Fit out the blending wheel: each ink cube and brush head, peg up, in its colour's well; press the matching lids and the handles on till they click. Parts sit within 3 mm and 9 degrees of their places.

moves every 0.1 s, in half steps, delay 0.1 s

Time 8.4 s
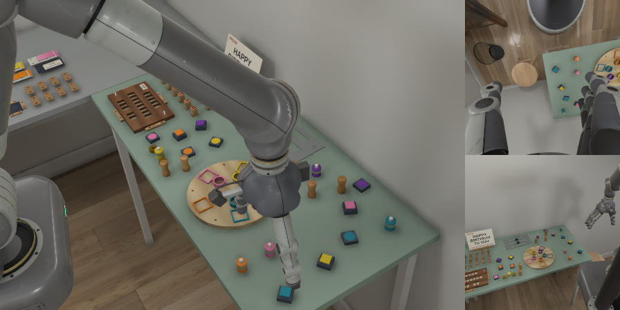C542 R504687405500600500470500596152t500408676i530590678m500590678r470590678e423561406

hold
Ri500503499r500503499
Ri500513494r500513494
Ri500520490r500520490
Ri500528482r500528482
Ri500522485r500522485
Ri500515489r500515489
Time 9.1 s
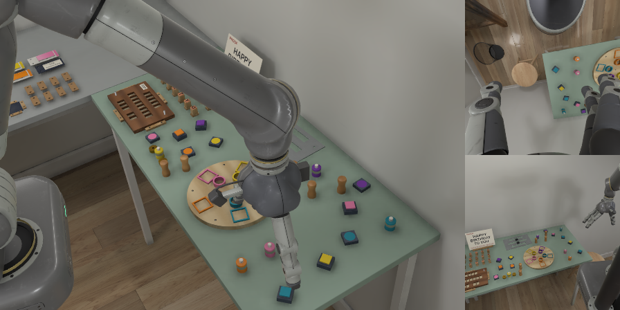C542 R504687405500600500470500596152t500407676i530613666m500590678r470613666e423561406

Ri500508494r500508494
hold
hold
B505500504
B517500513
B533501525
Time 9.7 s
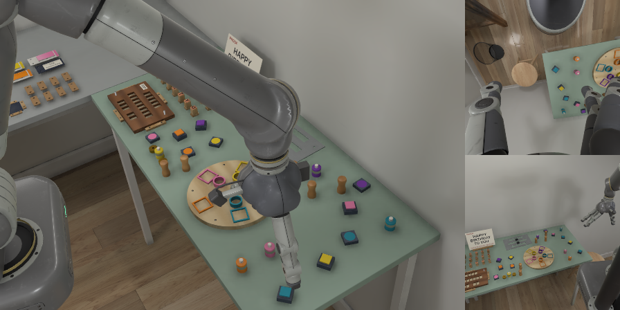C542 R504686406500600500470500595152t500407676i530624658m500590678r470624658e424561407

B545501534
R506502506 B551502538
R501500503 B549502538
B541501531
B528501520
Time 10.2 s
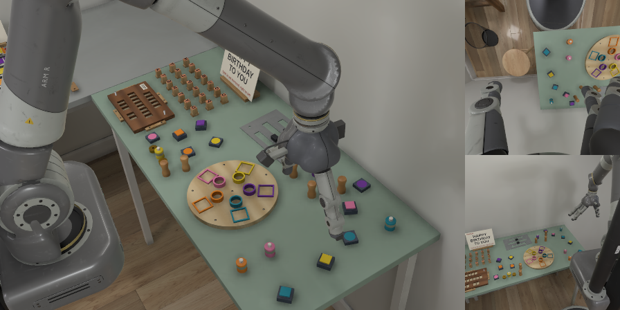C542 R525687432500600500458500591152t500407676i530623658m500590678r470623658e444561421

R497498495 B513500510
hold
hold
hold
hold
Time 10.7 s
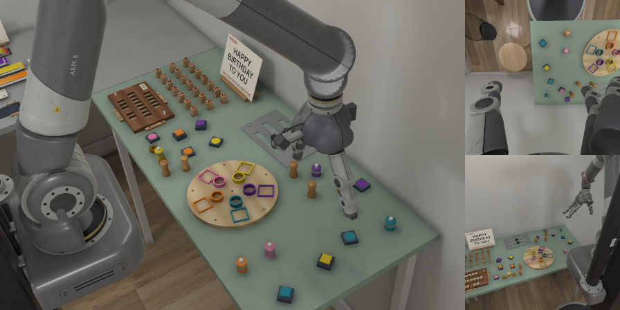C542 R529686439500600500455500589152t500407676i530623658m500590678r470623658e450561426

hold
hold
hold
R500508500e500508500
R500522500e500522500
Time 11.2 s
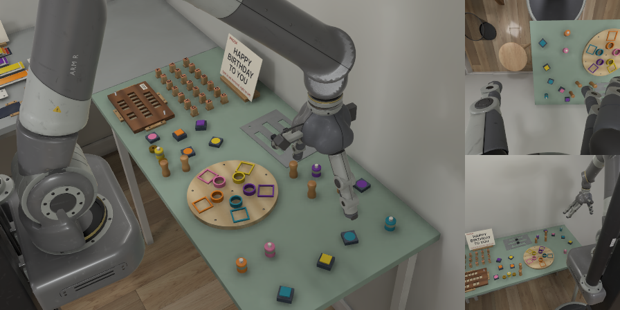C542 R530687439500600500455500589152t500407676i530623658m500590678r470623658e450561426

R500534500e500536500
R500546500e502542501
R500552500e506544502
R500548500e504542501
R500538500e500540500
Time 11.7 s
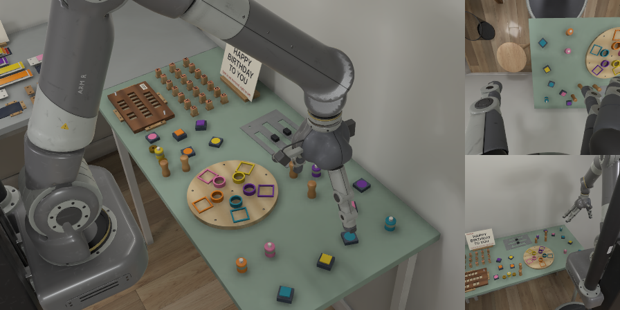C542 R530697439500600500455500589152t500407676i530623658m500590678r470623658e450571427

R500536500e498538499
R500536500e498538499
R500538500e498540499
R500536500e497540500
R500528500e494538498
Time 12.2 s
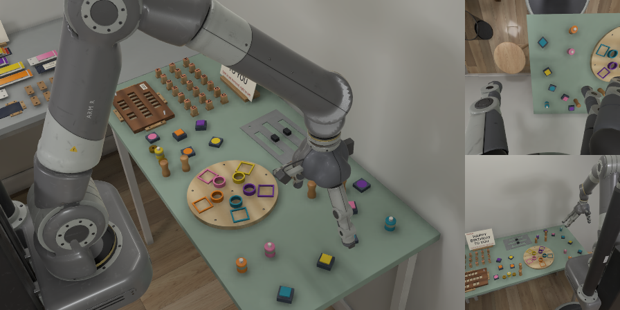C542 R530709439500600500455500589152t500407676i530623658m500590678r470623658e450582427

R500514500e494522498
hold
hold
hold
hold
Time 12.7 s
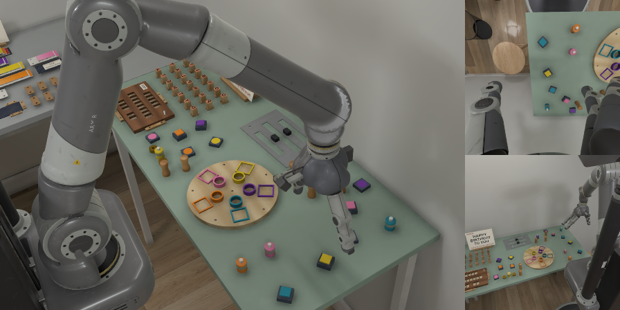C542 R530712439500600500455500589152t500407676i530623658m500590678r470623658e449587426

R514498512500502500500t500502500m500499500
R530494523t500510500m500490500
R547494535500504500500t500512500m500488500
R560498543500506500500t500511499m500489499
R568500550500508500500t500509499m500490499
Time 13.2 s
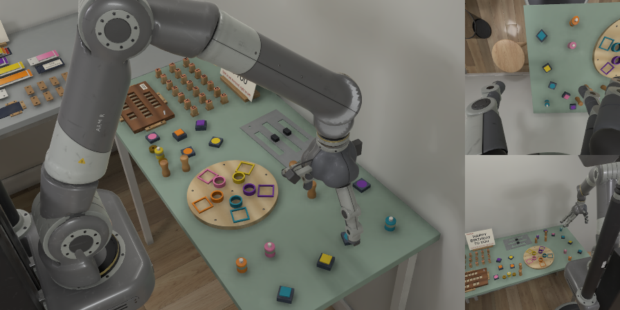C542 R536711444500600500457500590143t500416677i530623658m500581679r470623658e454589429

R569502551500508500500t500507500m500489500
R569502551501506498500t500507500m500488500
R569504551501506498500t500506500m500488500
R568512550501506498500t500507500m500488500
R566522549501506498500t500507500m500488500
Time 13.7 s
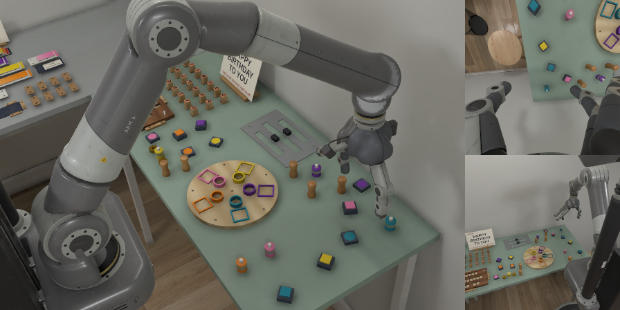C542 R555711458499600500463500593115t500427676i530623658m500565678r470623658e469600438

R562534545500506497500t500508499m500488500
R556548540500506497500t500509500m500488500
R547560535501504498500t500509500m500488500
R539568528501504498500t500509500m500488500e540560527
R530576520t500510500m500488500
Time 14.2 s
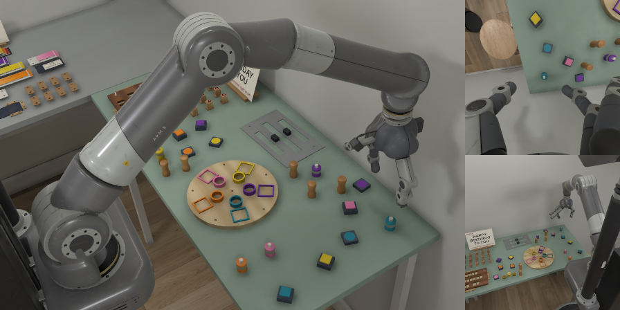C542 R571723470499600500468500595087t500437676i530623658m500547678r470623658e484617446

R521582515501502498500t500510500m500488500
R513582509501502498500t500510500m500488500
R510578503t500511500m500495500
R504564501t500511500m500495500
R502546501t500512500m500497500
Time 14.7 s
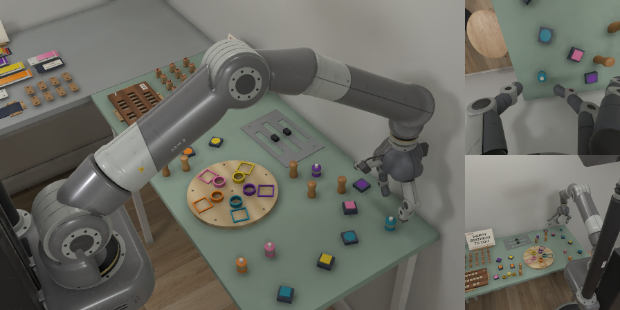C542 R577745474499600500470500596057t500450676i530623658m500531678r470623658e492632450

R500526500t500512500
R500512500t500512500m500498500
Rt500504499i500501499m500494499r500501499
R498502499t500513496i500498501m500478493r500498501
Rt500502500i500501499m500499500r500501499
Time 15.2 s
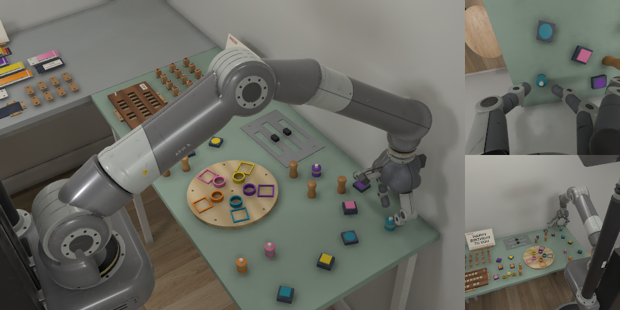C542 R577752475500600500470500595038t500465676i530623658m500527678r470623658e494635451

R501500498t500512497i500500499m500489496r500500499
Rt500500501i500505496m500512503r500505496
Rt500500501m500509502
Ri500503497r500503497
R502508501i500504496r500504496
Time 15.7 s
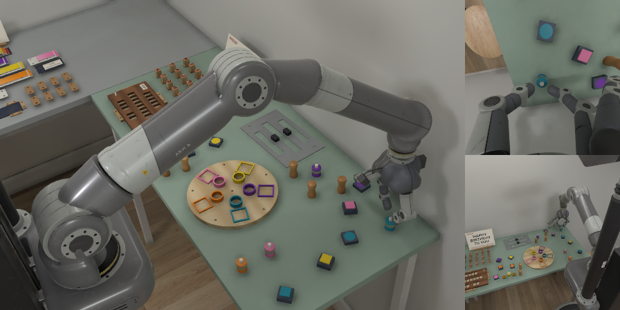C542 R577752474500600500470500595027t500472675i530621660m500523677r470621660e494635451

R502520501i500504496r500504496
R503530500i500505496r500505496
R500534500t500504500m500497500
R498526499m500496500
R500516500t500505500
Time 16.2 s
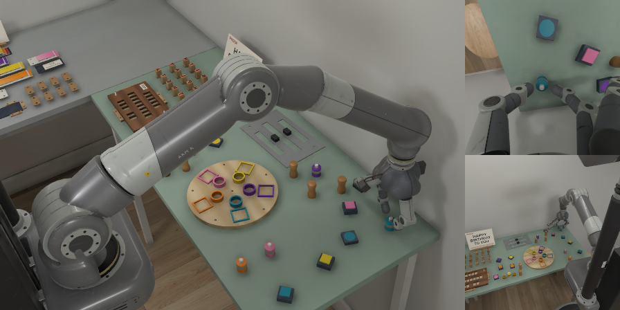C542 R578758475500600500470500595032t500471676i530623658m500527678r470623658e496639451

R500508500t500504500m500496500
Rt500504500m500496500
Rt500504500m500496500
Rt500501500i500499500m500498500r500499500
Rt500503499i500496503m500495498r500496503
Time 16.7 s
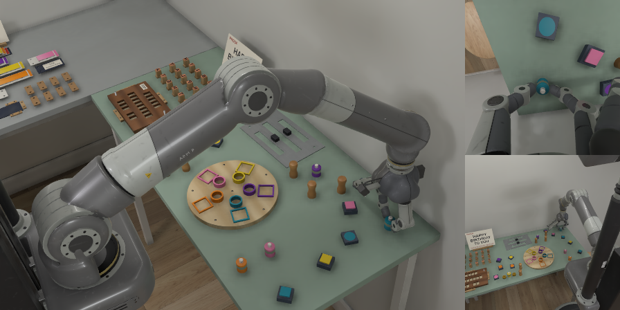C542 R578760475500600500470500595023t500477676i530625657m500522678r470625657e496640451

Ri500493506r500493506
R497496500t500505499i500493506m500493498r500493506
R493476502500502500500i500492506r500492506
R483454504i500492506r500492506
R456448512500504500500i500492505r500492505e461440512
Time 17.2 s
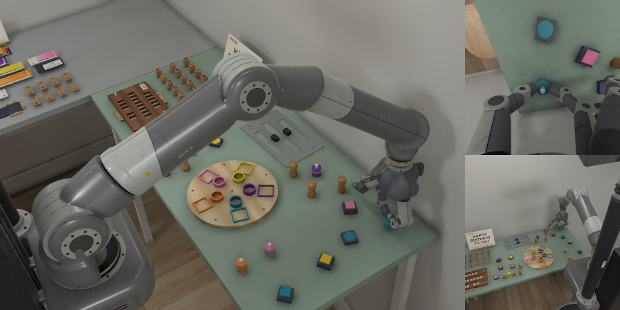C542 R577757475500600500471500596021t500477676i530615664m500522678r470615664e496638451

R423456519500508500500i500492505r500492505e445426519
R405472524500510500500
R401486526499510502500
R401496526499510502500
R399500526499510502500i500498501r500498501
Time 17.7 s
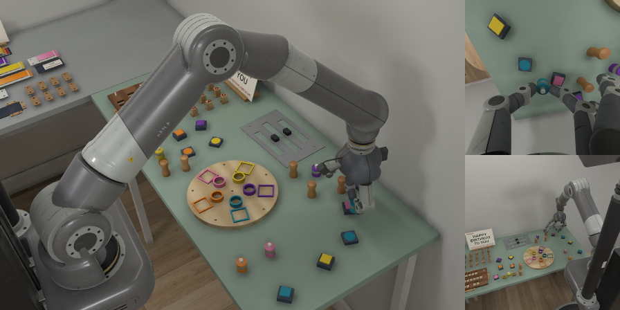C542 R554748481500600500479500598021t500477676i530607670m500522678r470607670e481620455

R397500525499510502500
R399500526499510502500
R400500528500510503500
R400500528502510501500e442468516
R400498525500510500500
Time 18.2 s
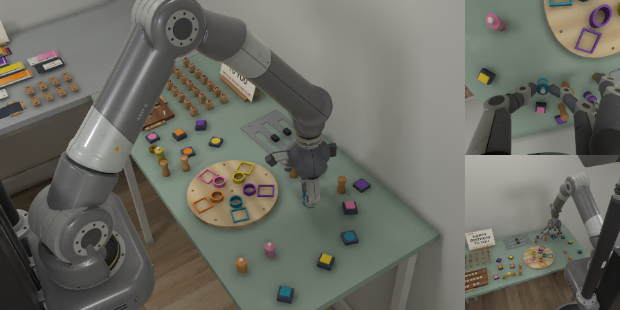C542 R526748488500600500489500599021t500477676i530605670m500522678r470605670e466608459

R397498525499510502500
R399500526499510502500
R401500526499510502500
R400500525500510503500
R404502523500510503500
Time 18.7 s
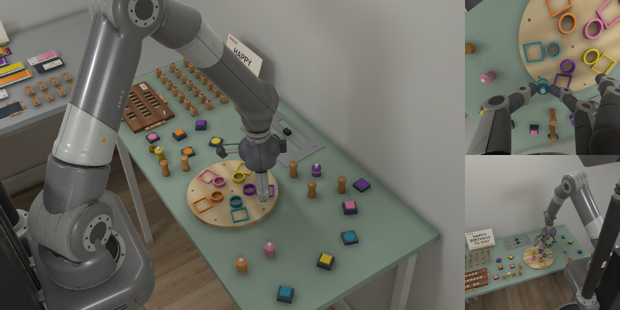C542 R497748496500600500499500600021t500477676i530605670m500522678r470605670e449601462

R425508520500508500500
R449514514500504500500
R475512508500502503500
R493510502
hold
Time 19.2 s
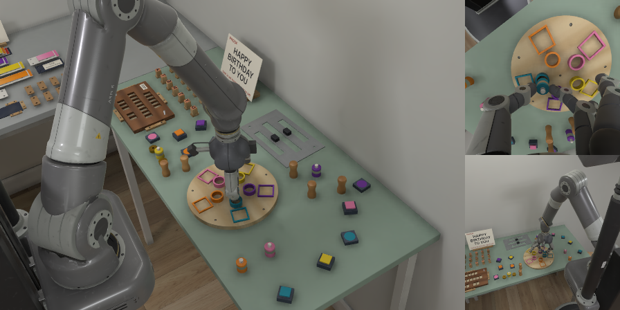C542 R482751500500600500504500600021t500477676i530605670m500522678r470605670e441599464

R500504500500500500500
hold
hold
hold
R501504498
R503510497501500498500
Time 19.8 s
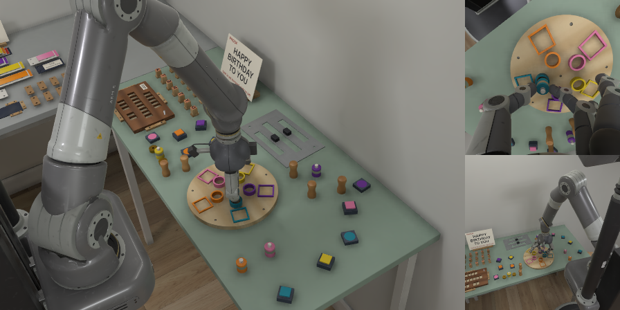C542 R482752499500600500504500600021t500477676i530605670m500522678r470605670e441599465

R501512498
R498512499
R500514500
R501514498
R501512498
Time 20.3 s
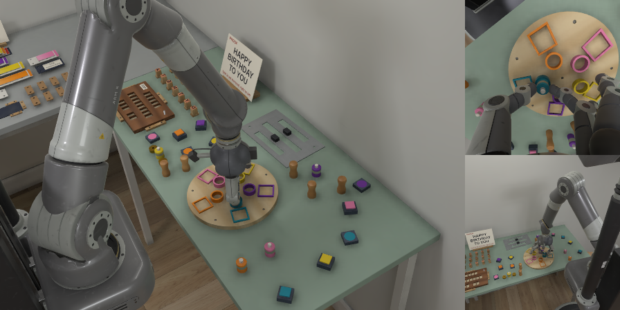C542 R482755499500600500504500600021t500477676i530605670m500522678r470605670e443601466

R500508500
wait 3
R500502500t500502499m500497499
Rt500499500m500499500
Rt500498500m500502500
Rt500497500m500503500
R500498500t500496500m500504500
R500490500t500494500i500505497m500505500r500505497
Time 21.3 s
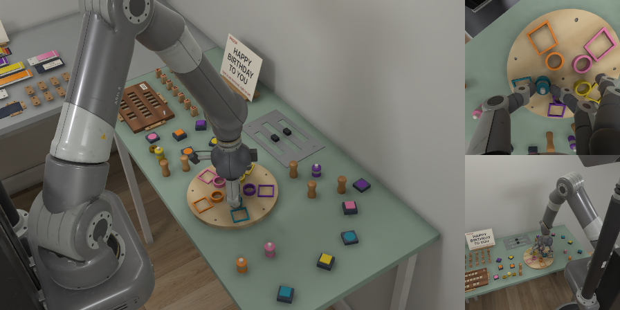C542 R482757499500600501504499600025t500475676i530605670m500524678r470605670e444602467

R500468497t500496500i500511493m500503500r500511493
R500448487500502500500i500515490r500515490
R502452454500512500500i500513491r500513491
R504466419500520500500i500509493r500509493e483466452
R506482400499526502500i500505496r500505496
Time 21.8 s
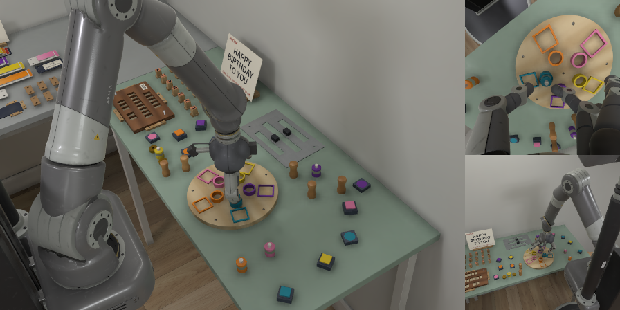C542 R482748495500600501508499600034t500471676i530619662m500528678r470619662e440596460

R506494397499526502500
R507500396499526502500
R506502395499526502500i500500499r500500499
R505504396497526500500
R507510403498526499500i500501499r500501499
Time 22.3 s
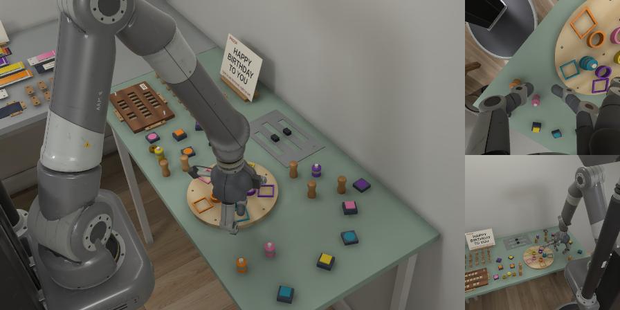C542 R484746466500600501533499595034t500471676i530624658m500528678r470624658e441589446

R504522427498518499500
R502530457497510500500
R503524481
R501512496
R500504500500500500500
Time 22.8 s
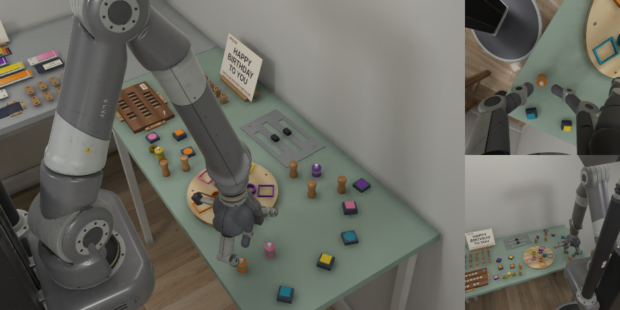C542 R485751449500600500546500589034t500471676i530625657m500528678r470625657e448590442

R500504500
R500502500
hold
hold
hold
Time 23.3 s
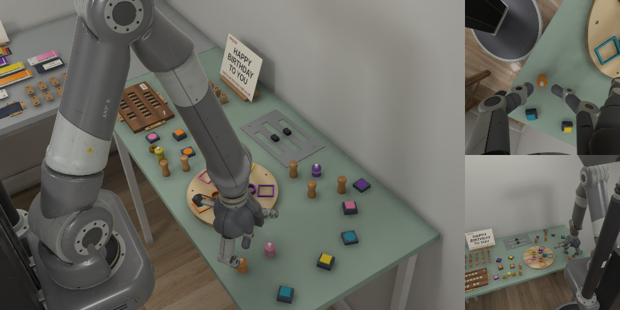C542 R485752449500600500546500589034t500471676i530625657m500528678r470625657e449591443

R500510500
R500520500500502500500
R502530501
R502534501t500505500m500496500
R500526500t500506500m500495500
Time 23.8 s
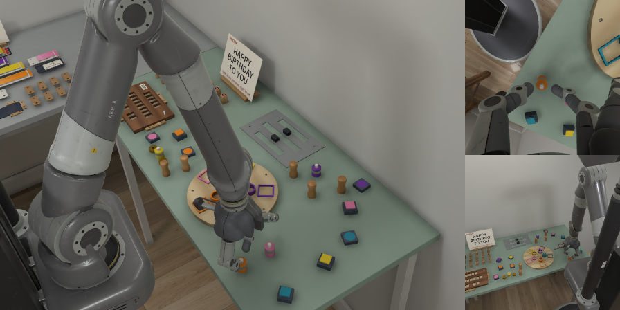C542 R485756449500600500547500588034t500471676i530625657m500528678r470625657e453593444

R500516500m500495500
R500508500t500506500m500495500
Rt500506500m500495500
Rt500502499m500498499
Rt500503498i500496504m500493497r500496504
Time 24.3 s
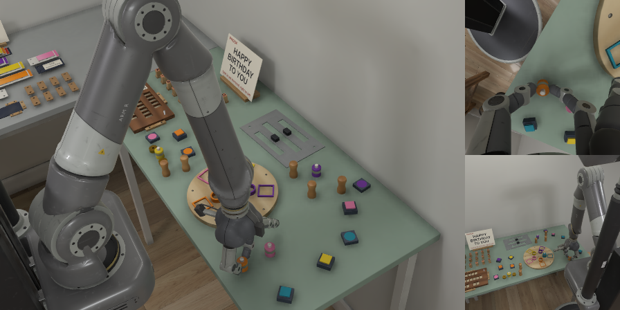C542 R485760449500600500547500588022t500477676i530625657m500523679r470625657e458596445

Ri500493506r500493506
Rt500505499i500493506m500492498r500493506
R500496500t500505499i500493506m500494499r500493506
R497478503i500493505r500493505e468486504
R495458512500504500500e444476504
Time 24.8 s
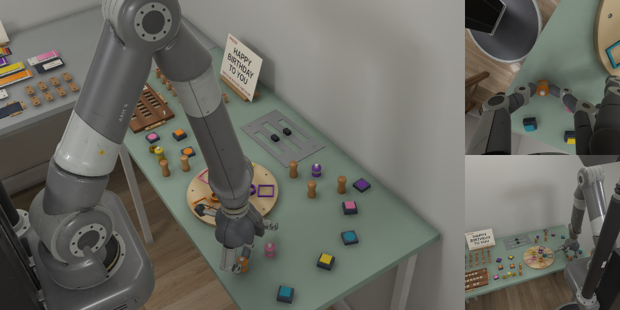C542 R485760449500600500547500588022t500477676i530618663m500522678r470618663e458596445

R489450541500512500500e435474505
R481456568500518500500i500496503m500493498r500496503e438478508
R477472586500524500500i500494503r500494503e448492524
R473488590500526500500e456504539
R473496593500526500500e463510547
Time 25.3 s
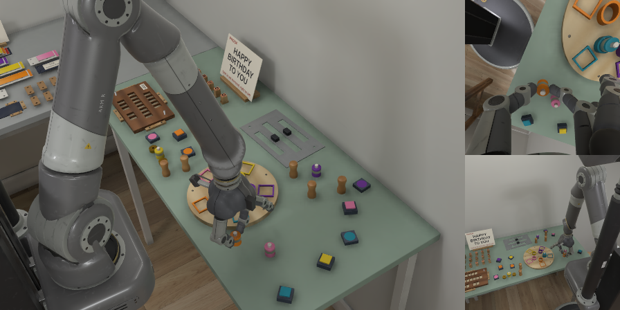C542 R481749463500600500559500581021t500477676i530610668m500522678r470610668e442590448

R473498593500526500500i500498501r500498501e465514547
R473500593500526500500
R472500592500526500500
R473500593502526501500
R476502587502524501500
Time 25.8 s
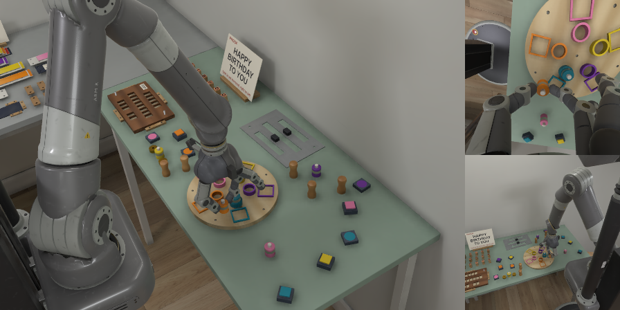C542 R473748489500600499577500564021t500477676i530605671m500522678r470605671e431594461

R481508568503518500500
R487512546501512498500
R493512520
R499510504502502501500
hold
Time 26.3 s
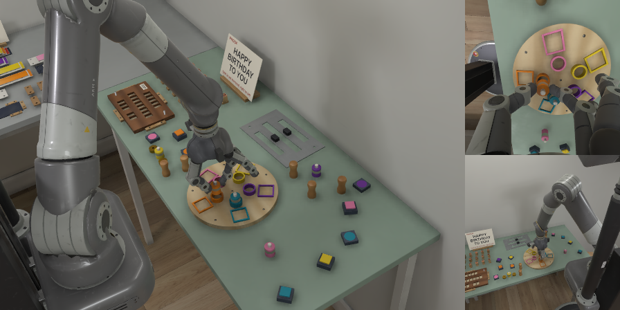C542 R469751505500600499586500551021t500477676i530605671m500522678r470605671e426600470

R501502498
R500502500
R500502500
hold
hold
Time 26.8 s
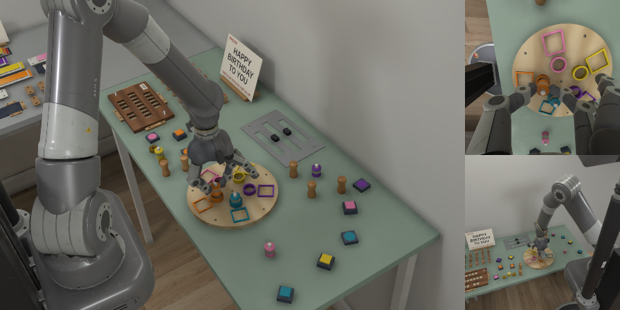C542 R469752505500600500586500551021t500477676i530605671m500522678r470605671e427600471

R501504498501500498500
R501508498500500497500
R498510499
R499512502
R500514500
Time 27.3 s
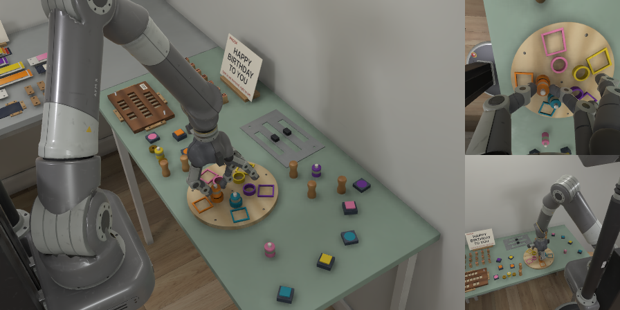C542 R469754505501600500586499551021t500477676i530605671m500522678r470605671e427601472

R501514498
R500512500
R500508500
hold
hold
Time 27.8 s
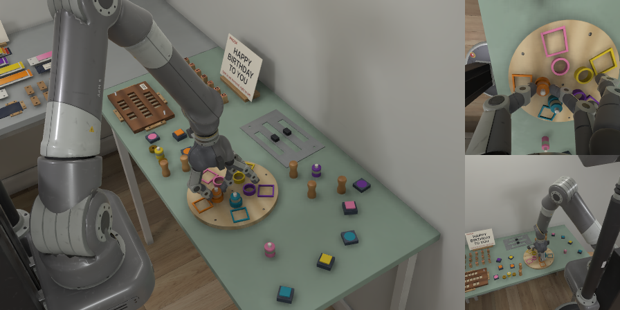C542 R469757505501600500586499551021t500477676i530605671m500522678r470605671e428603474

R500502500t500503499m500494498
Rt500501500m500498500
Rt500499500m500501500
R500500500t500498500m500502500
R500498500t500496500m500504500
R500492500t500495500m500504500
R492472506500502500500t500494500i500509494m500504500r500509494
R482456518500504500500t500496500i500514491m500502500r500514491
R460462544500510500500i500516489r500516489
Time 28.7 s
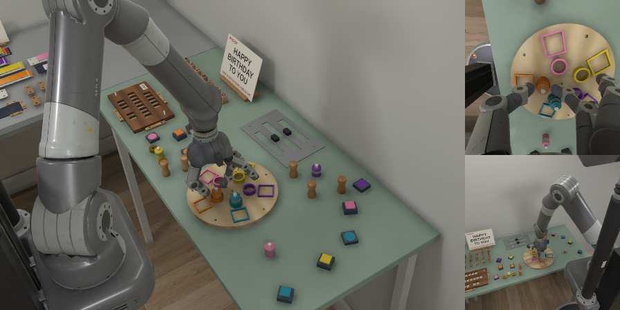C542 R468753506501600500587499550033t500471676i530609668m500527679r470609668e427601472

R441476566500516500500i500511492r500511492e440506512
R434488578500518500500i500507495r500507495e436516522
R430496579500518500500i500504497r500504497
R432500576500518500500
R432502576502518501500
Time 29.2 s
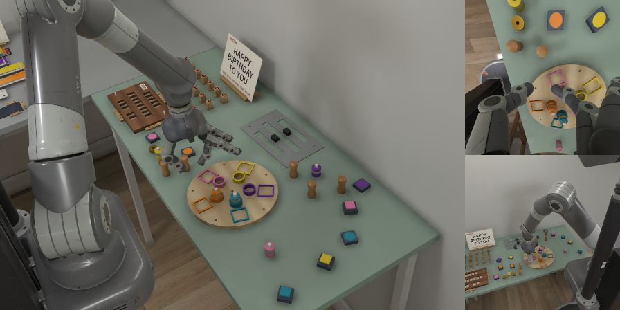C542 R451748525501600500594499535034t500470676i530624658m500528679r470624658e411603475

R431502578502518501500
R429500576502518501500
R429500576502518501500
R435502573502516501500
R451512558500512500500e464538524
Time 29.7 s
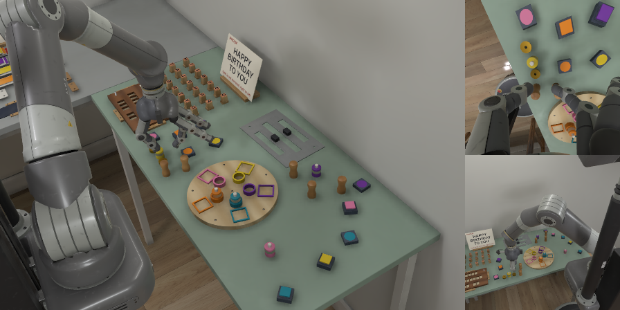C542 R431748547500600500598500518034t500470676i530624657m500528679r470624657e398611482

R468518538500508500500e475532520
R483514517502504501500e491516511
R497508503
R501504498
R500502500
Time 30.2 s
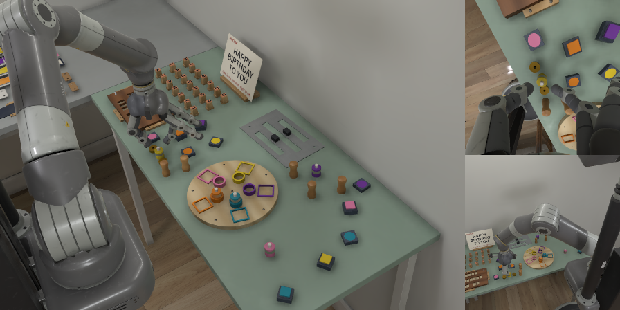C542 R425751554500600500599500513034t500470676i530624657m500528679r470624657e392618486

hold
hold
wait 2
R501510498
R501522498500502500500
R501530498
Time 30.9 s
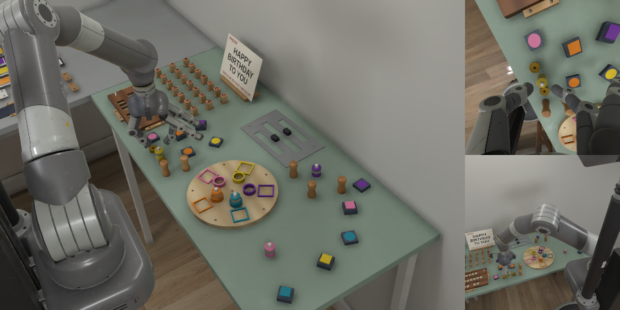C542 R425752554500600500599500513034t500470676i530624657m500528679r470624657e393619487

R500532500t500505500m500495500
R501528498t500506500m500494500
R501518498m500494500
R500508500t500506500m500494500
Rt500506500m500494500
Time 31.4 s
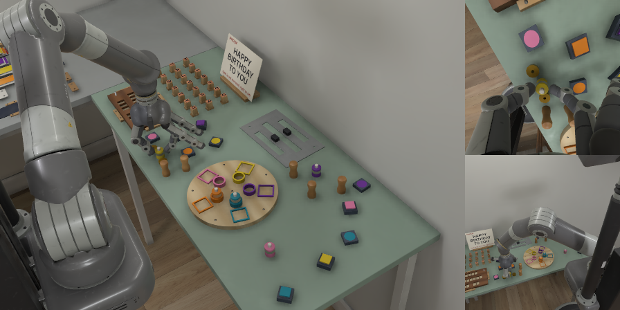C542 R425760554500600500599500512025t500475676i530624657m500523679r470624657e393623490

Rt500503499m500496498
Rt500504498i500497503m500493497r500497503
Ri500494505r500494505
Ri500492506r500492506
R501496498i500493505r500493505
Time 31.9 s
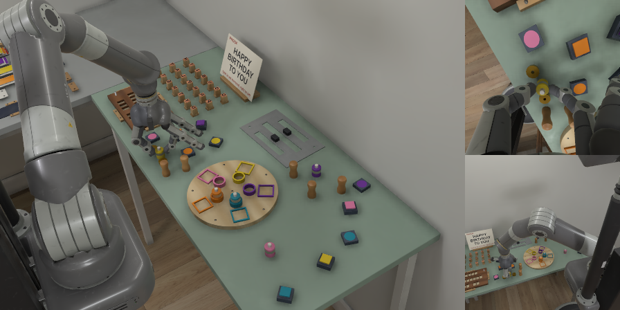C542 R425760554500600500599500512022t500476676i530622660m500521678r470622660e393623490

R503476497i500493506r500493505
R510452495i500492505r500492505
R530438483500504500500i500492505r500492505
R553436472500510500500i500496502r500493504
R572452462500514500500i500496502r500496503
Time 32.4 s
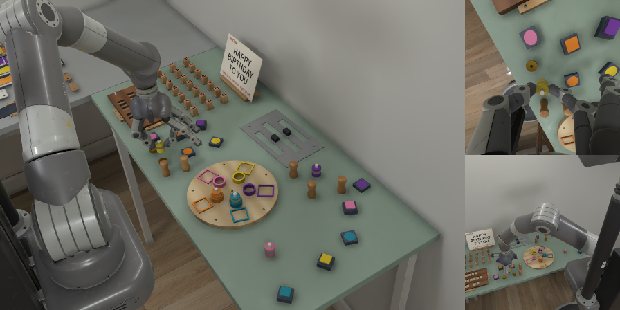C542 R428751552500600500599500511022t500476676i530609669m500521678r470610668e394617486

R581470454499514502500
R587486451499514502500e535484493
R588494452500516500500e534490497
R588498452498516499500
R588500452498516499500
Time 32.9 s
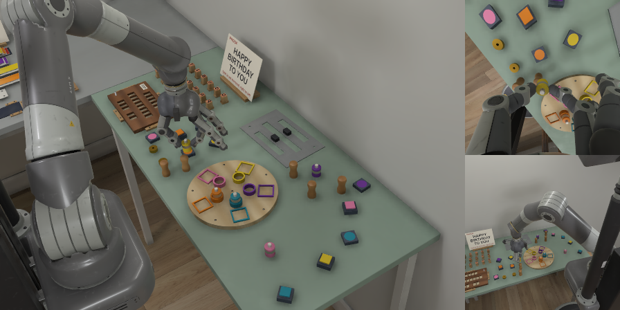C542 R451744540500600501600500497022t500476676i530605670m500521678r470606671e404610481

R590500450498516499500
R588500452500514500500
R586508452500514500500
R580518455498514499500
R556530469498510499500
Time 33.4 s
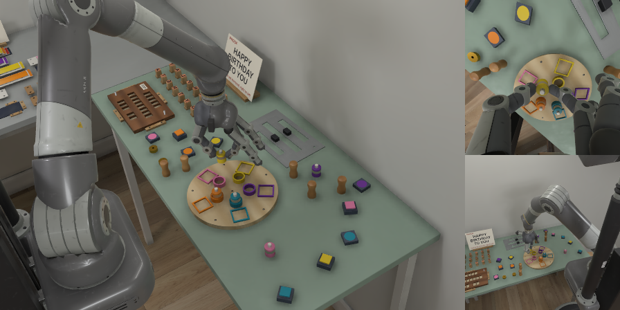C542 R476744526500600500598500482022t500476676i530605671m500521678r470606671e418609482

R530536483501506498500
R511526493
R504512498
R500506500500500500500
hold
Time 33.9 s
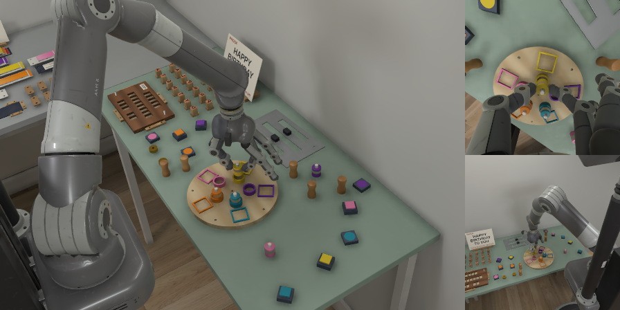C542 R484751522500600500597500476022t500476676i530605671m500521678r470606671e424613485

R500502500
R500502500
hold
hold
hold
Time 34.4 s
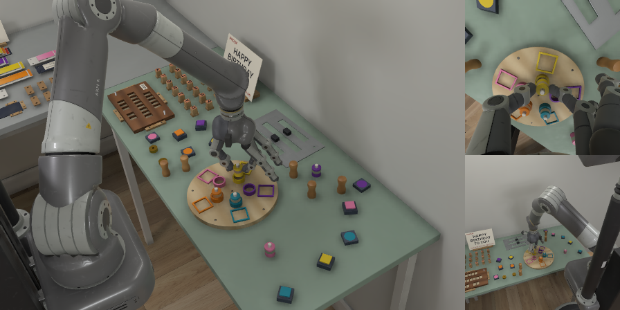C542 R484752522500600500597500476022t500476676i530605671m500521678r470606671e424613485

R498502499
R497506497
R498510499
R500512500
R500514500
R501514498
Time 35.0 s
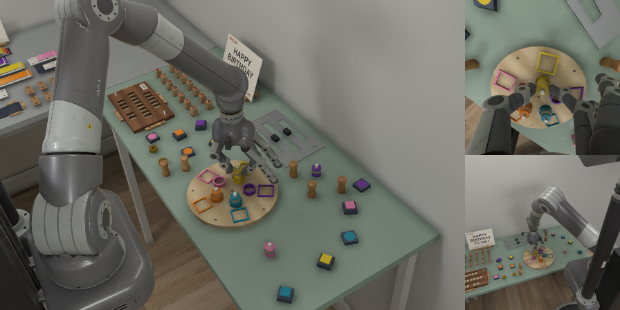C542 R484755522500600500597500476022t500476676i530605671m500521678r470606671e425614486

R501512498
R500508500
hold
hold
hold
R500502500t500502499m500497499
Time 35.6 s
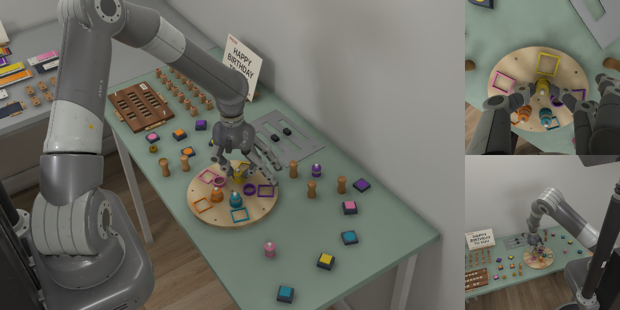C542 R484757522500600500597500476022t500476676i530605671m500521678r470606671e426616487

Rt500501500m500499500
Rt500498500m500502500
R500498500t500497500m500503500
R500496500t500496500m500504500
R500492497t500495500i500505497m500505500r500505497
R502472488i500512493r500512492
R507454477t500497500i500515490r500515490e488472477
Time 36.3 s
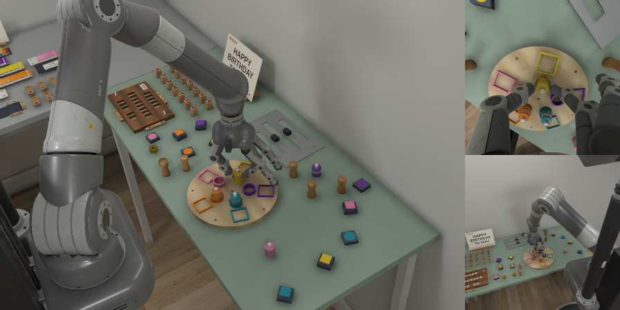C542 R484755521500600500597500476031t500472676i530607669m500526678r470608670e425615486

R517456446t500495500i500512491m500505500r500513490
R523472417i500507494r500508493
R528486403499502502500r500504496
R529494398r500505496
R528498400i500505496r500503497
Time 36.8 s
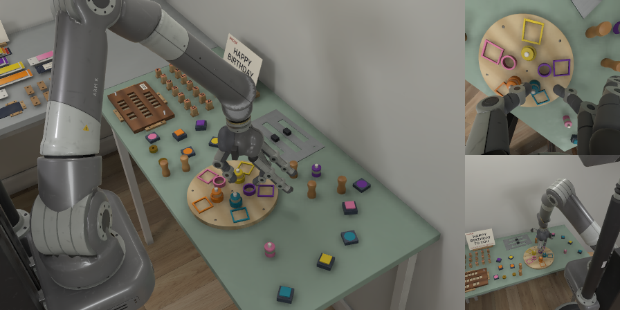C542 R489747502500600500597500476042t500467676i530621660m500532679r470620661e428605477

R528500400500502500500r500505496
R528500400i500502498r500502498
R526500401498502499500
R528500400e530490471
R528500400
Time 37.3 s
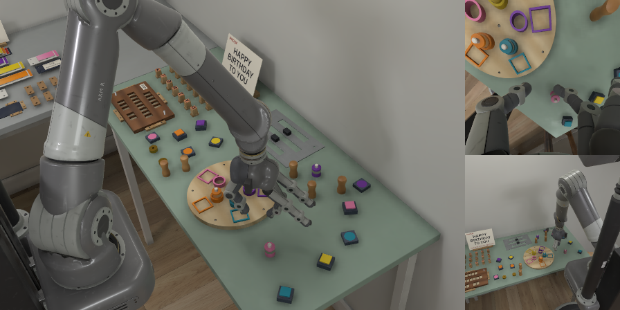C542 R497747474500600501597500474042t500466676i530624657m500532679r470624657e438599465

R529500401499502502500
R528500400
R528500400498502499500
R526502401498502499500
R528512403
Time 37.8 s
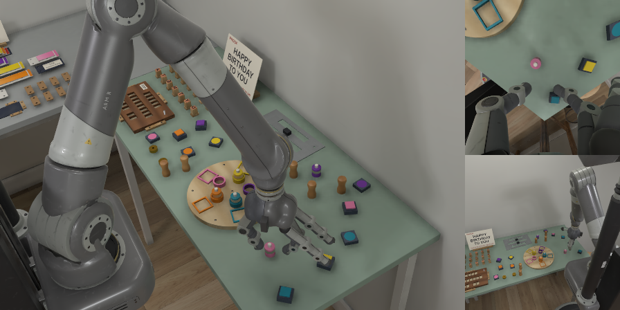C542 R505747446500600500596500473042t500466676i530624657m500532679r470625657e449596454

R526524411500502500500
R516536438
R509540468
R505528488
R501512498
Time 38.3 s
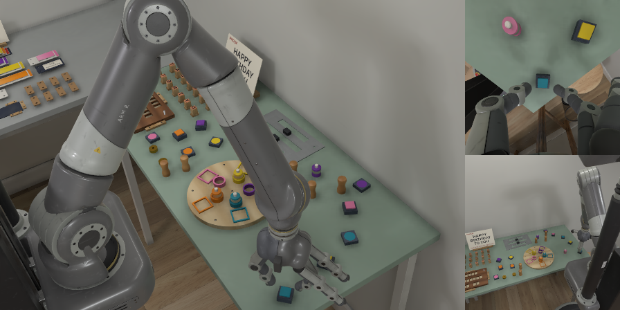C542 R510755428500600501596501472042t500466676i530624657m500532679r470625657e464600446

R500504500
R500502500
hold
hold
hold
R500508500
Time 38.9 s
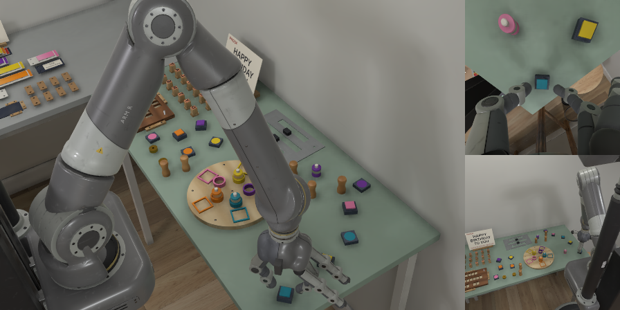C542 R510756428500600500596500472042t500466676i530624657m500532679r470625657e465601446

R501516498
R501524498e518518510
R500526500t500505500m500495500e521518510
R500522500m500494500e518512500
R501514498t500506500m500494500e511508496
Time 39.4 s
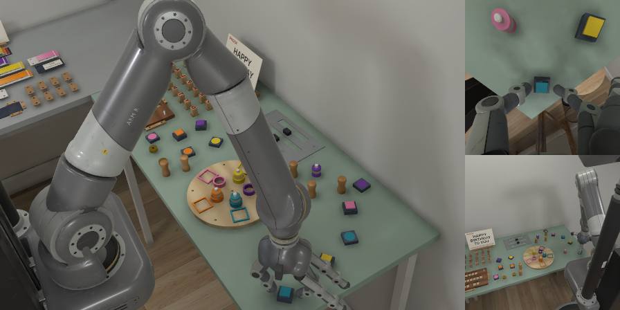C542 R510761428500600500596500472041t500467676i530624657m500531679r470625657e469604448

Rt500506500m500494500e504504498
R499500502t500505500m500494500
Rt500502499m500496498
Rt500503498i500495504m500493497r500494505
Ri500493506r500493506
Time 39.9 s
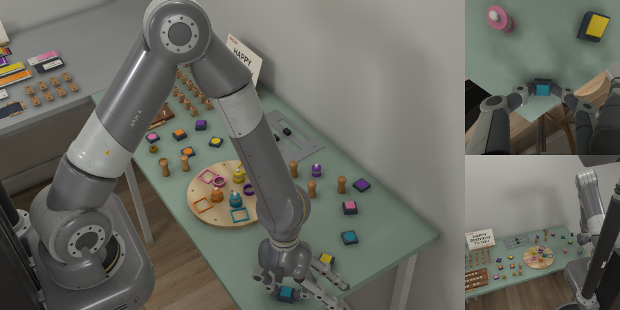C542 R510763428500600500596500472030t500472676i530624657m500526679r470625657e471605447

Rt500506498i500493506m500492498r500493506
R500498500t500506499i500492506r500492506
R499480502i500492506r500492506
R495458512500498500500
R484448537500492500500i500493504r500494504
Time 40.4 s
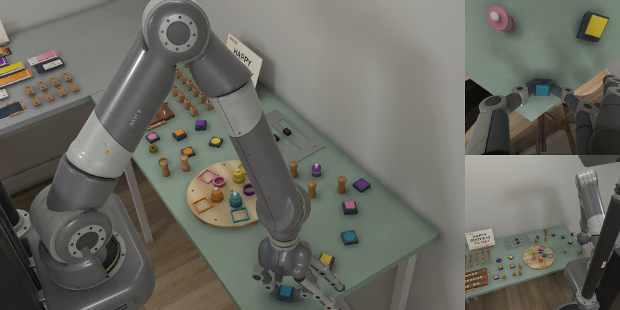C542 R510761428500600500596500472029t500472676i530614665m500525678r470614665e469604447

R475450560499486502500
R468464575499482502500
R465482584500480500500i500497502r500497502
R464494588500478500500
R463498589499478502500
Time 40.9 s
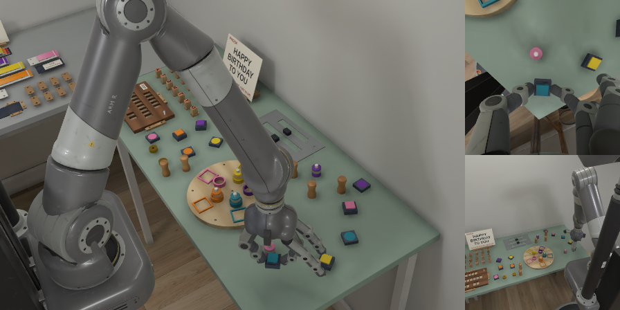C542 R503750445500600500599500485029t500472676i530607670m500525678r470608669e452596453

R463500589500480500500
R462500588500480500500
R463500587502478501500
R463502587502478501500
R463506587500480500500
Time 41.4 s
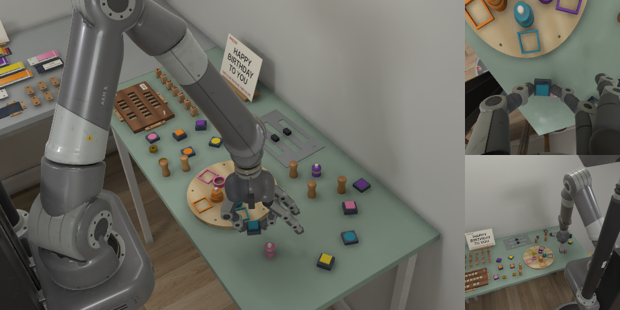C542 R492750470500600500600500506029t500472676i530605671m500525678r470606671e441597461

R465510581500482500500
R475520560503486500500e488518532
R486528532502492501500e502520528
R495522512502496501500
R500512503
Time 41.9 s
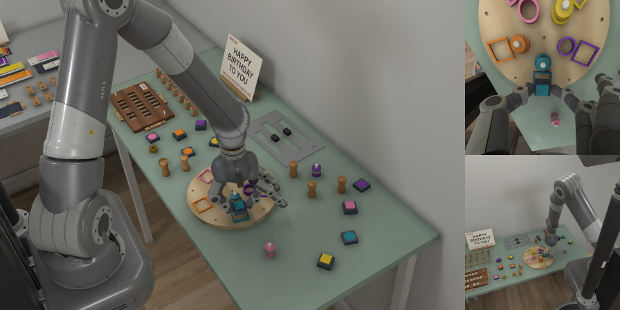C542 R484754488500600499598500521029t500472676i530605671m500525678r470606671e436601470

R501506498
hold
R500502500
hold
hold
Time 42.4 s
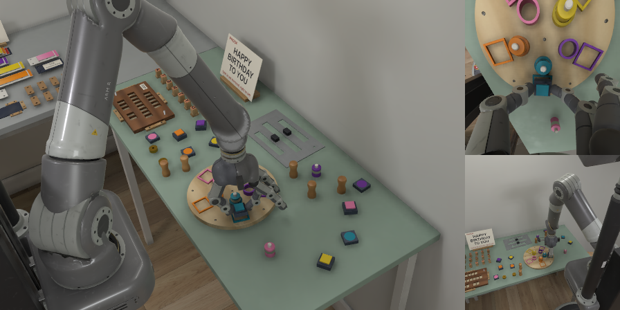C542 R484756489500600500598500522029t500472676i530605671m500525678r470606671e438602470

R498504499
R498508499
R501510498500500503500
R501510498
R501510498
R499506502
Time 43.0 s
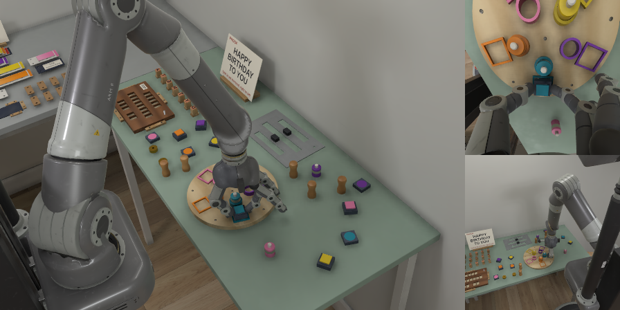C542 R484759488498600500598502522029t500472676i530605671m500525678r470606671e440604471

R499502502
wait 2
R500502500t500503499m500496499
R500504500t500499500m500499500
Rt500498500m500502500
R500500500t500497500m500503500
R500498500t500496500m500504500
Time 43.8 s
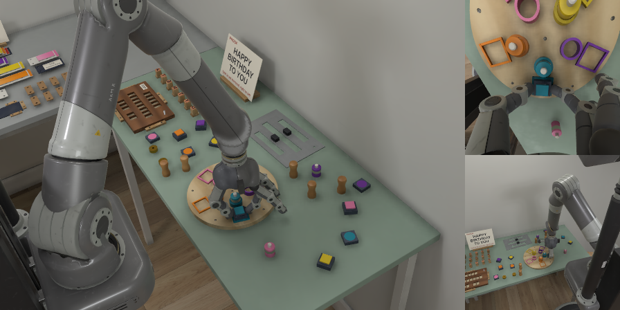C542 R484760488499600500598501522031t500471676i530605671m500526678r470606671e440604472

R501492498t500495500i500506497m500505500r500505497
R506472500i500512492r500511492
R516454500500502500500t500498500i500514490r500514490
R548458502498506499500i500511491r500512490
R581474504498510499500i500509493r500508493
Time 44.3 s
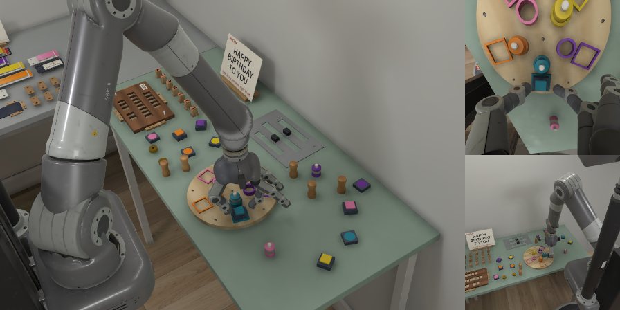C542 R486754488499600501598501521042t500466676i530615665m500531678r470615665e438601469

R600490504500514500500i500506495r500505496
R601496502500514500500
R600498504500512500500r500502499
R600500504501512498500i500502498e547542519
R601502502501514498500e547544519
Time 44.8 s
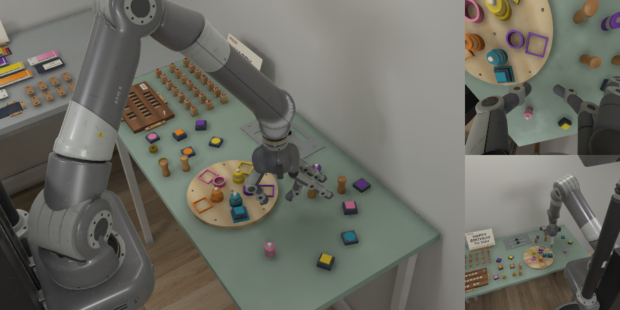C542 R512750490499600500600501510042t500466676i530622659m500532678r470625657e448608472

R600500504500512497500r500501499e552544513
R601500502500512497500e554544507
R600500504501514498500e556548506
R600504504501512498500
R592510503500512497500
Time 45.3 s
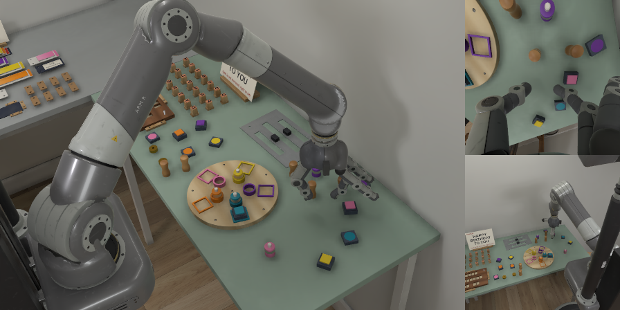C542 R540750490499600500600501497042t500466676i530622659m500532678r470623658e463621476

R567522502501510498500
R540528503
R517522501
R506510502i500503497
R502506501i500505495
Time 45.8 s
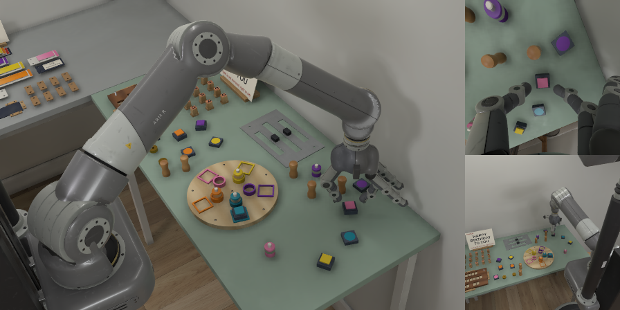C542 R556755491499600500599501490042t500466676i530620661m500532678r470623658e474633476

Ri500506494
R502502501
Ri500508492
hold
Ri500509491
R500502503i500510490
R500508503i500510489
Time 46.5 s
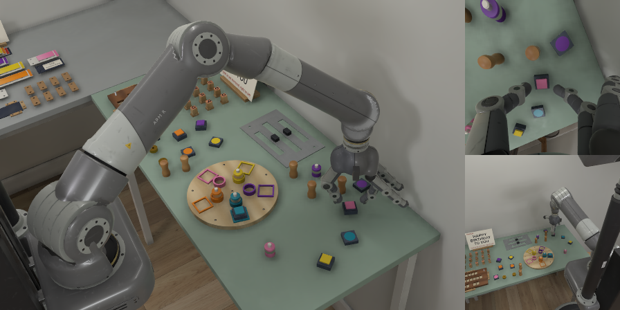C542 R556756491500600500599500489042t500466676i530619662m500532678r470623658e474633476

R502516501i500510489
R503524503i500510489
R503528503499498502500t500505500i500508492m500496500
R503524503t500506500i500505495m500495500
R502518504i500504496m500495500
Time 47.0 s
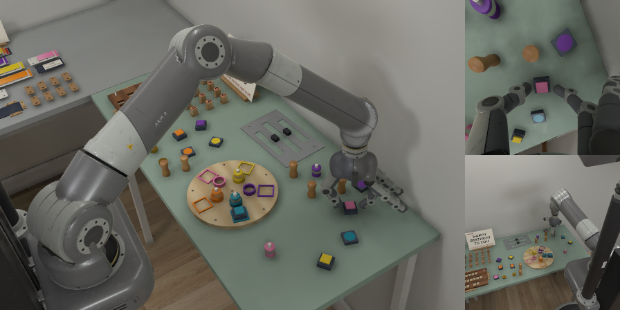C542 R556761491501600500599499489039t500468676i530621661m500530678r470623658e475635476

Rt500506500m500495500
Rt500506500m500495500
R500500503t500502499m500498499r500501499
Rt500504498i500504497m500493498r500499501
Ri500501500r500496504
Rt500505499i500498501m500492498r500494505
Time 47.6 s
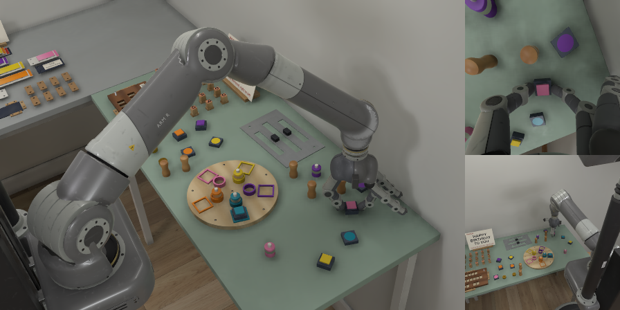C542 R556763491501600500599499489031t500473676i530618663m500527678r470623659e476637477

R500496503i500497502m500493498r500494505
R496476502i500497502r500495504
R487452502t500503499i500501499m500495499
R466438513500492500500i500504497r500499500
R444436523500484500500
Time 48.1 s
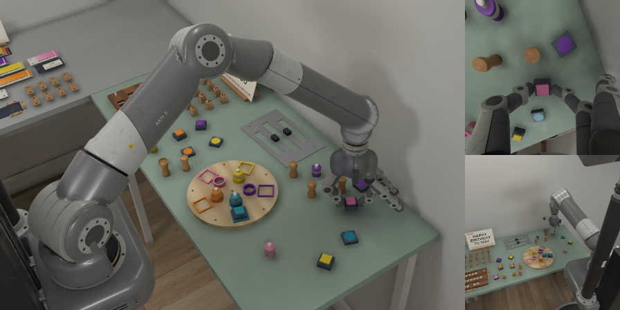C542 R555758491500600500599500490030t500473676i530611668m500526678r470615665e474633476

R423450529499480502500r500499500e437442506
R412470532499478502500r500496503e435452508
R408486534499478502500e438458505
R405494534499476502500e442462503
R405498534499476502500r500498501e445466503
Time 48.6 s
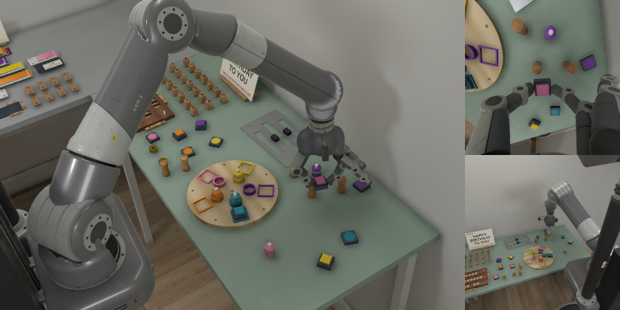C542 R534746499500600500600500509030t500473676i530613667m500527678r470612667e458618477

R405500534499476502500i500503497e446470501
R405500534500476500500e448474500
R405500534500478500500
R405500534499478502500
R405500537500476503500
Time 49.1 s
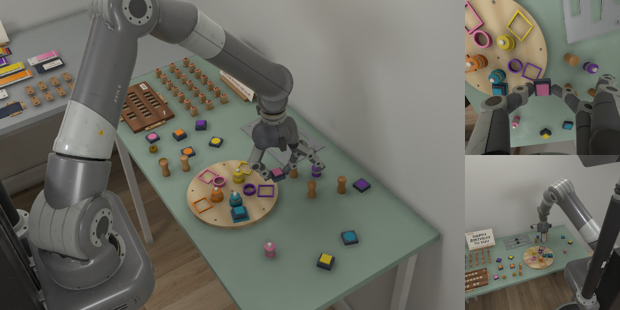C542 R507746509501600500595499531030t500473676i530611668m500527678r470610668e442609477

R406500536500476503500
R405500534499478502500
R405502534500478500500
R406504536500476500500
R409514533499478502500
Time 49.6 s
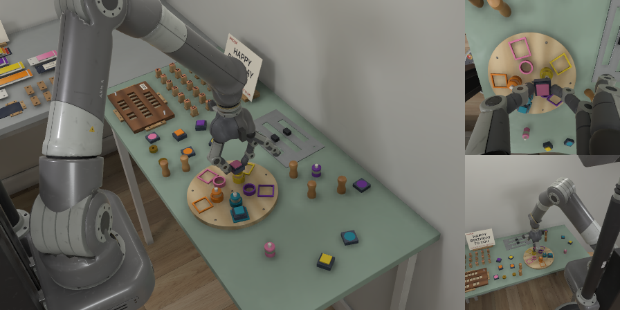C542 R480746519500600500586500552030t500473676i530610669m500527678r470610668e429605476

R417526529499480502500
R443538520502486501500
R472542511502494501500
R492530503e497518519
R500514500e497510510
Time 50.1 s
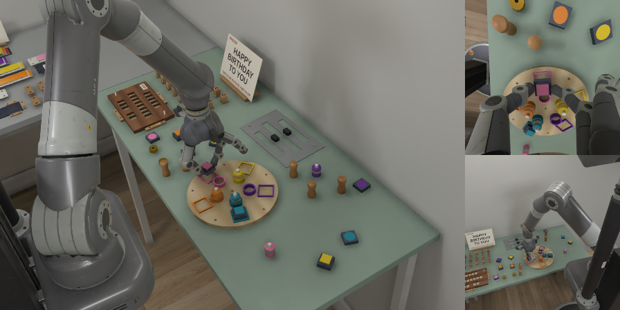C542 R462754526500600500576500565030t500473676i530610669m500527678r470610668e422607480

R500504500e500502503
R500502500e502500501
R500502500e502500501
R500502500e502502501
Re500502500
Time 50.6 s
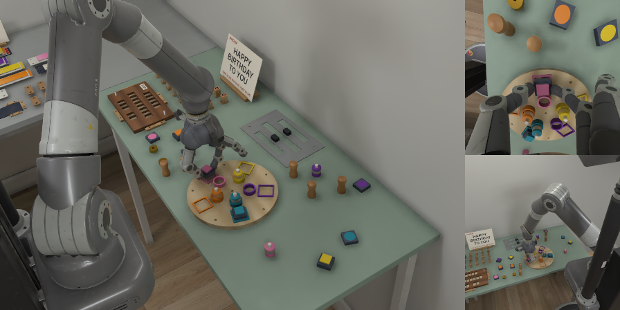C542 R462756526500600500576500565030t500473676i530610669m500527678r470610668e422609481

hold
hold
hold
R500502497500496497500
R501506496500494497500
R501508498
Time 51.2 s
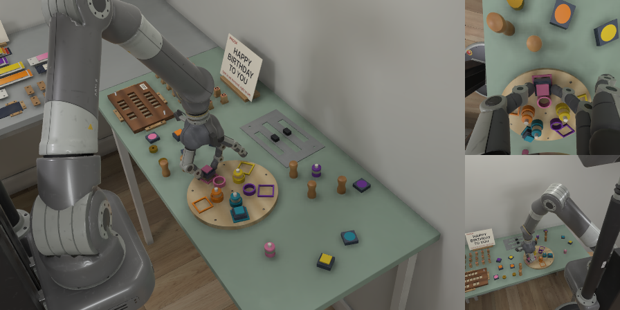C542 R462757526500600500576500565030t500473676i530610669m500527678r470610668e422609481

R501510498
R500510500
R500506500
hold
R501502498
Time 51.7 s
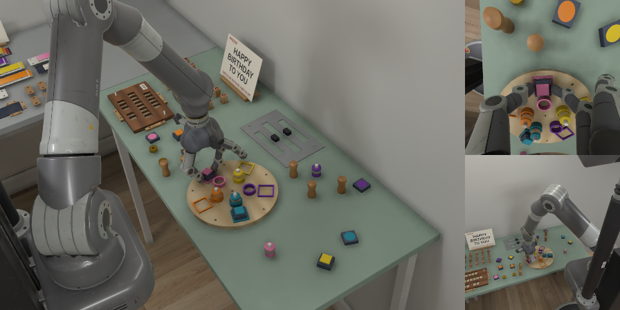C542 R462759526501600500575499567030t500473676i530610669m500526678r470610668e422610482

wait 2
R501502498t500502499i500503498m500497499
Rt500499500i500501500m500499500
Rt500498500m500502500
Rt500497500m500503500
R500498500t500496500i500499501m500504500
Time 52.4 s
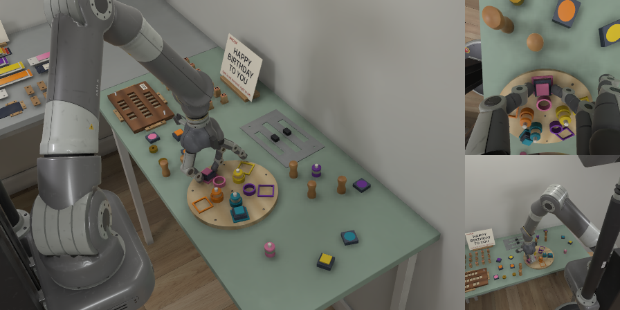C542 R462759526501600500575499566032t500471676i530611668m500527678r470610668e422610482

R499490502t500495500i500503498m500505500r500504497
R498470509501502498500i500509494m500503500r500509494
R497452521500508500500r500511492
R494454553500520500500i500510492r500510493
R491468584500530500500i500508493r500506495
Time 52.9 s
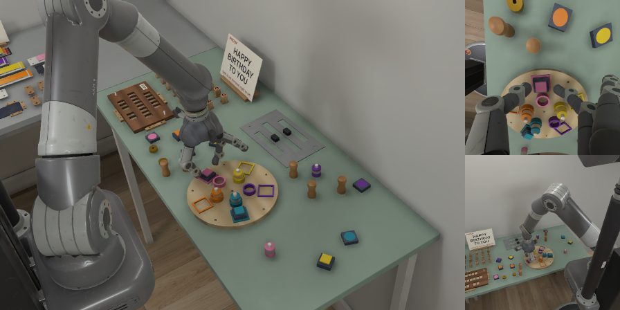C542 R462753528501600500577499564042t500466676i530616664m500532678r470618663e420608480

R488486597499534502500
R488496600500534500500r500502498
R489498599500536500500
R488500597502536501500r500503497
R488502600503534500500r500503497
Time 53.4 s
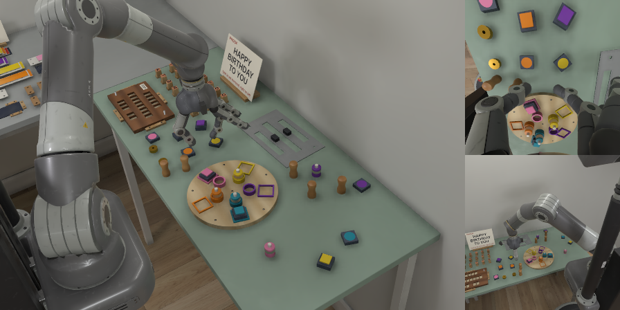C542 R459749554501600499593500536043t500466676i530624657m500532678r470622659e413619490

R489502599503536500500
R488506597502536501500
R490514592502532501500r500504496
R493528567503522500500
R496534539503514500500
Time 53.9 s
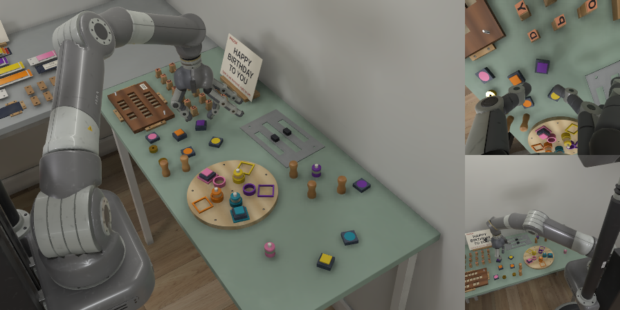C542 R455750581500600499600500503043t500466676i530624657m500532678r470622659e413641502

R500524516
R503512505
R502504501
hold
hold
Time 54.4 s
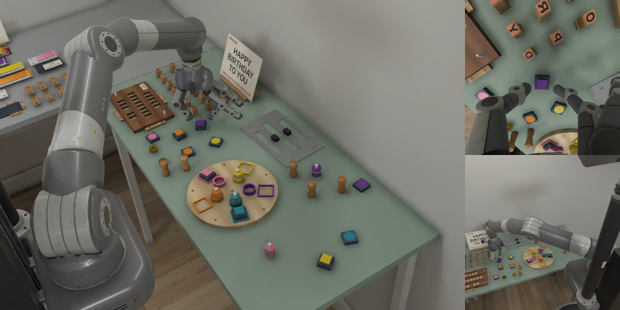C542 R455756586500600499600500496043t500466676i530624657m500532678r470622659e415649505

hold
hold
R501508498
R501516496
R500524497
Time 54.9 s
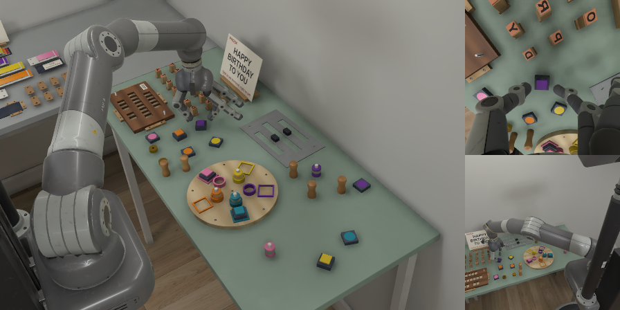C542 R455757586500600500600500497043t500466676i530624657m500532678r470622659e415649505

R500526500t500505500m500495500r500502498e495520506
R501522498
R500514500t500505500m500495500
R500506500t500505500m500495500r500503497
Rt500505500m500495500
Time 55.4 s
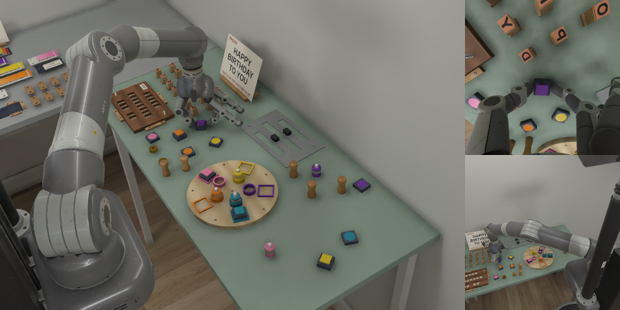C542 R455763586500600500600500497033t500470676i530624657m500527678r470621660e415652506

Rt500502500m500495500
Rt500502499i500499501m500496498r500503497
Rt500504498i500493506m500494497r500499500
Rr500497502
R501496498t500506499i500492506m500493499r500497502
R504474495500498500500t500505499i500492506m500493499r500499501
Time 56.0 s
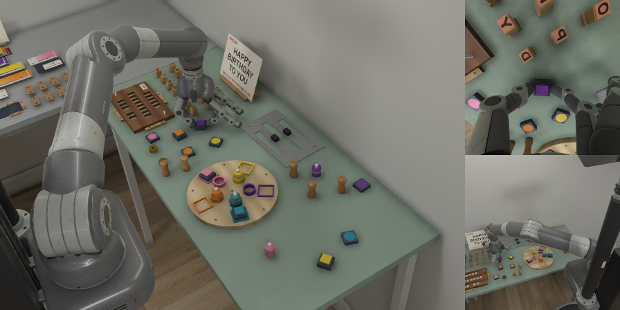C542 R455763586500600500600500497030t500472676i530620661m500525678r470616664e415652506

R508450488500494500500i500492506
R519438469500482500500i500492505r500502498
R531442448500470500500
R539458436500464500500
R542476433500464500500i500497502r500496502
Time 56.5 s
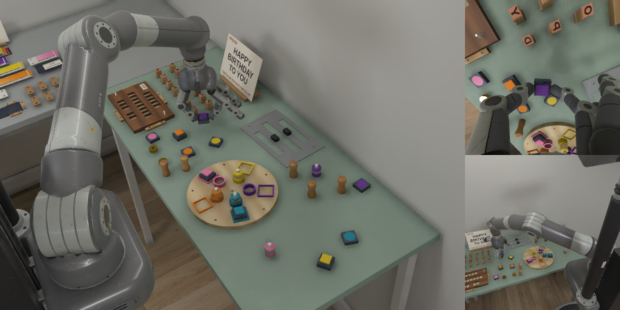C542 R459751579500600500599500510029t500472676i530608669m500525678r470613666e415639502

R540488434498464499500r500494504
R542494433497464500500
R539498433499464502500r500495503
R542500433500464500500
R540500434498464499500
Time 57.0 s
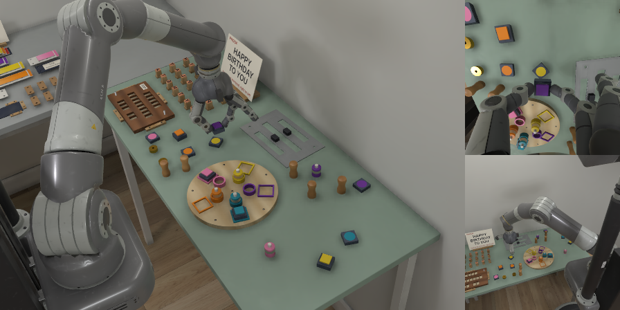C542 R470747561500600501589500545029t500472676i530605671m500525678r470608670e422624493

R540500434497462500500e528472477
R542500433497462500500
R542498433500464500500
R540498434500464500500
R540500434500464500500
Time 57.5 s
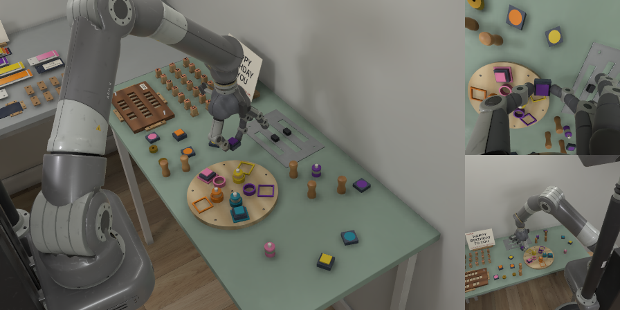C542 R482747542500600501567500574029t500472676i530605671m500525678r470605671e431615485

R540500434498464499500
R542500433497464500500
R540500434499464502500
R542502433500464500500
R539510433500464500500
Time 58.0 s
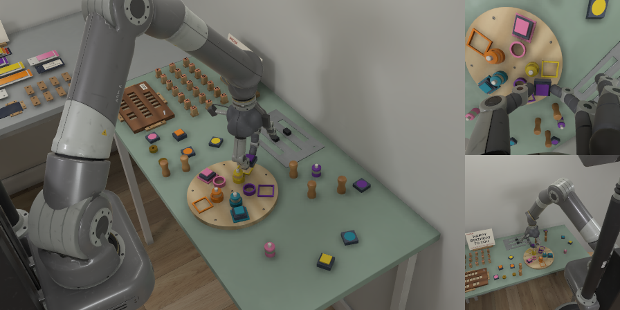C542 R493747524500600500537500593029t500472676i530605671m500525678r470605671e442608476

R538518437500466500500e535498477
R529532454497476500500
R516540472497486500500
R508530488500494500500
R503514497
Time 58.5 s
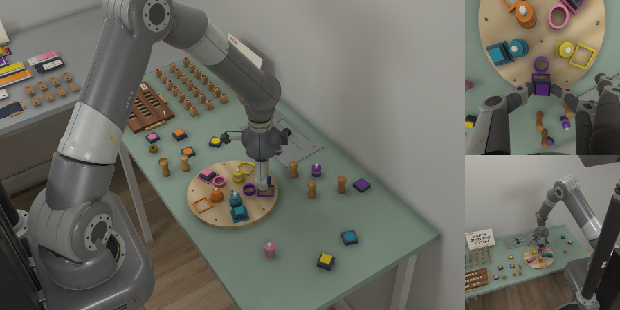C542 R502754509500600499511501599029t500472676i530605671m500525678r470605671e452609471

hold
R499502502
R500502500
R500502500500498500500
hold
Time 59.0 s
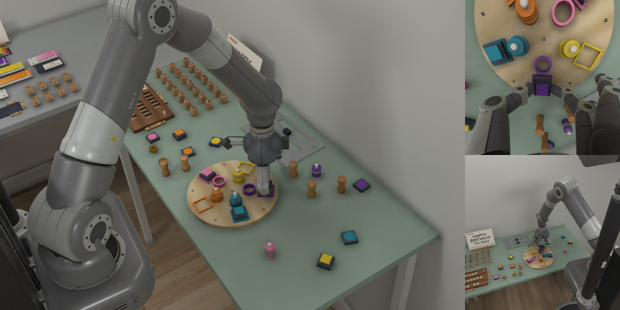C542 R502756509500600500510500599029t500472676i530605671m500525678r470605671e453610472

hold
hold
R501502498501500498500
R501506498
R500510497
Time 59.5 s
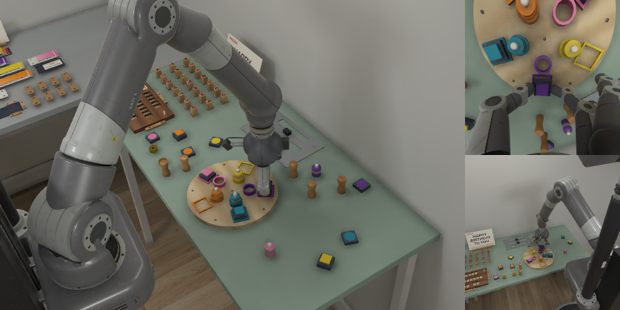C542 R502757509500600500509500600029t500472676i530605671m500525678r470605671e453610471

R500510497
R500508500
R500506500
R500504500
hold
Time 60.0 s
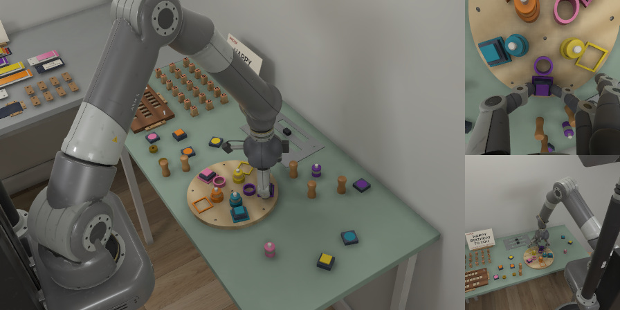C542 R502759509500600500509500600029t500472676i530605671m500525678r470605671e454611472

hold
R500502500498498499500t500503499m500494498
Rt500501500m500498500
R500500500500500500500t500499500m500501500
Rt500498500m500502500
R501498498t500497500m500504500
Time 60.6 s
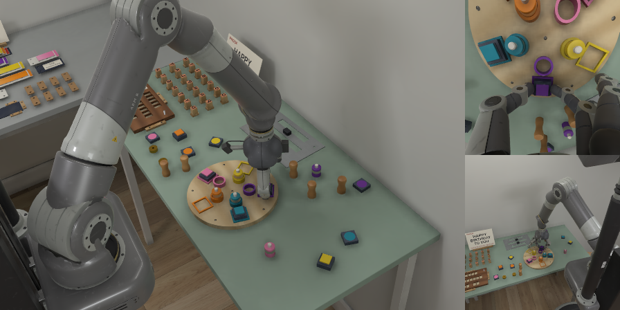C542 R502759509501600500509500600031t500472676i530605671m500526678r470605671e454612473

R500492497t500495500m500504500
R499472492500502500500i500509494m500505500r500509494
R500456482500506500500t500501500i500514490m500499500r500514491
R501454453500514500500i500515489r500514490
R500464423500522500500i500512491r500511492
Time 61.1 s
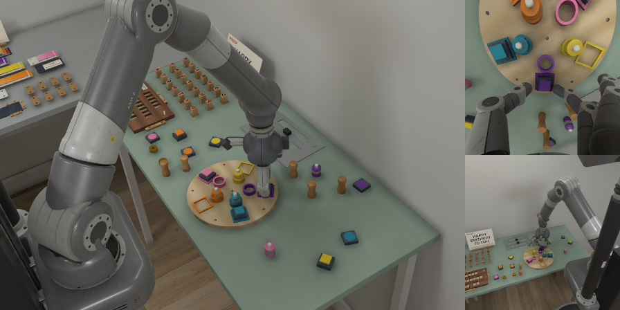C542 R502754507501600500511500599040t500467676i530612667m500531678r470612667e452608469

R501480406500526500500r500506494
R499492402499526502500i500504497r500505496
R501498403499528502500
R502500402499528502500i500501499
R499502402499526502500
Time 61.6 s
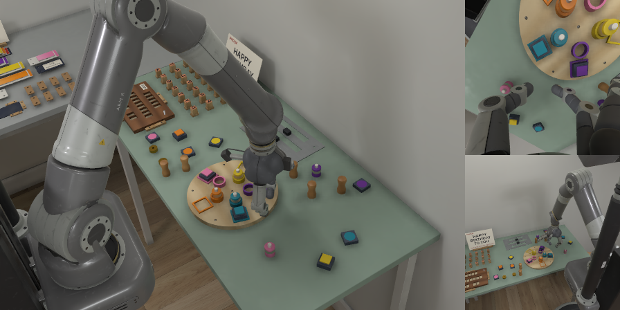C542 R502749482501600500535500594035t500470676i530624657m500528678r470625657e451598457

R500502408500526500500e506486468
R501508428500520500500e508494481
R499512452499514502500
R500512476
R501508493
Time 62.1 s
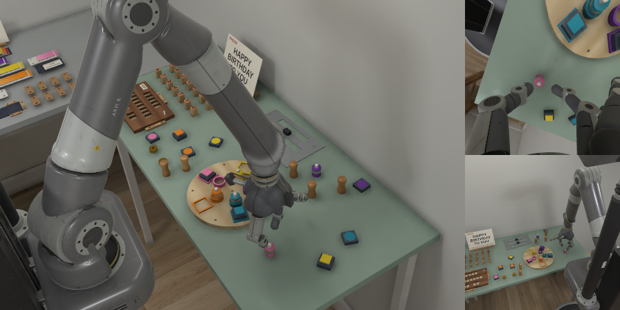C542 R502750460500600500554500584034t500470676i530625657m500528678r470625657e454596449

R500506500
hold
hold
hold
R500510500
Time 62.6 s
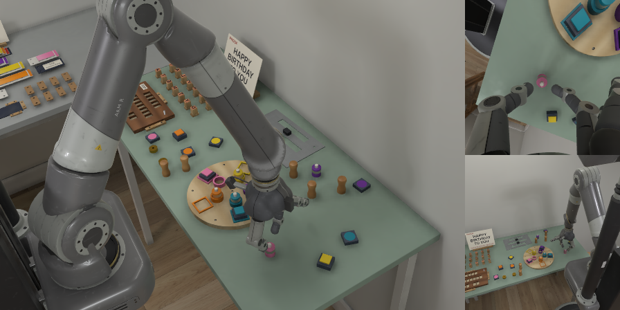C542 R502752459500600500554500584034t500470676i530625657m500528678r470625657e455596450

R502522501
R502530501
R500534500t500505500m500495500
R500528497m500494500
R498518499t500505500m500494500
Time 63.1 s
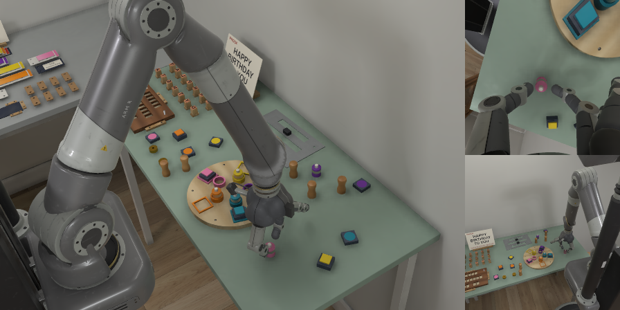C542 R503758459500600500554500584033t500471676i530625657m500527678r470625657e460600452

R500508500t500505500m500494500
Rt500505500m500494500
Rt500501499m500497499
Rt500504498i500496504m500493497r500497502
Ri500493506r500494505
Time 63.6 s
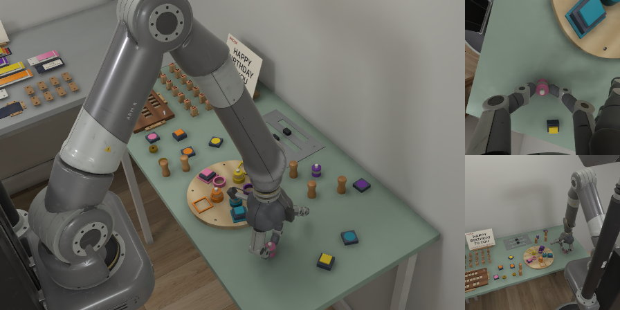C542 R503760459500600500554500584022t500475676i530625657m500521679r470625657e462601452

Rt500505499i500493506m500493498r500493506
R500496500t500505499i500493506r500492506
R497476503i500493505r500492506
R495452509
R484438528i500497502r500493504
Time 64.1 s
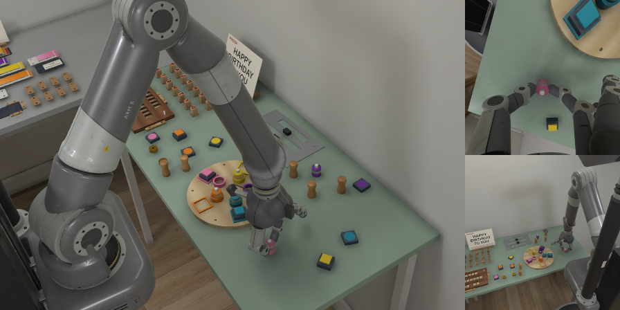C542 R502757460500600500554500584021t500476676i530614666m500521678r470614666e460600451

R471436552500502500500i500496502r500494504
R462452573i500495503r500495503
R457470584500502500500r500497502
R453486589499504502500i500496502
R452496590
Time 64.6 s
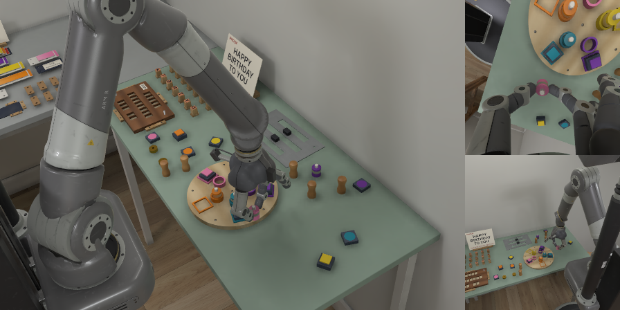C542 R493744478500600500556500583021t500476676i530608669m500521678r470607670e443593452

R453500589500502500500e463512540
R453500589
R452500590502502501500
R453502589502504501500
R453508586
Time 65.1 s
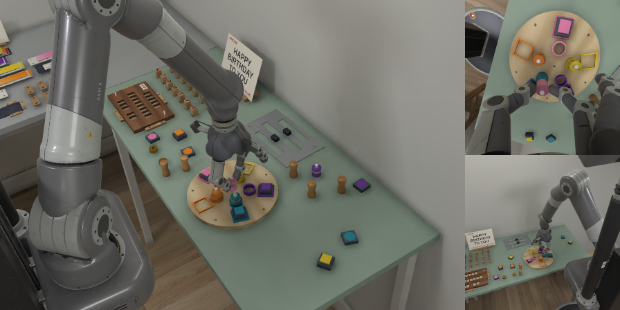C542 R479744503500600500558501581021t500476676i530605671m500521678r470606671e434596463

R457516581501502498500
R469530558
R484536531
R495526512
R499512502
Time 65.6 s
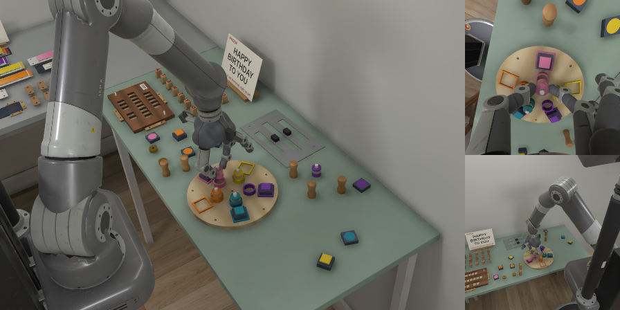C542 R471750519500600499559500580021t500476676i530605670m500521678r470606671e429603474

R498506499
hold
R501502498
hold
hold
R500500500
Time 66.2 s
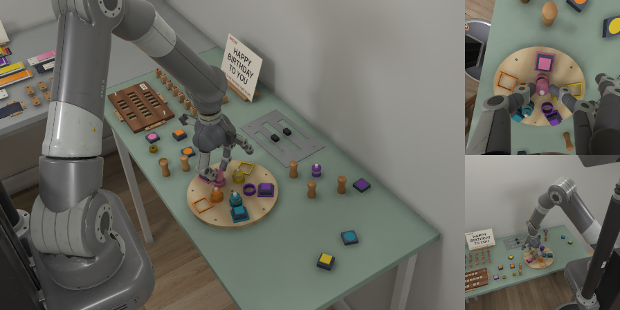C542 R471752519500600500559500581021t500476676i530605670m500521678r470606671e430604475

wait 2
R500504500
R498506499
R500510497
R500512497
R500514500
R500516500
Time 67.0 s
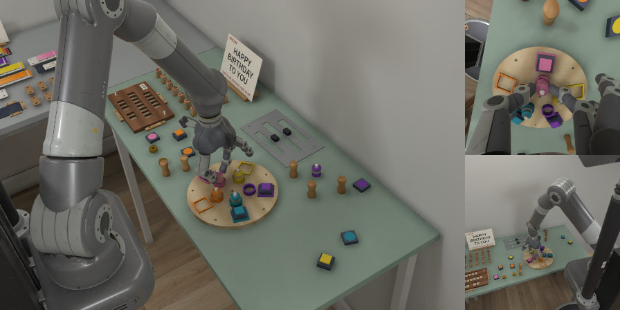C542 R470754519500600500559500581021t500476676i530605670m500521678r470606671e430605476

R500512500
R500506500
R500502500
hold
hold
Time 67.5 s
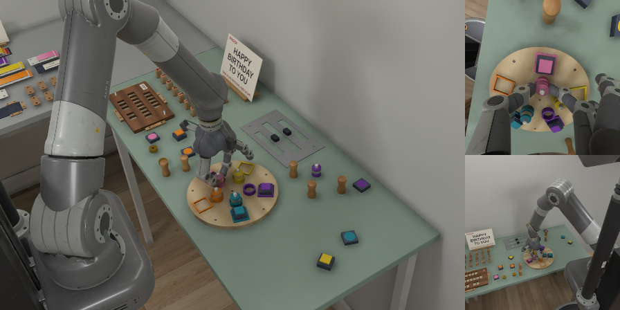C542 R471757519500600500559500581021t500476676i530605670m500521678r470606671e431607477

R500502500t500502500m500496499
Rt500499500m500499500
Rt500498500m500502500
R500498500t500497500m500503500
R498496499t500496500m500504500
R500490500t500495500i500505497m500506500r500505497
R495472509500502500500t500497500i500512493m500504500r500512492e480488493
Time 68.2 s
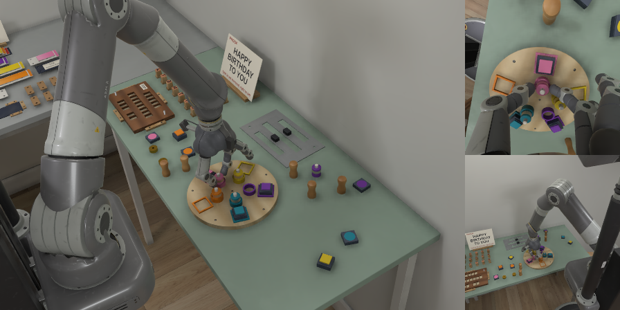C542 R470756519500600500559500581028t500473676i530605670m500524679r470606671e431607477

R486456525500506500500i500515490r500514490
R469460555500510500500t500496500i500512491m500505500r500512491
R455476580500512500500i500507494m500504499r500508493
R449492591500514500500
R448498595500516500500r500503497
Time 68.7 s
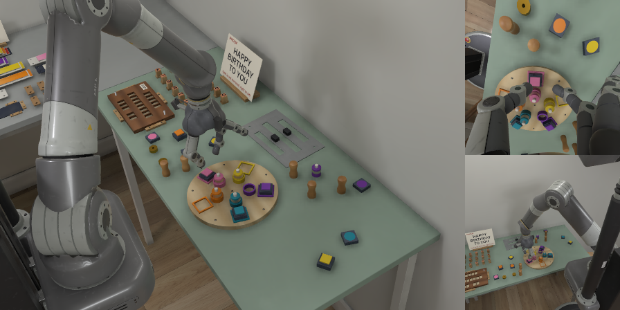C542 R463748533500600500566500575039t500468676i530620661m500531678r470622659e423606478

R449500593500516500500i500504496
R448500592500516500500
R446500594502516501500i500503497e462546538
R448502592502514501500
R449508591501514498500i500503497
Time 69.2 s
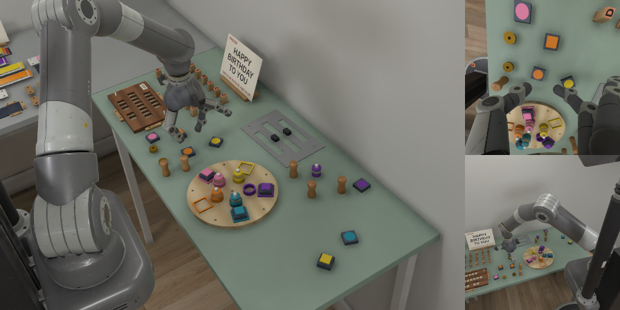C542 R448748559500600499577501564041t500467676i530621660m500531678r470624657e412617489

R453518586501514498500i500503497
R465532562502510501500
R483540533502506501500i500503497
R495528512
R500510503
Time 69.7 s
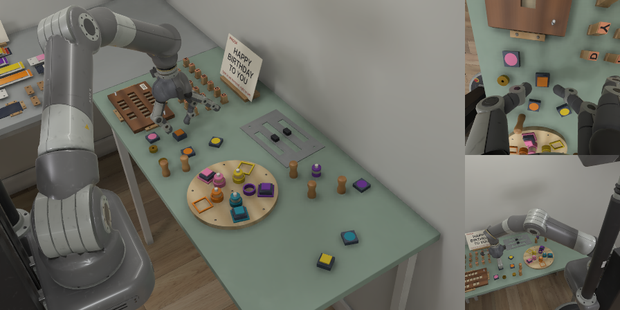C542 R438755576500600499583501556041t500467676i530620661m500531678r470624657e407633499

R500502500i500503497
R501502498
R501502498i500503497
Ri500507494
hold
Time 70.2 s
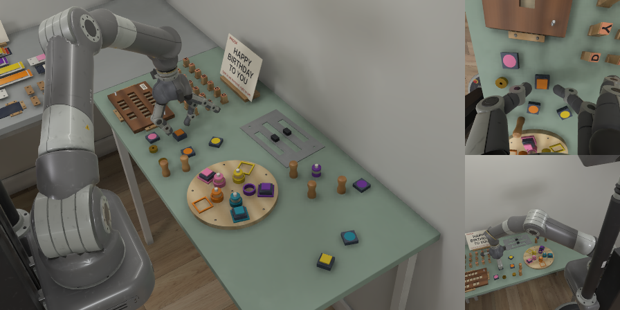C542 R438756576500600499583500556041t500467676i530617663m500531678r470624657e407634499

hold
R501508498i500503497
R503516500
R503524500
R500526500t500505499m500496500
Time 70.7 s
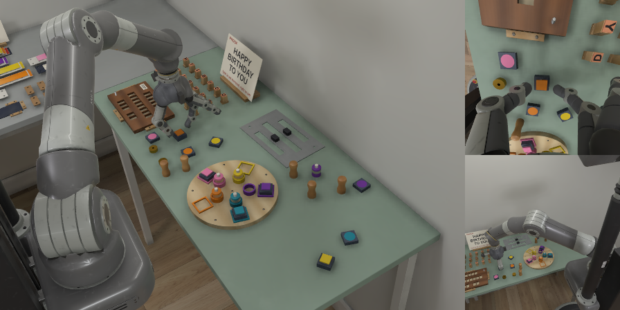C542 R439759576500600499583500556041t500467676i530624657m500531678r470624657e408635499

R498522499t500506499
R500514500m500496500
Rt500505500m500496500
Rt500504500m500496500
Rt500499500m500500501
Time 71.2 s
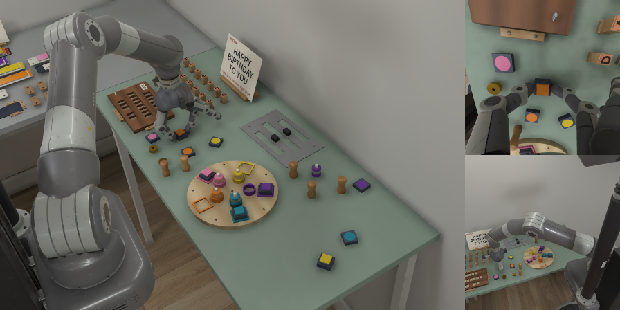C542 R439763576500600499583500556031t500473676i530624657m500527678r470624657e408638501

Rt500502499i500498502m500496499r500498502
Rt500503499i500493506m500494498r500494505
Rt500504499m500493498r500493506
R501496498t500504499i500492506r500492506
R501474496500498500500i500492506r500492506
R502450488500494500500i500492506m500495499r500492506
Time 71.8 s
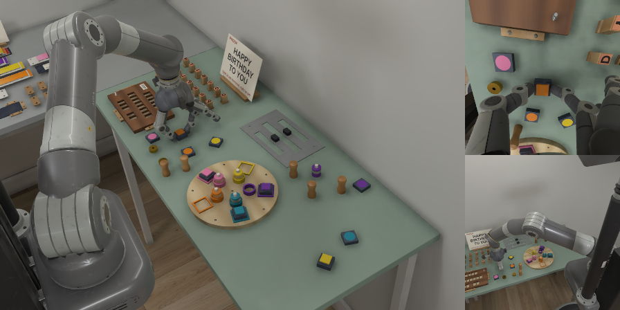C542 R439762576500600499583500556030t500472676i530617664m500526678r470617663e408638501

R509438468502482501500i500492505r500493505
R516440445500470500500r500493505
R519456435500466500500e507434458
R516474435500464500500i500497502r500496502
R516488435498462499500
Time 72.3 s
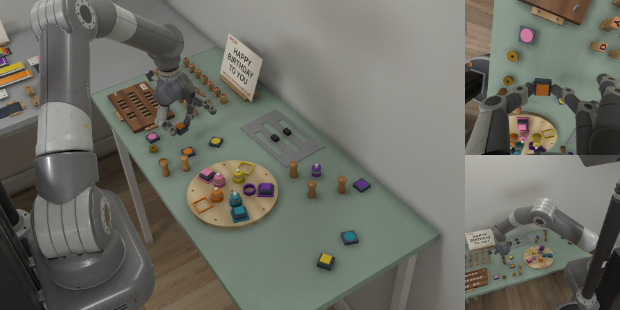C542 R442748563500600501567499574030t500473676i530607670m500526678r470607670e410621492

R519492435497462500500
R519496435497464500500
R516498435498464499500
R517500433500464500500
R519500435499464502500
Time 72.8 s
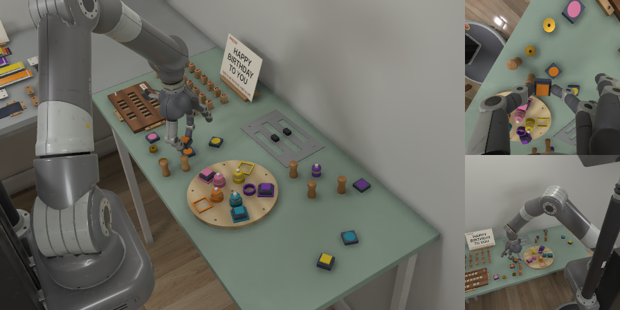C542 R447746545500600501536499593030t500473676i530605671m500526678r470605671e416609482

R519500435497464500500
R516500435498464499500
R517500433500464500500
R519498432499464502500
R519500435497464500500
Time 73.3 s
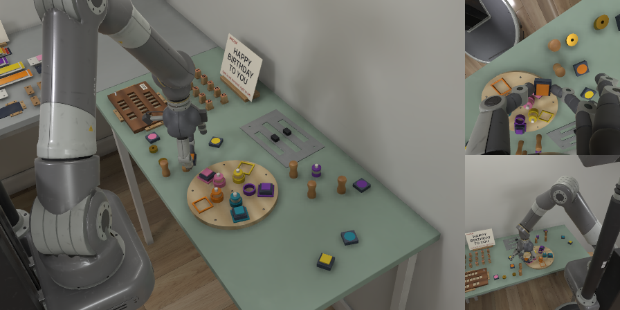C542 R452747527500600501500499600030t500473676i530605671m500526678r470605671e423601472

R518500436498464499500
R517502433500464500500
R519504432500464500500
R519512435497464500500e519490477
R515522439497466500500e522498487
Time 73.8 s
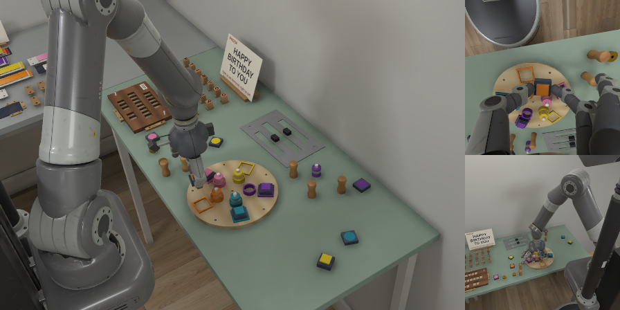C542 R457747508500600501465499594030t500473676i530605671m500526678r470605671e431595462

R512534455500476500500e527508502
R509540471500486500500e525516516
R503530487498492499500e516514519
R500516497500498500500e507508511
R500506500
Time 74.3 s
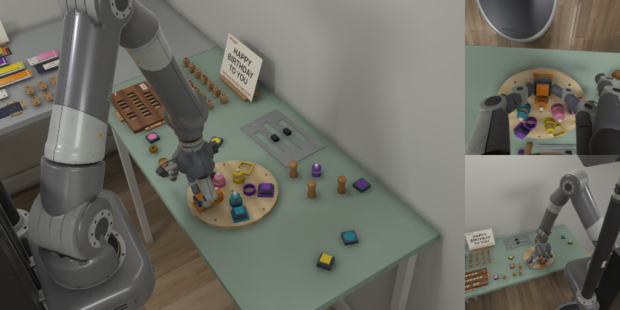C542 R459756499500600500449500586030t500473676i530605671m500526678r470605671e437597463

R500502500500500500500
R500502500
R500502500
hold
hold
hold
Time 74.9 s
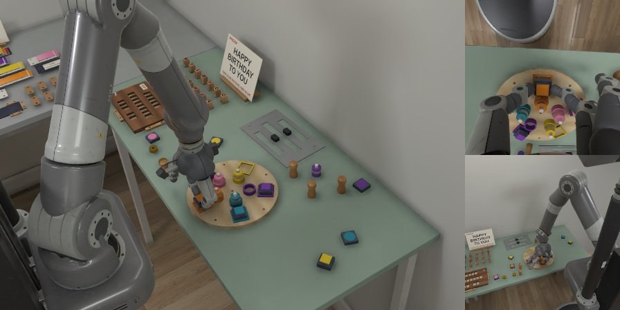C542 R459757499500600500449500586030t500473676i530605671m500526678r470605671e437598464

R500504500
R500506500
R500508500500500497500
R500510500
R500508500500500500500
R503506500
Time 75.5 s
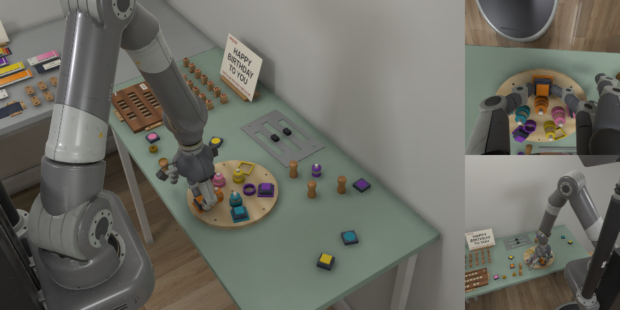C542 R459759499501600500449501586030t500473676i530605671m500526678r470605671e437599466

R501504498
hold
hold
hold
Rt500502499m500497499
R500502500t500499500m500499500
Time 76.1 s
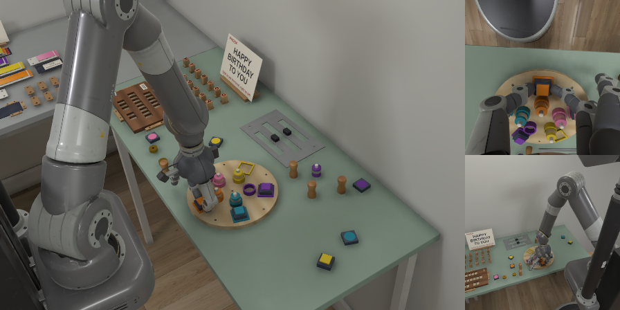C542 R460759499501600500449500586030t500473676i530605671m500526678r470605671e438599466

Rt500498500m500502500
R500498500t500497500m500503500
R500496500t500496500m500504500
R501490498t500496500i500501499m500504500r500501499
R507470495i500510493r500510494
R518452489500496500500t500498500i500515490r500513491
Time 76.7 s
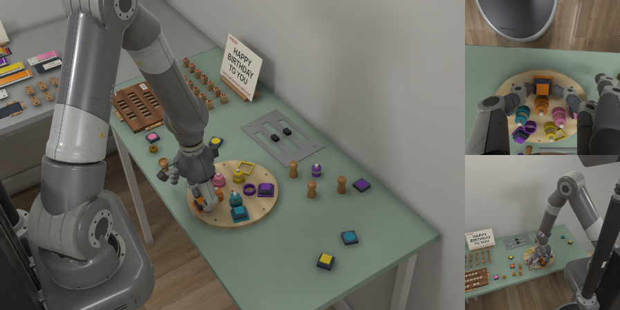C542 R460758499501600500449501586038t500469676i530605671m500530678r470605671e438599466

R544456470500490500500i500514490r500513491
R574472450500484500500i500510492r500511492
R589488442499480502500i500506495r500508494
R590498440499480502500
R590500440500482500500
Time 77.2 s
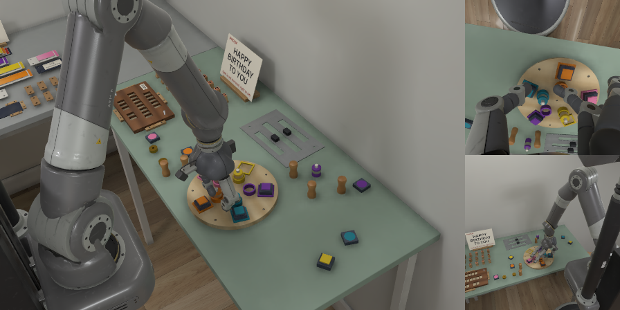C542 R474749489500600500439500580041t500467676i530622659m500531678r470623659e444593453

R590500440500482500500
R590500440498480499500
R589500442498480499500e543510471
R589500442500482500500i500500499e544512470
R590500440500482500500
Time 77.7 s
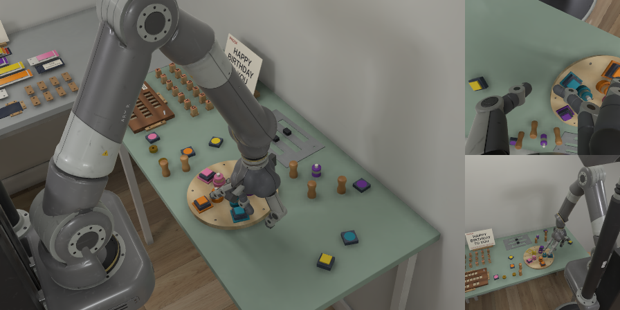C542 R500749473500600500425500566041t500467676i530624657m500531678r470624657e458595443

R590500440500480500500i500501499
R589500442498480499500
R588506441498482499500
R585512444501482498500
R562524458501486498500
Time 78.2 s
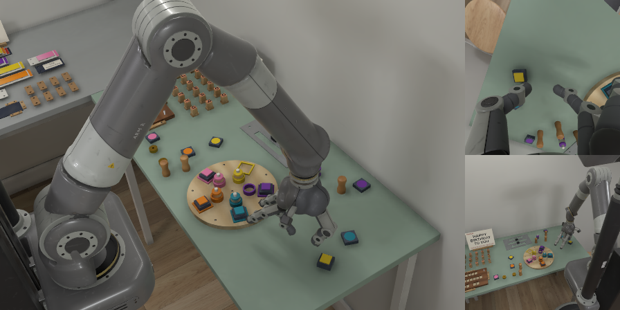C542 R525750456499600500414500551041t500467676i530625656m500531678r470624657e472601433

R536532476498492499500
R515524492
R504512498
hold
R499502502
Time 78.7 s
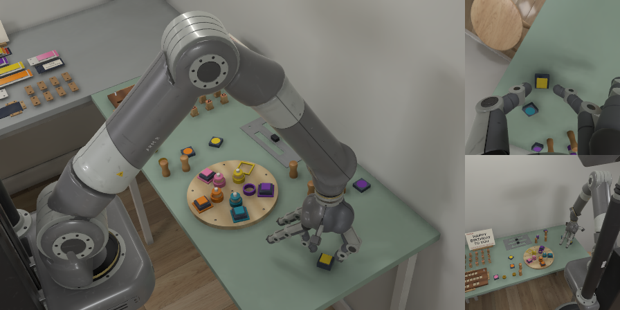C542 R535756450500600500411500545041t500467676i530625657m500531678r470624657e480607429

R499502502
hold
hold
hold
R500508500
R498516499500498500500
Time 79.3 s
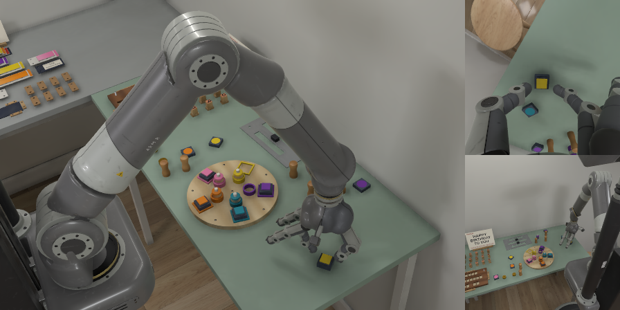C542 R535756450500600500411500545041t500467676i530625657m500531678r470624657e480607430

R498524499
R500526500t500504500m500496500
R500520500t500505500m500495500
R500514500m500495500
R500506500t500505500m500495500
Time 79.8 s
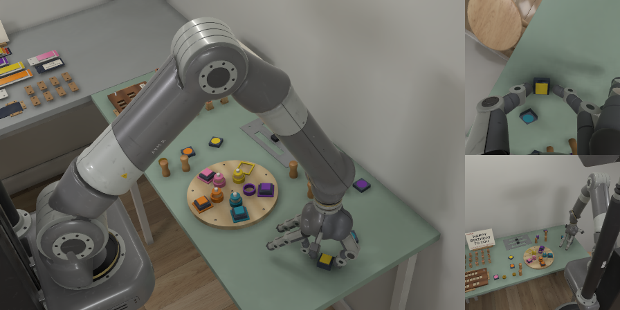C542 R534762450500600500410500544037t500469676i530625657m500529678r470624657e484610430

Rt500504500m500495500
R500500500t500500501m500499500
Rt500502499i500497503m500495498r500499501
Rt500503499i500493506m500494498r500495504
Rt500505499i500493506m500493498r500493506
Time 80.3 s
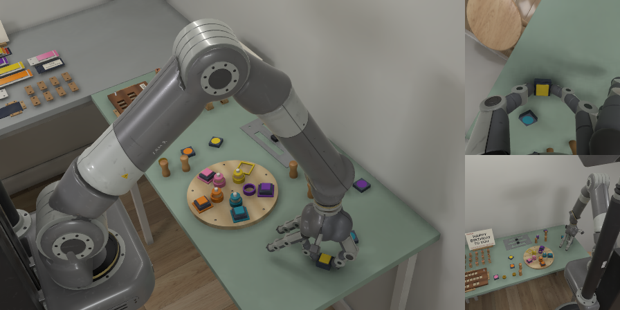C542 R534763450500600500410500544030t500472676i530624658m500525678r470624658e484611431

R500496500t500505499i500493506r500493506e496498505
R497474503i500493505r500492506e482484503
R494450510r500495504e469468500
R480436536i500497502e457460508
R465438562i500495503r500497502e449462520
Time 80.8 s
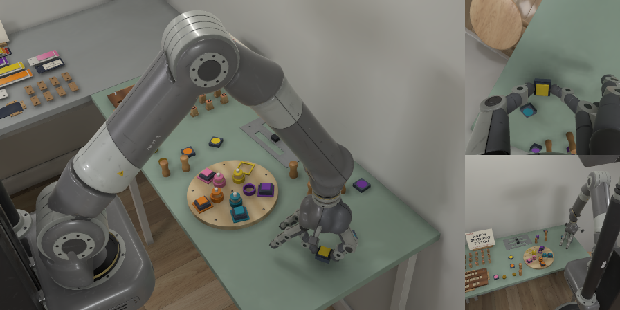C542 R533755451500600500410500544030t500472676i530613666m500525678r470614666e480607431

R455456580500498500500i500494503r500499500e454472532
R450474589e463484540
R448490592i500496503r500498501e471494543
R448498592499498502500r500495503e477500546
R449498593r500494504e478502544
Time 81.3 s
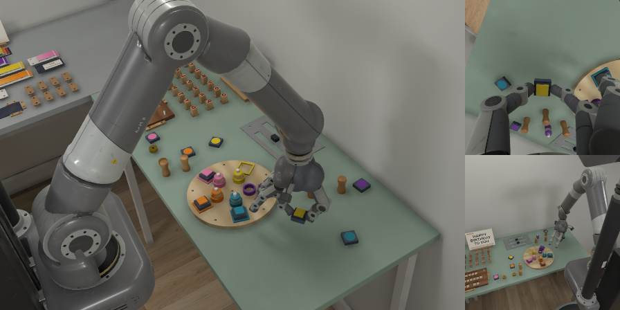C542 R520747475500600500410500543030t500472676i530607670m500525678r470611667e469600440

R449500593502498501500e478504544
R448502592
R448500592502498501500i500501499r500498501
R446500594
R446500594501498498500
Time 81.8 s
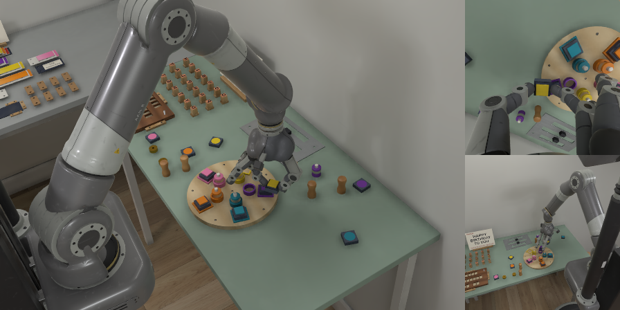C542 R506747501500600500409500542030t500472676i530606671m500525678r470606671e463602453

R446500594i500499500
R449500593500498500500
R449508591
R453520583502498501500e481530553
R470536553
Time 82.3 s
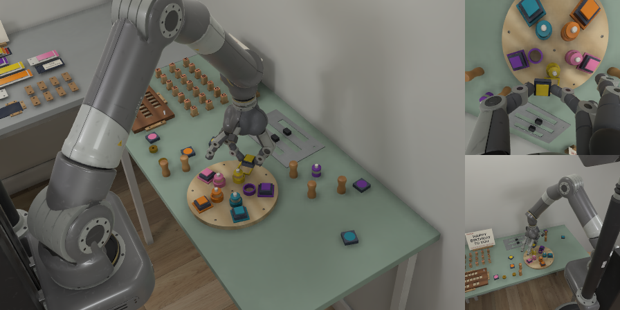C542 R491748527500600499409500541030t500472676i530605671m500525678r470605671e456607466

R489544522
R500532503
R501516498
hold
R500502497
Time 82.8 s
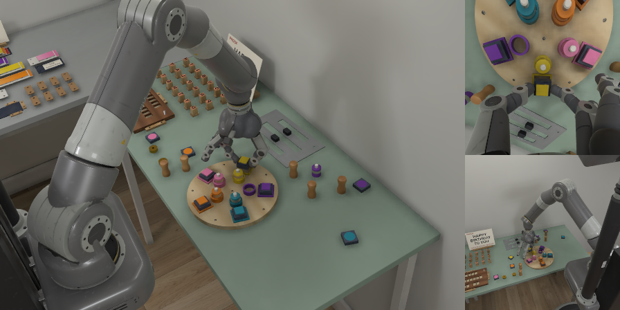C542 R488756532500600500408500540030t500472676i530605671m500525678r470605671e456614474

R500502497
R500502500
hold
hold
hold
R500504500500500497500
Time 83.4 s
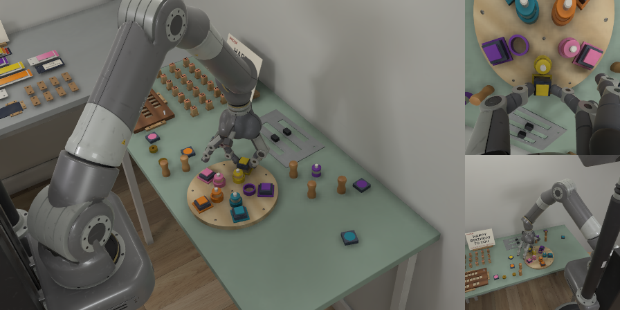C542 R488756532500600500408500540030t500472676i530605671m500525678r470605671e456614474

R501508498500500494500
R501510498
R500510500
R500508500
R500506500
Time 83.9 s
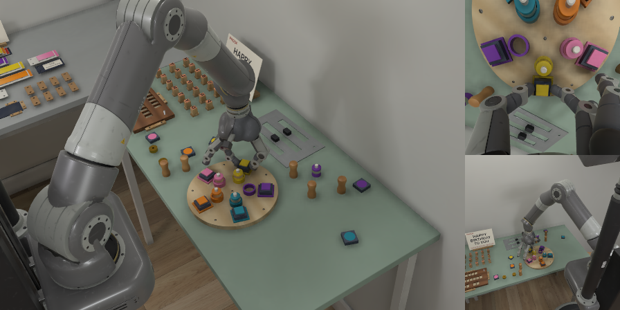C542 R488759532502600500408502540030t500472676i530605671m500525678r470605671e456615475

hold
hold
R500502500t500503499m500496499
R500504500t500501500m500499500
R500502500t500499500m500501500
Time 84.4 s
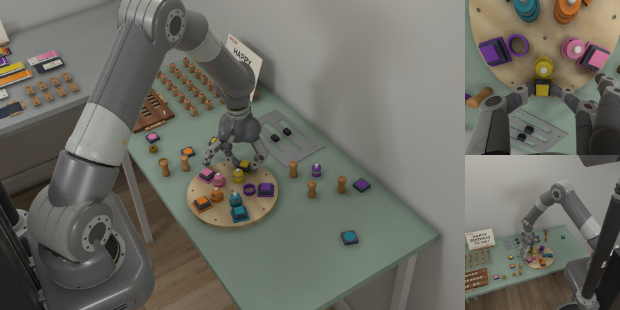C542 R488759532502600500408502540030t500472676i530605671m500525678r470605671e456615476

R500500500t500498500m500502500
R500498500t500496500m500503500
R500492500t500495500m500504500
R506472500i500509494m500504500r500510494
R518452497500506500500t500501500i500513491m500499500r500514490
R548448493499518502500i500513491r500515489
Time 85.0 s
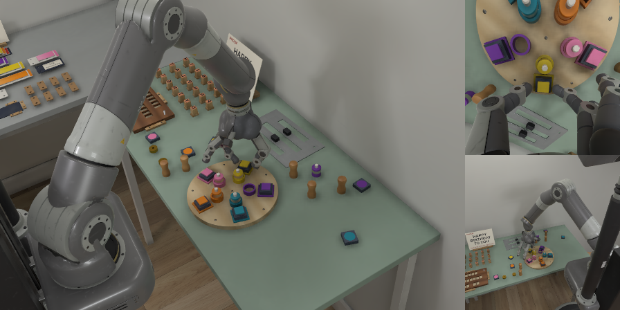C542 R489755532502600500409502541040t500467676i530609669m500530678r470610669e455614474

R577458490499526502500i500510493r500511491
R594476488500532503500t500502500i500507495r500507494
R600490488502534501500i500506496
R603496488500534500500r500502498
R601500486500536500500
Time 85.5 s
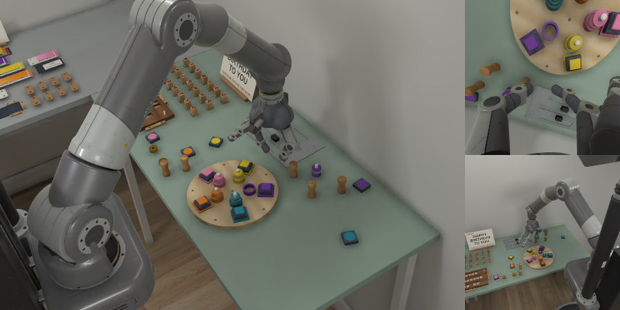C542 R512747529501600500423501564034t500470676i530624658m500528678r470623658e462614470

R601502486502536501500r500501499
R595506487502532501500i500502498
R572514490501524498500e528540508
R545522494501516498500
R520516498
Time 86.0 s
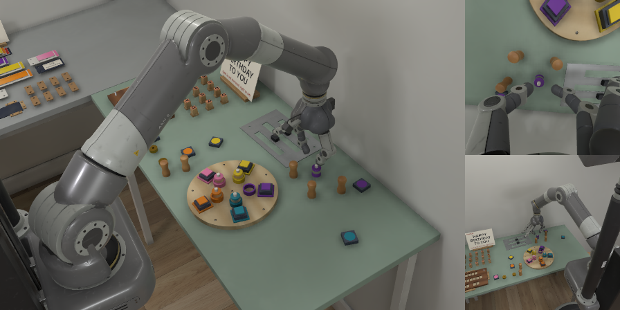C542 R536749526499600500445500584034t500470676i530623659m500528678r470624657e473626471

R507508498
R500504500
R497504500
hold
hold
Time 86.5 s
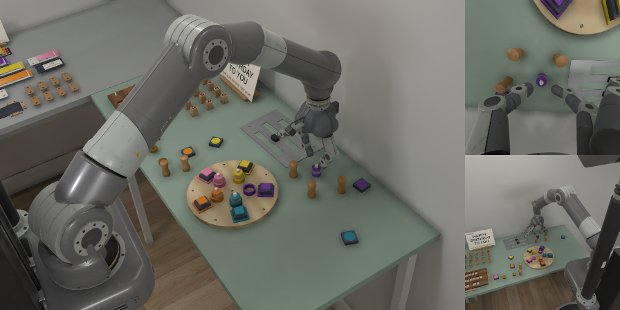C542 R538752526500600500446500584034t500470676i530623659m500528678r470624657e475629472

hold
R498510499500502500500
R497520497
R500530497
R500534500t500505500i500502498m500496500
R500528500
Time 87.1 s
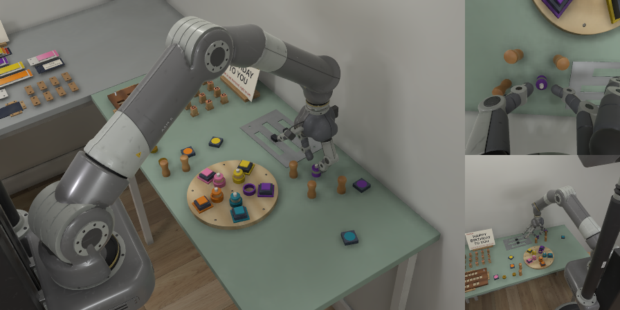C542 R538756525500600500447500585034t500470676i530623659m500528678r470624657e476631472

R500518500t500506500m500495500
R498508499t500506500m500495500
Rt500505500m500495500
Rt500501500m500499500
Rt500503498i500501499m500495498r500498502
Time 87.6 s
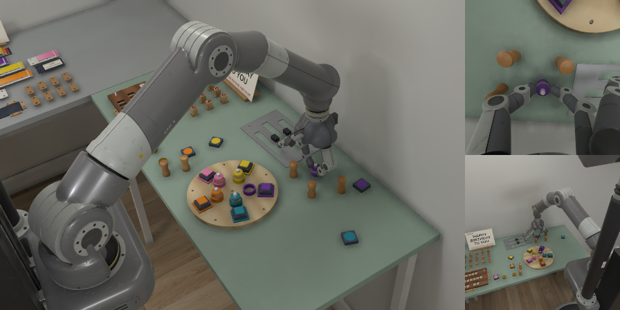C542 R537760525500600500447500585023t500477676i530622659m500523678r470624657e477633473

Ri500497502m500494497r500496504
Rt500505498i500495504m500493498r500494505
R500496500i500495504r500492506
R500476500r500492506
R498454499r500493505
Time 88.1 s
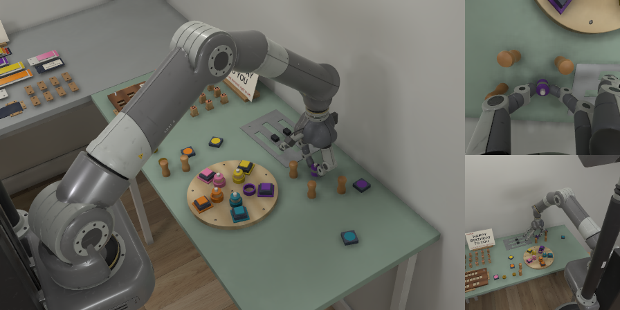C542 R537759525500600500447500585022t500477676i530613666m500522678r470617663e477633473

R484436494500506500500i500501499r500494504
R465430489500512500500m500493498r500494504
R439446479500518500500r500495504
R418470472499522502500
R410488470499526502500r500496503e440444493
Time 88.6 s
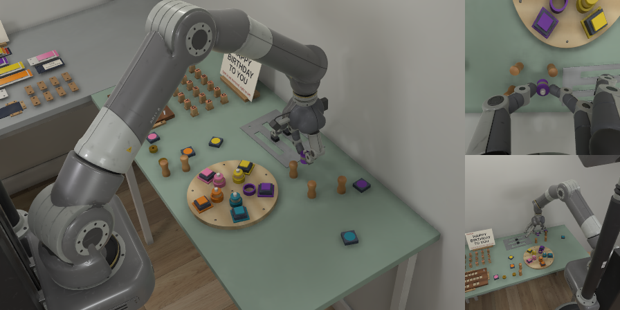C542 R527744522500600501457499590022t500477676i530610669m500522678r470609669e469619469

R410496470497528500500
R408500469497526500500
R408502469499526502500
R413510470499526502500
R418518472499524502500
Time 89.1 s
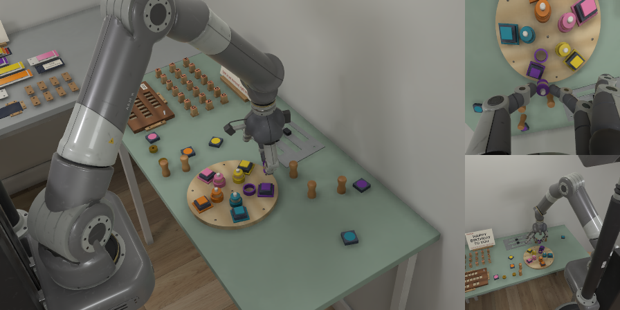C542 R502744513500600500481500598022t500477676i530610669m500522678r470606671e453605466

R442530482499516502500
R469534490500508500500
R488526495
R497514500
R500506500
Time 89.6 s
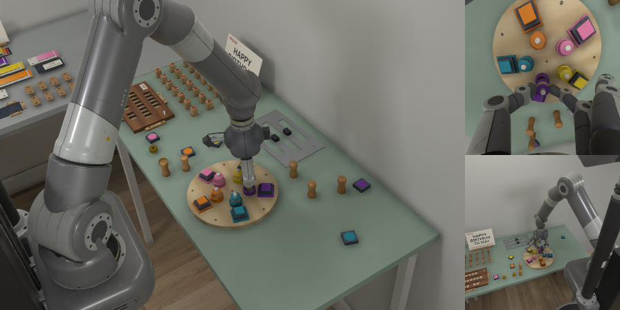C542 R491751510501600500492500600022t500477676i530610669m500522678r470606671e448603467

hold
R500502500
R500502500
hold
hold
hold
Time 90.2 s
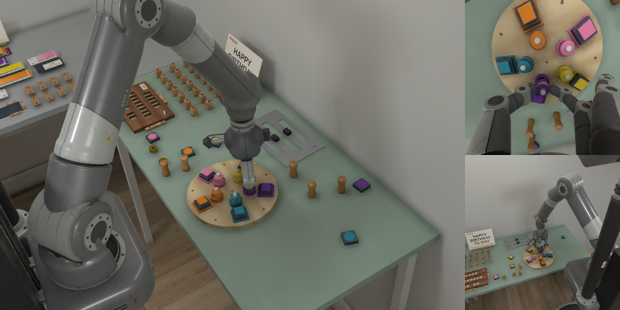C542 R491752510500600500492500600022t500477676i530610669m500522678r470606671e448604467

R501504498502500501500
R501508498504500501500
R501512496
R500512497
R499514502
R500516500
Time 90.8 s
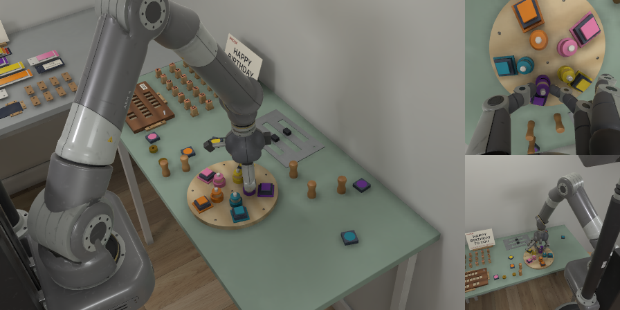C542 R491754509500600502492498600022t500477676i530610669m500522678r470606671e450605467

R498512499
R500506500
R500502500
hold
hold
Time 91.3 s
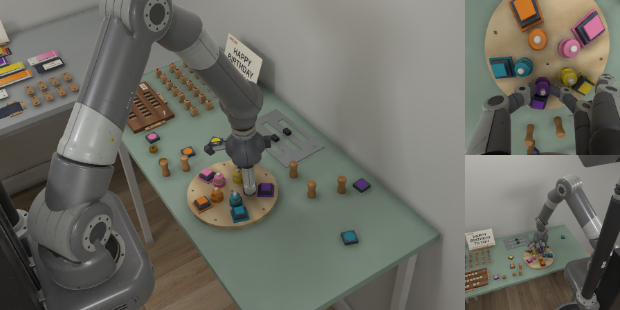C542 R491757510500600502492498600022t500477676i530610669m500522678r470606671e451606468

R500502500t500503499i500503498m500494498
Rt500501500i500501499m500498500
R500500500t500499500i500501500m500501500
R500498500t500498500m500503500
R500496500t500496500i500499501m500504500
R500490500t500496500i500499501m500504500
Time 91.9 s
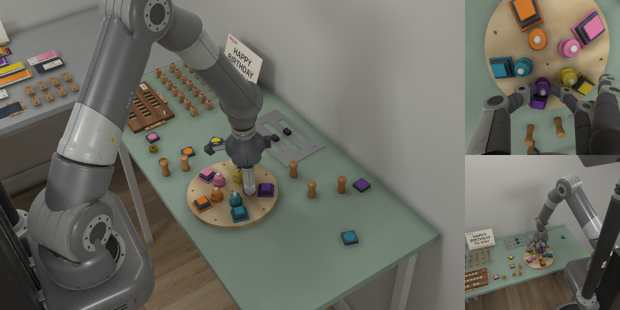C542 R491757510500600502492498600024t500476676i530611668m500523678r470606671e451606468

R496470502500502500500t500496500i500504497r500505497
R486450504500504500500t500497500i500508494r500512492
R453450518500512500500i500510492r500515490
R425464533500522500500i500509492r500513490
R407482541497524500500i500508493r500508493e430488517
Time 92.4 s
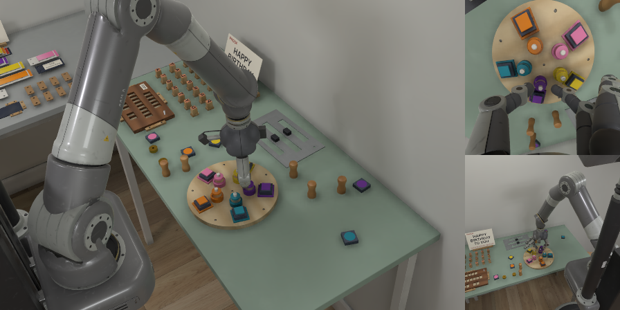C542 R486748511500600502497498600033t500471676i530615665m500527678r470616665e445601465

R404494542497526500500i500509492r500504496e431496522
R404500542499526502500i500508493r500505496e438500520
R402500540499526502500i500505496r500503497
R402500540500526500500i500505496r500505496
R403500543500526500500i500503497r500502498
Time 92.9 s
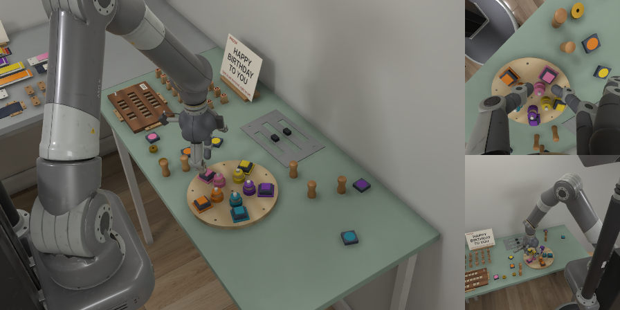C542 R460745523500600501522499598033t500471676i530622660m500527678r470623659e426599470

R404500542499526502500
R408502540499524502500i500502498
R427510530500518500500
R451516521500512500500
R478512510
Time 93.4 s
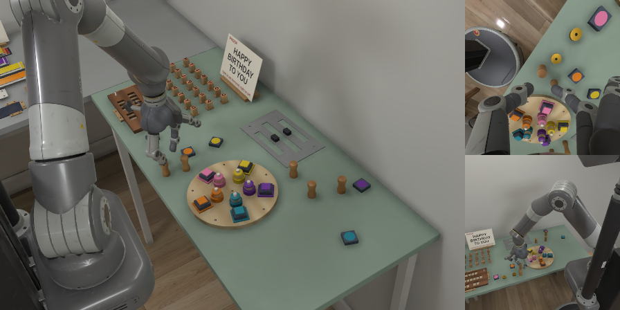C542 R434746534501600500544500590033t500471676i530622659m500527678r470625657e411602474

R495508503502502501500
hold
R501502498
hold
hold
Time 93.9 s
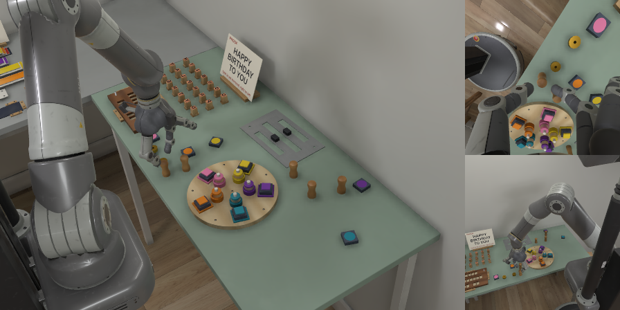C542 R431749535500600500547500588033t500471676i530623659m500527678r470625657e410603475

hold
R500510500
R502520501
R502532501
R500538500
R498536499
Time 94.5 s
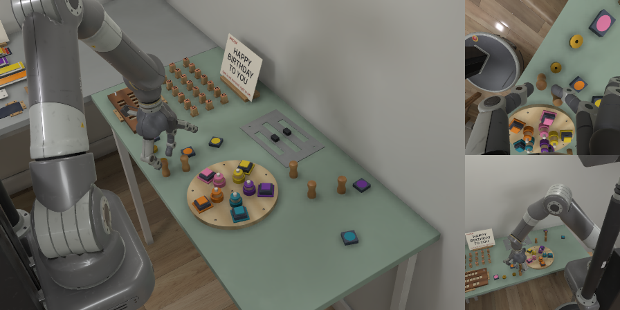C542 R432753535500600500547500588033t500471676i530623659m500527678r470625657e410606478

R500528500t500504500i500502498m500495500
R501520498t500505500
R501512498t500505500m500495500
Rt500505500m500494500
Rt500505500m500495500
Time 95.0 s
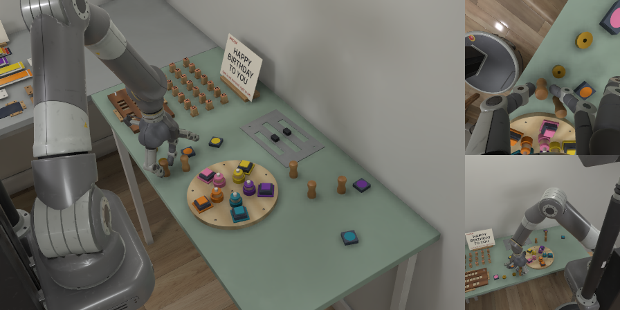C542 R432760535500600500547500589025t500475676i530622659m500523678r470625657e411610482

Rt500505500m500494500
R500500500t500505500m500494500
Rt500501500i500502498m500497499
Rt500504498i500499500m500493497r500495504
R500496500i500495504m500492496r500493506
R501474498t500506498i500494505m500491497r500493506
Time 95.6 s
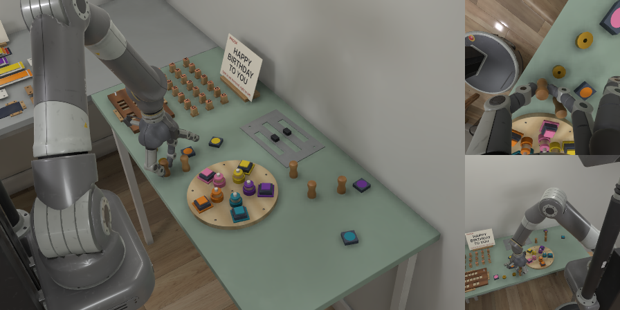C542 R432760535500600500547500589017t500478676i530621660m500518679r470624657e411610482

R508450494500502500500t500506498i500496503r500492506
R525432480500504500500i500497502r500492506e499460457
R545428462500506500500r500492506
R563446448499510502500r500492505
R575466440497512500500i500502499r500492505
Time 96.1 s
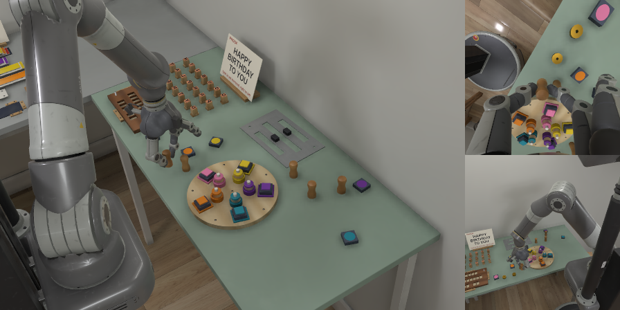C542 R437746531500600501549499587016t500479676i530609669m500518678r470612667e412601473

R583484437498512499500
R581496435500512500500r500494503
R581500435499514502500
R580502437498512499500r500496502
R563508448498510499500
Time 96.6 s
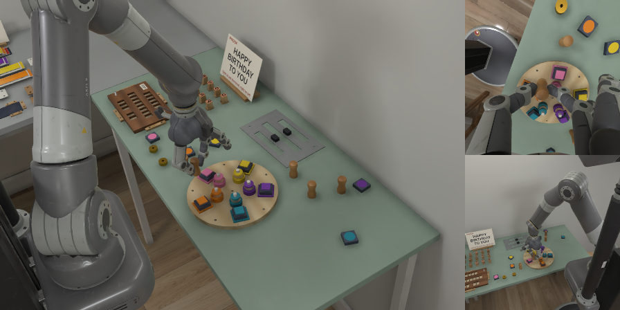C542 R459742513499600501559500580016t500479676i530611668m500518678r470602673e423595464

R541512467
R521514484498504499500
R507510495
R500506500500500500500
hold
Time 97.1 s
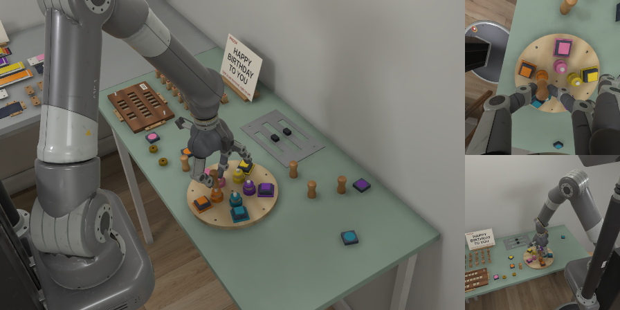C542 R469745505500600500564500577016t500479676i530611668m500518678r470601673e429595464

R500502500
hold
hold
hold
R501504498501500498500
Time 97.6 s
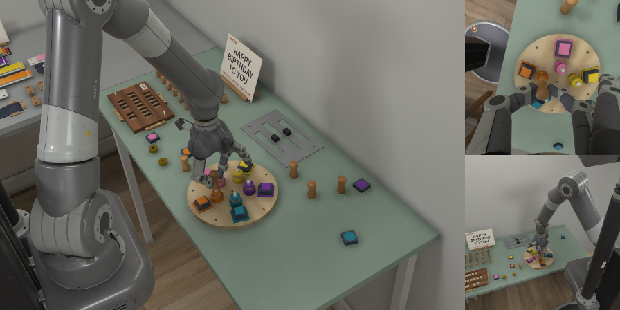C542 R469745505500600500564500577016t500479676i530611668m500518678r470601673e429596464

R500508497503500497500
R500510497
R500510500
R502512501e498508512
R500510500
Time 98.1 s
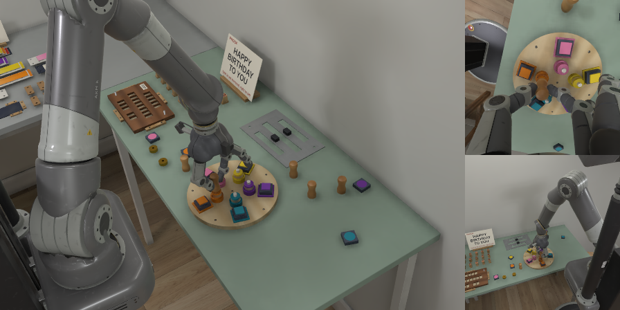C542 R469748505501600501564499577016t500479676i530611668m500518678r470601673e429596465

R498506499
R501504498
hold
hold
hold
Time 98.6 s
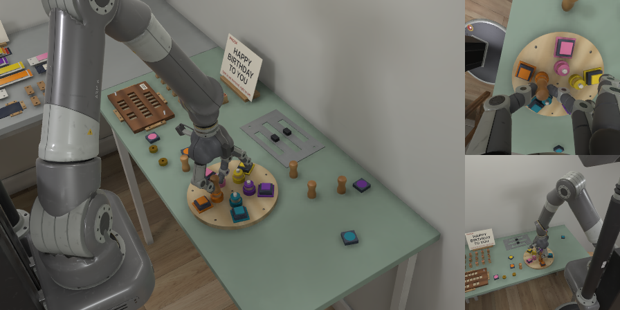C542 R469749505501600501564499577016t500479676i530611668m500518678r470601673e429597466

R500502500t500509497i500501499m500487495r500502499
Rt500519493i500502498m500472487r500504498
R500506500t500530485i500501499m500457474r500503499
R500510500t500534482i500496503m500451468r500498501
R500512500i500492505r500495502
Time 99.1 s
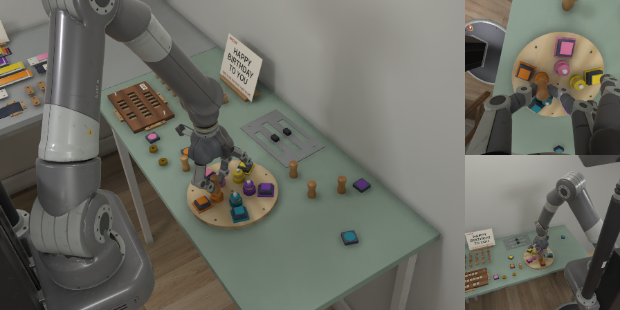C542 R469749505501600501564498577013t500481675i530612667m500517678r470604672e429598467

R500514500i500493504
R500516500t500531484i500497501r500495502
R500518500i500496502r500496502
Ri500494503
hold
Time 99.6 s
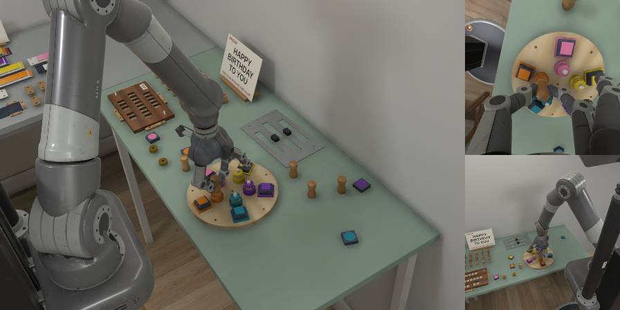C542 R469750505501600502564498577012t500481675i530604672m500517677r470596675e430598467

Ri500495503
Ri500496502
Rt500525488m500461479
R500512500t500509497i500500499m500486495
R500506500t500499500i500503499m500500501
R500506500t500498500m500502500
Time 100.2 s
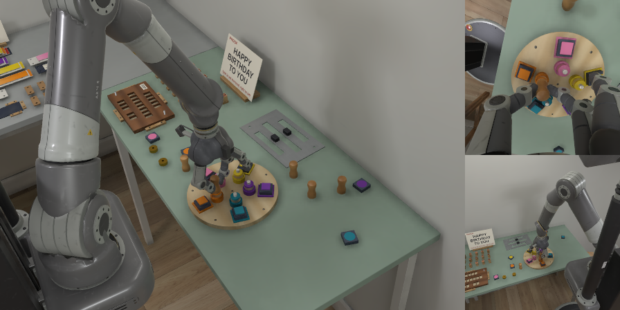C542 R469750505501600502564498577013t500481675i530596676m500517677r470595676e430598467

R500504500t500497500i500502499m500503500
Rt500496500m500503500
R500498500t500492500i500512493m500508500r500514492
Rt500492501i500516490r500517491
R500496500t500495501i500516490r500517490
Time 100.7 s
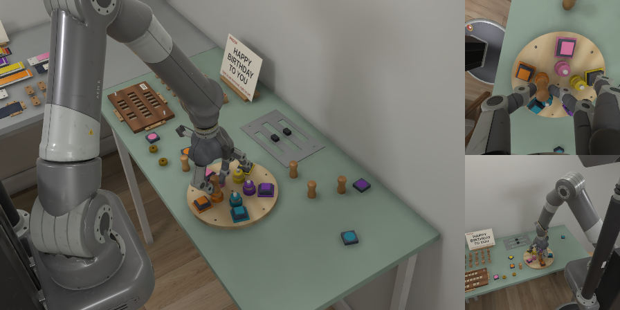C542 R469750505501600501564499577023t500475675i530601673m500522678r470597675e430598467

R500496500i500513490m500502500r500515490
R500490500i500511491r500513490
R500470500r500511492
R503448497t500496500i500505496m500504500
R519436490500506500500
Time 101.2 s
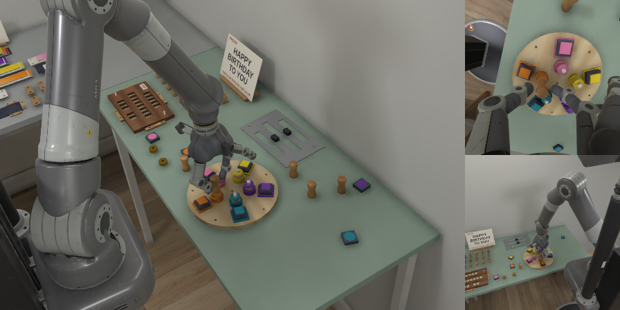C542 R469746505501600501563498577034t500470676i530622659m500528678r470621660e428596464

R540440481500510500500r500501499
R566464472499516502500
R588486462499522502500
R595498457499522502500
R595500457500522500500
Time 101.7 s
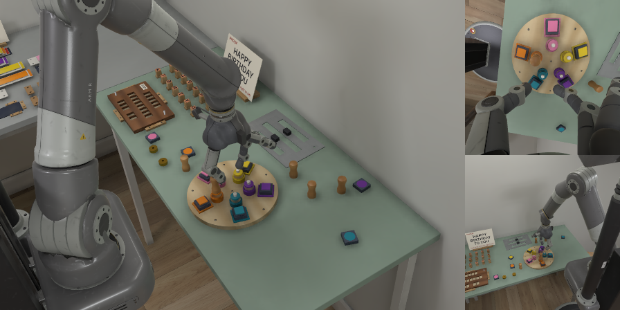C542 R483734498501600501573499569041t500467676i530625657m500531678r470624657e431592456

R592502457498524499500
R593502459498524499500e540520515
R593500459500524500500e542522515
R593500456500522500500
R593502456500524500500
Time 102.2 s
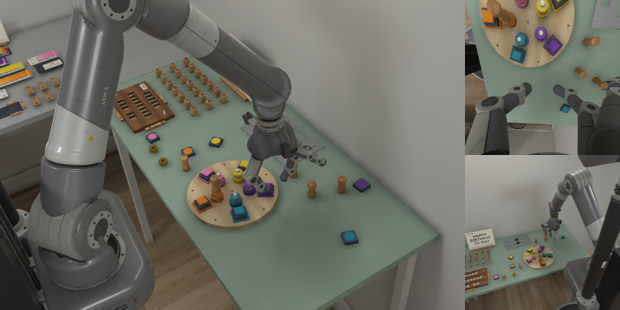C542 R510734487500600500586500551041t500467676i530625657m500531678r470625657e443597460

R593504459500524500500
R593508459500522497500
R592516457500522497500
R588530459500522500500
R581546464500520500500
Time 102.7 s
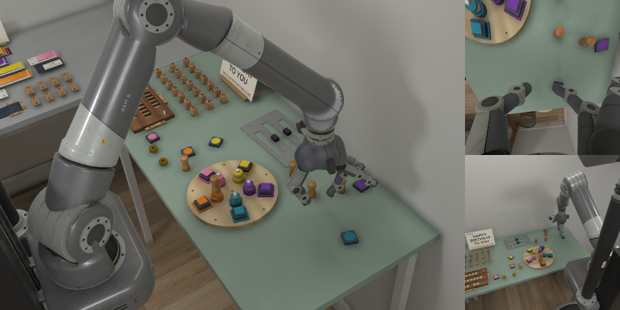C542 R536736475500600500595500530041t500467676i530625657m500531678r470625657e459606462

R566566469501516498500
R548576478501512498500
R526570488e536550513
R510556495500502497500e521534513
R500532500
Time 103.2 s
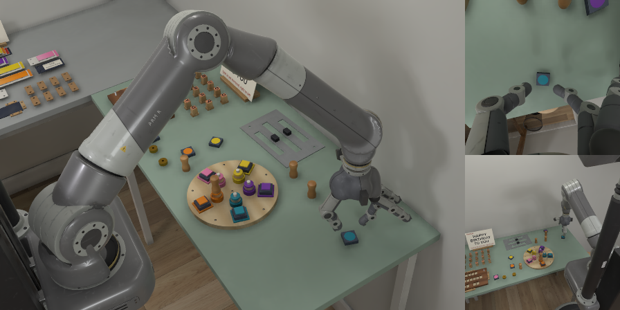C542 R552754467499600500599501517042t500467676i530625657m500531678r470625657e476622464

R499512502
R500504500
hold
hold
R500500500
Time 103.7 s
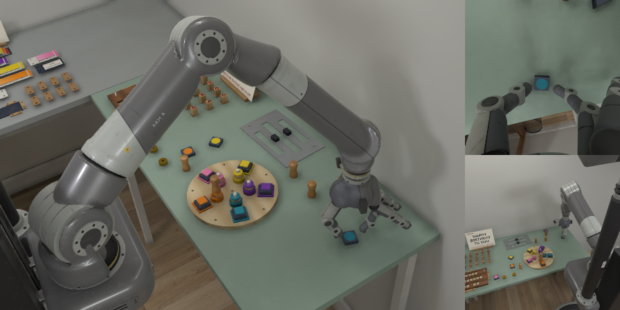C542 R552758467500600500599500516042t500467676i530625657m500531678r470625657e478624465

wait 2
R500506500500502500500
R500512500
R500518500
R500522500t500504500m500496500
R500518500t500505500m500495500
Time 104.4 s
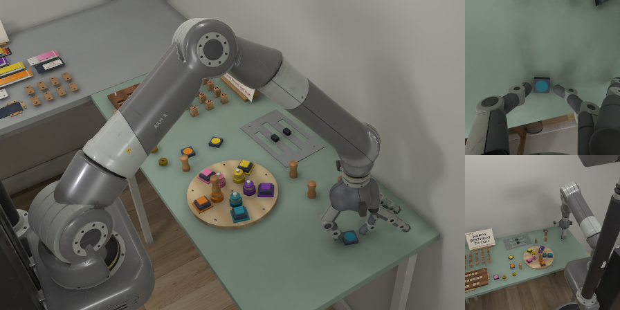C542 R552762467500600500599500516041t500467676i530625657m500531678r470625657e479626465

R500510500t500505500m500495500
R498504499t500505500m500495500
Rt500505500m500495500
Rt500505500m500495500
Rt500502499m500496499r500499501
Rt500503499i500496503m500496498r500494505
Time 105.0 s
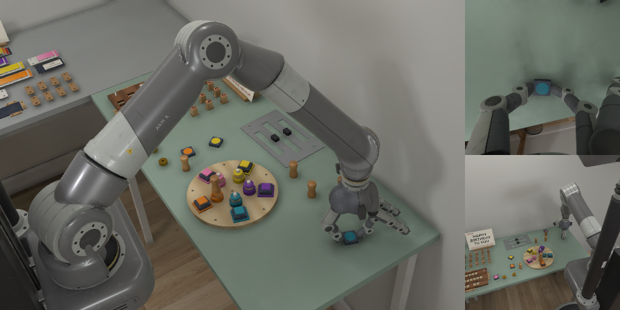C542 R552763467500600500599500516030t500472676i530625657m500526679r470625657e480627465

Ri500495505r500493506
R500500500t500504499i500494505m500494499r500493506
R497480500i500493506m500494499r500493506
R490458502
R467444511t500504499i500496503r500498502
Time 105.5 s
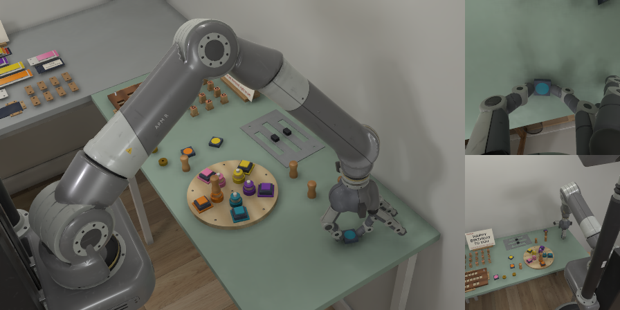C542 R552760467500600500599500516030t500472676i530617663m500525678r470616664e479626465

R439444519500498500500i500500499r500501499
R417458526
R407478529499498502500
R405492532499498502500
R405498532499496502500e438468511
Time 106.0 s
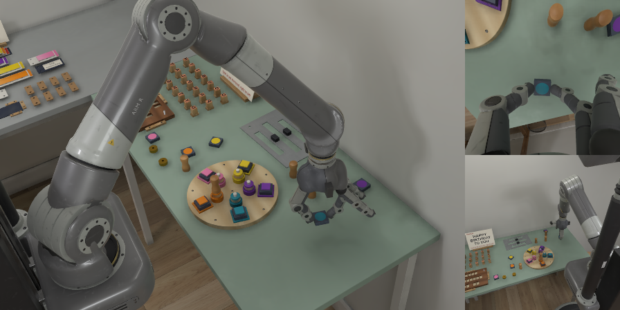C542 R532750473501600500599499517030t500472676i530611668m500525678r470613667e464611465

R402500532e438472511
R402500532502498501500e441474507
R403500530502498501500e442474503
R403500530499498502500e443476502
R403500530499496502500e445480500
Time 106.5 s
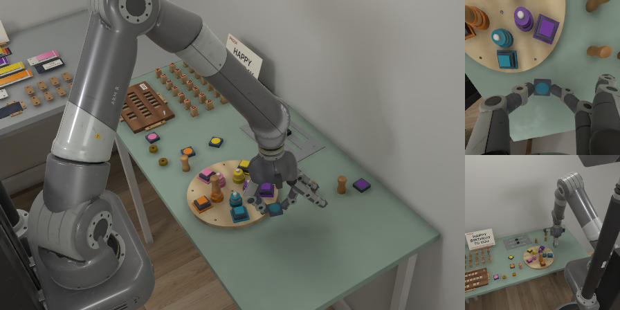C542 R504749482501600500598499520030t500472676i530611668m500525678r470613667e446603467

R407502529
R428508523
R452514517
R477514509
R493508502
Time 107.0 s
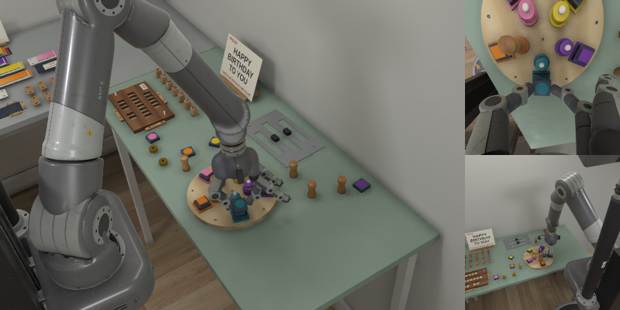C542 R484752489500600500598500521030t500472676i530611668m500525678r470613667e434600468

R500504497
R501504498
R500504500500498500500
hold
hold
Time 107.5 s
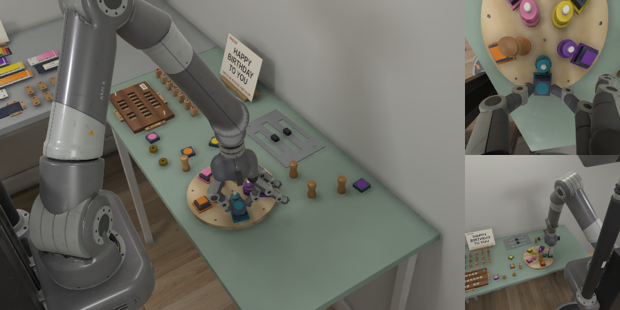C542 R484753489500600500598500522030t500472676i530611668m500525678r470613667e435600469

hold
R501504498499500502500
R501508498
R502510501
R502510501
R500510500
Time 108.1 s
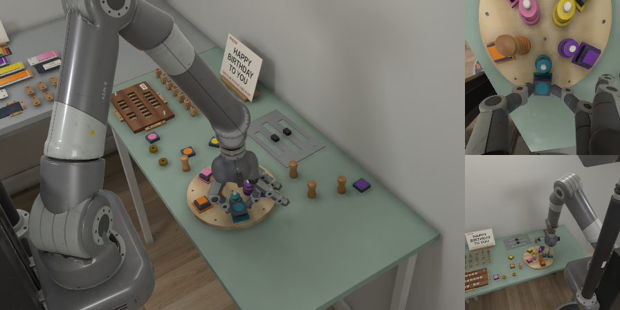C542 R484754488500600499598501522030t500472676i530611668m500525678r470613667e436601470

R500508500
R500508500
R500506500
hold
hold
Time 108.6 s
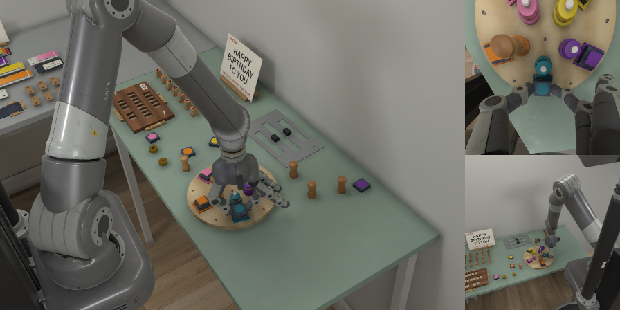C542 R484756489500600499598501522030t500472676i530611668m500525678r470613667e437603471

R500504500t500512496i500506495m500483494r500504497
R500506500t500523491i500505496m500466485r500503497
R500508500t500534485i500503498m500451473r500500499
R500512500t500534484i500501500m500451472r500497502
R500514500i500499501r500498502
R500516500i500497502r500499500
R500518500i500496502
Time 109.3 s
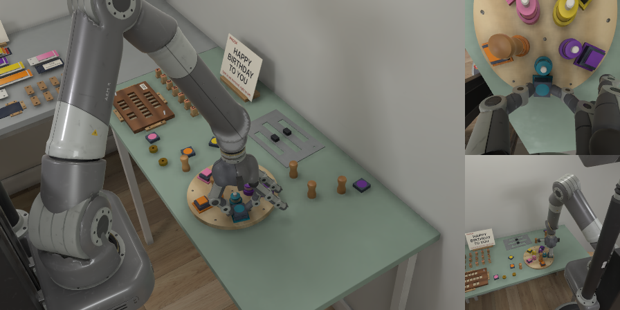C542 R484757489500600500598500522026t500474675i530611668m500524677r470608670e438603471

R500520500i500497502r500499501
Ri500497502r500494504
Ri500495503r500493504
Ri500497502r500497501
Rr500499500
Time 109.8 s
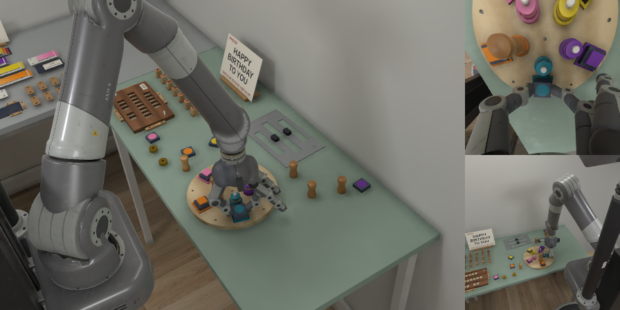C542 R484758489500600500598500522026t500474675i530606671m500524677r470604673e438603471

Rt500526490i500499500m500461482r500499500
R500510500t500509497i500499500m500486496r500499501
R500504500t500499500i500501500m500500501
R500504500t500498500m500501500
R500502500t500497500i500501500m500502500
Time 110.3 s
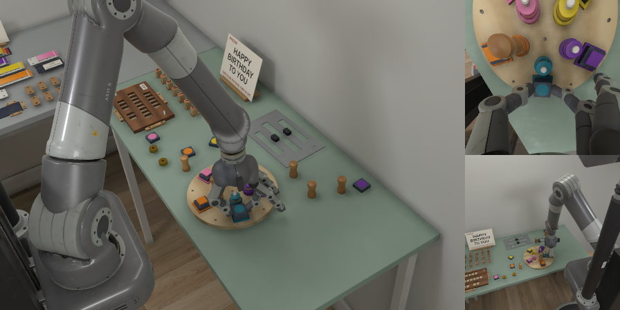C542 R484757489500600500598500522029t500473675i530604672m500525677r470602673e438603471

Rt500497500m500503500
R500500500t500497500
R500496500m500502500
R502490501i500509494m500503500r500510493
R506472502500498500500t500498500r500513491
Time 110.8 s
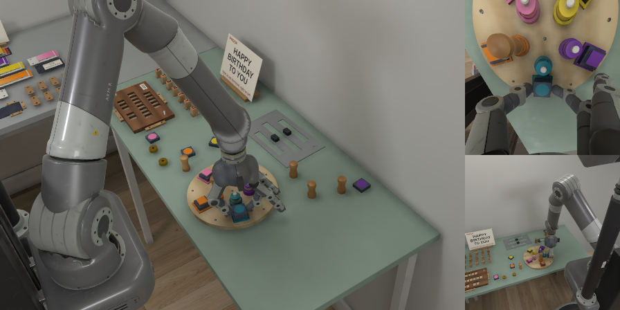C542 R484757489500600499598500522036t500469675i530605672m500528678r470602674e438603471

R517454504500494500500t500502501i500519485m500499501r500521484
R547450516500486500500t500504499i500513489m500491498r500514490
R574460527500476500500t500501501i500511490m500498501r500511492
R592478531499472502500t500507499i500505496m500489497r500502498e538522514
R595492534500472500500t500516496i500501499m500478492r500497503
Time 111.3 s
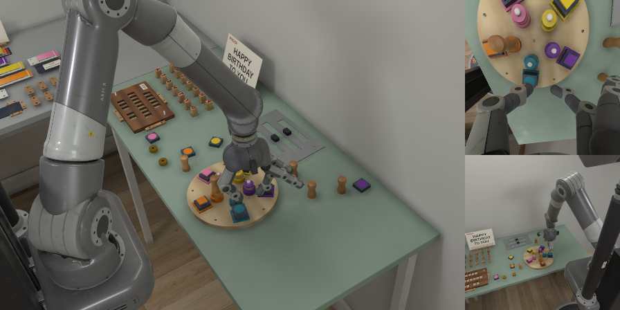C542 R494747492500600500595500533031t500470675i530619662m500525677r470623658e438600467

R596498535501472498500t500500501i500505496m500503501r500502498
R598500533501472498500
R595502534501472498500m500515505r500504496
R591502533501472498500i500502498
R573508525503478500500
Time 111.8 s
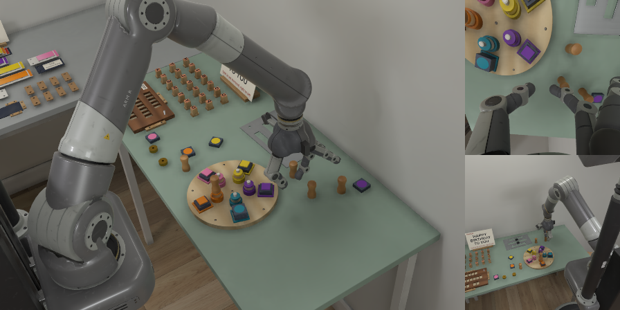C542 R521746502500600499582501558030t500473676i530624658m500525678r470624657e454611472

R548514517503486500500
R525512508501494498500t500499500
R506506502
R497504500
hold
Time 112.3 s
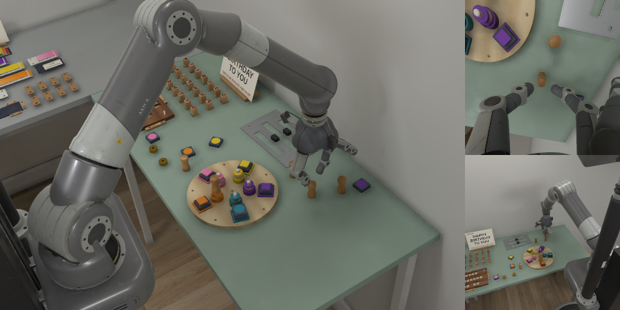C542 R533748506500600500574500567033t500471676i530625657m500527678r470624657e462618474

R500502500
hold
hold
hold
R500510500500498500500
R501520498
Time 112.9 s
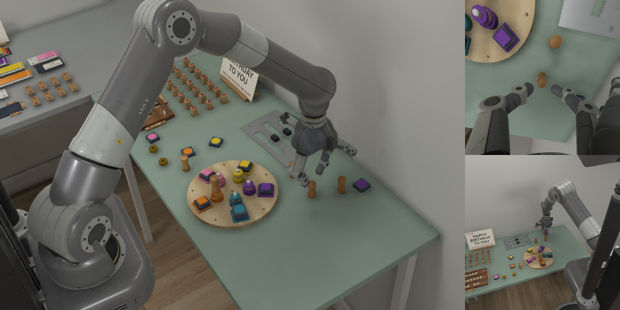C542 R533749506500600500574500567033t500470676i530625657m500527678r470624657e462618474

R501532498
R500536500
R500536500e507522514
R500530500t500505500m500496500
R500520500m500495500
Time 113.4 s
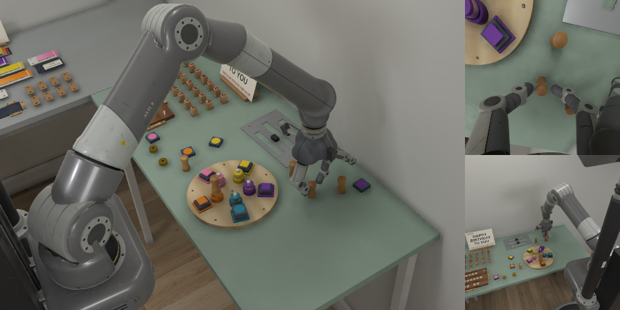C542 R533758506500600500574500568033t500470676i530625657m500527678r470624657e465623476

R501512498t500506500m500495500
Rt500506500m500495500
Rt500505500m500495500
Rt500505500m500495500
Rt500505500m500495500
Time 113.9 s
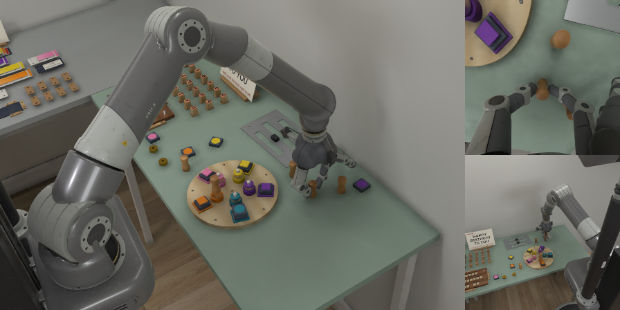C542 R533760506500600500574500568018t500478676i530625657m500520678r470624657e466625477

Rt500502499i500499501m500497499r500500501
Rt500505498i500494505m500492497r500495505
R500498500i500493506r500493506
R497480500t500506498i500493506m500491497r500491507
R493456499500498500500i500492506r500492506
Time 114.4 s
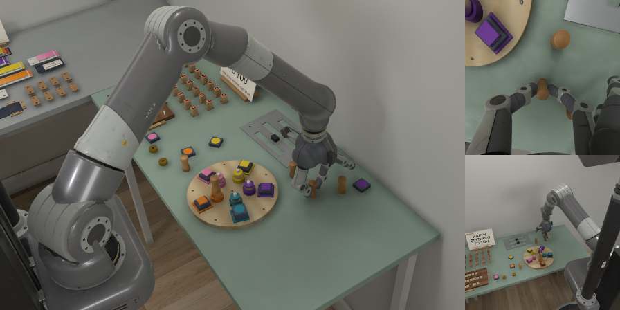C542 R533760506500600500574500568016t500479676i530620661m500519678r470619662e466625477

R475438495500492500500i500492506r500492506
R456432494500486500500i500492506r500492505
R436442492500482500500i500492505r500492505
R418460491499478502500i500493504r500494504
R411478490497474500500r500493504
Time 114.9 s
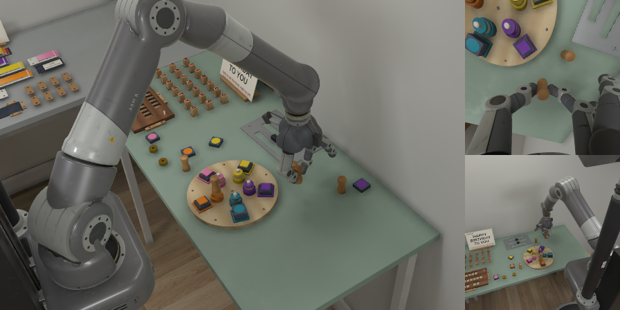C542 R521744504500600501565499576016t500480676i530608670m500519678r470608670e456611471

R408490490499472502500i500495503
R405496488499472502500i500495503r500497502
R408498487499474502500r500497501e453468481
R407500489499474502500
R411504490499474502500
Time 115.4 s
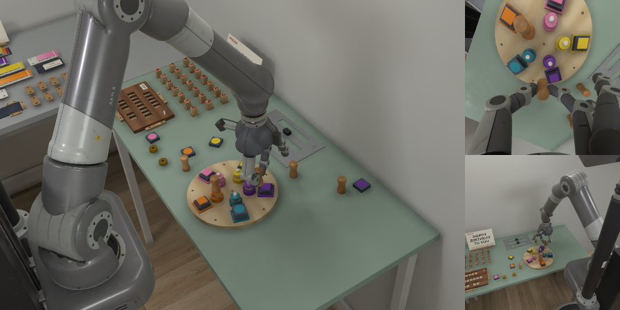C542 R495741501500600500543500590016t500480676i530601674m500519678r470601673e443599464

R433508493500480500500
R456512494500488500500
R479512497499494502500
R494510500
R500506500
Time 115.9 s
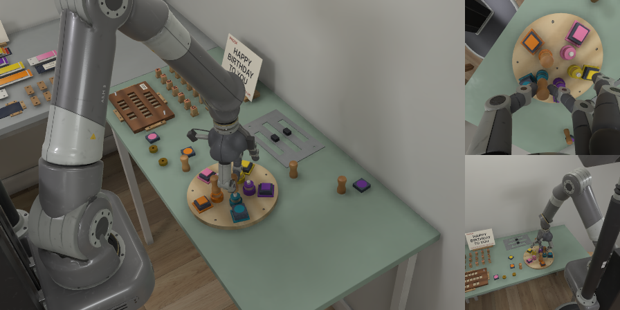C542 R482744500500600500530500595016t500480676i530601674m500519678r470600674e437595461

R501504498
hold
R500502500
hold
hold
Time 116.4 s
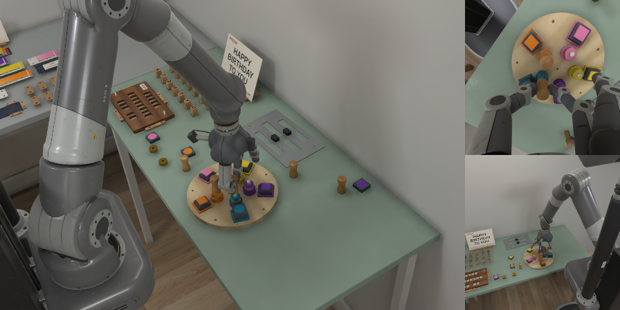C542 R482745500500600500530500595016t500480676i530601674m500519678r470600674e437596461

hold
R501504498503500500500
R503508497506500500500
R503510497
R500510500
R499510502
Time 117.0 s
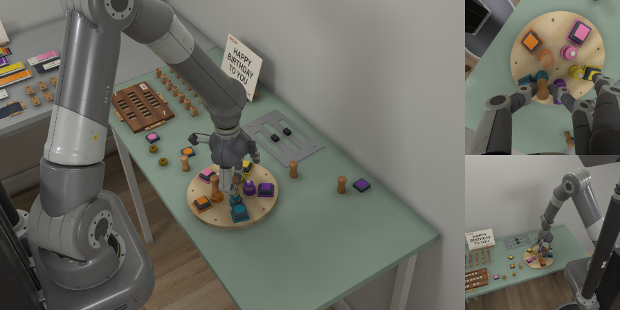C542 R482747499500600502530498595016t500480676i530601674m500519678r470600674e439596461

R500510500
hold
R500504500
hold
hold
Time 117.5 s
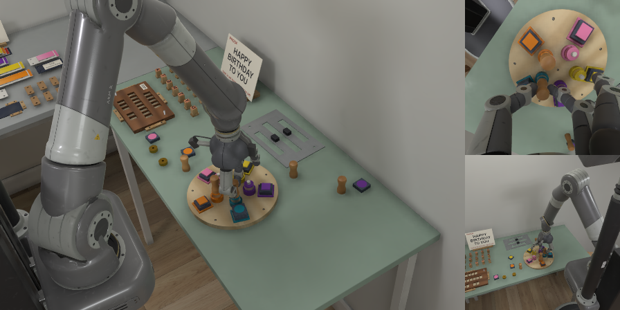C542 R482749499500600502530498595016t500480676i530601674m500519678r470600674e440597462

hold
Rt500513495i500503498m500480491r500504498
R498502499t500524489i500504498m500464481
R498506499t500534482i500501499m500451469r500501500
R501508498i500496502r500496502
R501510498t500532483r500494503
R500514500i500494503m500451469r500494503
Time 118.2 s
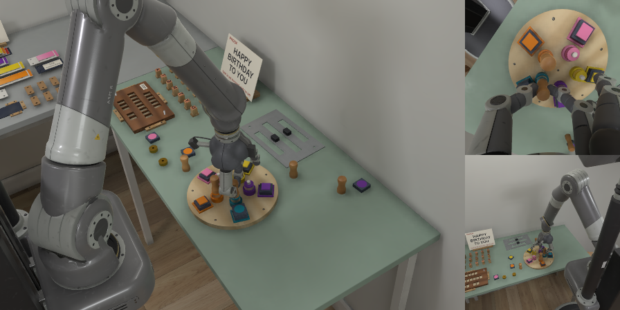C542 R482749499500600502530498595013t500482675i530602673m500518677r470602673e440598463

R500516500r500496502
R500518500
hold
R500518500
Ri500498501m500452470r500499501
hold
Rt500524489i500499500m500462480r500499500
R500512500t500509497i500501500m500486495
R500506500t500499500m500500501r500501499
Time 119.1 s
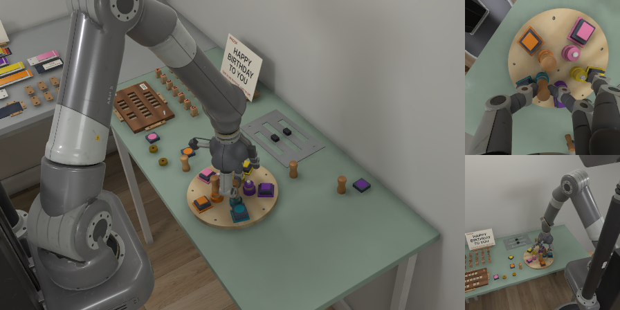C542 R482750499501600503530497595013t500482675i530595676m500518677r470595676e441598463

R500506500t500498500m500502500
R500504500t500497500m500503500
Rt500496500m500503500
Rt500492500i500513492m500507500r500513493
R500498500t500491500i500520487r500517491
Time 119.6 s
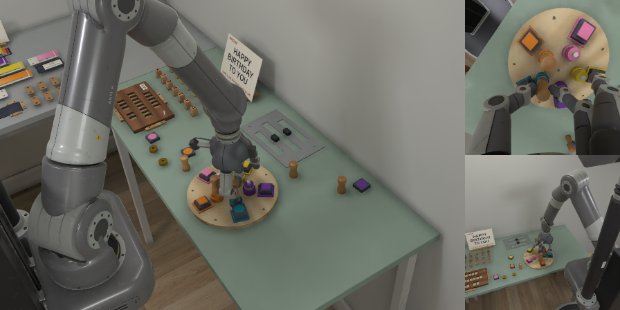C542 R482750499500600502530498595020t500478675i530596676m500522678r470596676e441598463

R500496500t500494501i500520487r500517490
R500494500i500515489r500515489
R500490500i500510493r500513490
R500468500i500507494r500510492
R503444500500498500500t500496500m500504500
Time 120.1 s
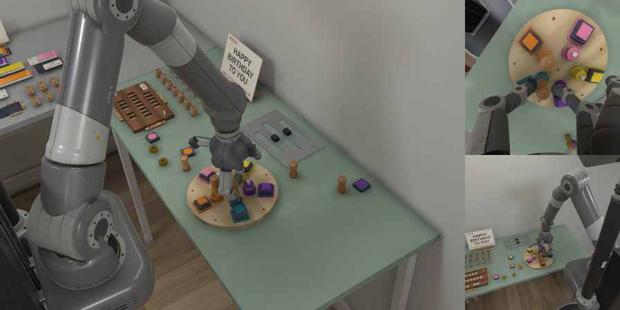C542 R482749499500600502530498595034t500470676i530620661m500528678r470618662e440597462

R527438502498490499500i500501499r500503498
R556446508497482497500
R583470513498476496500i500503497
R600490515498470493500i500505496e540522521
R606500514498468493500e546530526
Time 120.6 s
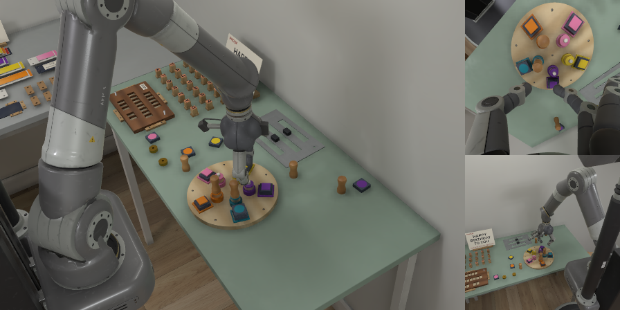C542 R493735501502600502518498598041t500467676i530621660m500531678r470625657e440594456

R605500516500468494500
R606500514501466493500
R606500514501466493500
R605500516501468493500
R605502516502468491500
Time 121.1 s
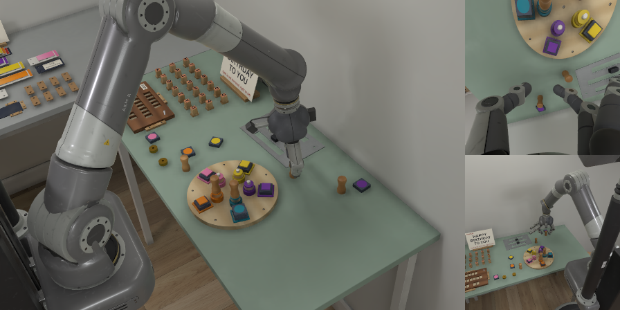C542 R523735505507600502485499599042t500466676i530623658m500532678r470625657e455603461

R603506515502468491500
R603514512502468491500
R599528514504468493500
R595542512504470493500e564564502
R580562511502476494500e559570505
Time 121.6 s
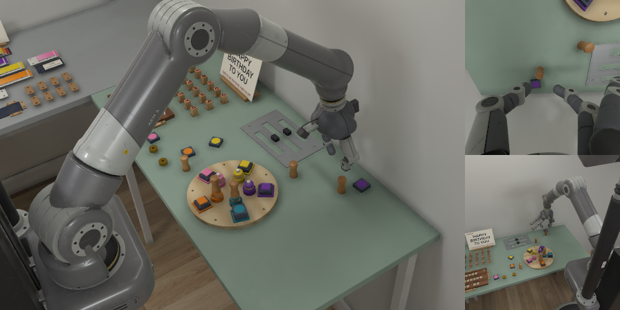C542 R552738509512599506455500589042t500466676i530623658m500532678r470625657e473616461

R560578509504482495500e553572506
R535574506504490495500e536556504
R513560503503496497500
R502534501
R499514502
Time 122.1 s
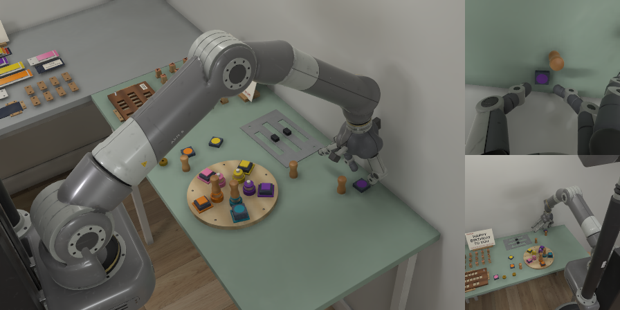C542 R566756511513599510442500582042t500466676i530623658m500532678r470625657e486634462

R497506500
hold
hold
hold
R498506499
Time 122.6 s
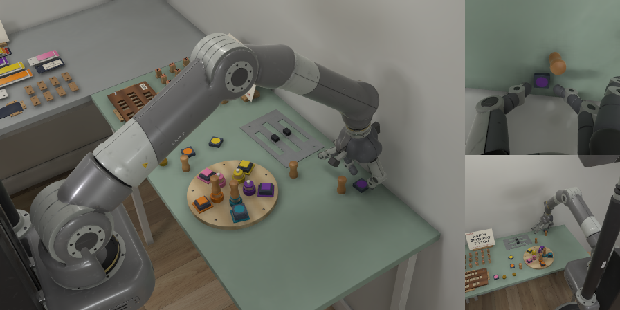C542 R566759511514599510442500582042t500466676i530623658m500532678r470625657e487635463

R497512497
R497520497
R500520500t500504500i500501499m500496500
R500516500t500505500m500495500
R500510500t500505500
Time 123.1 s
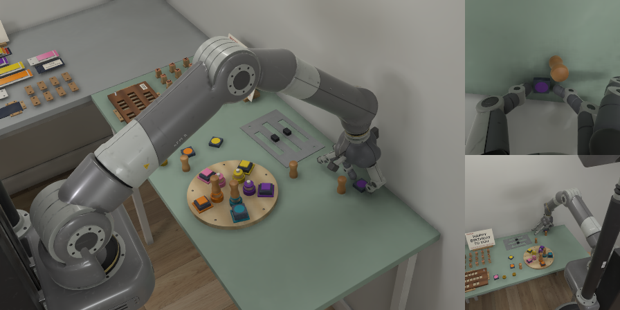C542 R566763511514599510442500582039t500468676i530623659m500530678r470625657e487637463

R500506500t500505500i500502498m500495500
Rt500505500m500495500
Rt500505500m500495500
Rt500501499m500498499
Rt500503499i500500499m500496499r500497502
Ri500498502r500495504
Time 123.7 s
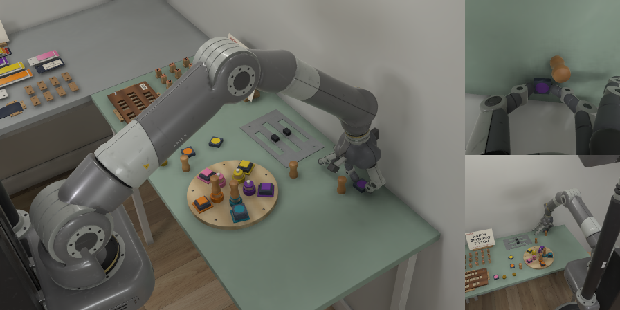C542 R566763511514598510442500582030t500471676i530622659m500525678r470625657e488637463

R497500500t500505499i500497502m500495499r500494505
R497480500i500499501r500492506
R499452502i500499501r500492506
R496422499500502500500
R483412499500506500500t500503499r500496503
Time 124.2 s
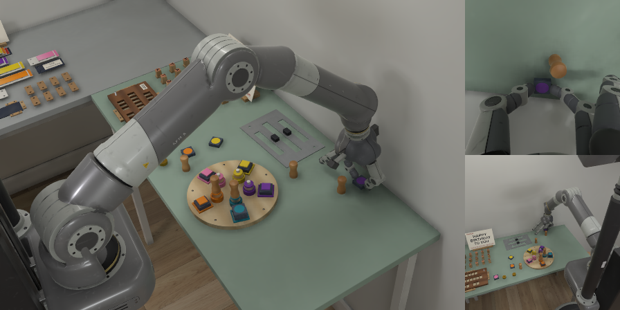C542 R566758511514598510442500582029t500472676i530616664m500525678r470615664e486634462

R448438500500516500500
R410474497499528502500
R395494497499534502500e424442527
R392498497500534500500
R393500496499534502500
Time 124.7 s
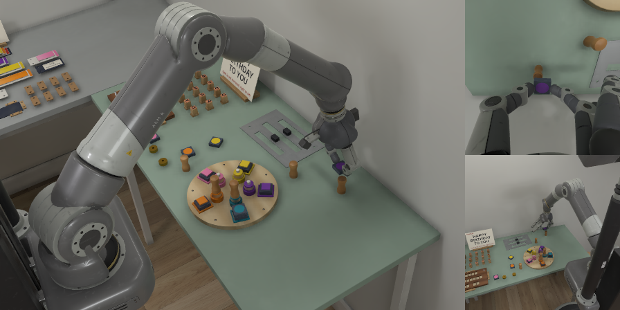C542 R549745511516598508459499591029t500472676i530617664m500525678r470611667e471617464

R395500497499534502500
R393500498497532500500
R393502498497532500500
R395506497499534502500
R403514496499532502500
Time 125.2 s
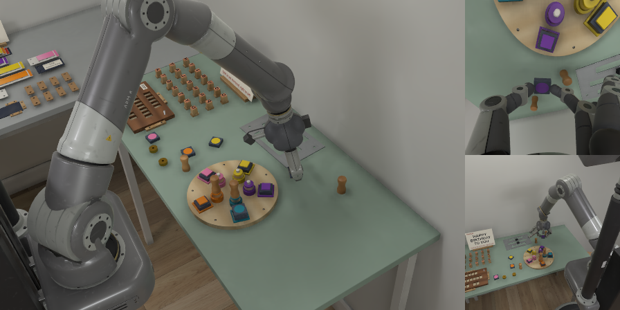C542 R519745510518598502490500600029t500472676i530617664m500525678r470611667e450606469

R429526497499522502500
R457534501499514502500
R483528499
R496514499
hold
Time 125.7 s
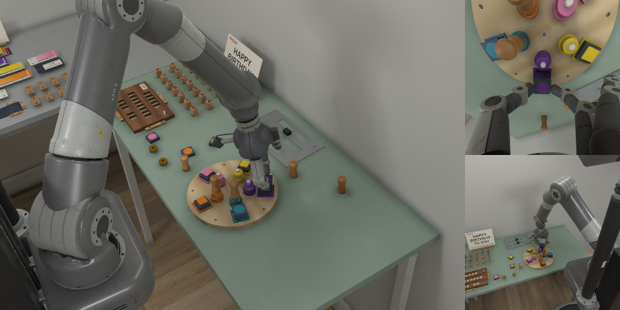C542 R502752509517598498510500600029t500472676i530617664m500525678r470611667e440606474

R500502500
R500504500
R500504500
hold
hold
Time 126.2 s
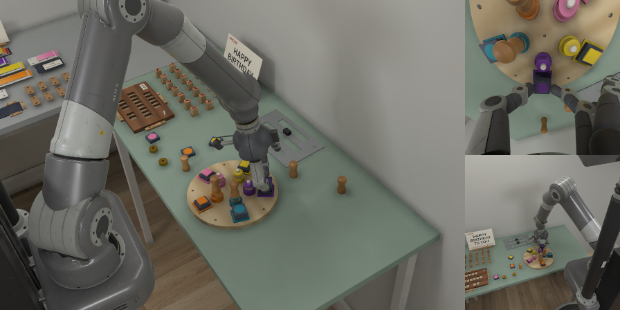C542 R502753509517599498509500600029t500472676i530617664m500525678r470611667e440607475

R501502498501500498500
R501506498503500500500
R500510500
R501512498
R500510500
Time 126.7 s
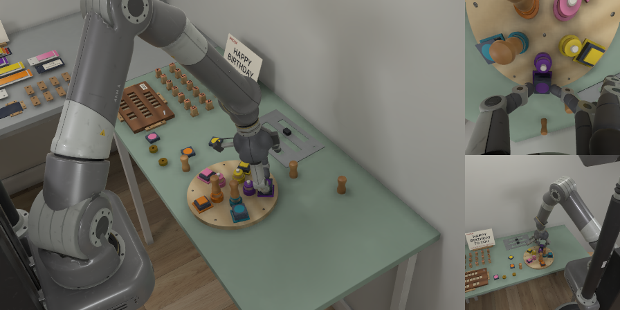C542 R502754509517599499509499600029t500472676i530617664m500525678r470611667e441607475

R500508500
R500508500
R500506500
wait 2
R498504499t500511497m500483494
R498506499t500522492i500499500m500466485r500498501
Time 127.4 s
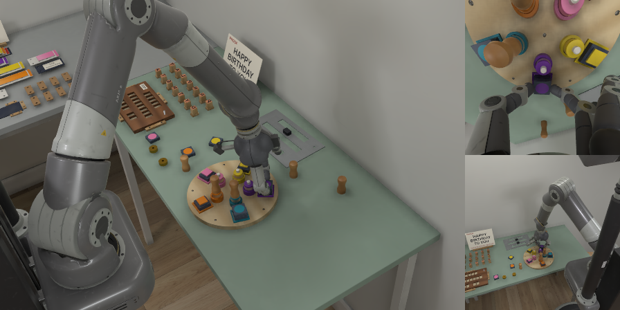C542 R502756509517599499509499600029t500472676i530617664m500525678r470611667e442608476

R500510500t500533485i500497502m500452472r500495503
R500512500t500534484i500495504m500451471r500492505
R498516499i500492505m500452472r500492505
R498520499t500533485i500492505r500492505
R499522502i500494504m500452473r500493503
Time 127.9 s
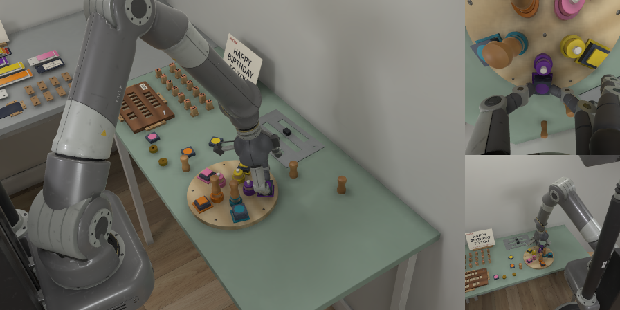C542 R502757509517598499509499600026t500474675i530612667m500523677r470605671e443609476

R500522500i500492504r500495502e501514511
R500522500
Ri500495503r500497501
Ri500494503
hold
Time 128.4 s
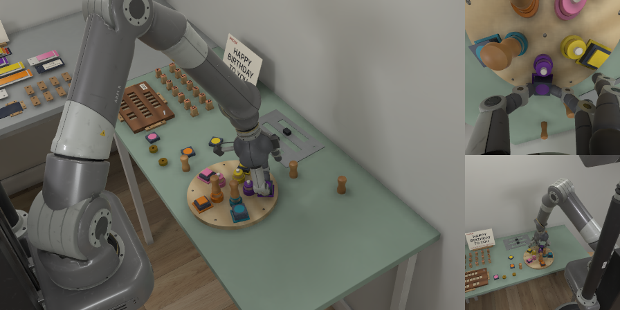C542 R502757509517598499509499600026t500474675i530601674m500523677r470597675e442610477

R500520500t500526490i500498501m500462482
R500512500t500509497i500502499m500486496r500501500
R500504500t500499500i500504498m500500501
R500504500t500498500m500501500
R500504500t500497500m500502500
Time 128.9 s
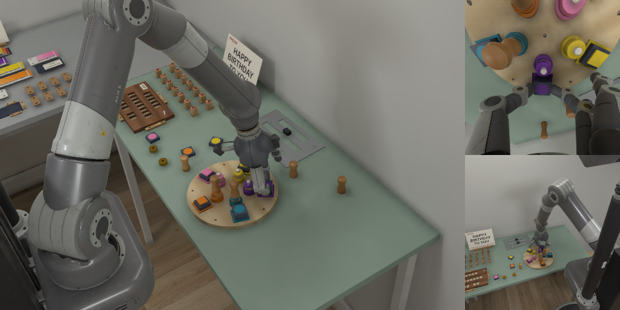C542 R502757509517599499509499600028t500473675i530599675m500524677r470596675e442609477

R500502500t500497500m500503500
R500500500t500497500m500503500
R500496500t500497500
R498490499t500499500i500504498m500502500r500503498
R493470505500498500500t500499500i500514492m500502500r500515491
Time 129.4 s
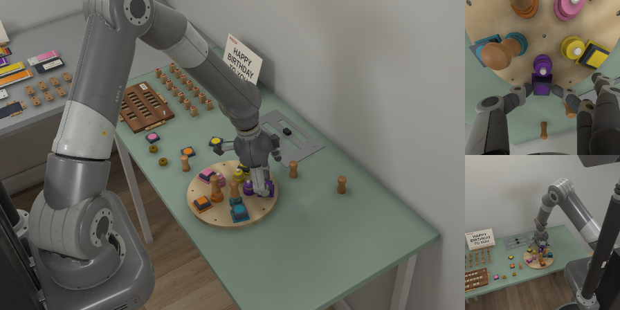C542 R502757509517599499509499600036t500468675i530600674m500528678r470596675e442609476

R483452514502494501500i500516490m500502500r500517490
R457452535500488503500t500499501i500514490m500502500r500516490
R435466555498482506500r500512492
R423482566499478507500t500499501i500506495r500510493
R422494567499478507500i500505496r500508494
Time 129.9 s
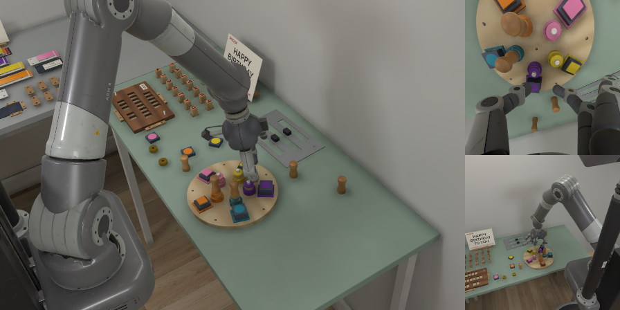C542 R493747516515599501500499600040t500467675i530615665m500531678r470615664e435603473

R422498567499478507500i500506495r500506495
R419502567498478509500i500505496
R419502567498478509500i500505496e476514522
R420500569499478507500i500505496
R420502569499478507500i500505496
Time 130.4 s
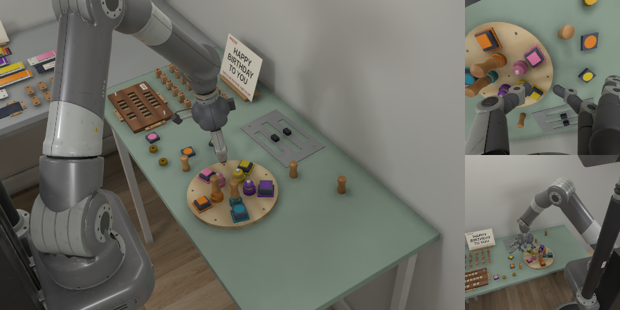C542 R470746535507600502479500598041t500467676i530620662m500531678r470624657e428605477

R422508567499478507500
R425524563498478506500
R432538558498480506500i500502498
R453548539499488504500
R480548517500494503500
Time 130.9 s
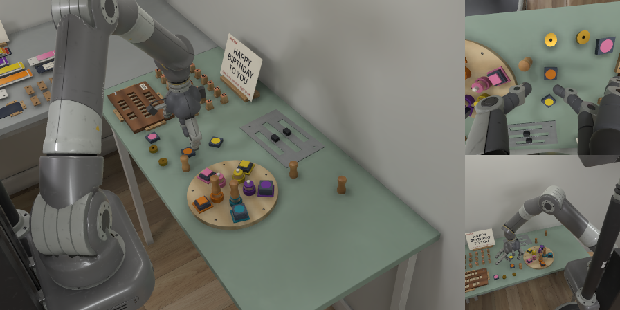C542 R448751553501600500459501591041t500467676i530623659m500531678r470624657e424614486

R495532503i500503497
R502512501
R500504500
hold
R501502498
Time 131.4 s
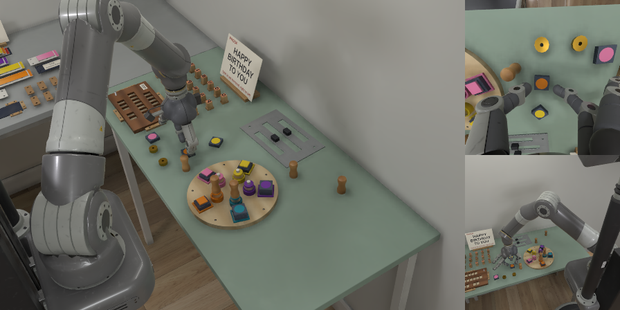C542 R446758556500600500456500590041t500467676i530622659m500531678r470624657e424619490

hold
hold
hold
R500504500
R500512500
R500518500
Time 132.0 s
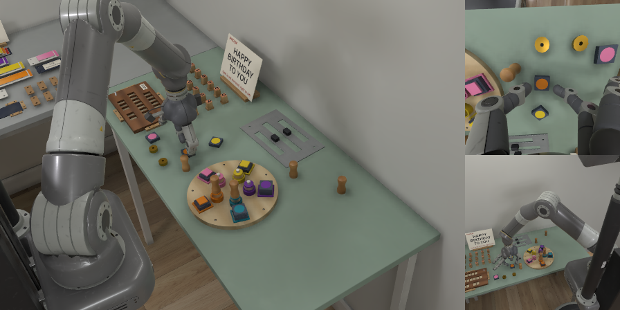C542 R446759556500600500456500590041t500467676i530622659m500531678r470624657e424619490

R500520500t500504500i500502498m500497500
R501516498t500505500m500496500
R501510498t500505500
R500504500t500505500i500503497m500496500
Rt500505500m500496500
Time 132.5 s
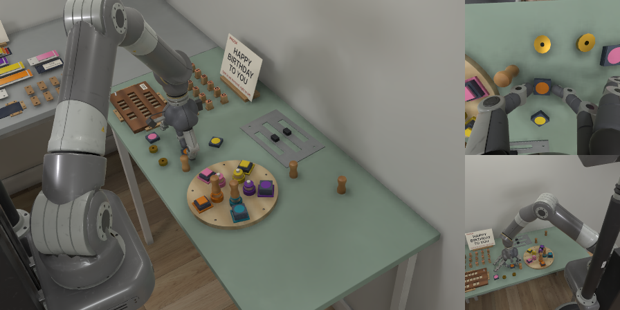C542 R446763556500600500456500590034t500470676i530621660m500528678r470624657e425622492

Rt500505500m500496500
Rt500501500m500499500
Rt500503499i500501499m500496499r500495504
Ri500499501r500493506
R500498500t500504499i500498502m500495499r500493506e494498500
R500480500i500498501r500493505e492488494
R500456500i500498501r500493505e494474482
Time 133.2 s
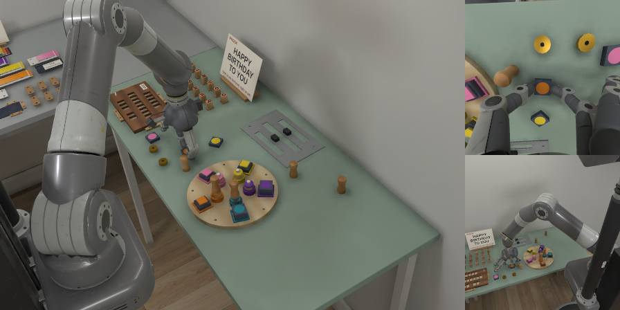C542 R446763556500600500457500590030t500473676i530619662m500526678r470619662e424622492

R502428494i500499501r500494504e495456466
R506410484i500495504e494444455
R510414461e497438445
R515428436499498502500i500499501e501436438
R520448418499496502500i500501499r500499501
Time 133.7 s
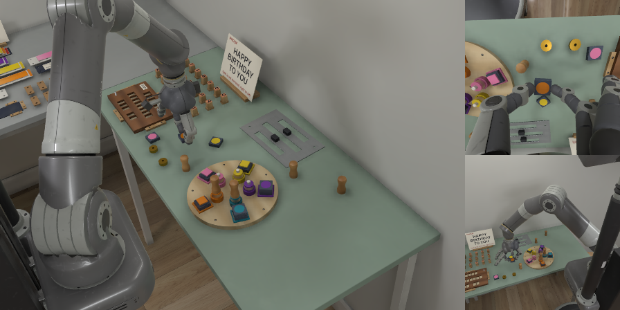C542 R447744552500600500456500590030t500473676i530614666m500526678r470612667e423609481

R522468406500496500500
R523484402498496499500i500501499
R525492400497496500500i500499501m500495498
R525498400497496500500
R525502400497496500500
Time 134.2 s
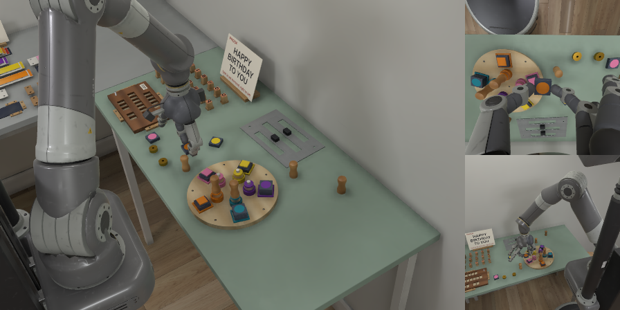C542 R453735526500600501453499588030t500473676i530615665m500526678r470611668e425595463

R523502399498496499500i500502499m500495499
R522508406498496499500
R515538434
R509568465499498502500e520522538
R503570487
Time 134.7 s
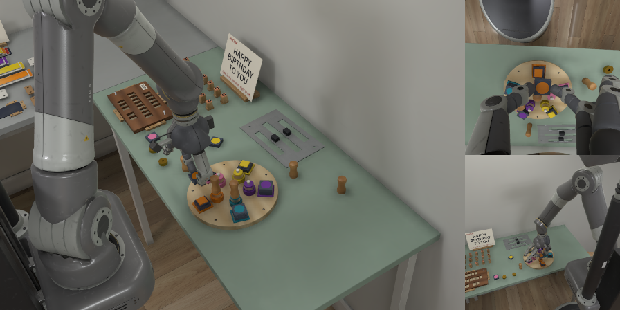C542 R459739501500600501450500586030t500473676i530615665m500526678r470611668e429589452

R501556496
R500532497
R500514500
R500506500
hold
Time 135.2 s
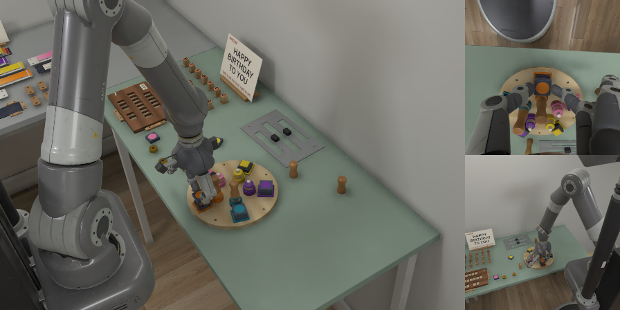C542 R459752499500600500449500586030t500473676i530615665m500526678r470611668e434595462

R500502500
hold
hold
hold
R500504500500500497500
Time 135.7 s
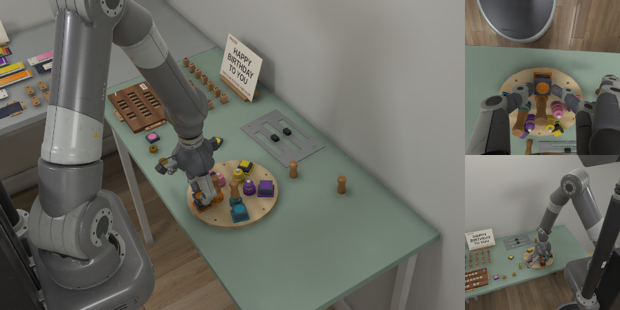C542 R459753499500600500449500586030t500473676i530615665m500526678r470611668e434596462

R502508501
R500510500
R501510498
R501510498
R500508500
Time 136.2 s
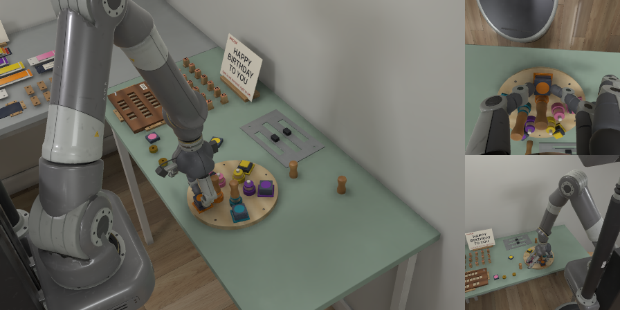C542 R460755499501600500449500586030t500473676i530615665m500526678r470611668e434597464

R500506500
R500506500
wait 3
R500504500t500511497i500502498m500483495r500501499
Rt500522491i500501499m500467485r500499501
R500508500t500533484i500499501m500452473r500495503
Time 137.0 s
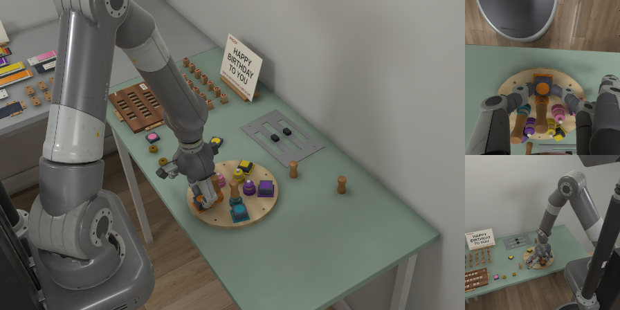C542 R460756499501600500449500586029t500473676i530615665m500526678r470611668e435598465

R500512500t500534484i500498501m500451472r500492505
R500512500i500497502
R499516502r500492504
R499518502i500494504r500494503
R500520500m500452474r500494503
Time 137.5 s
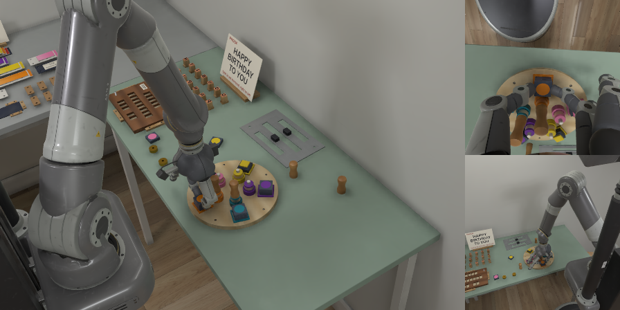C542 R460757499501600500449500586026t500475675i530610669m500525677r470603672e435598466

Rr500495503
hold
R499518502
hold
Rt500525490m500462483
R499510502t500509497m500486496
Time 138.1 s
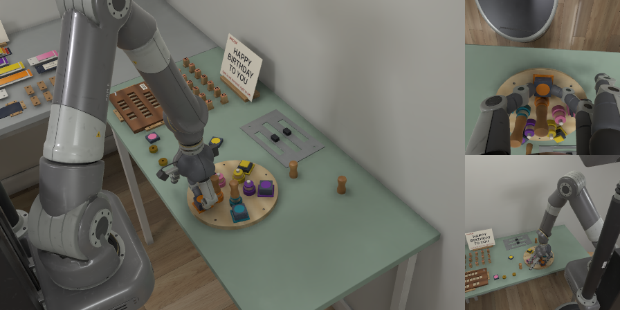C542 R460758499501600500449500586026t500475675i530605672m500525677r470596676e436599466

R499504502t500499500m500500501r500501500
R500504500t500498500m500502500
Rt500498500m500503500
R500502500t500497500m500503500
R500498500t500497500m500503500r500499500
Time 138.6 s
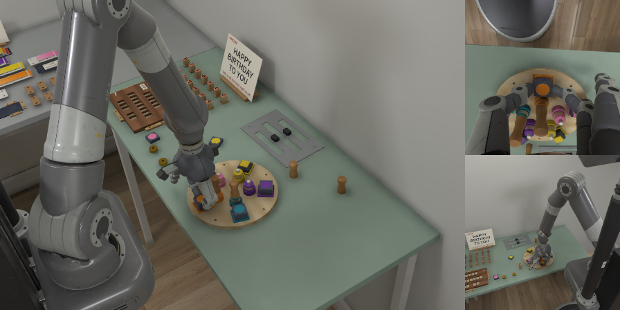C542 R460758499501600500449500586032t500472675i530605672m500527677r470597676e435599466

R500494500m500502500
R500490500t500497500i500508495r500512493
R500468500i500511492m500501500r500516491
R500444500t500501501i500518486m500498501r500527481
R506422500t500506499i500512490m500492498r500518487
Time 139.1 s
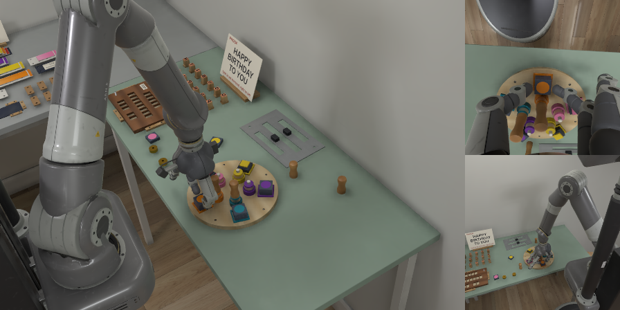C542 R460754499501600500449500586038t500468675i530612668m500530677r470605672e434596463

R518414500t500502501i500511491m500498501r500514489
R551432504t500508498i500504496m500488497r500503497
R584458509t500499501i500505496m500502502r500502498
R600482512i500503497m500502501e534514516
R604496510t500497501i500505496e540522527
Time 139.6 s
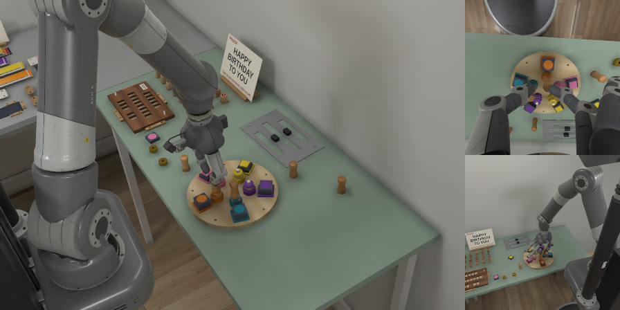C542 R470735500501600500449500586025t500473675i530621660m500522676r470623659e432589451

R604500510e548526527
R604500510500498500500i500503497
R603500509i500501499m500501500
R602502510
R602502510
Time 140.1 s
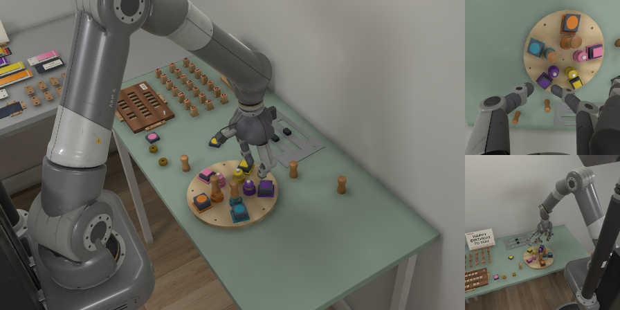C542 R500735503500600500448500585033t500471676i530625656m500527678r470624657e446596458

R604500510
R604500510501498498500
R603500509e553546519
R603504509
R599512511
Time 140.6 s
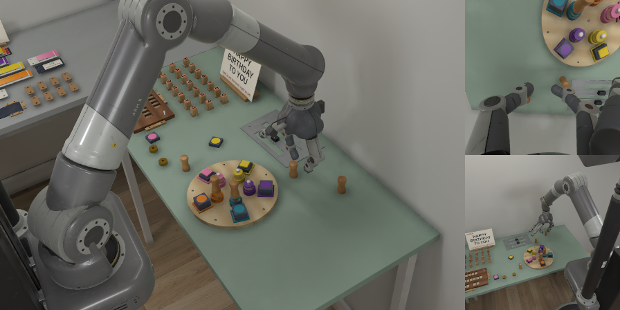C542 R529735506500600500447500585033t500471676i530625656m500527678r470624657e462608463

R594528510500500500500
R583544508
R554552504501498498500
R524550502
R506532502
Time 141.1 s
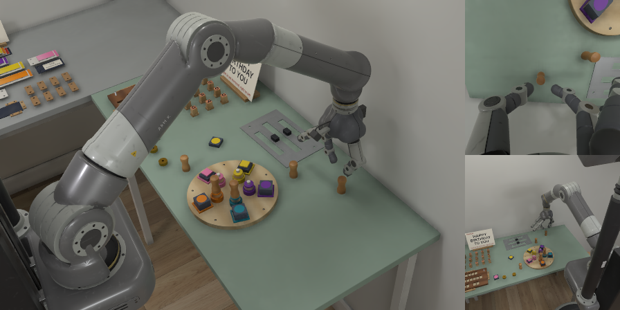C542 R552744508499600499447500585033t500471676i530625656m500527678r470624657e478626466

R499514502
R500504500
hold
hold
hold
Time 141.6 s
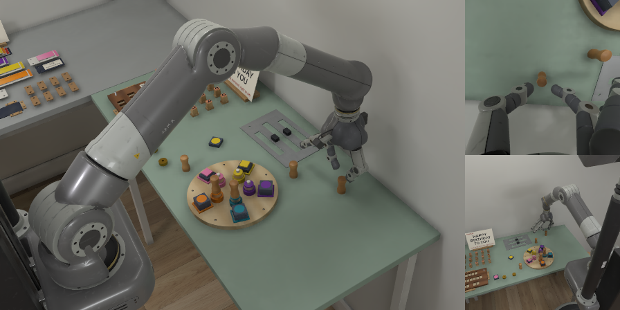C542 R553749509500600500446500584033t500471676i530625656m500527678r470624657e479629467

R498510499
R498522499500502500500
R498534499
R500538500
R501534498
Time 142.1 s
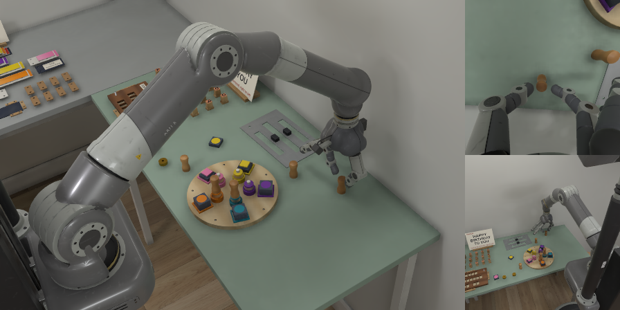C542 R553754509500600500447500585033t500471676i530625656m500527678r470624657e480631468

R501530498t500504500m500496500
R500520500t500505500m500495500
R499512502t500505500m500495500
R500506500t500505500m500495500
Rt500505500m500495500
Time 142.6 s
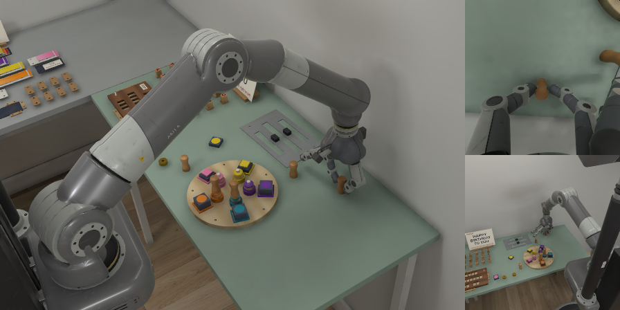C542 R553760509500600500447500585024t500475676i530625656m500523678r470624657e482635468

R500500500t500505500m500495500
Rt500505500m500495500
Rt500501499i500499501m500498499
Rt500503498i500496503m500494497r500497503
R500496500t500504498i500493506m500492497r500493506
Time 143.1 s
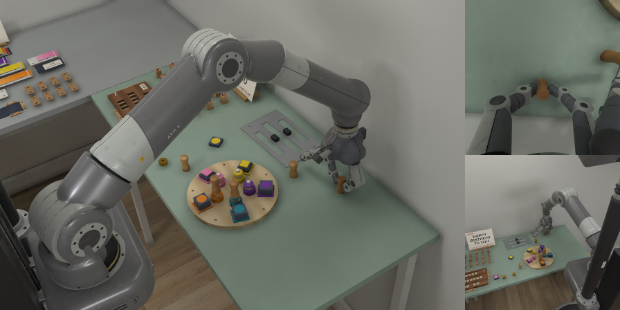C542 R553760509500600500447500585017t500479676i530625657m500519678r470624657e482635468

R500478500t500505498i500493506
R496456499i500492506r500492506e483472499
R479436500500498500500i500492506r500492506e470454498
R459428502500496500500i500492506r500492506
R436442501500492500500i500492505r500492505
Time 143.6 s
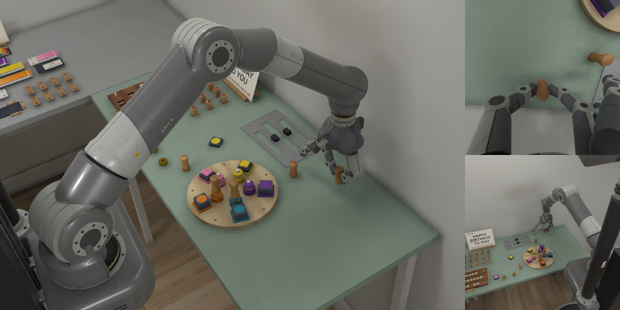C542 R550750509500600500446500584016t500479675i530614666m500518678r470614666e478628468

R418462501499492502500i500492505r500492505
R408480503499492502500
R405490503499490502500i500494503r500494504
R405496500499490502500
R407498502499490502500i500495502
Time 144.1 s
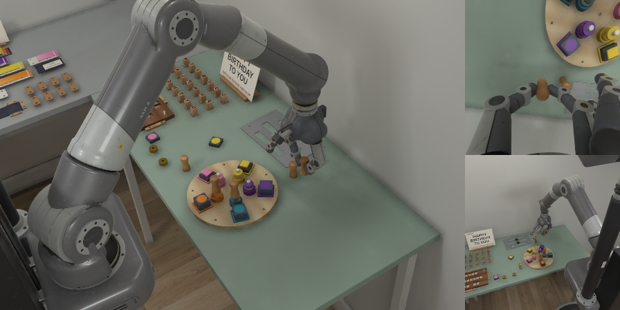C542 R526742509500600500439500579016t500479675i530604672m500518678r470604672e464612465

R407500502499490502500e449466498
R405500503500490500500r500500499
R405500503500492500500
R411502500499492502500
R432508500499492502500r500499501
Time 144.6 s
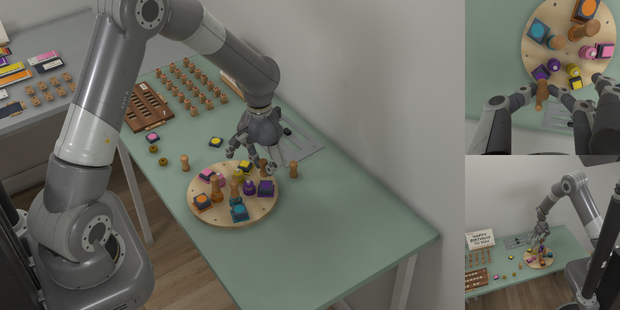C542 R499742510501600500432500574016t500479675i530600673m500518678r470601673e450602463

R455514501
R479514500
R496510499
R500506500
R502502501
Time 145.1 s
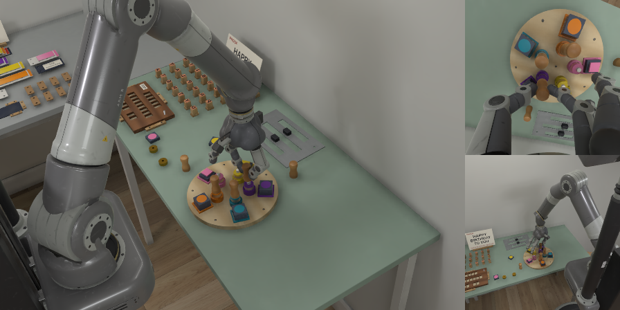C542 R491745510500600500430500572016t500479675i530600673m500518678r470600674e447600463

R502502501
R501502498
hold
R500500500
hold
hold
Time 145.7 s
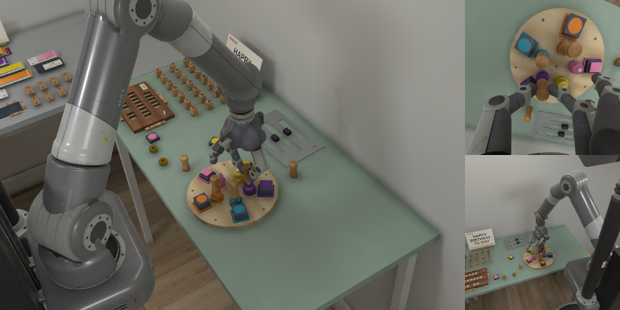C542 R491745510500600500430500572016t500479675i530600673m500518678r470600674e447601464

R500504500502498501500
R502506501503498503500
R502508501503500503500
R500510500
R498512499
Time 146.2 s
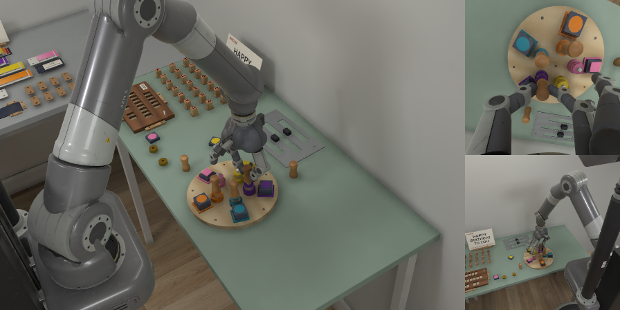C542 R491747510499600502430498571016t500479675i530600673m500518678r470600674e449601463

R500510500
R501506498
R500504500
hold
R500500500
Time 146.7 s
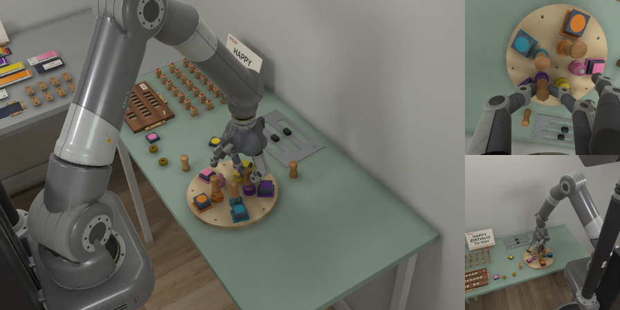C542 R491749510499600502430498571016t500479675i530600673m500518678r470600674e450602464

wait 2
Rt500512496i500504498m500481492r500504498
R500502500t500523490i500505498m500465482r500504497
R500506500t500533483i500501500m500453470r500501499
R500508500i500496502m500453470r500498501
R498510499i500493503r500494503
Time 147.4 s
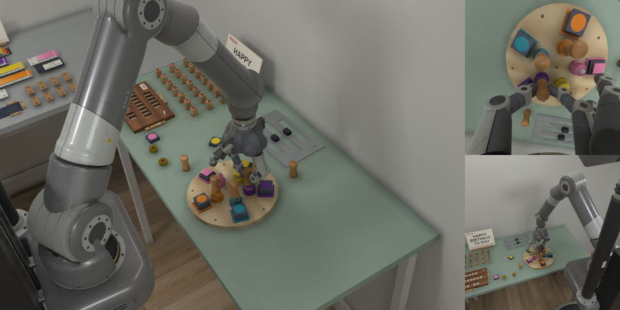C542 R491750510499600502430498571013t500481675i530603672m500517677r470603672e450603465

R498514499i500494503r500494503
R498516499i500496502
R498518499r500496501
hold
R499518502
hold
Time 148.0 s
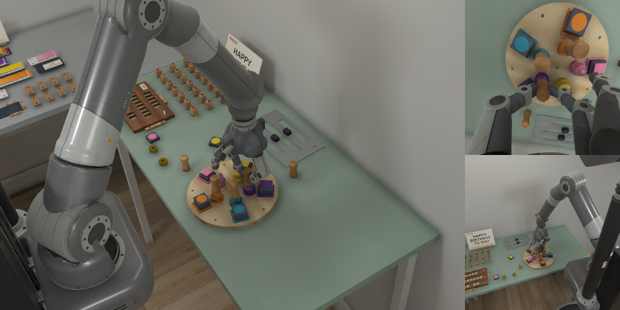C542 R491750510499600502430498571013t500481674i530596676m500517677r470594676e451603465

hold
R498512499t500516493m500474488
R498506499t500501500m500499500
Rt500499500m500501500
R499504502t500498500m500502500
R499502502t500496500m500502500
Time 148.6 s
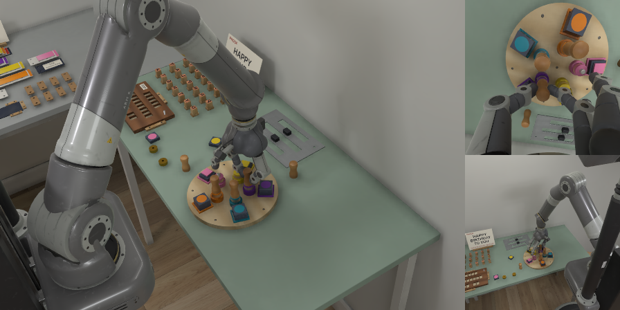C542 R491750510499600502430498571016t500480675i530596676m500519678r470594676e451603464

Rt500493500i500508496m500506500r500509496
R498500499t500491500i500516491m500508500r500519490
R498498499t500494501i500517490m500506500r500518490
R500494500i500516490r500516490
R500490500i500513491r500513491
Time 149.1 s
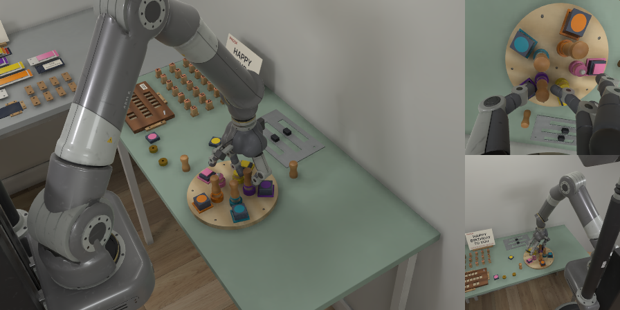C542 R491750510499600502430498571032t500472675i530609669m500527678r470609668e450603465

R500470500i500511492r500511492
R500446500t500496500i500507494m500504500r500507494
R498426506e465470473
R492420519500496500500t500496500r500502498
R477446551497490500500i500504496r500504497
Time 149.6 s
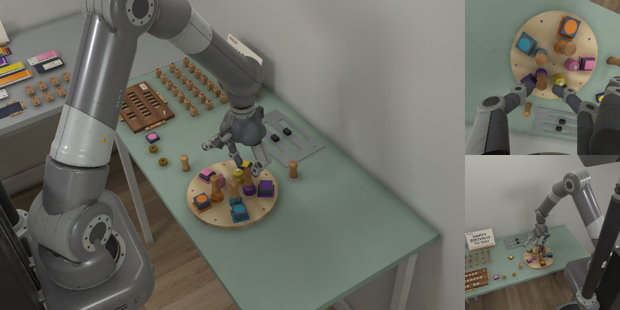C542 R491739511499600502430498571038t500468676i530622659m500530678r470622659e445598460

R468478581497484500500i500503497
R459498597498480499500r500502498
R458500596498480499500
R458500593500480500500i500503497
R458504593500480500500
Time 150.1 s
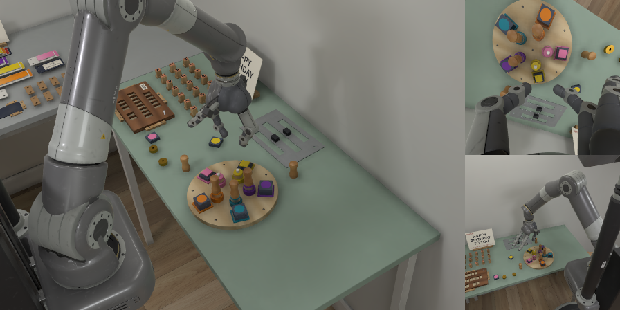C542 R482731531499600500420499560042t500466676i530620661m500531678r470625657e441600466

R459514591501482498500i500503497e487538552
R460524590501482498500i500503497e487546555
R464540582501482498500i500503497e494554556
R469558573500484500500i500507494e499560557
R477576554502488501500e503562552
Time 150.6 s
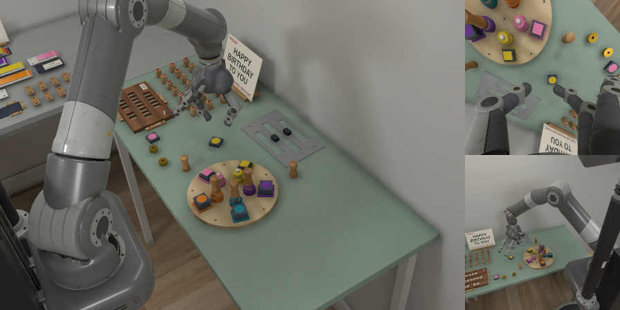C542 R470736557500600499410500544042t500466676i530617663m500531678r470625657e439613481

R484586537503492500500i500507494
R493576518
R498556506
R500532500
R501514498
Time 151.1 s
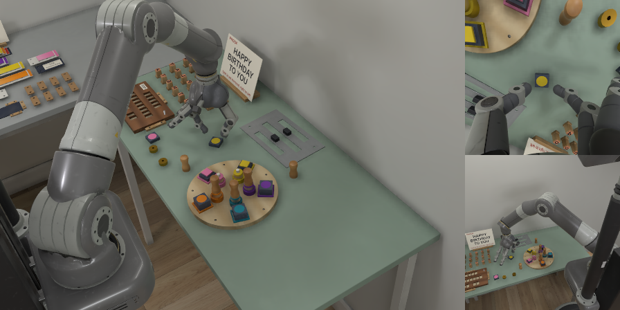C542 R466756566500600499408500538042t500466676i530625657m500531678r470625657e440628492

R501504498
hold
R500502500
hold
hold
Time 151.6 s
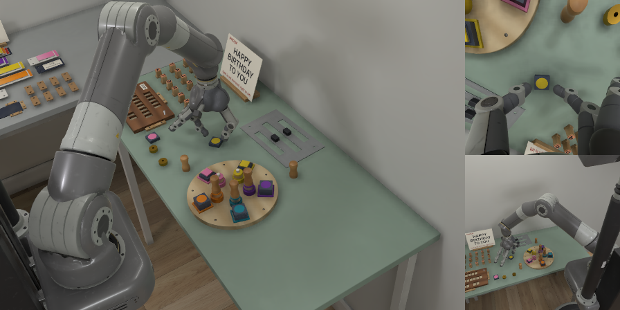C542 R466758566500600500408500538042t500466676i530625657m500531678r470625657e440629493

hold
R500504497500498500500
R500512497
R500518497
R500520497t500504500m500497500
R500516500t500505500m500496500
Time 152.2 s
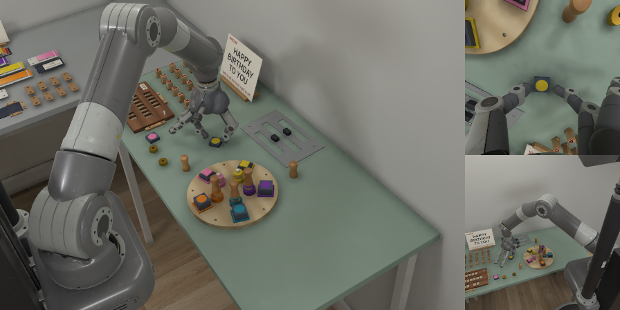C542 R466761566500600500407500537042t500466676i530625657m500531678r470625657e440630493

R500510500
R500504500t500505500m500496500
Rt500504500m500496500
R500502500t500504500m500496500
Rt500501500m500499500
Rt500502499i500498502m500497499r500496504
Ri500495504r500493506
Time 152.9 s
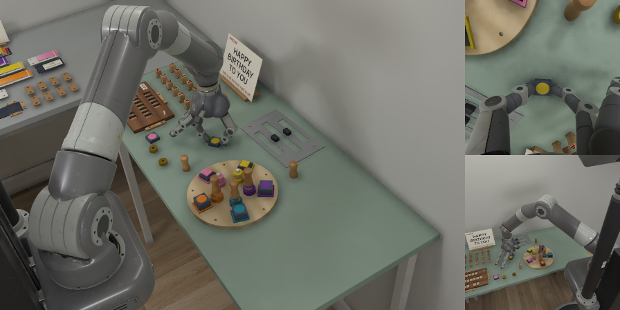C542 R466763566500600500407500537031t500472676i530625657m500526678r470625657e441631494

R500498500t500503499i500494505m500495499r500493506
R501484498i500495504
R504466493i500494504r500496503
R514448478i500494504r500496503
R527442460i500494504
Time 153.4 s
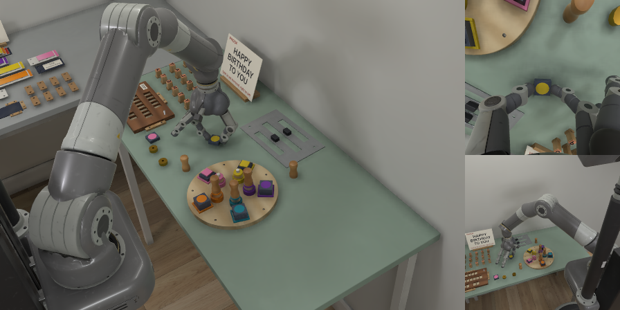C542 R466760565500600500407500537030t500472676i530618663m500526678r470617663e440629492

R540454444500502500500i500496503r500497502
R546472431
R550488427
R549496424499502502500i500499501r500497502e520472467
R549500424
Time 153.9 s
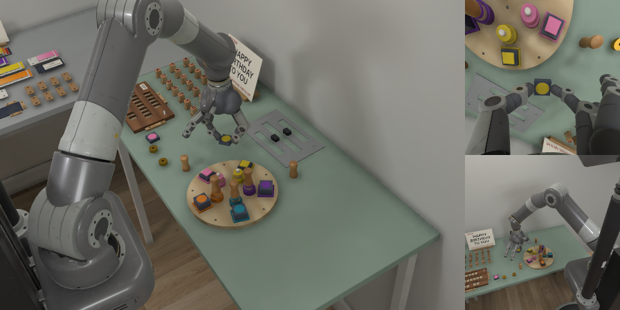C542 R477750549500600501407500538030t500472676i530611667m500526678r470613666e445615481

R547502430498502499500
R535508446
R523512464
R511512483
R504510495
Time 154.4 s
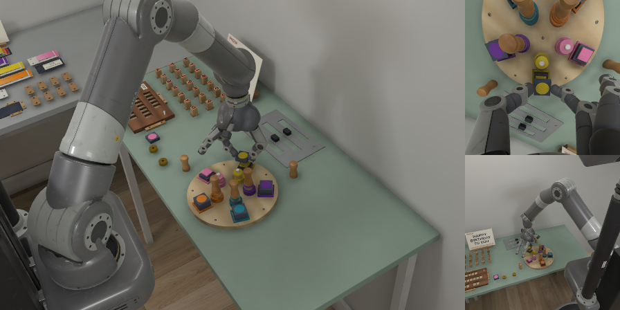C542 R488751532500600500408500539030t500472676i530611668m500526678r470611668e451611474

R500506500500502500500
hold
R500502500
R500502500
hold
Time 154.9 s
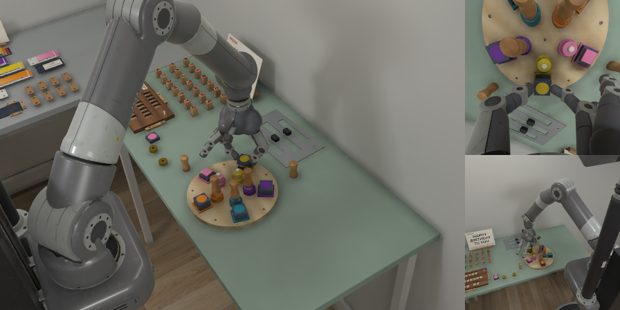C542 R489753532500600500408500540030t500472676i530611668m500526678r470610668e451612475

hold
R500504500
R499508502503500500500
R499512502
R498510499
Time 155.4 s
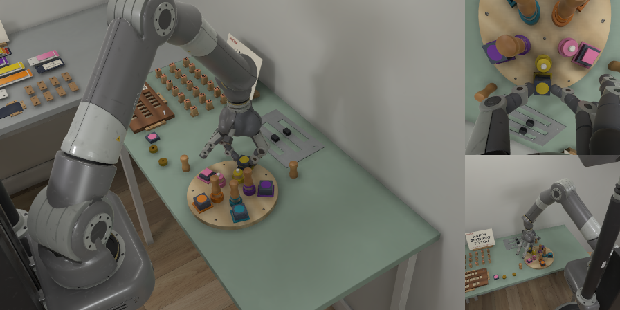C542 R488754532500600501408500540030t500472676i530611668m500526678r470610668e452612475

R501510498
R501508498
R500506500
R500506500
hold
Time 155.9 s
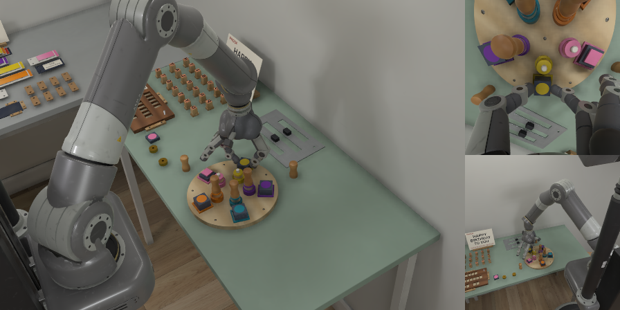C542 R488756532500600501408500540030t500472676i530611668m500526678r470610668e453613476

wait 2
R500504500t500511497i500501499m500484495r500501499
R500506500t500522492i500499500m500468486r500499500
R498510499t500533485i500496502m500453473r500496503
R498512499t500533485i500492505m500452473r500492505
R498514499i500492505r500492505
R498518499i500492505
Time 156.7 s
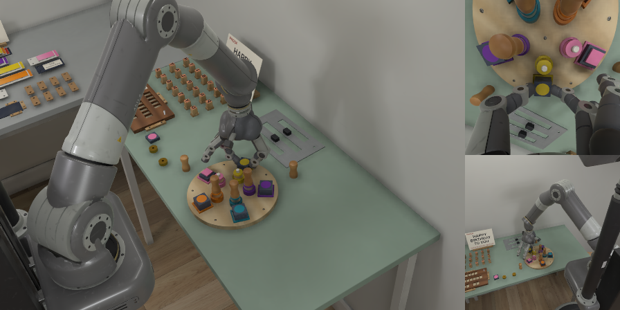C542 R489757532500600502408500540026t500474675i530606671m500524677r470606671e453614476

R498520499i500493504r500494503
R498522499r500495502
R498520499499500502500
Rt500532485i500498501r500495502
hold
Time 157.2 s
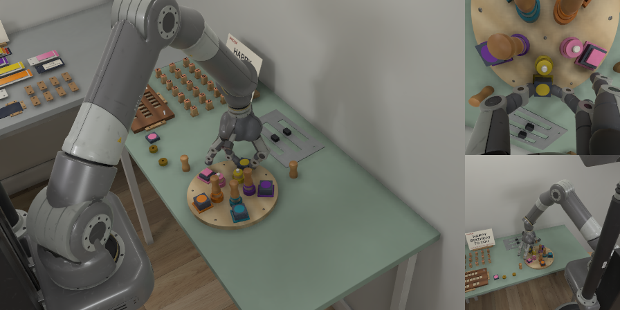C542 R489758532500600502408499540026t500475674i530598675m500524677r470598675e453614476

hold
R498512499t500517494m500474490r500501500
R498504499t500499500i500501500m500499500r500502499
R497504500t500498500m500501500
R497504500t500497500m500501500
R498502499t500497500m500502500
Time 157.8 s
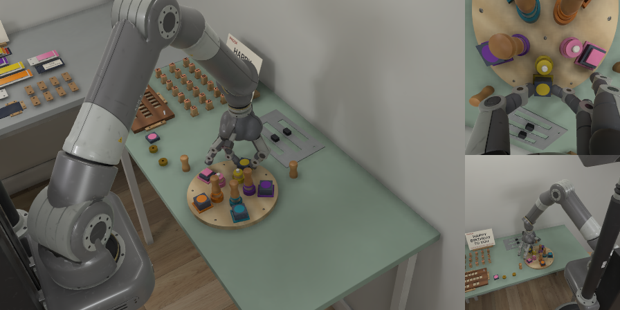C542 R489757532500600501408499540030t500473675i530598675m500526677r470597675e453614476

R498500499i500499500m500502500
R500496500t500498500m500502500
R499490502i500505497r500505498
R493472505500498500500t500498501i500515491m500502501r500515492
R481456510500494500500t500497501i500520487m500502501r500517490
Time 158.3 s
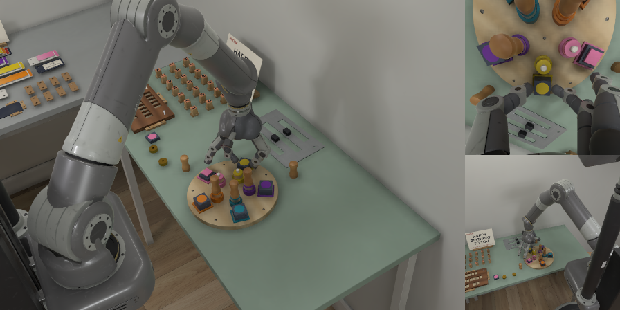C542 R488756532500600501408499540036t500470675i530600674m500529677r470599674e453614476

R454460526500484500500i500519487r500516489
R425476544500474500500i500514490r500514489e461492512
R415490554498468499500i500508493m500501500r500511492e458500522
R412498554498468499500i500504496e464508524
R413500552500470500500i500503497r500504497e466512524
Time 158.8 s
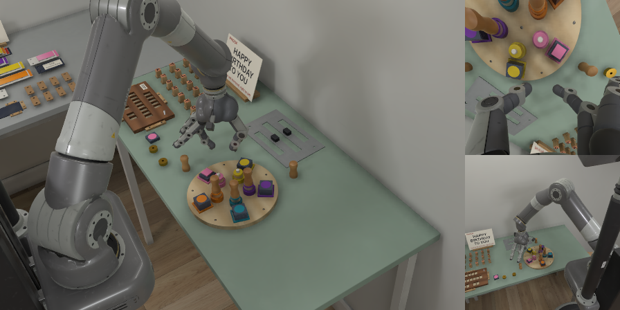C542 R471748543500600501402500519040t500467676i530621660m500531678r470623659e444610476

R412500554499470502500e466512524
R412500554500468500500i500505496e468514525
R412502554500468500500i500505496e468516525
R412500551500468500500e468520525
R413500552500470500500i500501499e468522525
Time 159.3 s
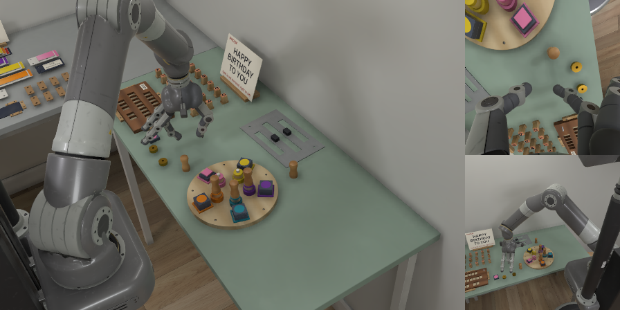C542 R446748558500600500401500489041t500467676i530624658m500531678r470625657e435614483

R413500552500470500500i500501499e467524527
R413502552502468501500e465528528
R415516551502470501500e467536532
R423528547500472500500
R449538532500482500500
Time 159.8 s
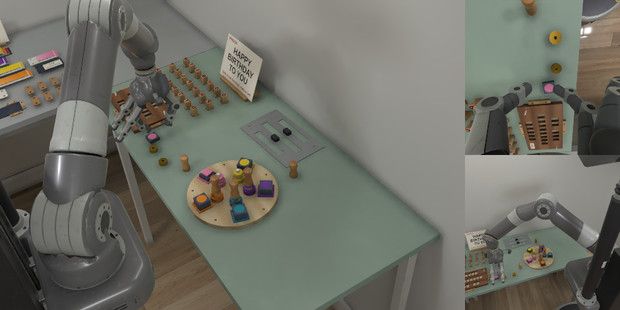C542 R422751572500600500408500460041t500467676i530623658m500531678r470625657e425622492

R473542516502492501500
R492528503503496500500
R498512499
R501504498
hold
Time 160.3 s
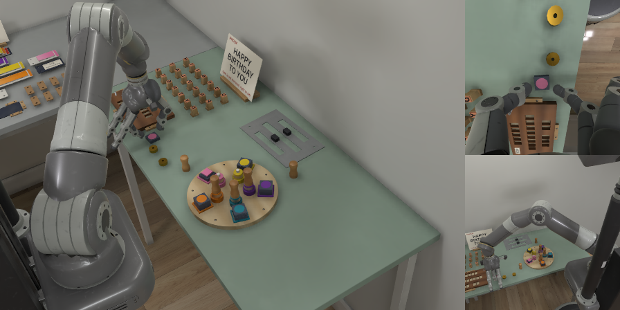C542 R416758575500600500412500453041t500467676i530623658m500531678r470625657e422629497

hold
R500500500
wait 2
R500506500
R498512499
R498518499
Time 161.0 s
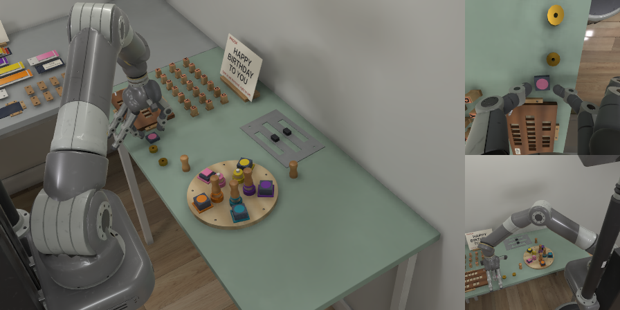C542 R417759575500600500411500454041t500467676i530623658m500531678r470625657e422630497

R500520500t500503500m500496500
R500516500t500504500m500495500
R501510498t500504500m500495500
R500504500t500504500m500495500
Rt500504500m500495500
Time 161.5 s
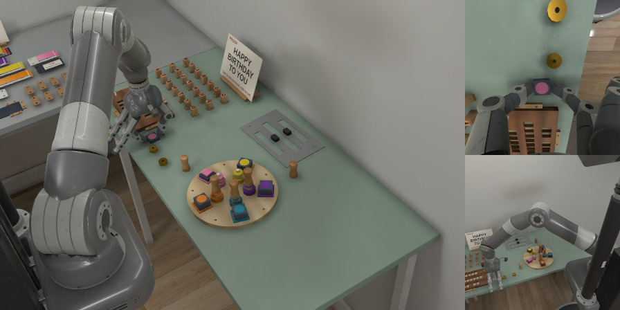C542 R416763575500600500411500454034t500470675i530623658m500527678r470625657e422633498

Rt500501500m500495500
Rt500501500i500500499m500496499r500499501
Rt500502499i500497502r500496503
Rt500503499i500496503m500495498r500494505
R501498498i500498502r500494505
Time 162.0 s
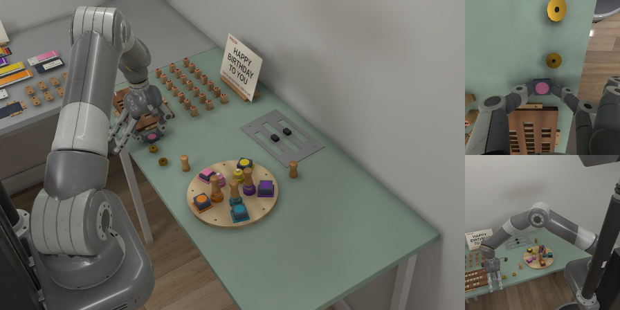C542 R416763576500600500411500454031t500471676i530620661m500525678r470624658e423633498

R503482497m500495499r500492506
R505458494
R519440477500498500500i500501499r500495504
R537434460500494500500r500496503
R554448443499492502500
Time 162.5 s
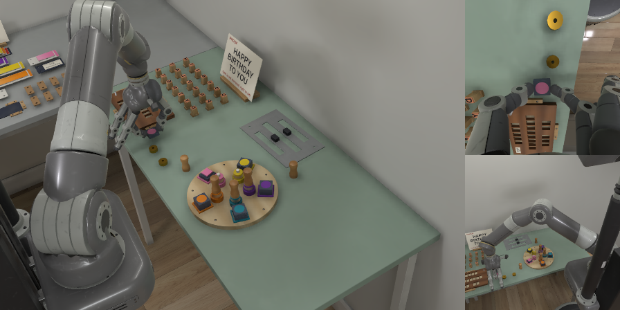C542 R418755573500600500412501453030t500472676i530617664m500525678r470614666e424626495

R561466431499492502500
R567484428497490500500e531454455
R568494427498488499500
R568498427500490500500
R568498427499490502500
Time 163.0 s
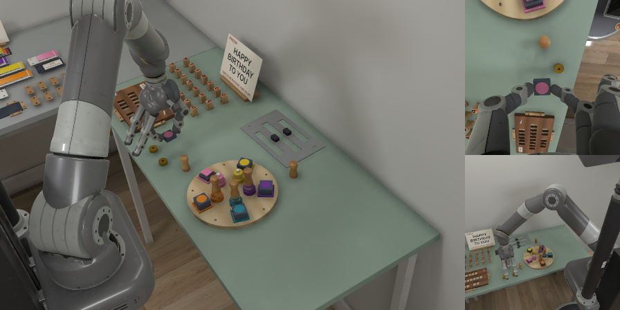C542 R435747555500600500417501445030t500472676i530614666m500525678r470611668e433611482

R566500425497490500500
R565500427498490499500
R566504425500490500500
R565508430500490500500
R549518449497494500500e521496484
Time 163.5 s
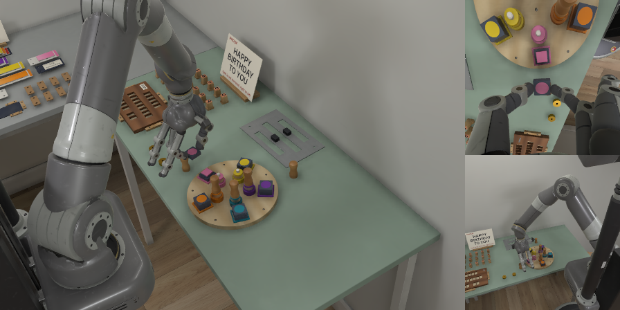C542 R454747534500600501423500437030t500472676i530614666m500525678r470611668e444604469

R526526470497496500500e512506502
R510522488
R507512495
R501504498
R499502502
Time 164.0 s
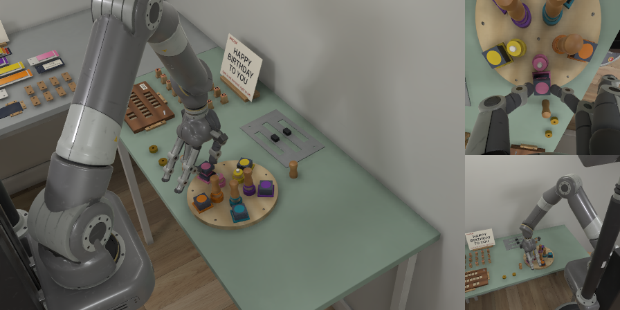C542 R462752526500600500425500434030t500472676i530614666m500525678r470611668e448604468

R499502502
R500504500
hold
R500500500
hold
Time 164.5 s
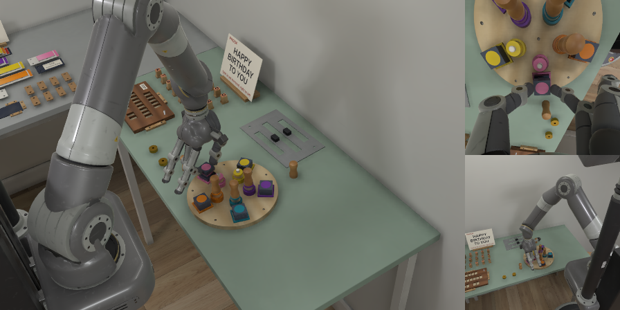C542 R462753526500600500425500434030t500472676i530614666m500525678r470611668e448605469

hold
R501502498503496500500
R500506497504494501500
R500508497502496501500
R501510498
R500510500
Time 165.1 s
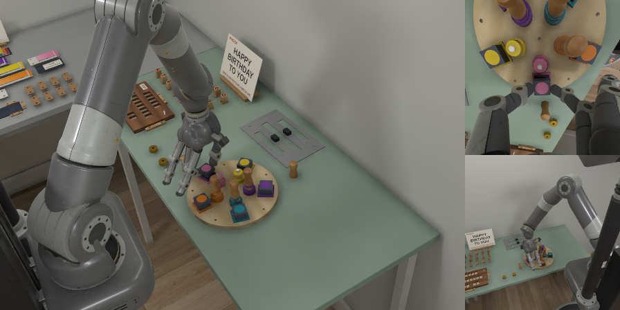C542 R462754526500600501427501432030t500472676i530614666m500525678r470611668e449605468

R500510500
R500508500
R500506500
hold
hold
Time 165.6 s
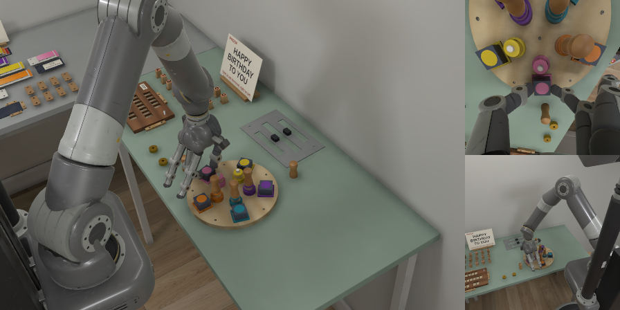C542 R462756526500600501427501431030t500472675i530614666m500525678r470611668e450606470

Rt500506499m500491498
R500504500t500516495m500476491
R500508500t500528489i500501499m500459480r500498501
R500512500t500534485i500499501m500451472r500495503
R498514499t500533485i500497502r500493504
R498516499i500498502r500492505
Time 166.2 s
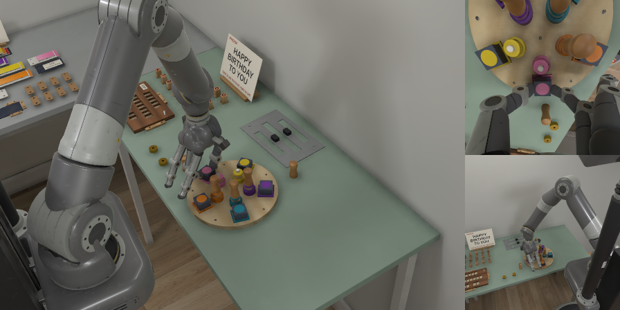C542 R462757526500600501427501431027t500474675i530612668m500524677r470608669e450607470

R500520497i500497502r500492505
R500522497i500497502r500493504
hold
hold
R500524497
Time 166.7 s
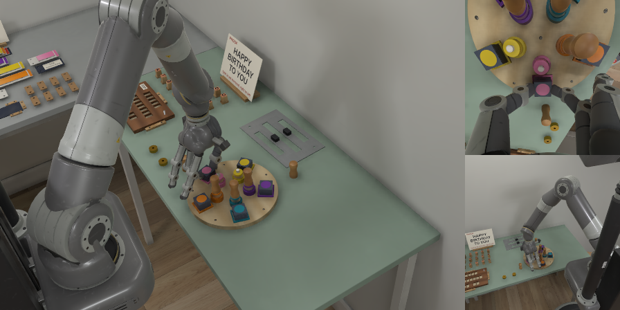C542 R462757526500600502427501431026t500475674i530606672m500524677r470599675e450607470

R500528497
R497530497r500498500
R498532496
hold
Rr500498501
hold
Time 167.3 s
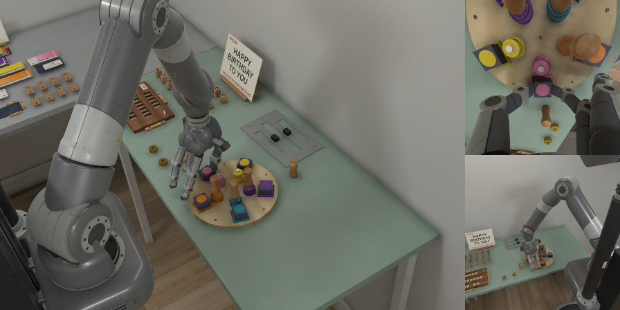C542 R462758526500600502427501431026t500475674i530605672m500524676r470596676e450608471

hold
R498516496t500517494i500501499m500473490r500500499
R498504496t500501500i500501500m500499501r500501499
R498504499t500499500m500501500
R498504499t500498500i500502499m500502500
R500502497t500497500m500502500
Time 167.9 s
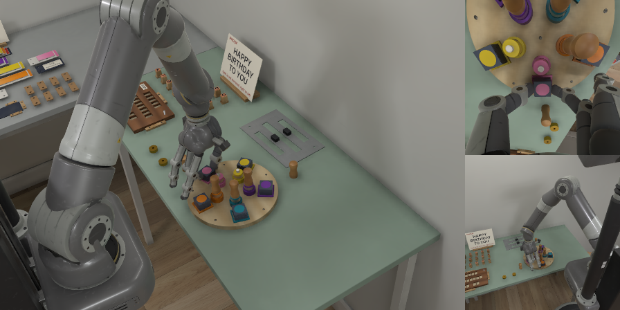C542 R462758526500600501427501431031t500472675i530605672m500526677r470595675e450607470

Ri500499501
R498498499i500499500
R497490500
R495468503500504500500
R491448508500510500500t500501501i500520485m500500501r500529481
R479448516500520500500t500503499i500524483m500495499r500528483
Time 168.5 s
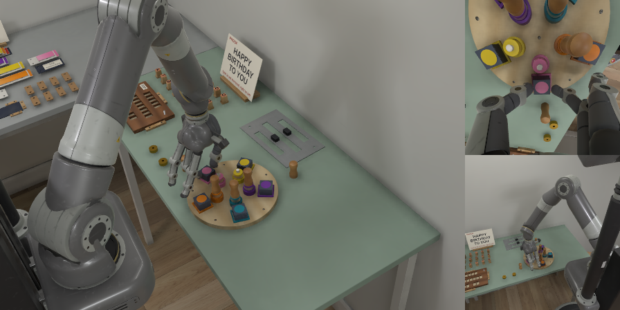C542 R461755526500600501426500432034t500470675i530600675m500528677r470595675e449605468

R467462527498532499500t500501501i500523483m500500501r500525484
R460480532498536499500t500506499i500512490m500491498r500507495
R459492533499536502500t500499501i500507494m500502501r500502498
R461500530499538502500i500504496e465508525
R464504530498536499500r500503497
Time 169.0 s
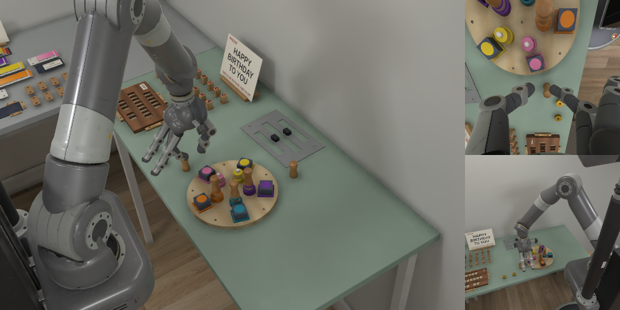C542 R452745533500600501410500456026t500473675i530621661m500523677r470622659e441602469

R468508525500528500500r500504496
R479512516500520500500i500504496
R491512508500510500500i500503497
R496508502
R500504500
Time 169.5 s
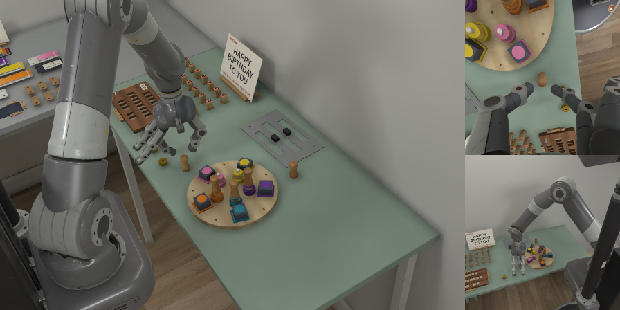C542 R445748539500600500402500479033t500471676i530621660m500527678r470622660e434605474

R501502498
Ri500503497
R500502500
hold
Ri500503497
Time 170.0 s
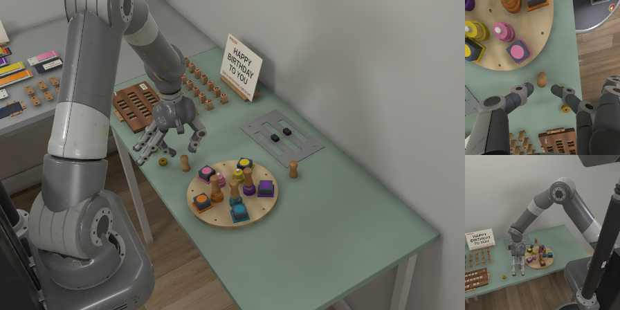C542 R445749539500600500402500479033t500471676i530620661m500527678r470622660e434605475

hold
R500510500i500503497
R500520500i500503497
R500530500i500506494
R500536500
R501536498
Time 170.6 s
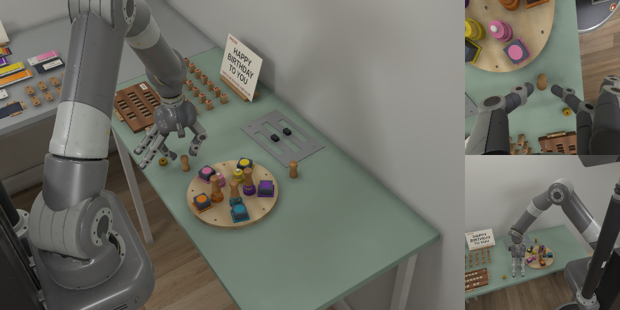C542 R445753539500600500402500479033t500471676i530617663m500527678r470622660e435607477

R500530500t500504500m500497500r500503497
R500520500t500505500m500496500
R500512500
Rt500505500m500496500
Rt500505500m500496500
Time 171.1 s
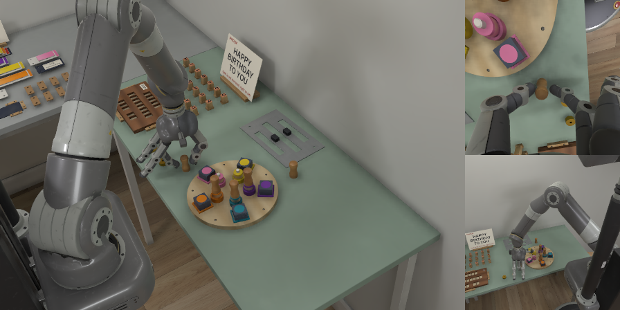C542 R445760539500600500402500479026t500474676i530619662m500524678r470621660e436611481

Rt500505500m500496500
Rt500505500m500496500
Rt500505500m500496500
Rt500501499m500498499r500503497
R500496500t500504498i500503498m500493497r500500499
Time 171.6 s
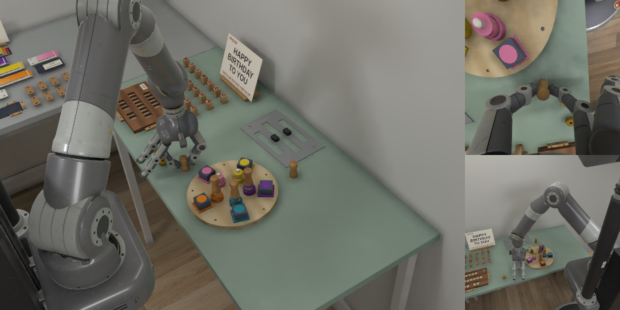C542 R445760539500600500402500479017t500480676i530619662m500520678r470621660e436611481

R501476498i500498501r500496503
R507452495500502500500t500505499i500496503m500492498r500495504
R519430484500510500500i500493505m500493498r500496503
R533424470500518500500i500492506r500498501
R553442456500526500500t500505498i500492505r500499500e503460450
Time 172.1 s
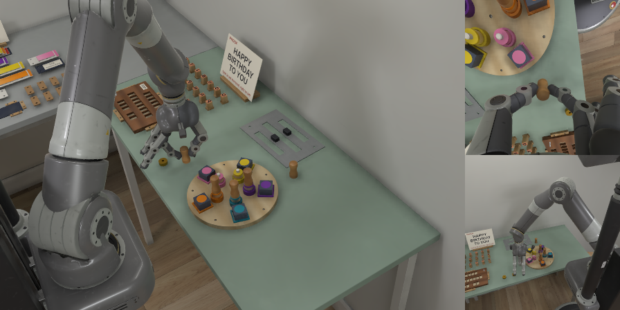C542 R448748537500600500401500484016t500480676i530615665m500519678r470611668e436605475

R571468445499532502500i500492505r500501499e510472461
R576488442499534502500
R572498443500532500500i500494503
R556508453498526499500
R540514468498518499500i500495503
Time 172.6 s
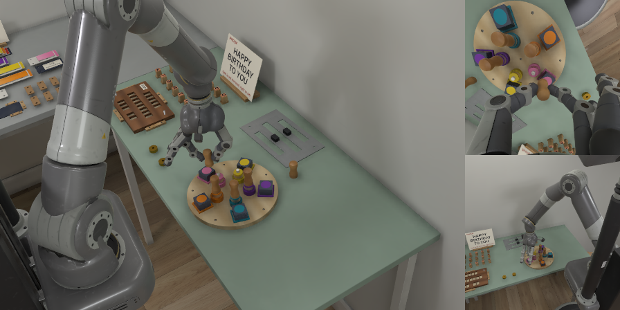C542 R467742522500600501401500513016t500480676i530604672m500519678r470606671e439598463

R521514484498510499500
R507510495
hold
R499502502
R500502500
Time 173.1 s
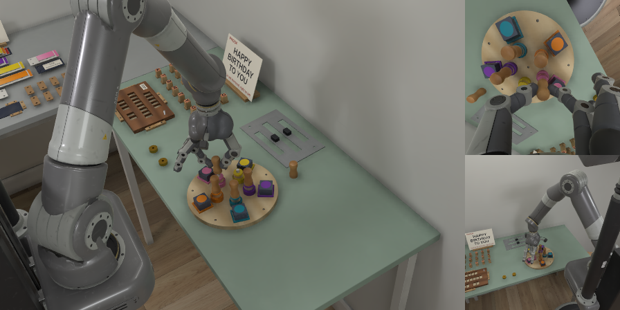C542 R470745519500600500402500520016t500480676i530600674m500519678r470606671e442599464

hold
R500502500
hold
hold
hold
R501502498502500504500
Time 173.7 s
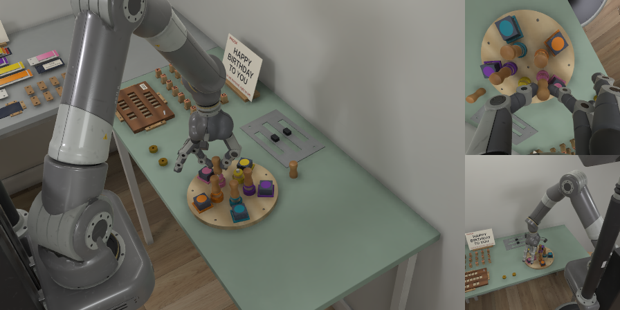C542 R471745519500600500402501520016t500480676i530600674m500519678r470606671e442599464

R501506498502500507500
R501510498
R500512500
R500512500
R501510498
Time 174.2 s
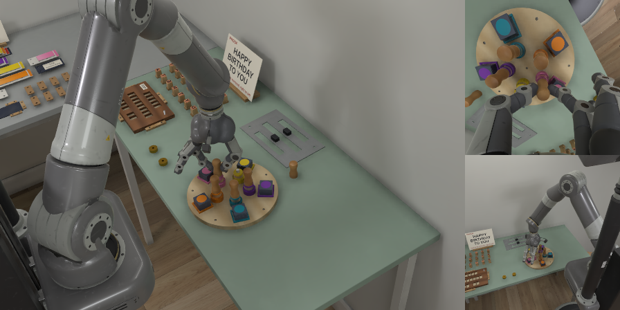C542 R471748519497600501402497520016t500480676i530600674m500519678r470606671e445600464

R501506498
hold
R500502500
hold
R500500500
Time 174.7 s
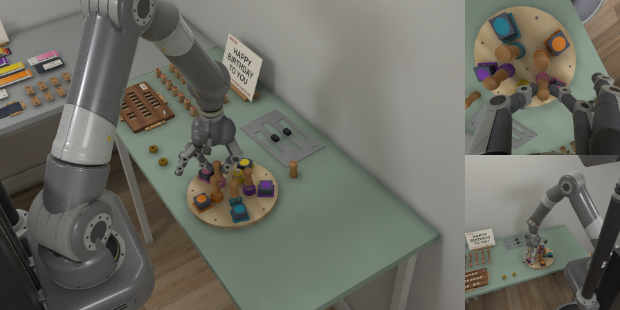C542 R471749519497600501402497520016t500480676i530600674m500519678r470606671e445601465

hold
Rt500507498i500502499m500488496
Rt500517493i500504497m500473488r500507495
R500502500t500528486i500503498m500458476r500506496
R500506500t500532482i500498501m500453470r500504497
R500508500i500495503m500453470r500501499
R500512500i500493503
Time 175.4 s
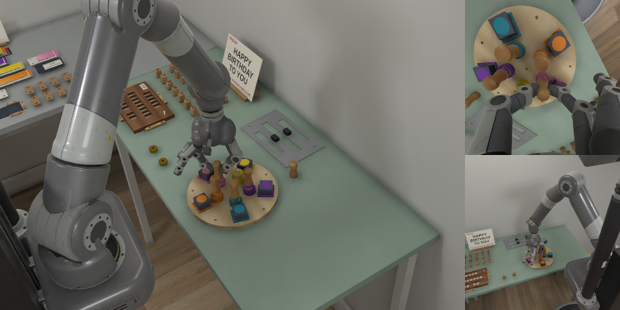C542 R471749519498600501402497520013t500482675i530602673m500518677r470609670e445601465

R500514500t500531484r500501499
R498518499i500496501
R498520499
hold
hold
R498512499t500516493m500474489r500502499
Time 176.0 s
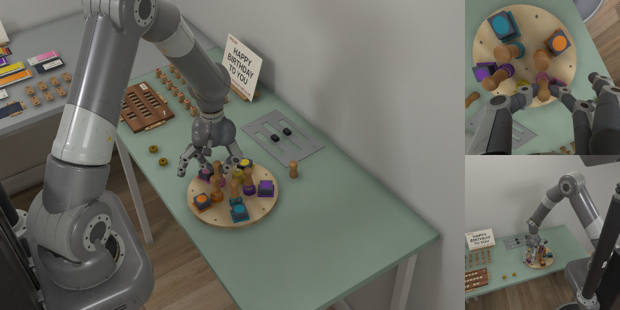C542 R471750519497600501402497520012t500483674i530595676m500518677r470604673e446602466

R498506499t500499500m500499500r500501500
R498506499t500499500m500501500
R498504499t500498500m500502500
Rt500497500m500503500r500499500
R500500500t500493500i500509496m500506500r500506496
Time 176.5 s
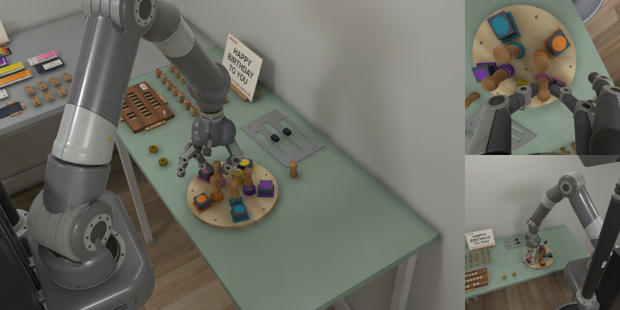C542 R471750519497600501402497520018t500480675i530595676m500521677r470604673e446601466

Rt500491501i500519490m500507501r500513491
R501496498i500518490m500505501r500515489
R500494500i500516489r500513490
R500490500i500513490r500510492
R500474500i500510492r500507494
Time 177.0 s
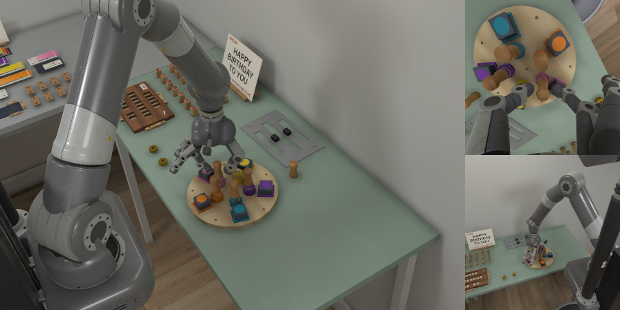C542 R471749519497600501402497520033t500471675i530615664m500528678r470619662e446601465

R501452498
R506432500500502500500i500504497
R519426503500506500500
R550448509498516499500r500501499e496492486
R579478512498524499500e515512510
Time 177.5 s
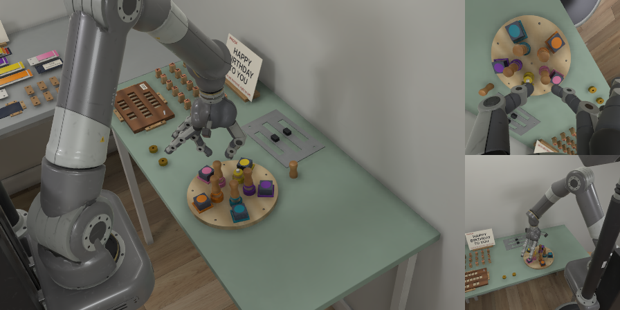C542 R474733519498600501403498523033t500471676i530625657m500528678r470624657e442595457

R593496514498528499500e531524522
R596500514498530499500e536528526
R595502512500530500500e536532526
R593506514501528498500
R593514514500528497500
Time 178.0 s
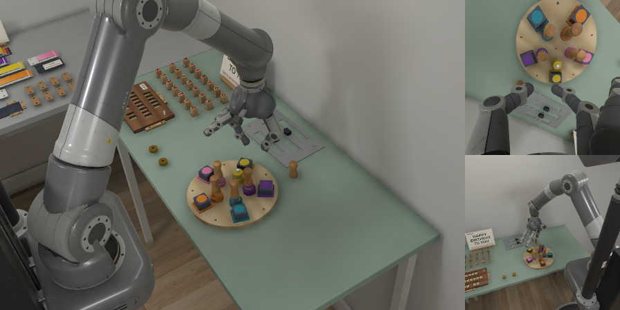C542 R500732523498600500413498549034t500471676i530625657m500528678r470625657e450601462

R589522513500526497500
R577542511500522497500
R563556509501520498500
R537556506501512498500
R514546502
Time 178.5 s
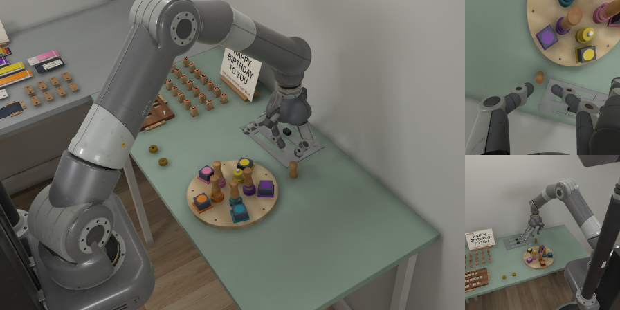C542 R521743526499600500426500567034t500471676i530625657m500528678r470625657e462615470

R502528501501500498500
R500512500
R498506499
hold
hold
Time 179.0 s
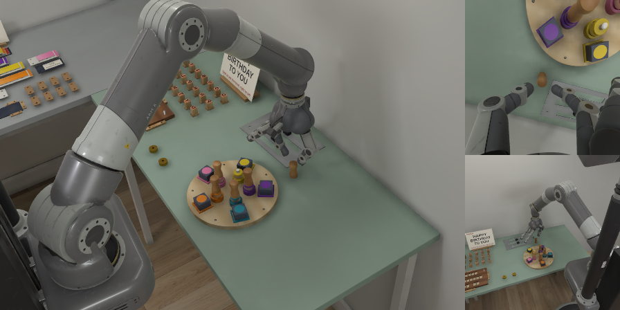C542 R522749526500600500427500568034t500471676i530625657m500528678r470625657e465619473

hold
R500510500
R498522499
R498532499
R500536500
R500536500
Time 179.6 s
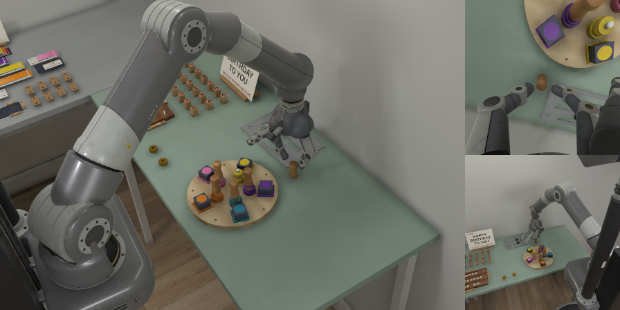C542 R522753526500600500427500568034t500471676i530625657m500528678r470625657e466621474

R500530500t500503500m500495500
R501520498t500504500
R500512497m500495500
R498506499t500504501m500495500
R500502500t500504500m500495500
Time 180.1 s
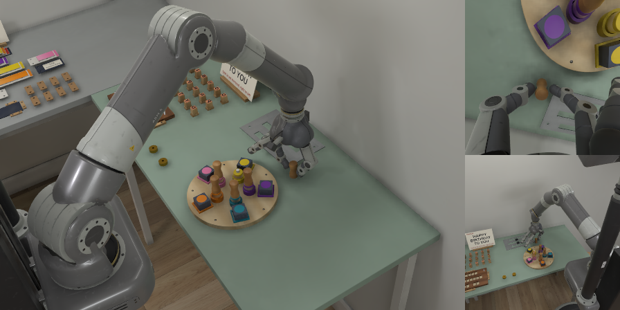C542 R522760526500600500426500568026t500474675i530625657m500523678r470625657e468625475

Rt500504500m500495500
Rt500505500m500494500
Rt500505500m500494500
Rt500502499i500499501m500496498r500499501
R500496500t500504498i500494505m500492496r500495505
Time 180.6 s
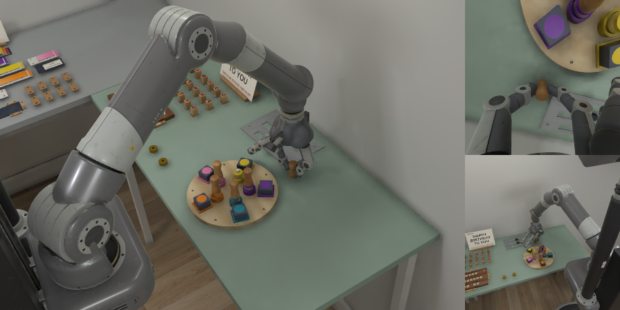C542 R522760526500600500426500568017t500478676i530625657m500518679r470625657e468625475

R498480499i500493506r500493506
R496458499t500506498i500493506m500491497r500493506e481474494
R481438497500496500500i500492506m500492498r500492506
R463430497500490500500i500492506r500492506
R441440495499486502500i500492506r500492506
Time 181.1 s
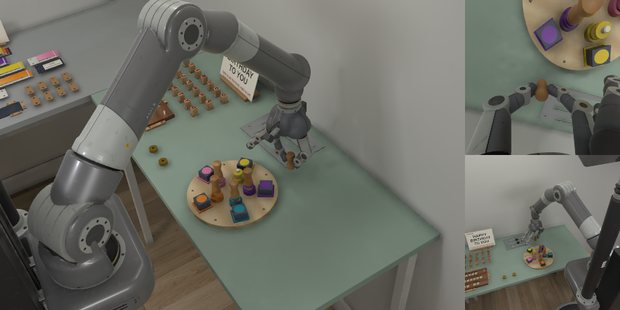C542 R519750526500600501425500566016t500478676i530615665m500517678r470616664e464620473

R426458492497482500500i500492505r500492505
R414480493498478499500
R410492491500476500500r500496503
R411498490499478502500i500496502r500495503
R417502489499480502500i500495503
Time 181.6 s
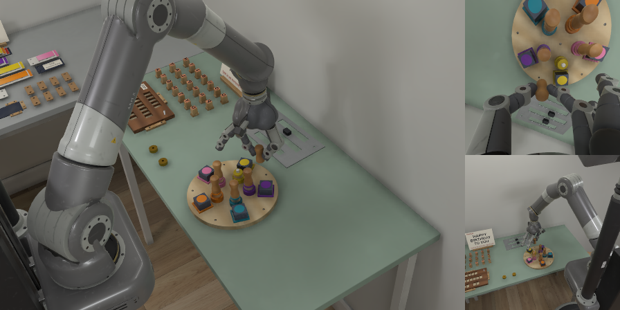C542 R497742523501600500413500550016t500478676i530606671m500517678r470607670e453606467

R433508493499484502500i500495503r500499500
R457512495499488502500i500496502r500499500e483496504
R480514499
R494510500m500491497r500497501
R500506500
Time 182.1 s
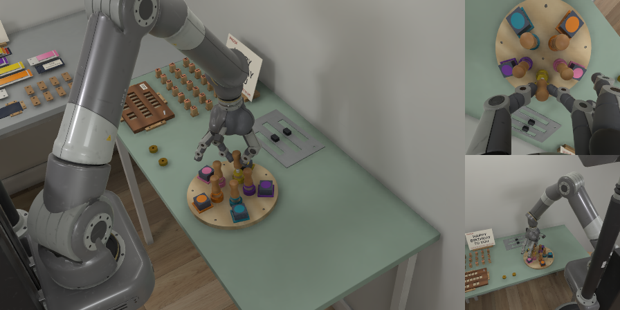C542 R484745522500600500408500540016t500478676i530600674m500517678r470602673e446602466

hold
R500502500
R500502500
hold
hold
R500504497502500501500
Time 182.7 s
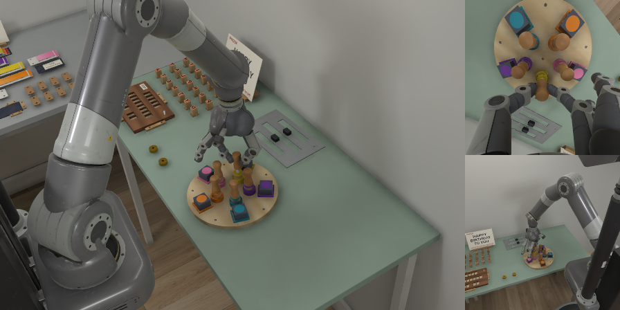C542 R484745522500600500408500540016t500478676i530600674m500517678r470600673e447603467

R498508496503500503500
R498512496
R500512497502500501500
R500510500
R500508500
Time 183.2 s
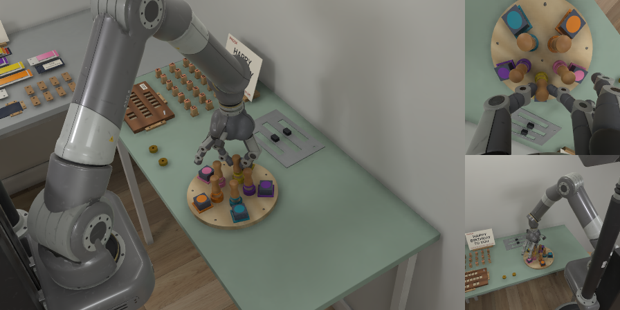C542 R483748521498600501408498540016t500478676i530600674m500517678r470601673e449604467

R500506500
R500504500
hold
hold
R500502500t500513495i500504498m500480491r500503498
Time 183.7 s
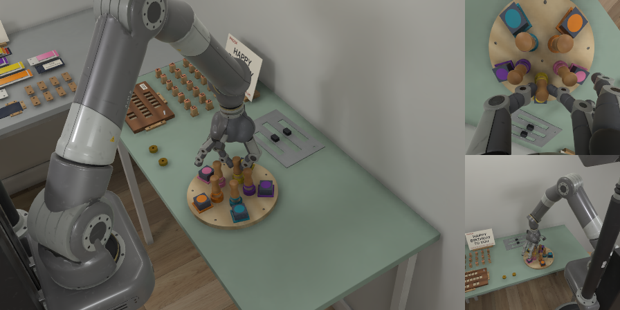C542 R483749521498600501408498540016t500478676i530600674m500517678r470601673e449605467

R500504500t500524490i500505497m500464481r500504498
R500506500t500533483i500501499m500452468r500501500
R500508500t500533483i500496502r500496502
R500512500i500494503m500452468r500493504
R500514500i500494503m500452469r500494503
R500516500r500496502
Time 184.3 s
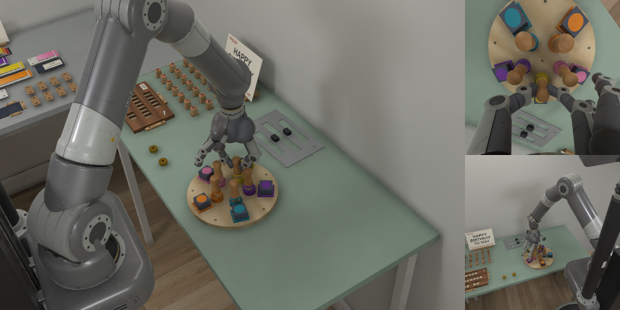C542 R484750522499600502408498540013t500480675i530600674m500517677r470600674e450605468

R498518499
hold
R498518499
Ri500498501r500498501
hold
Rt500524489i500499500m500462479r500499500
R498512499t500509497i500501500m500486495r500501500
R498506499t500499500m500500501
Rt500498500m500502500
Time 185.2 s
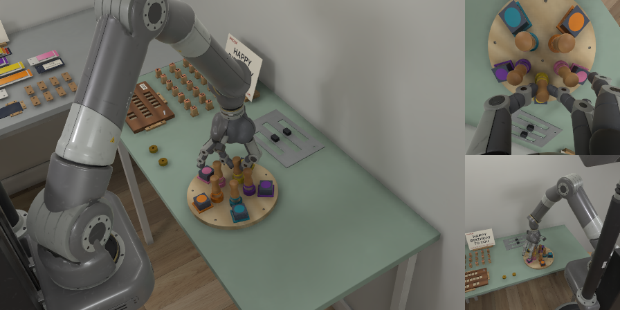C542 R484750522499600502408498540014t500480675i530595676m500517678r470595676e450605468

R500504500t500497500m500503500
Rt500496500m500503500
R500500500t500492501i500514492m500509500r500514492
R498498499t500492501i500517490m500508500r500517490
R498496499t500496501i500516490m500506500r500516490
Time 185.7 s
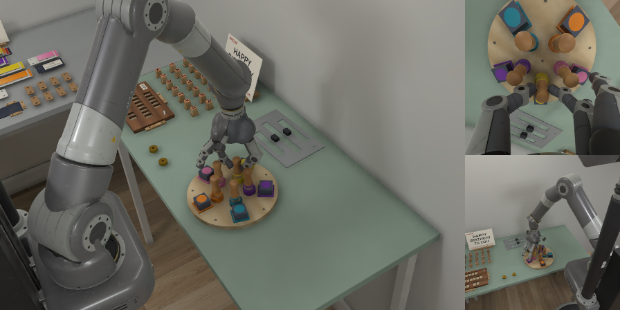C542 R484750522498600501408498540024t500475675i530598675m500522678r470598675e450605468

R500494500i500516489m500502500r500516489
R500490500i500513490r500513490
R500468500
R500444497t500496500i500504496m500504500
R503422484500502500500t500487500i500505496m500512500r500504496
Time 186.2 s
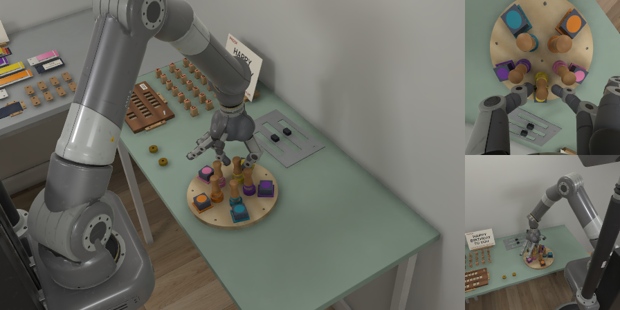C542 R483747522498600501408498540034t500471676i530621660m500528678r470621660e449603466

R507412467500504500500t500479500i500503497m500520500
R511420444497508500500t500474500i500504496m500525500
R514438422497512500500t500471500m500528500e468460439
R517460406497516500500t500471500m500528500
R518474399497516500500t500470499m500528499
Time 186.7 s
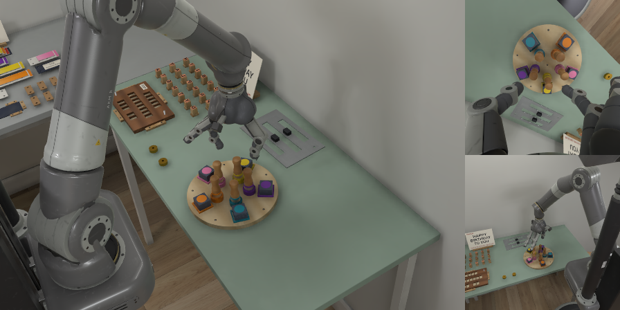C542 R486726510499600501411499545084t500446677i530624657m500554679r470621660e441591450

R520486396498516499500t500470499m500528499
R520496396498516499500t500478499
R519500398499516502500t500488499
R519500398499516502500t500495499
R520500396497516500500
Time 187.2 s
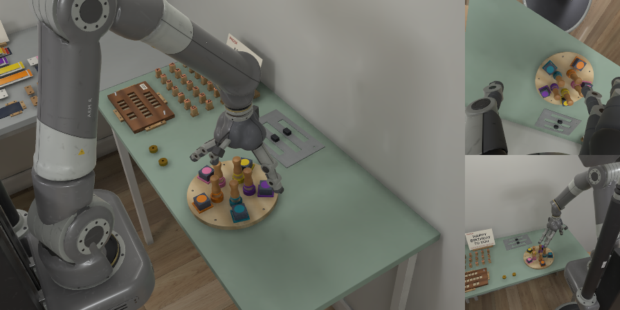C542 R491722481500600501419499559152t500409676i530625657m500590678r470621660e436584434

R518502402496516499500
R514510422498512499500
R510516448498508499500
R506510474
R501504493
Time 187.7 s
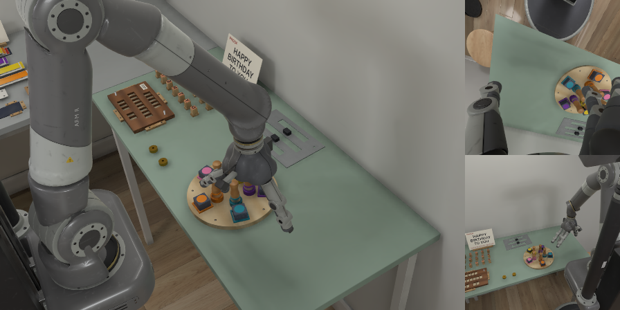C542 R495724458500600501427499568152t500407675i530625657m500591678r470621660e435583426

hold
R500500500
hold
hold
hold
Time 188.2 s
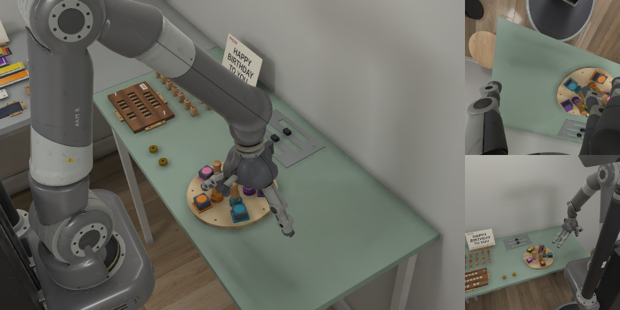C542 R496724457500600500427500569152t500407675i530625657m500591678r470621660e435583426

hold
hold
hold
hold
hold
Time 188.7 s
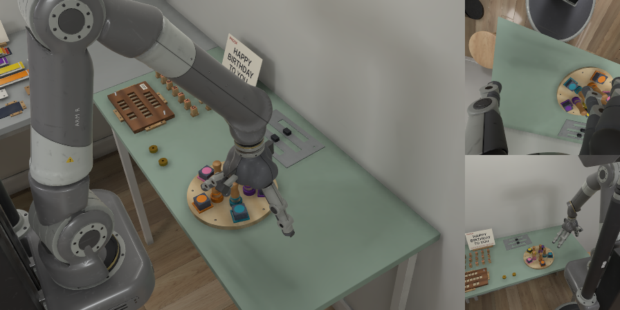C542 R496724457500600500427500569152t500407675i530625657m500591678r470621660e435583426

done
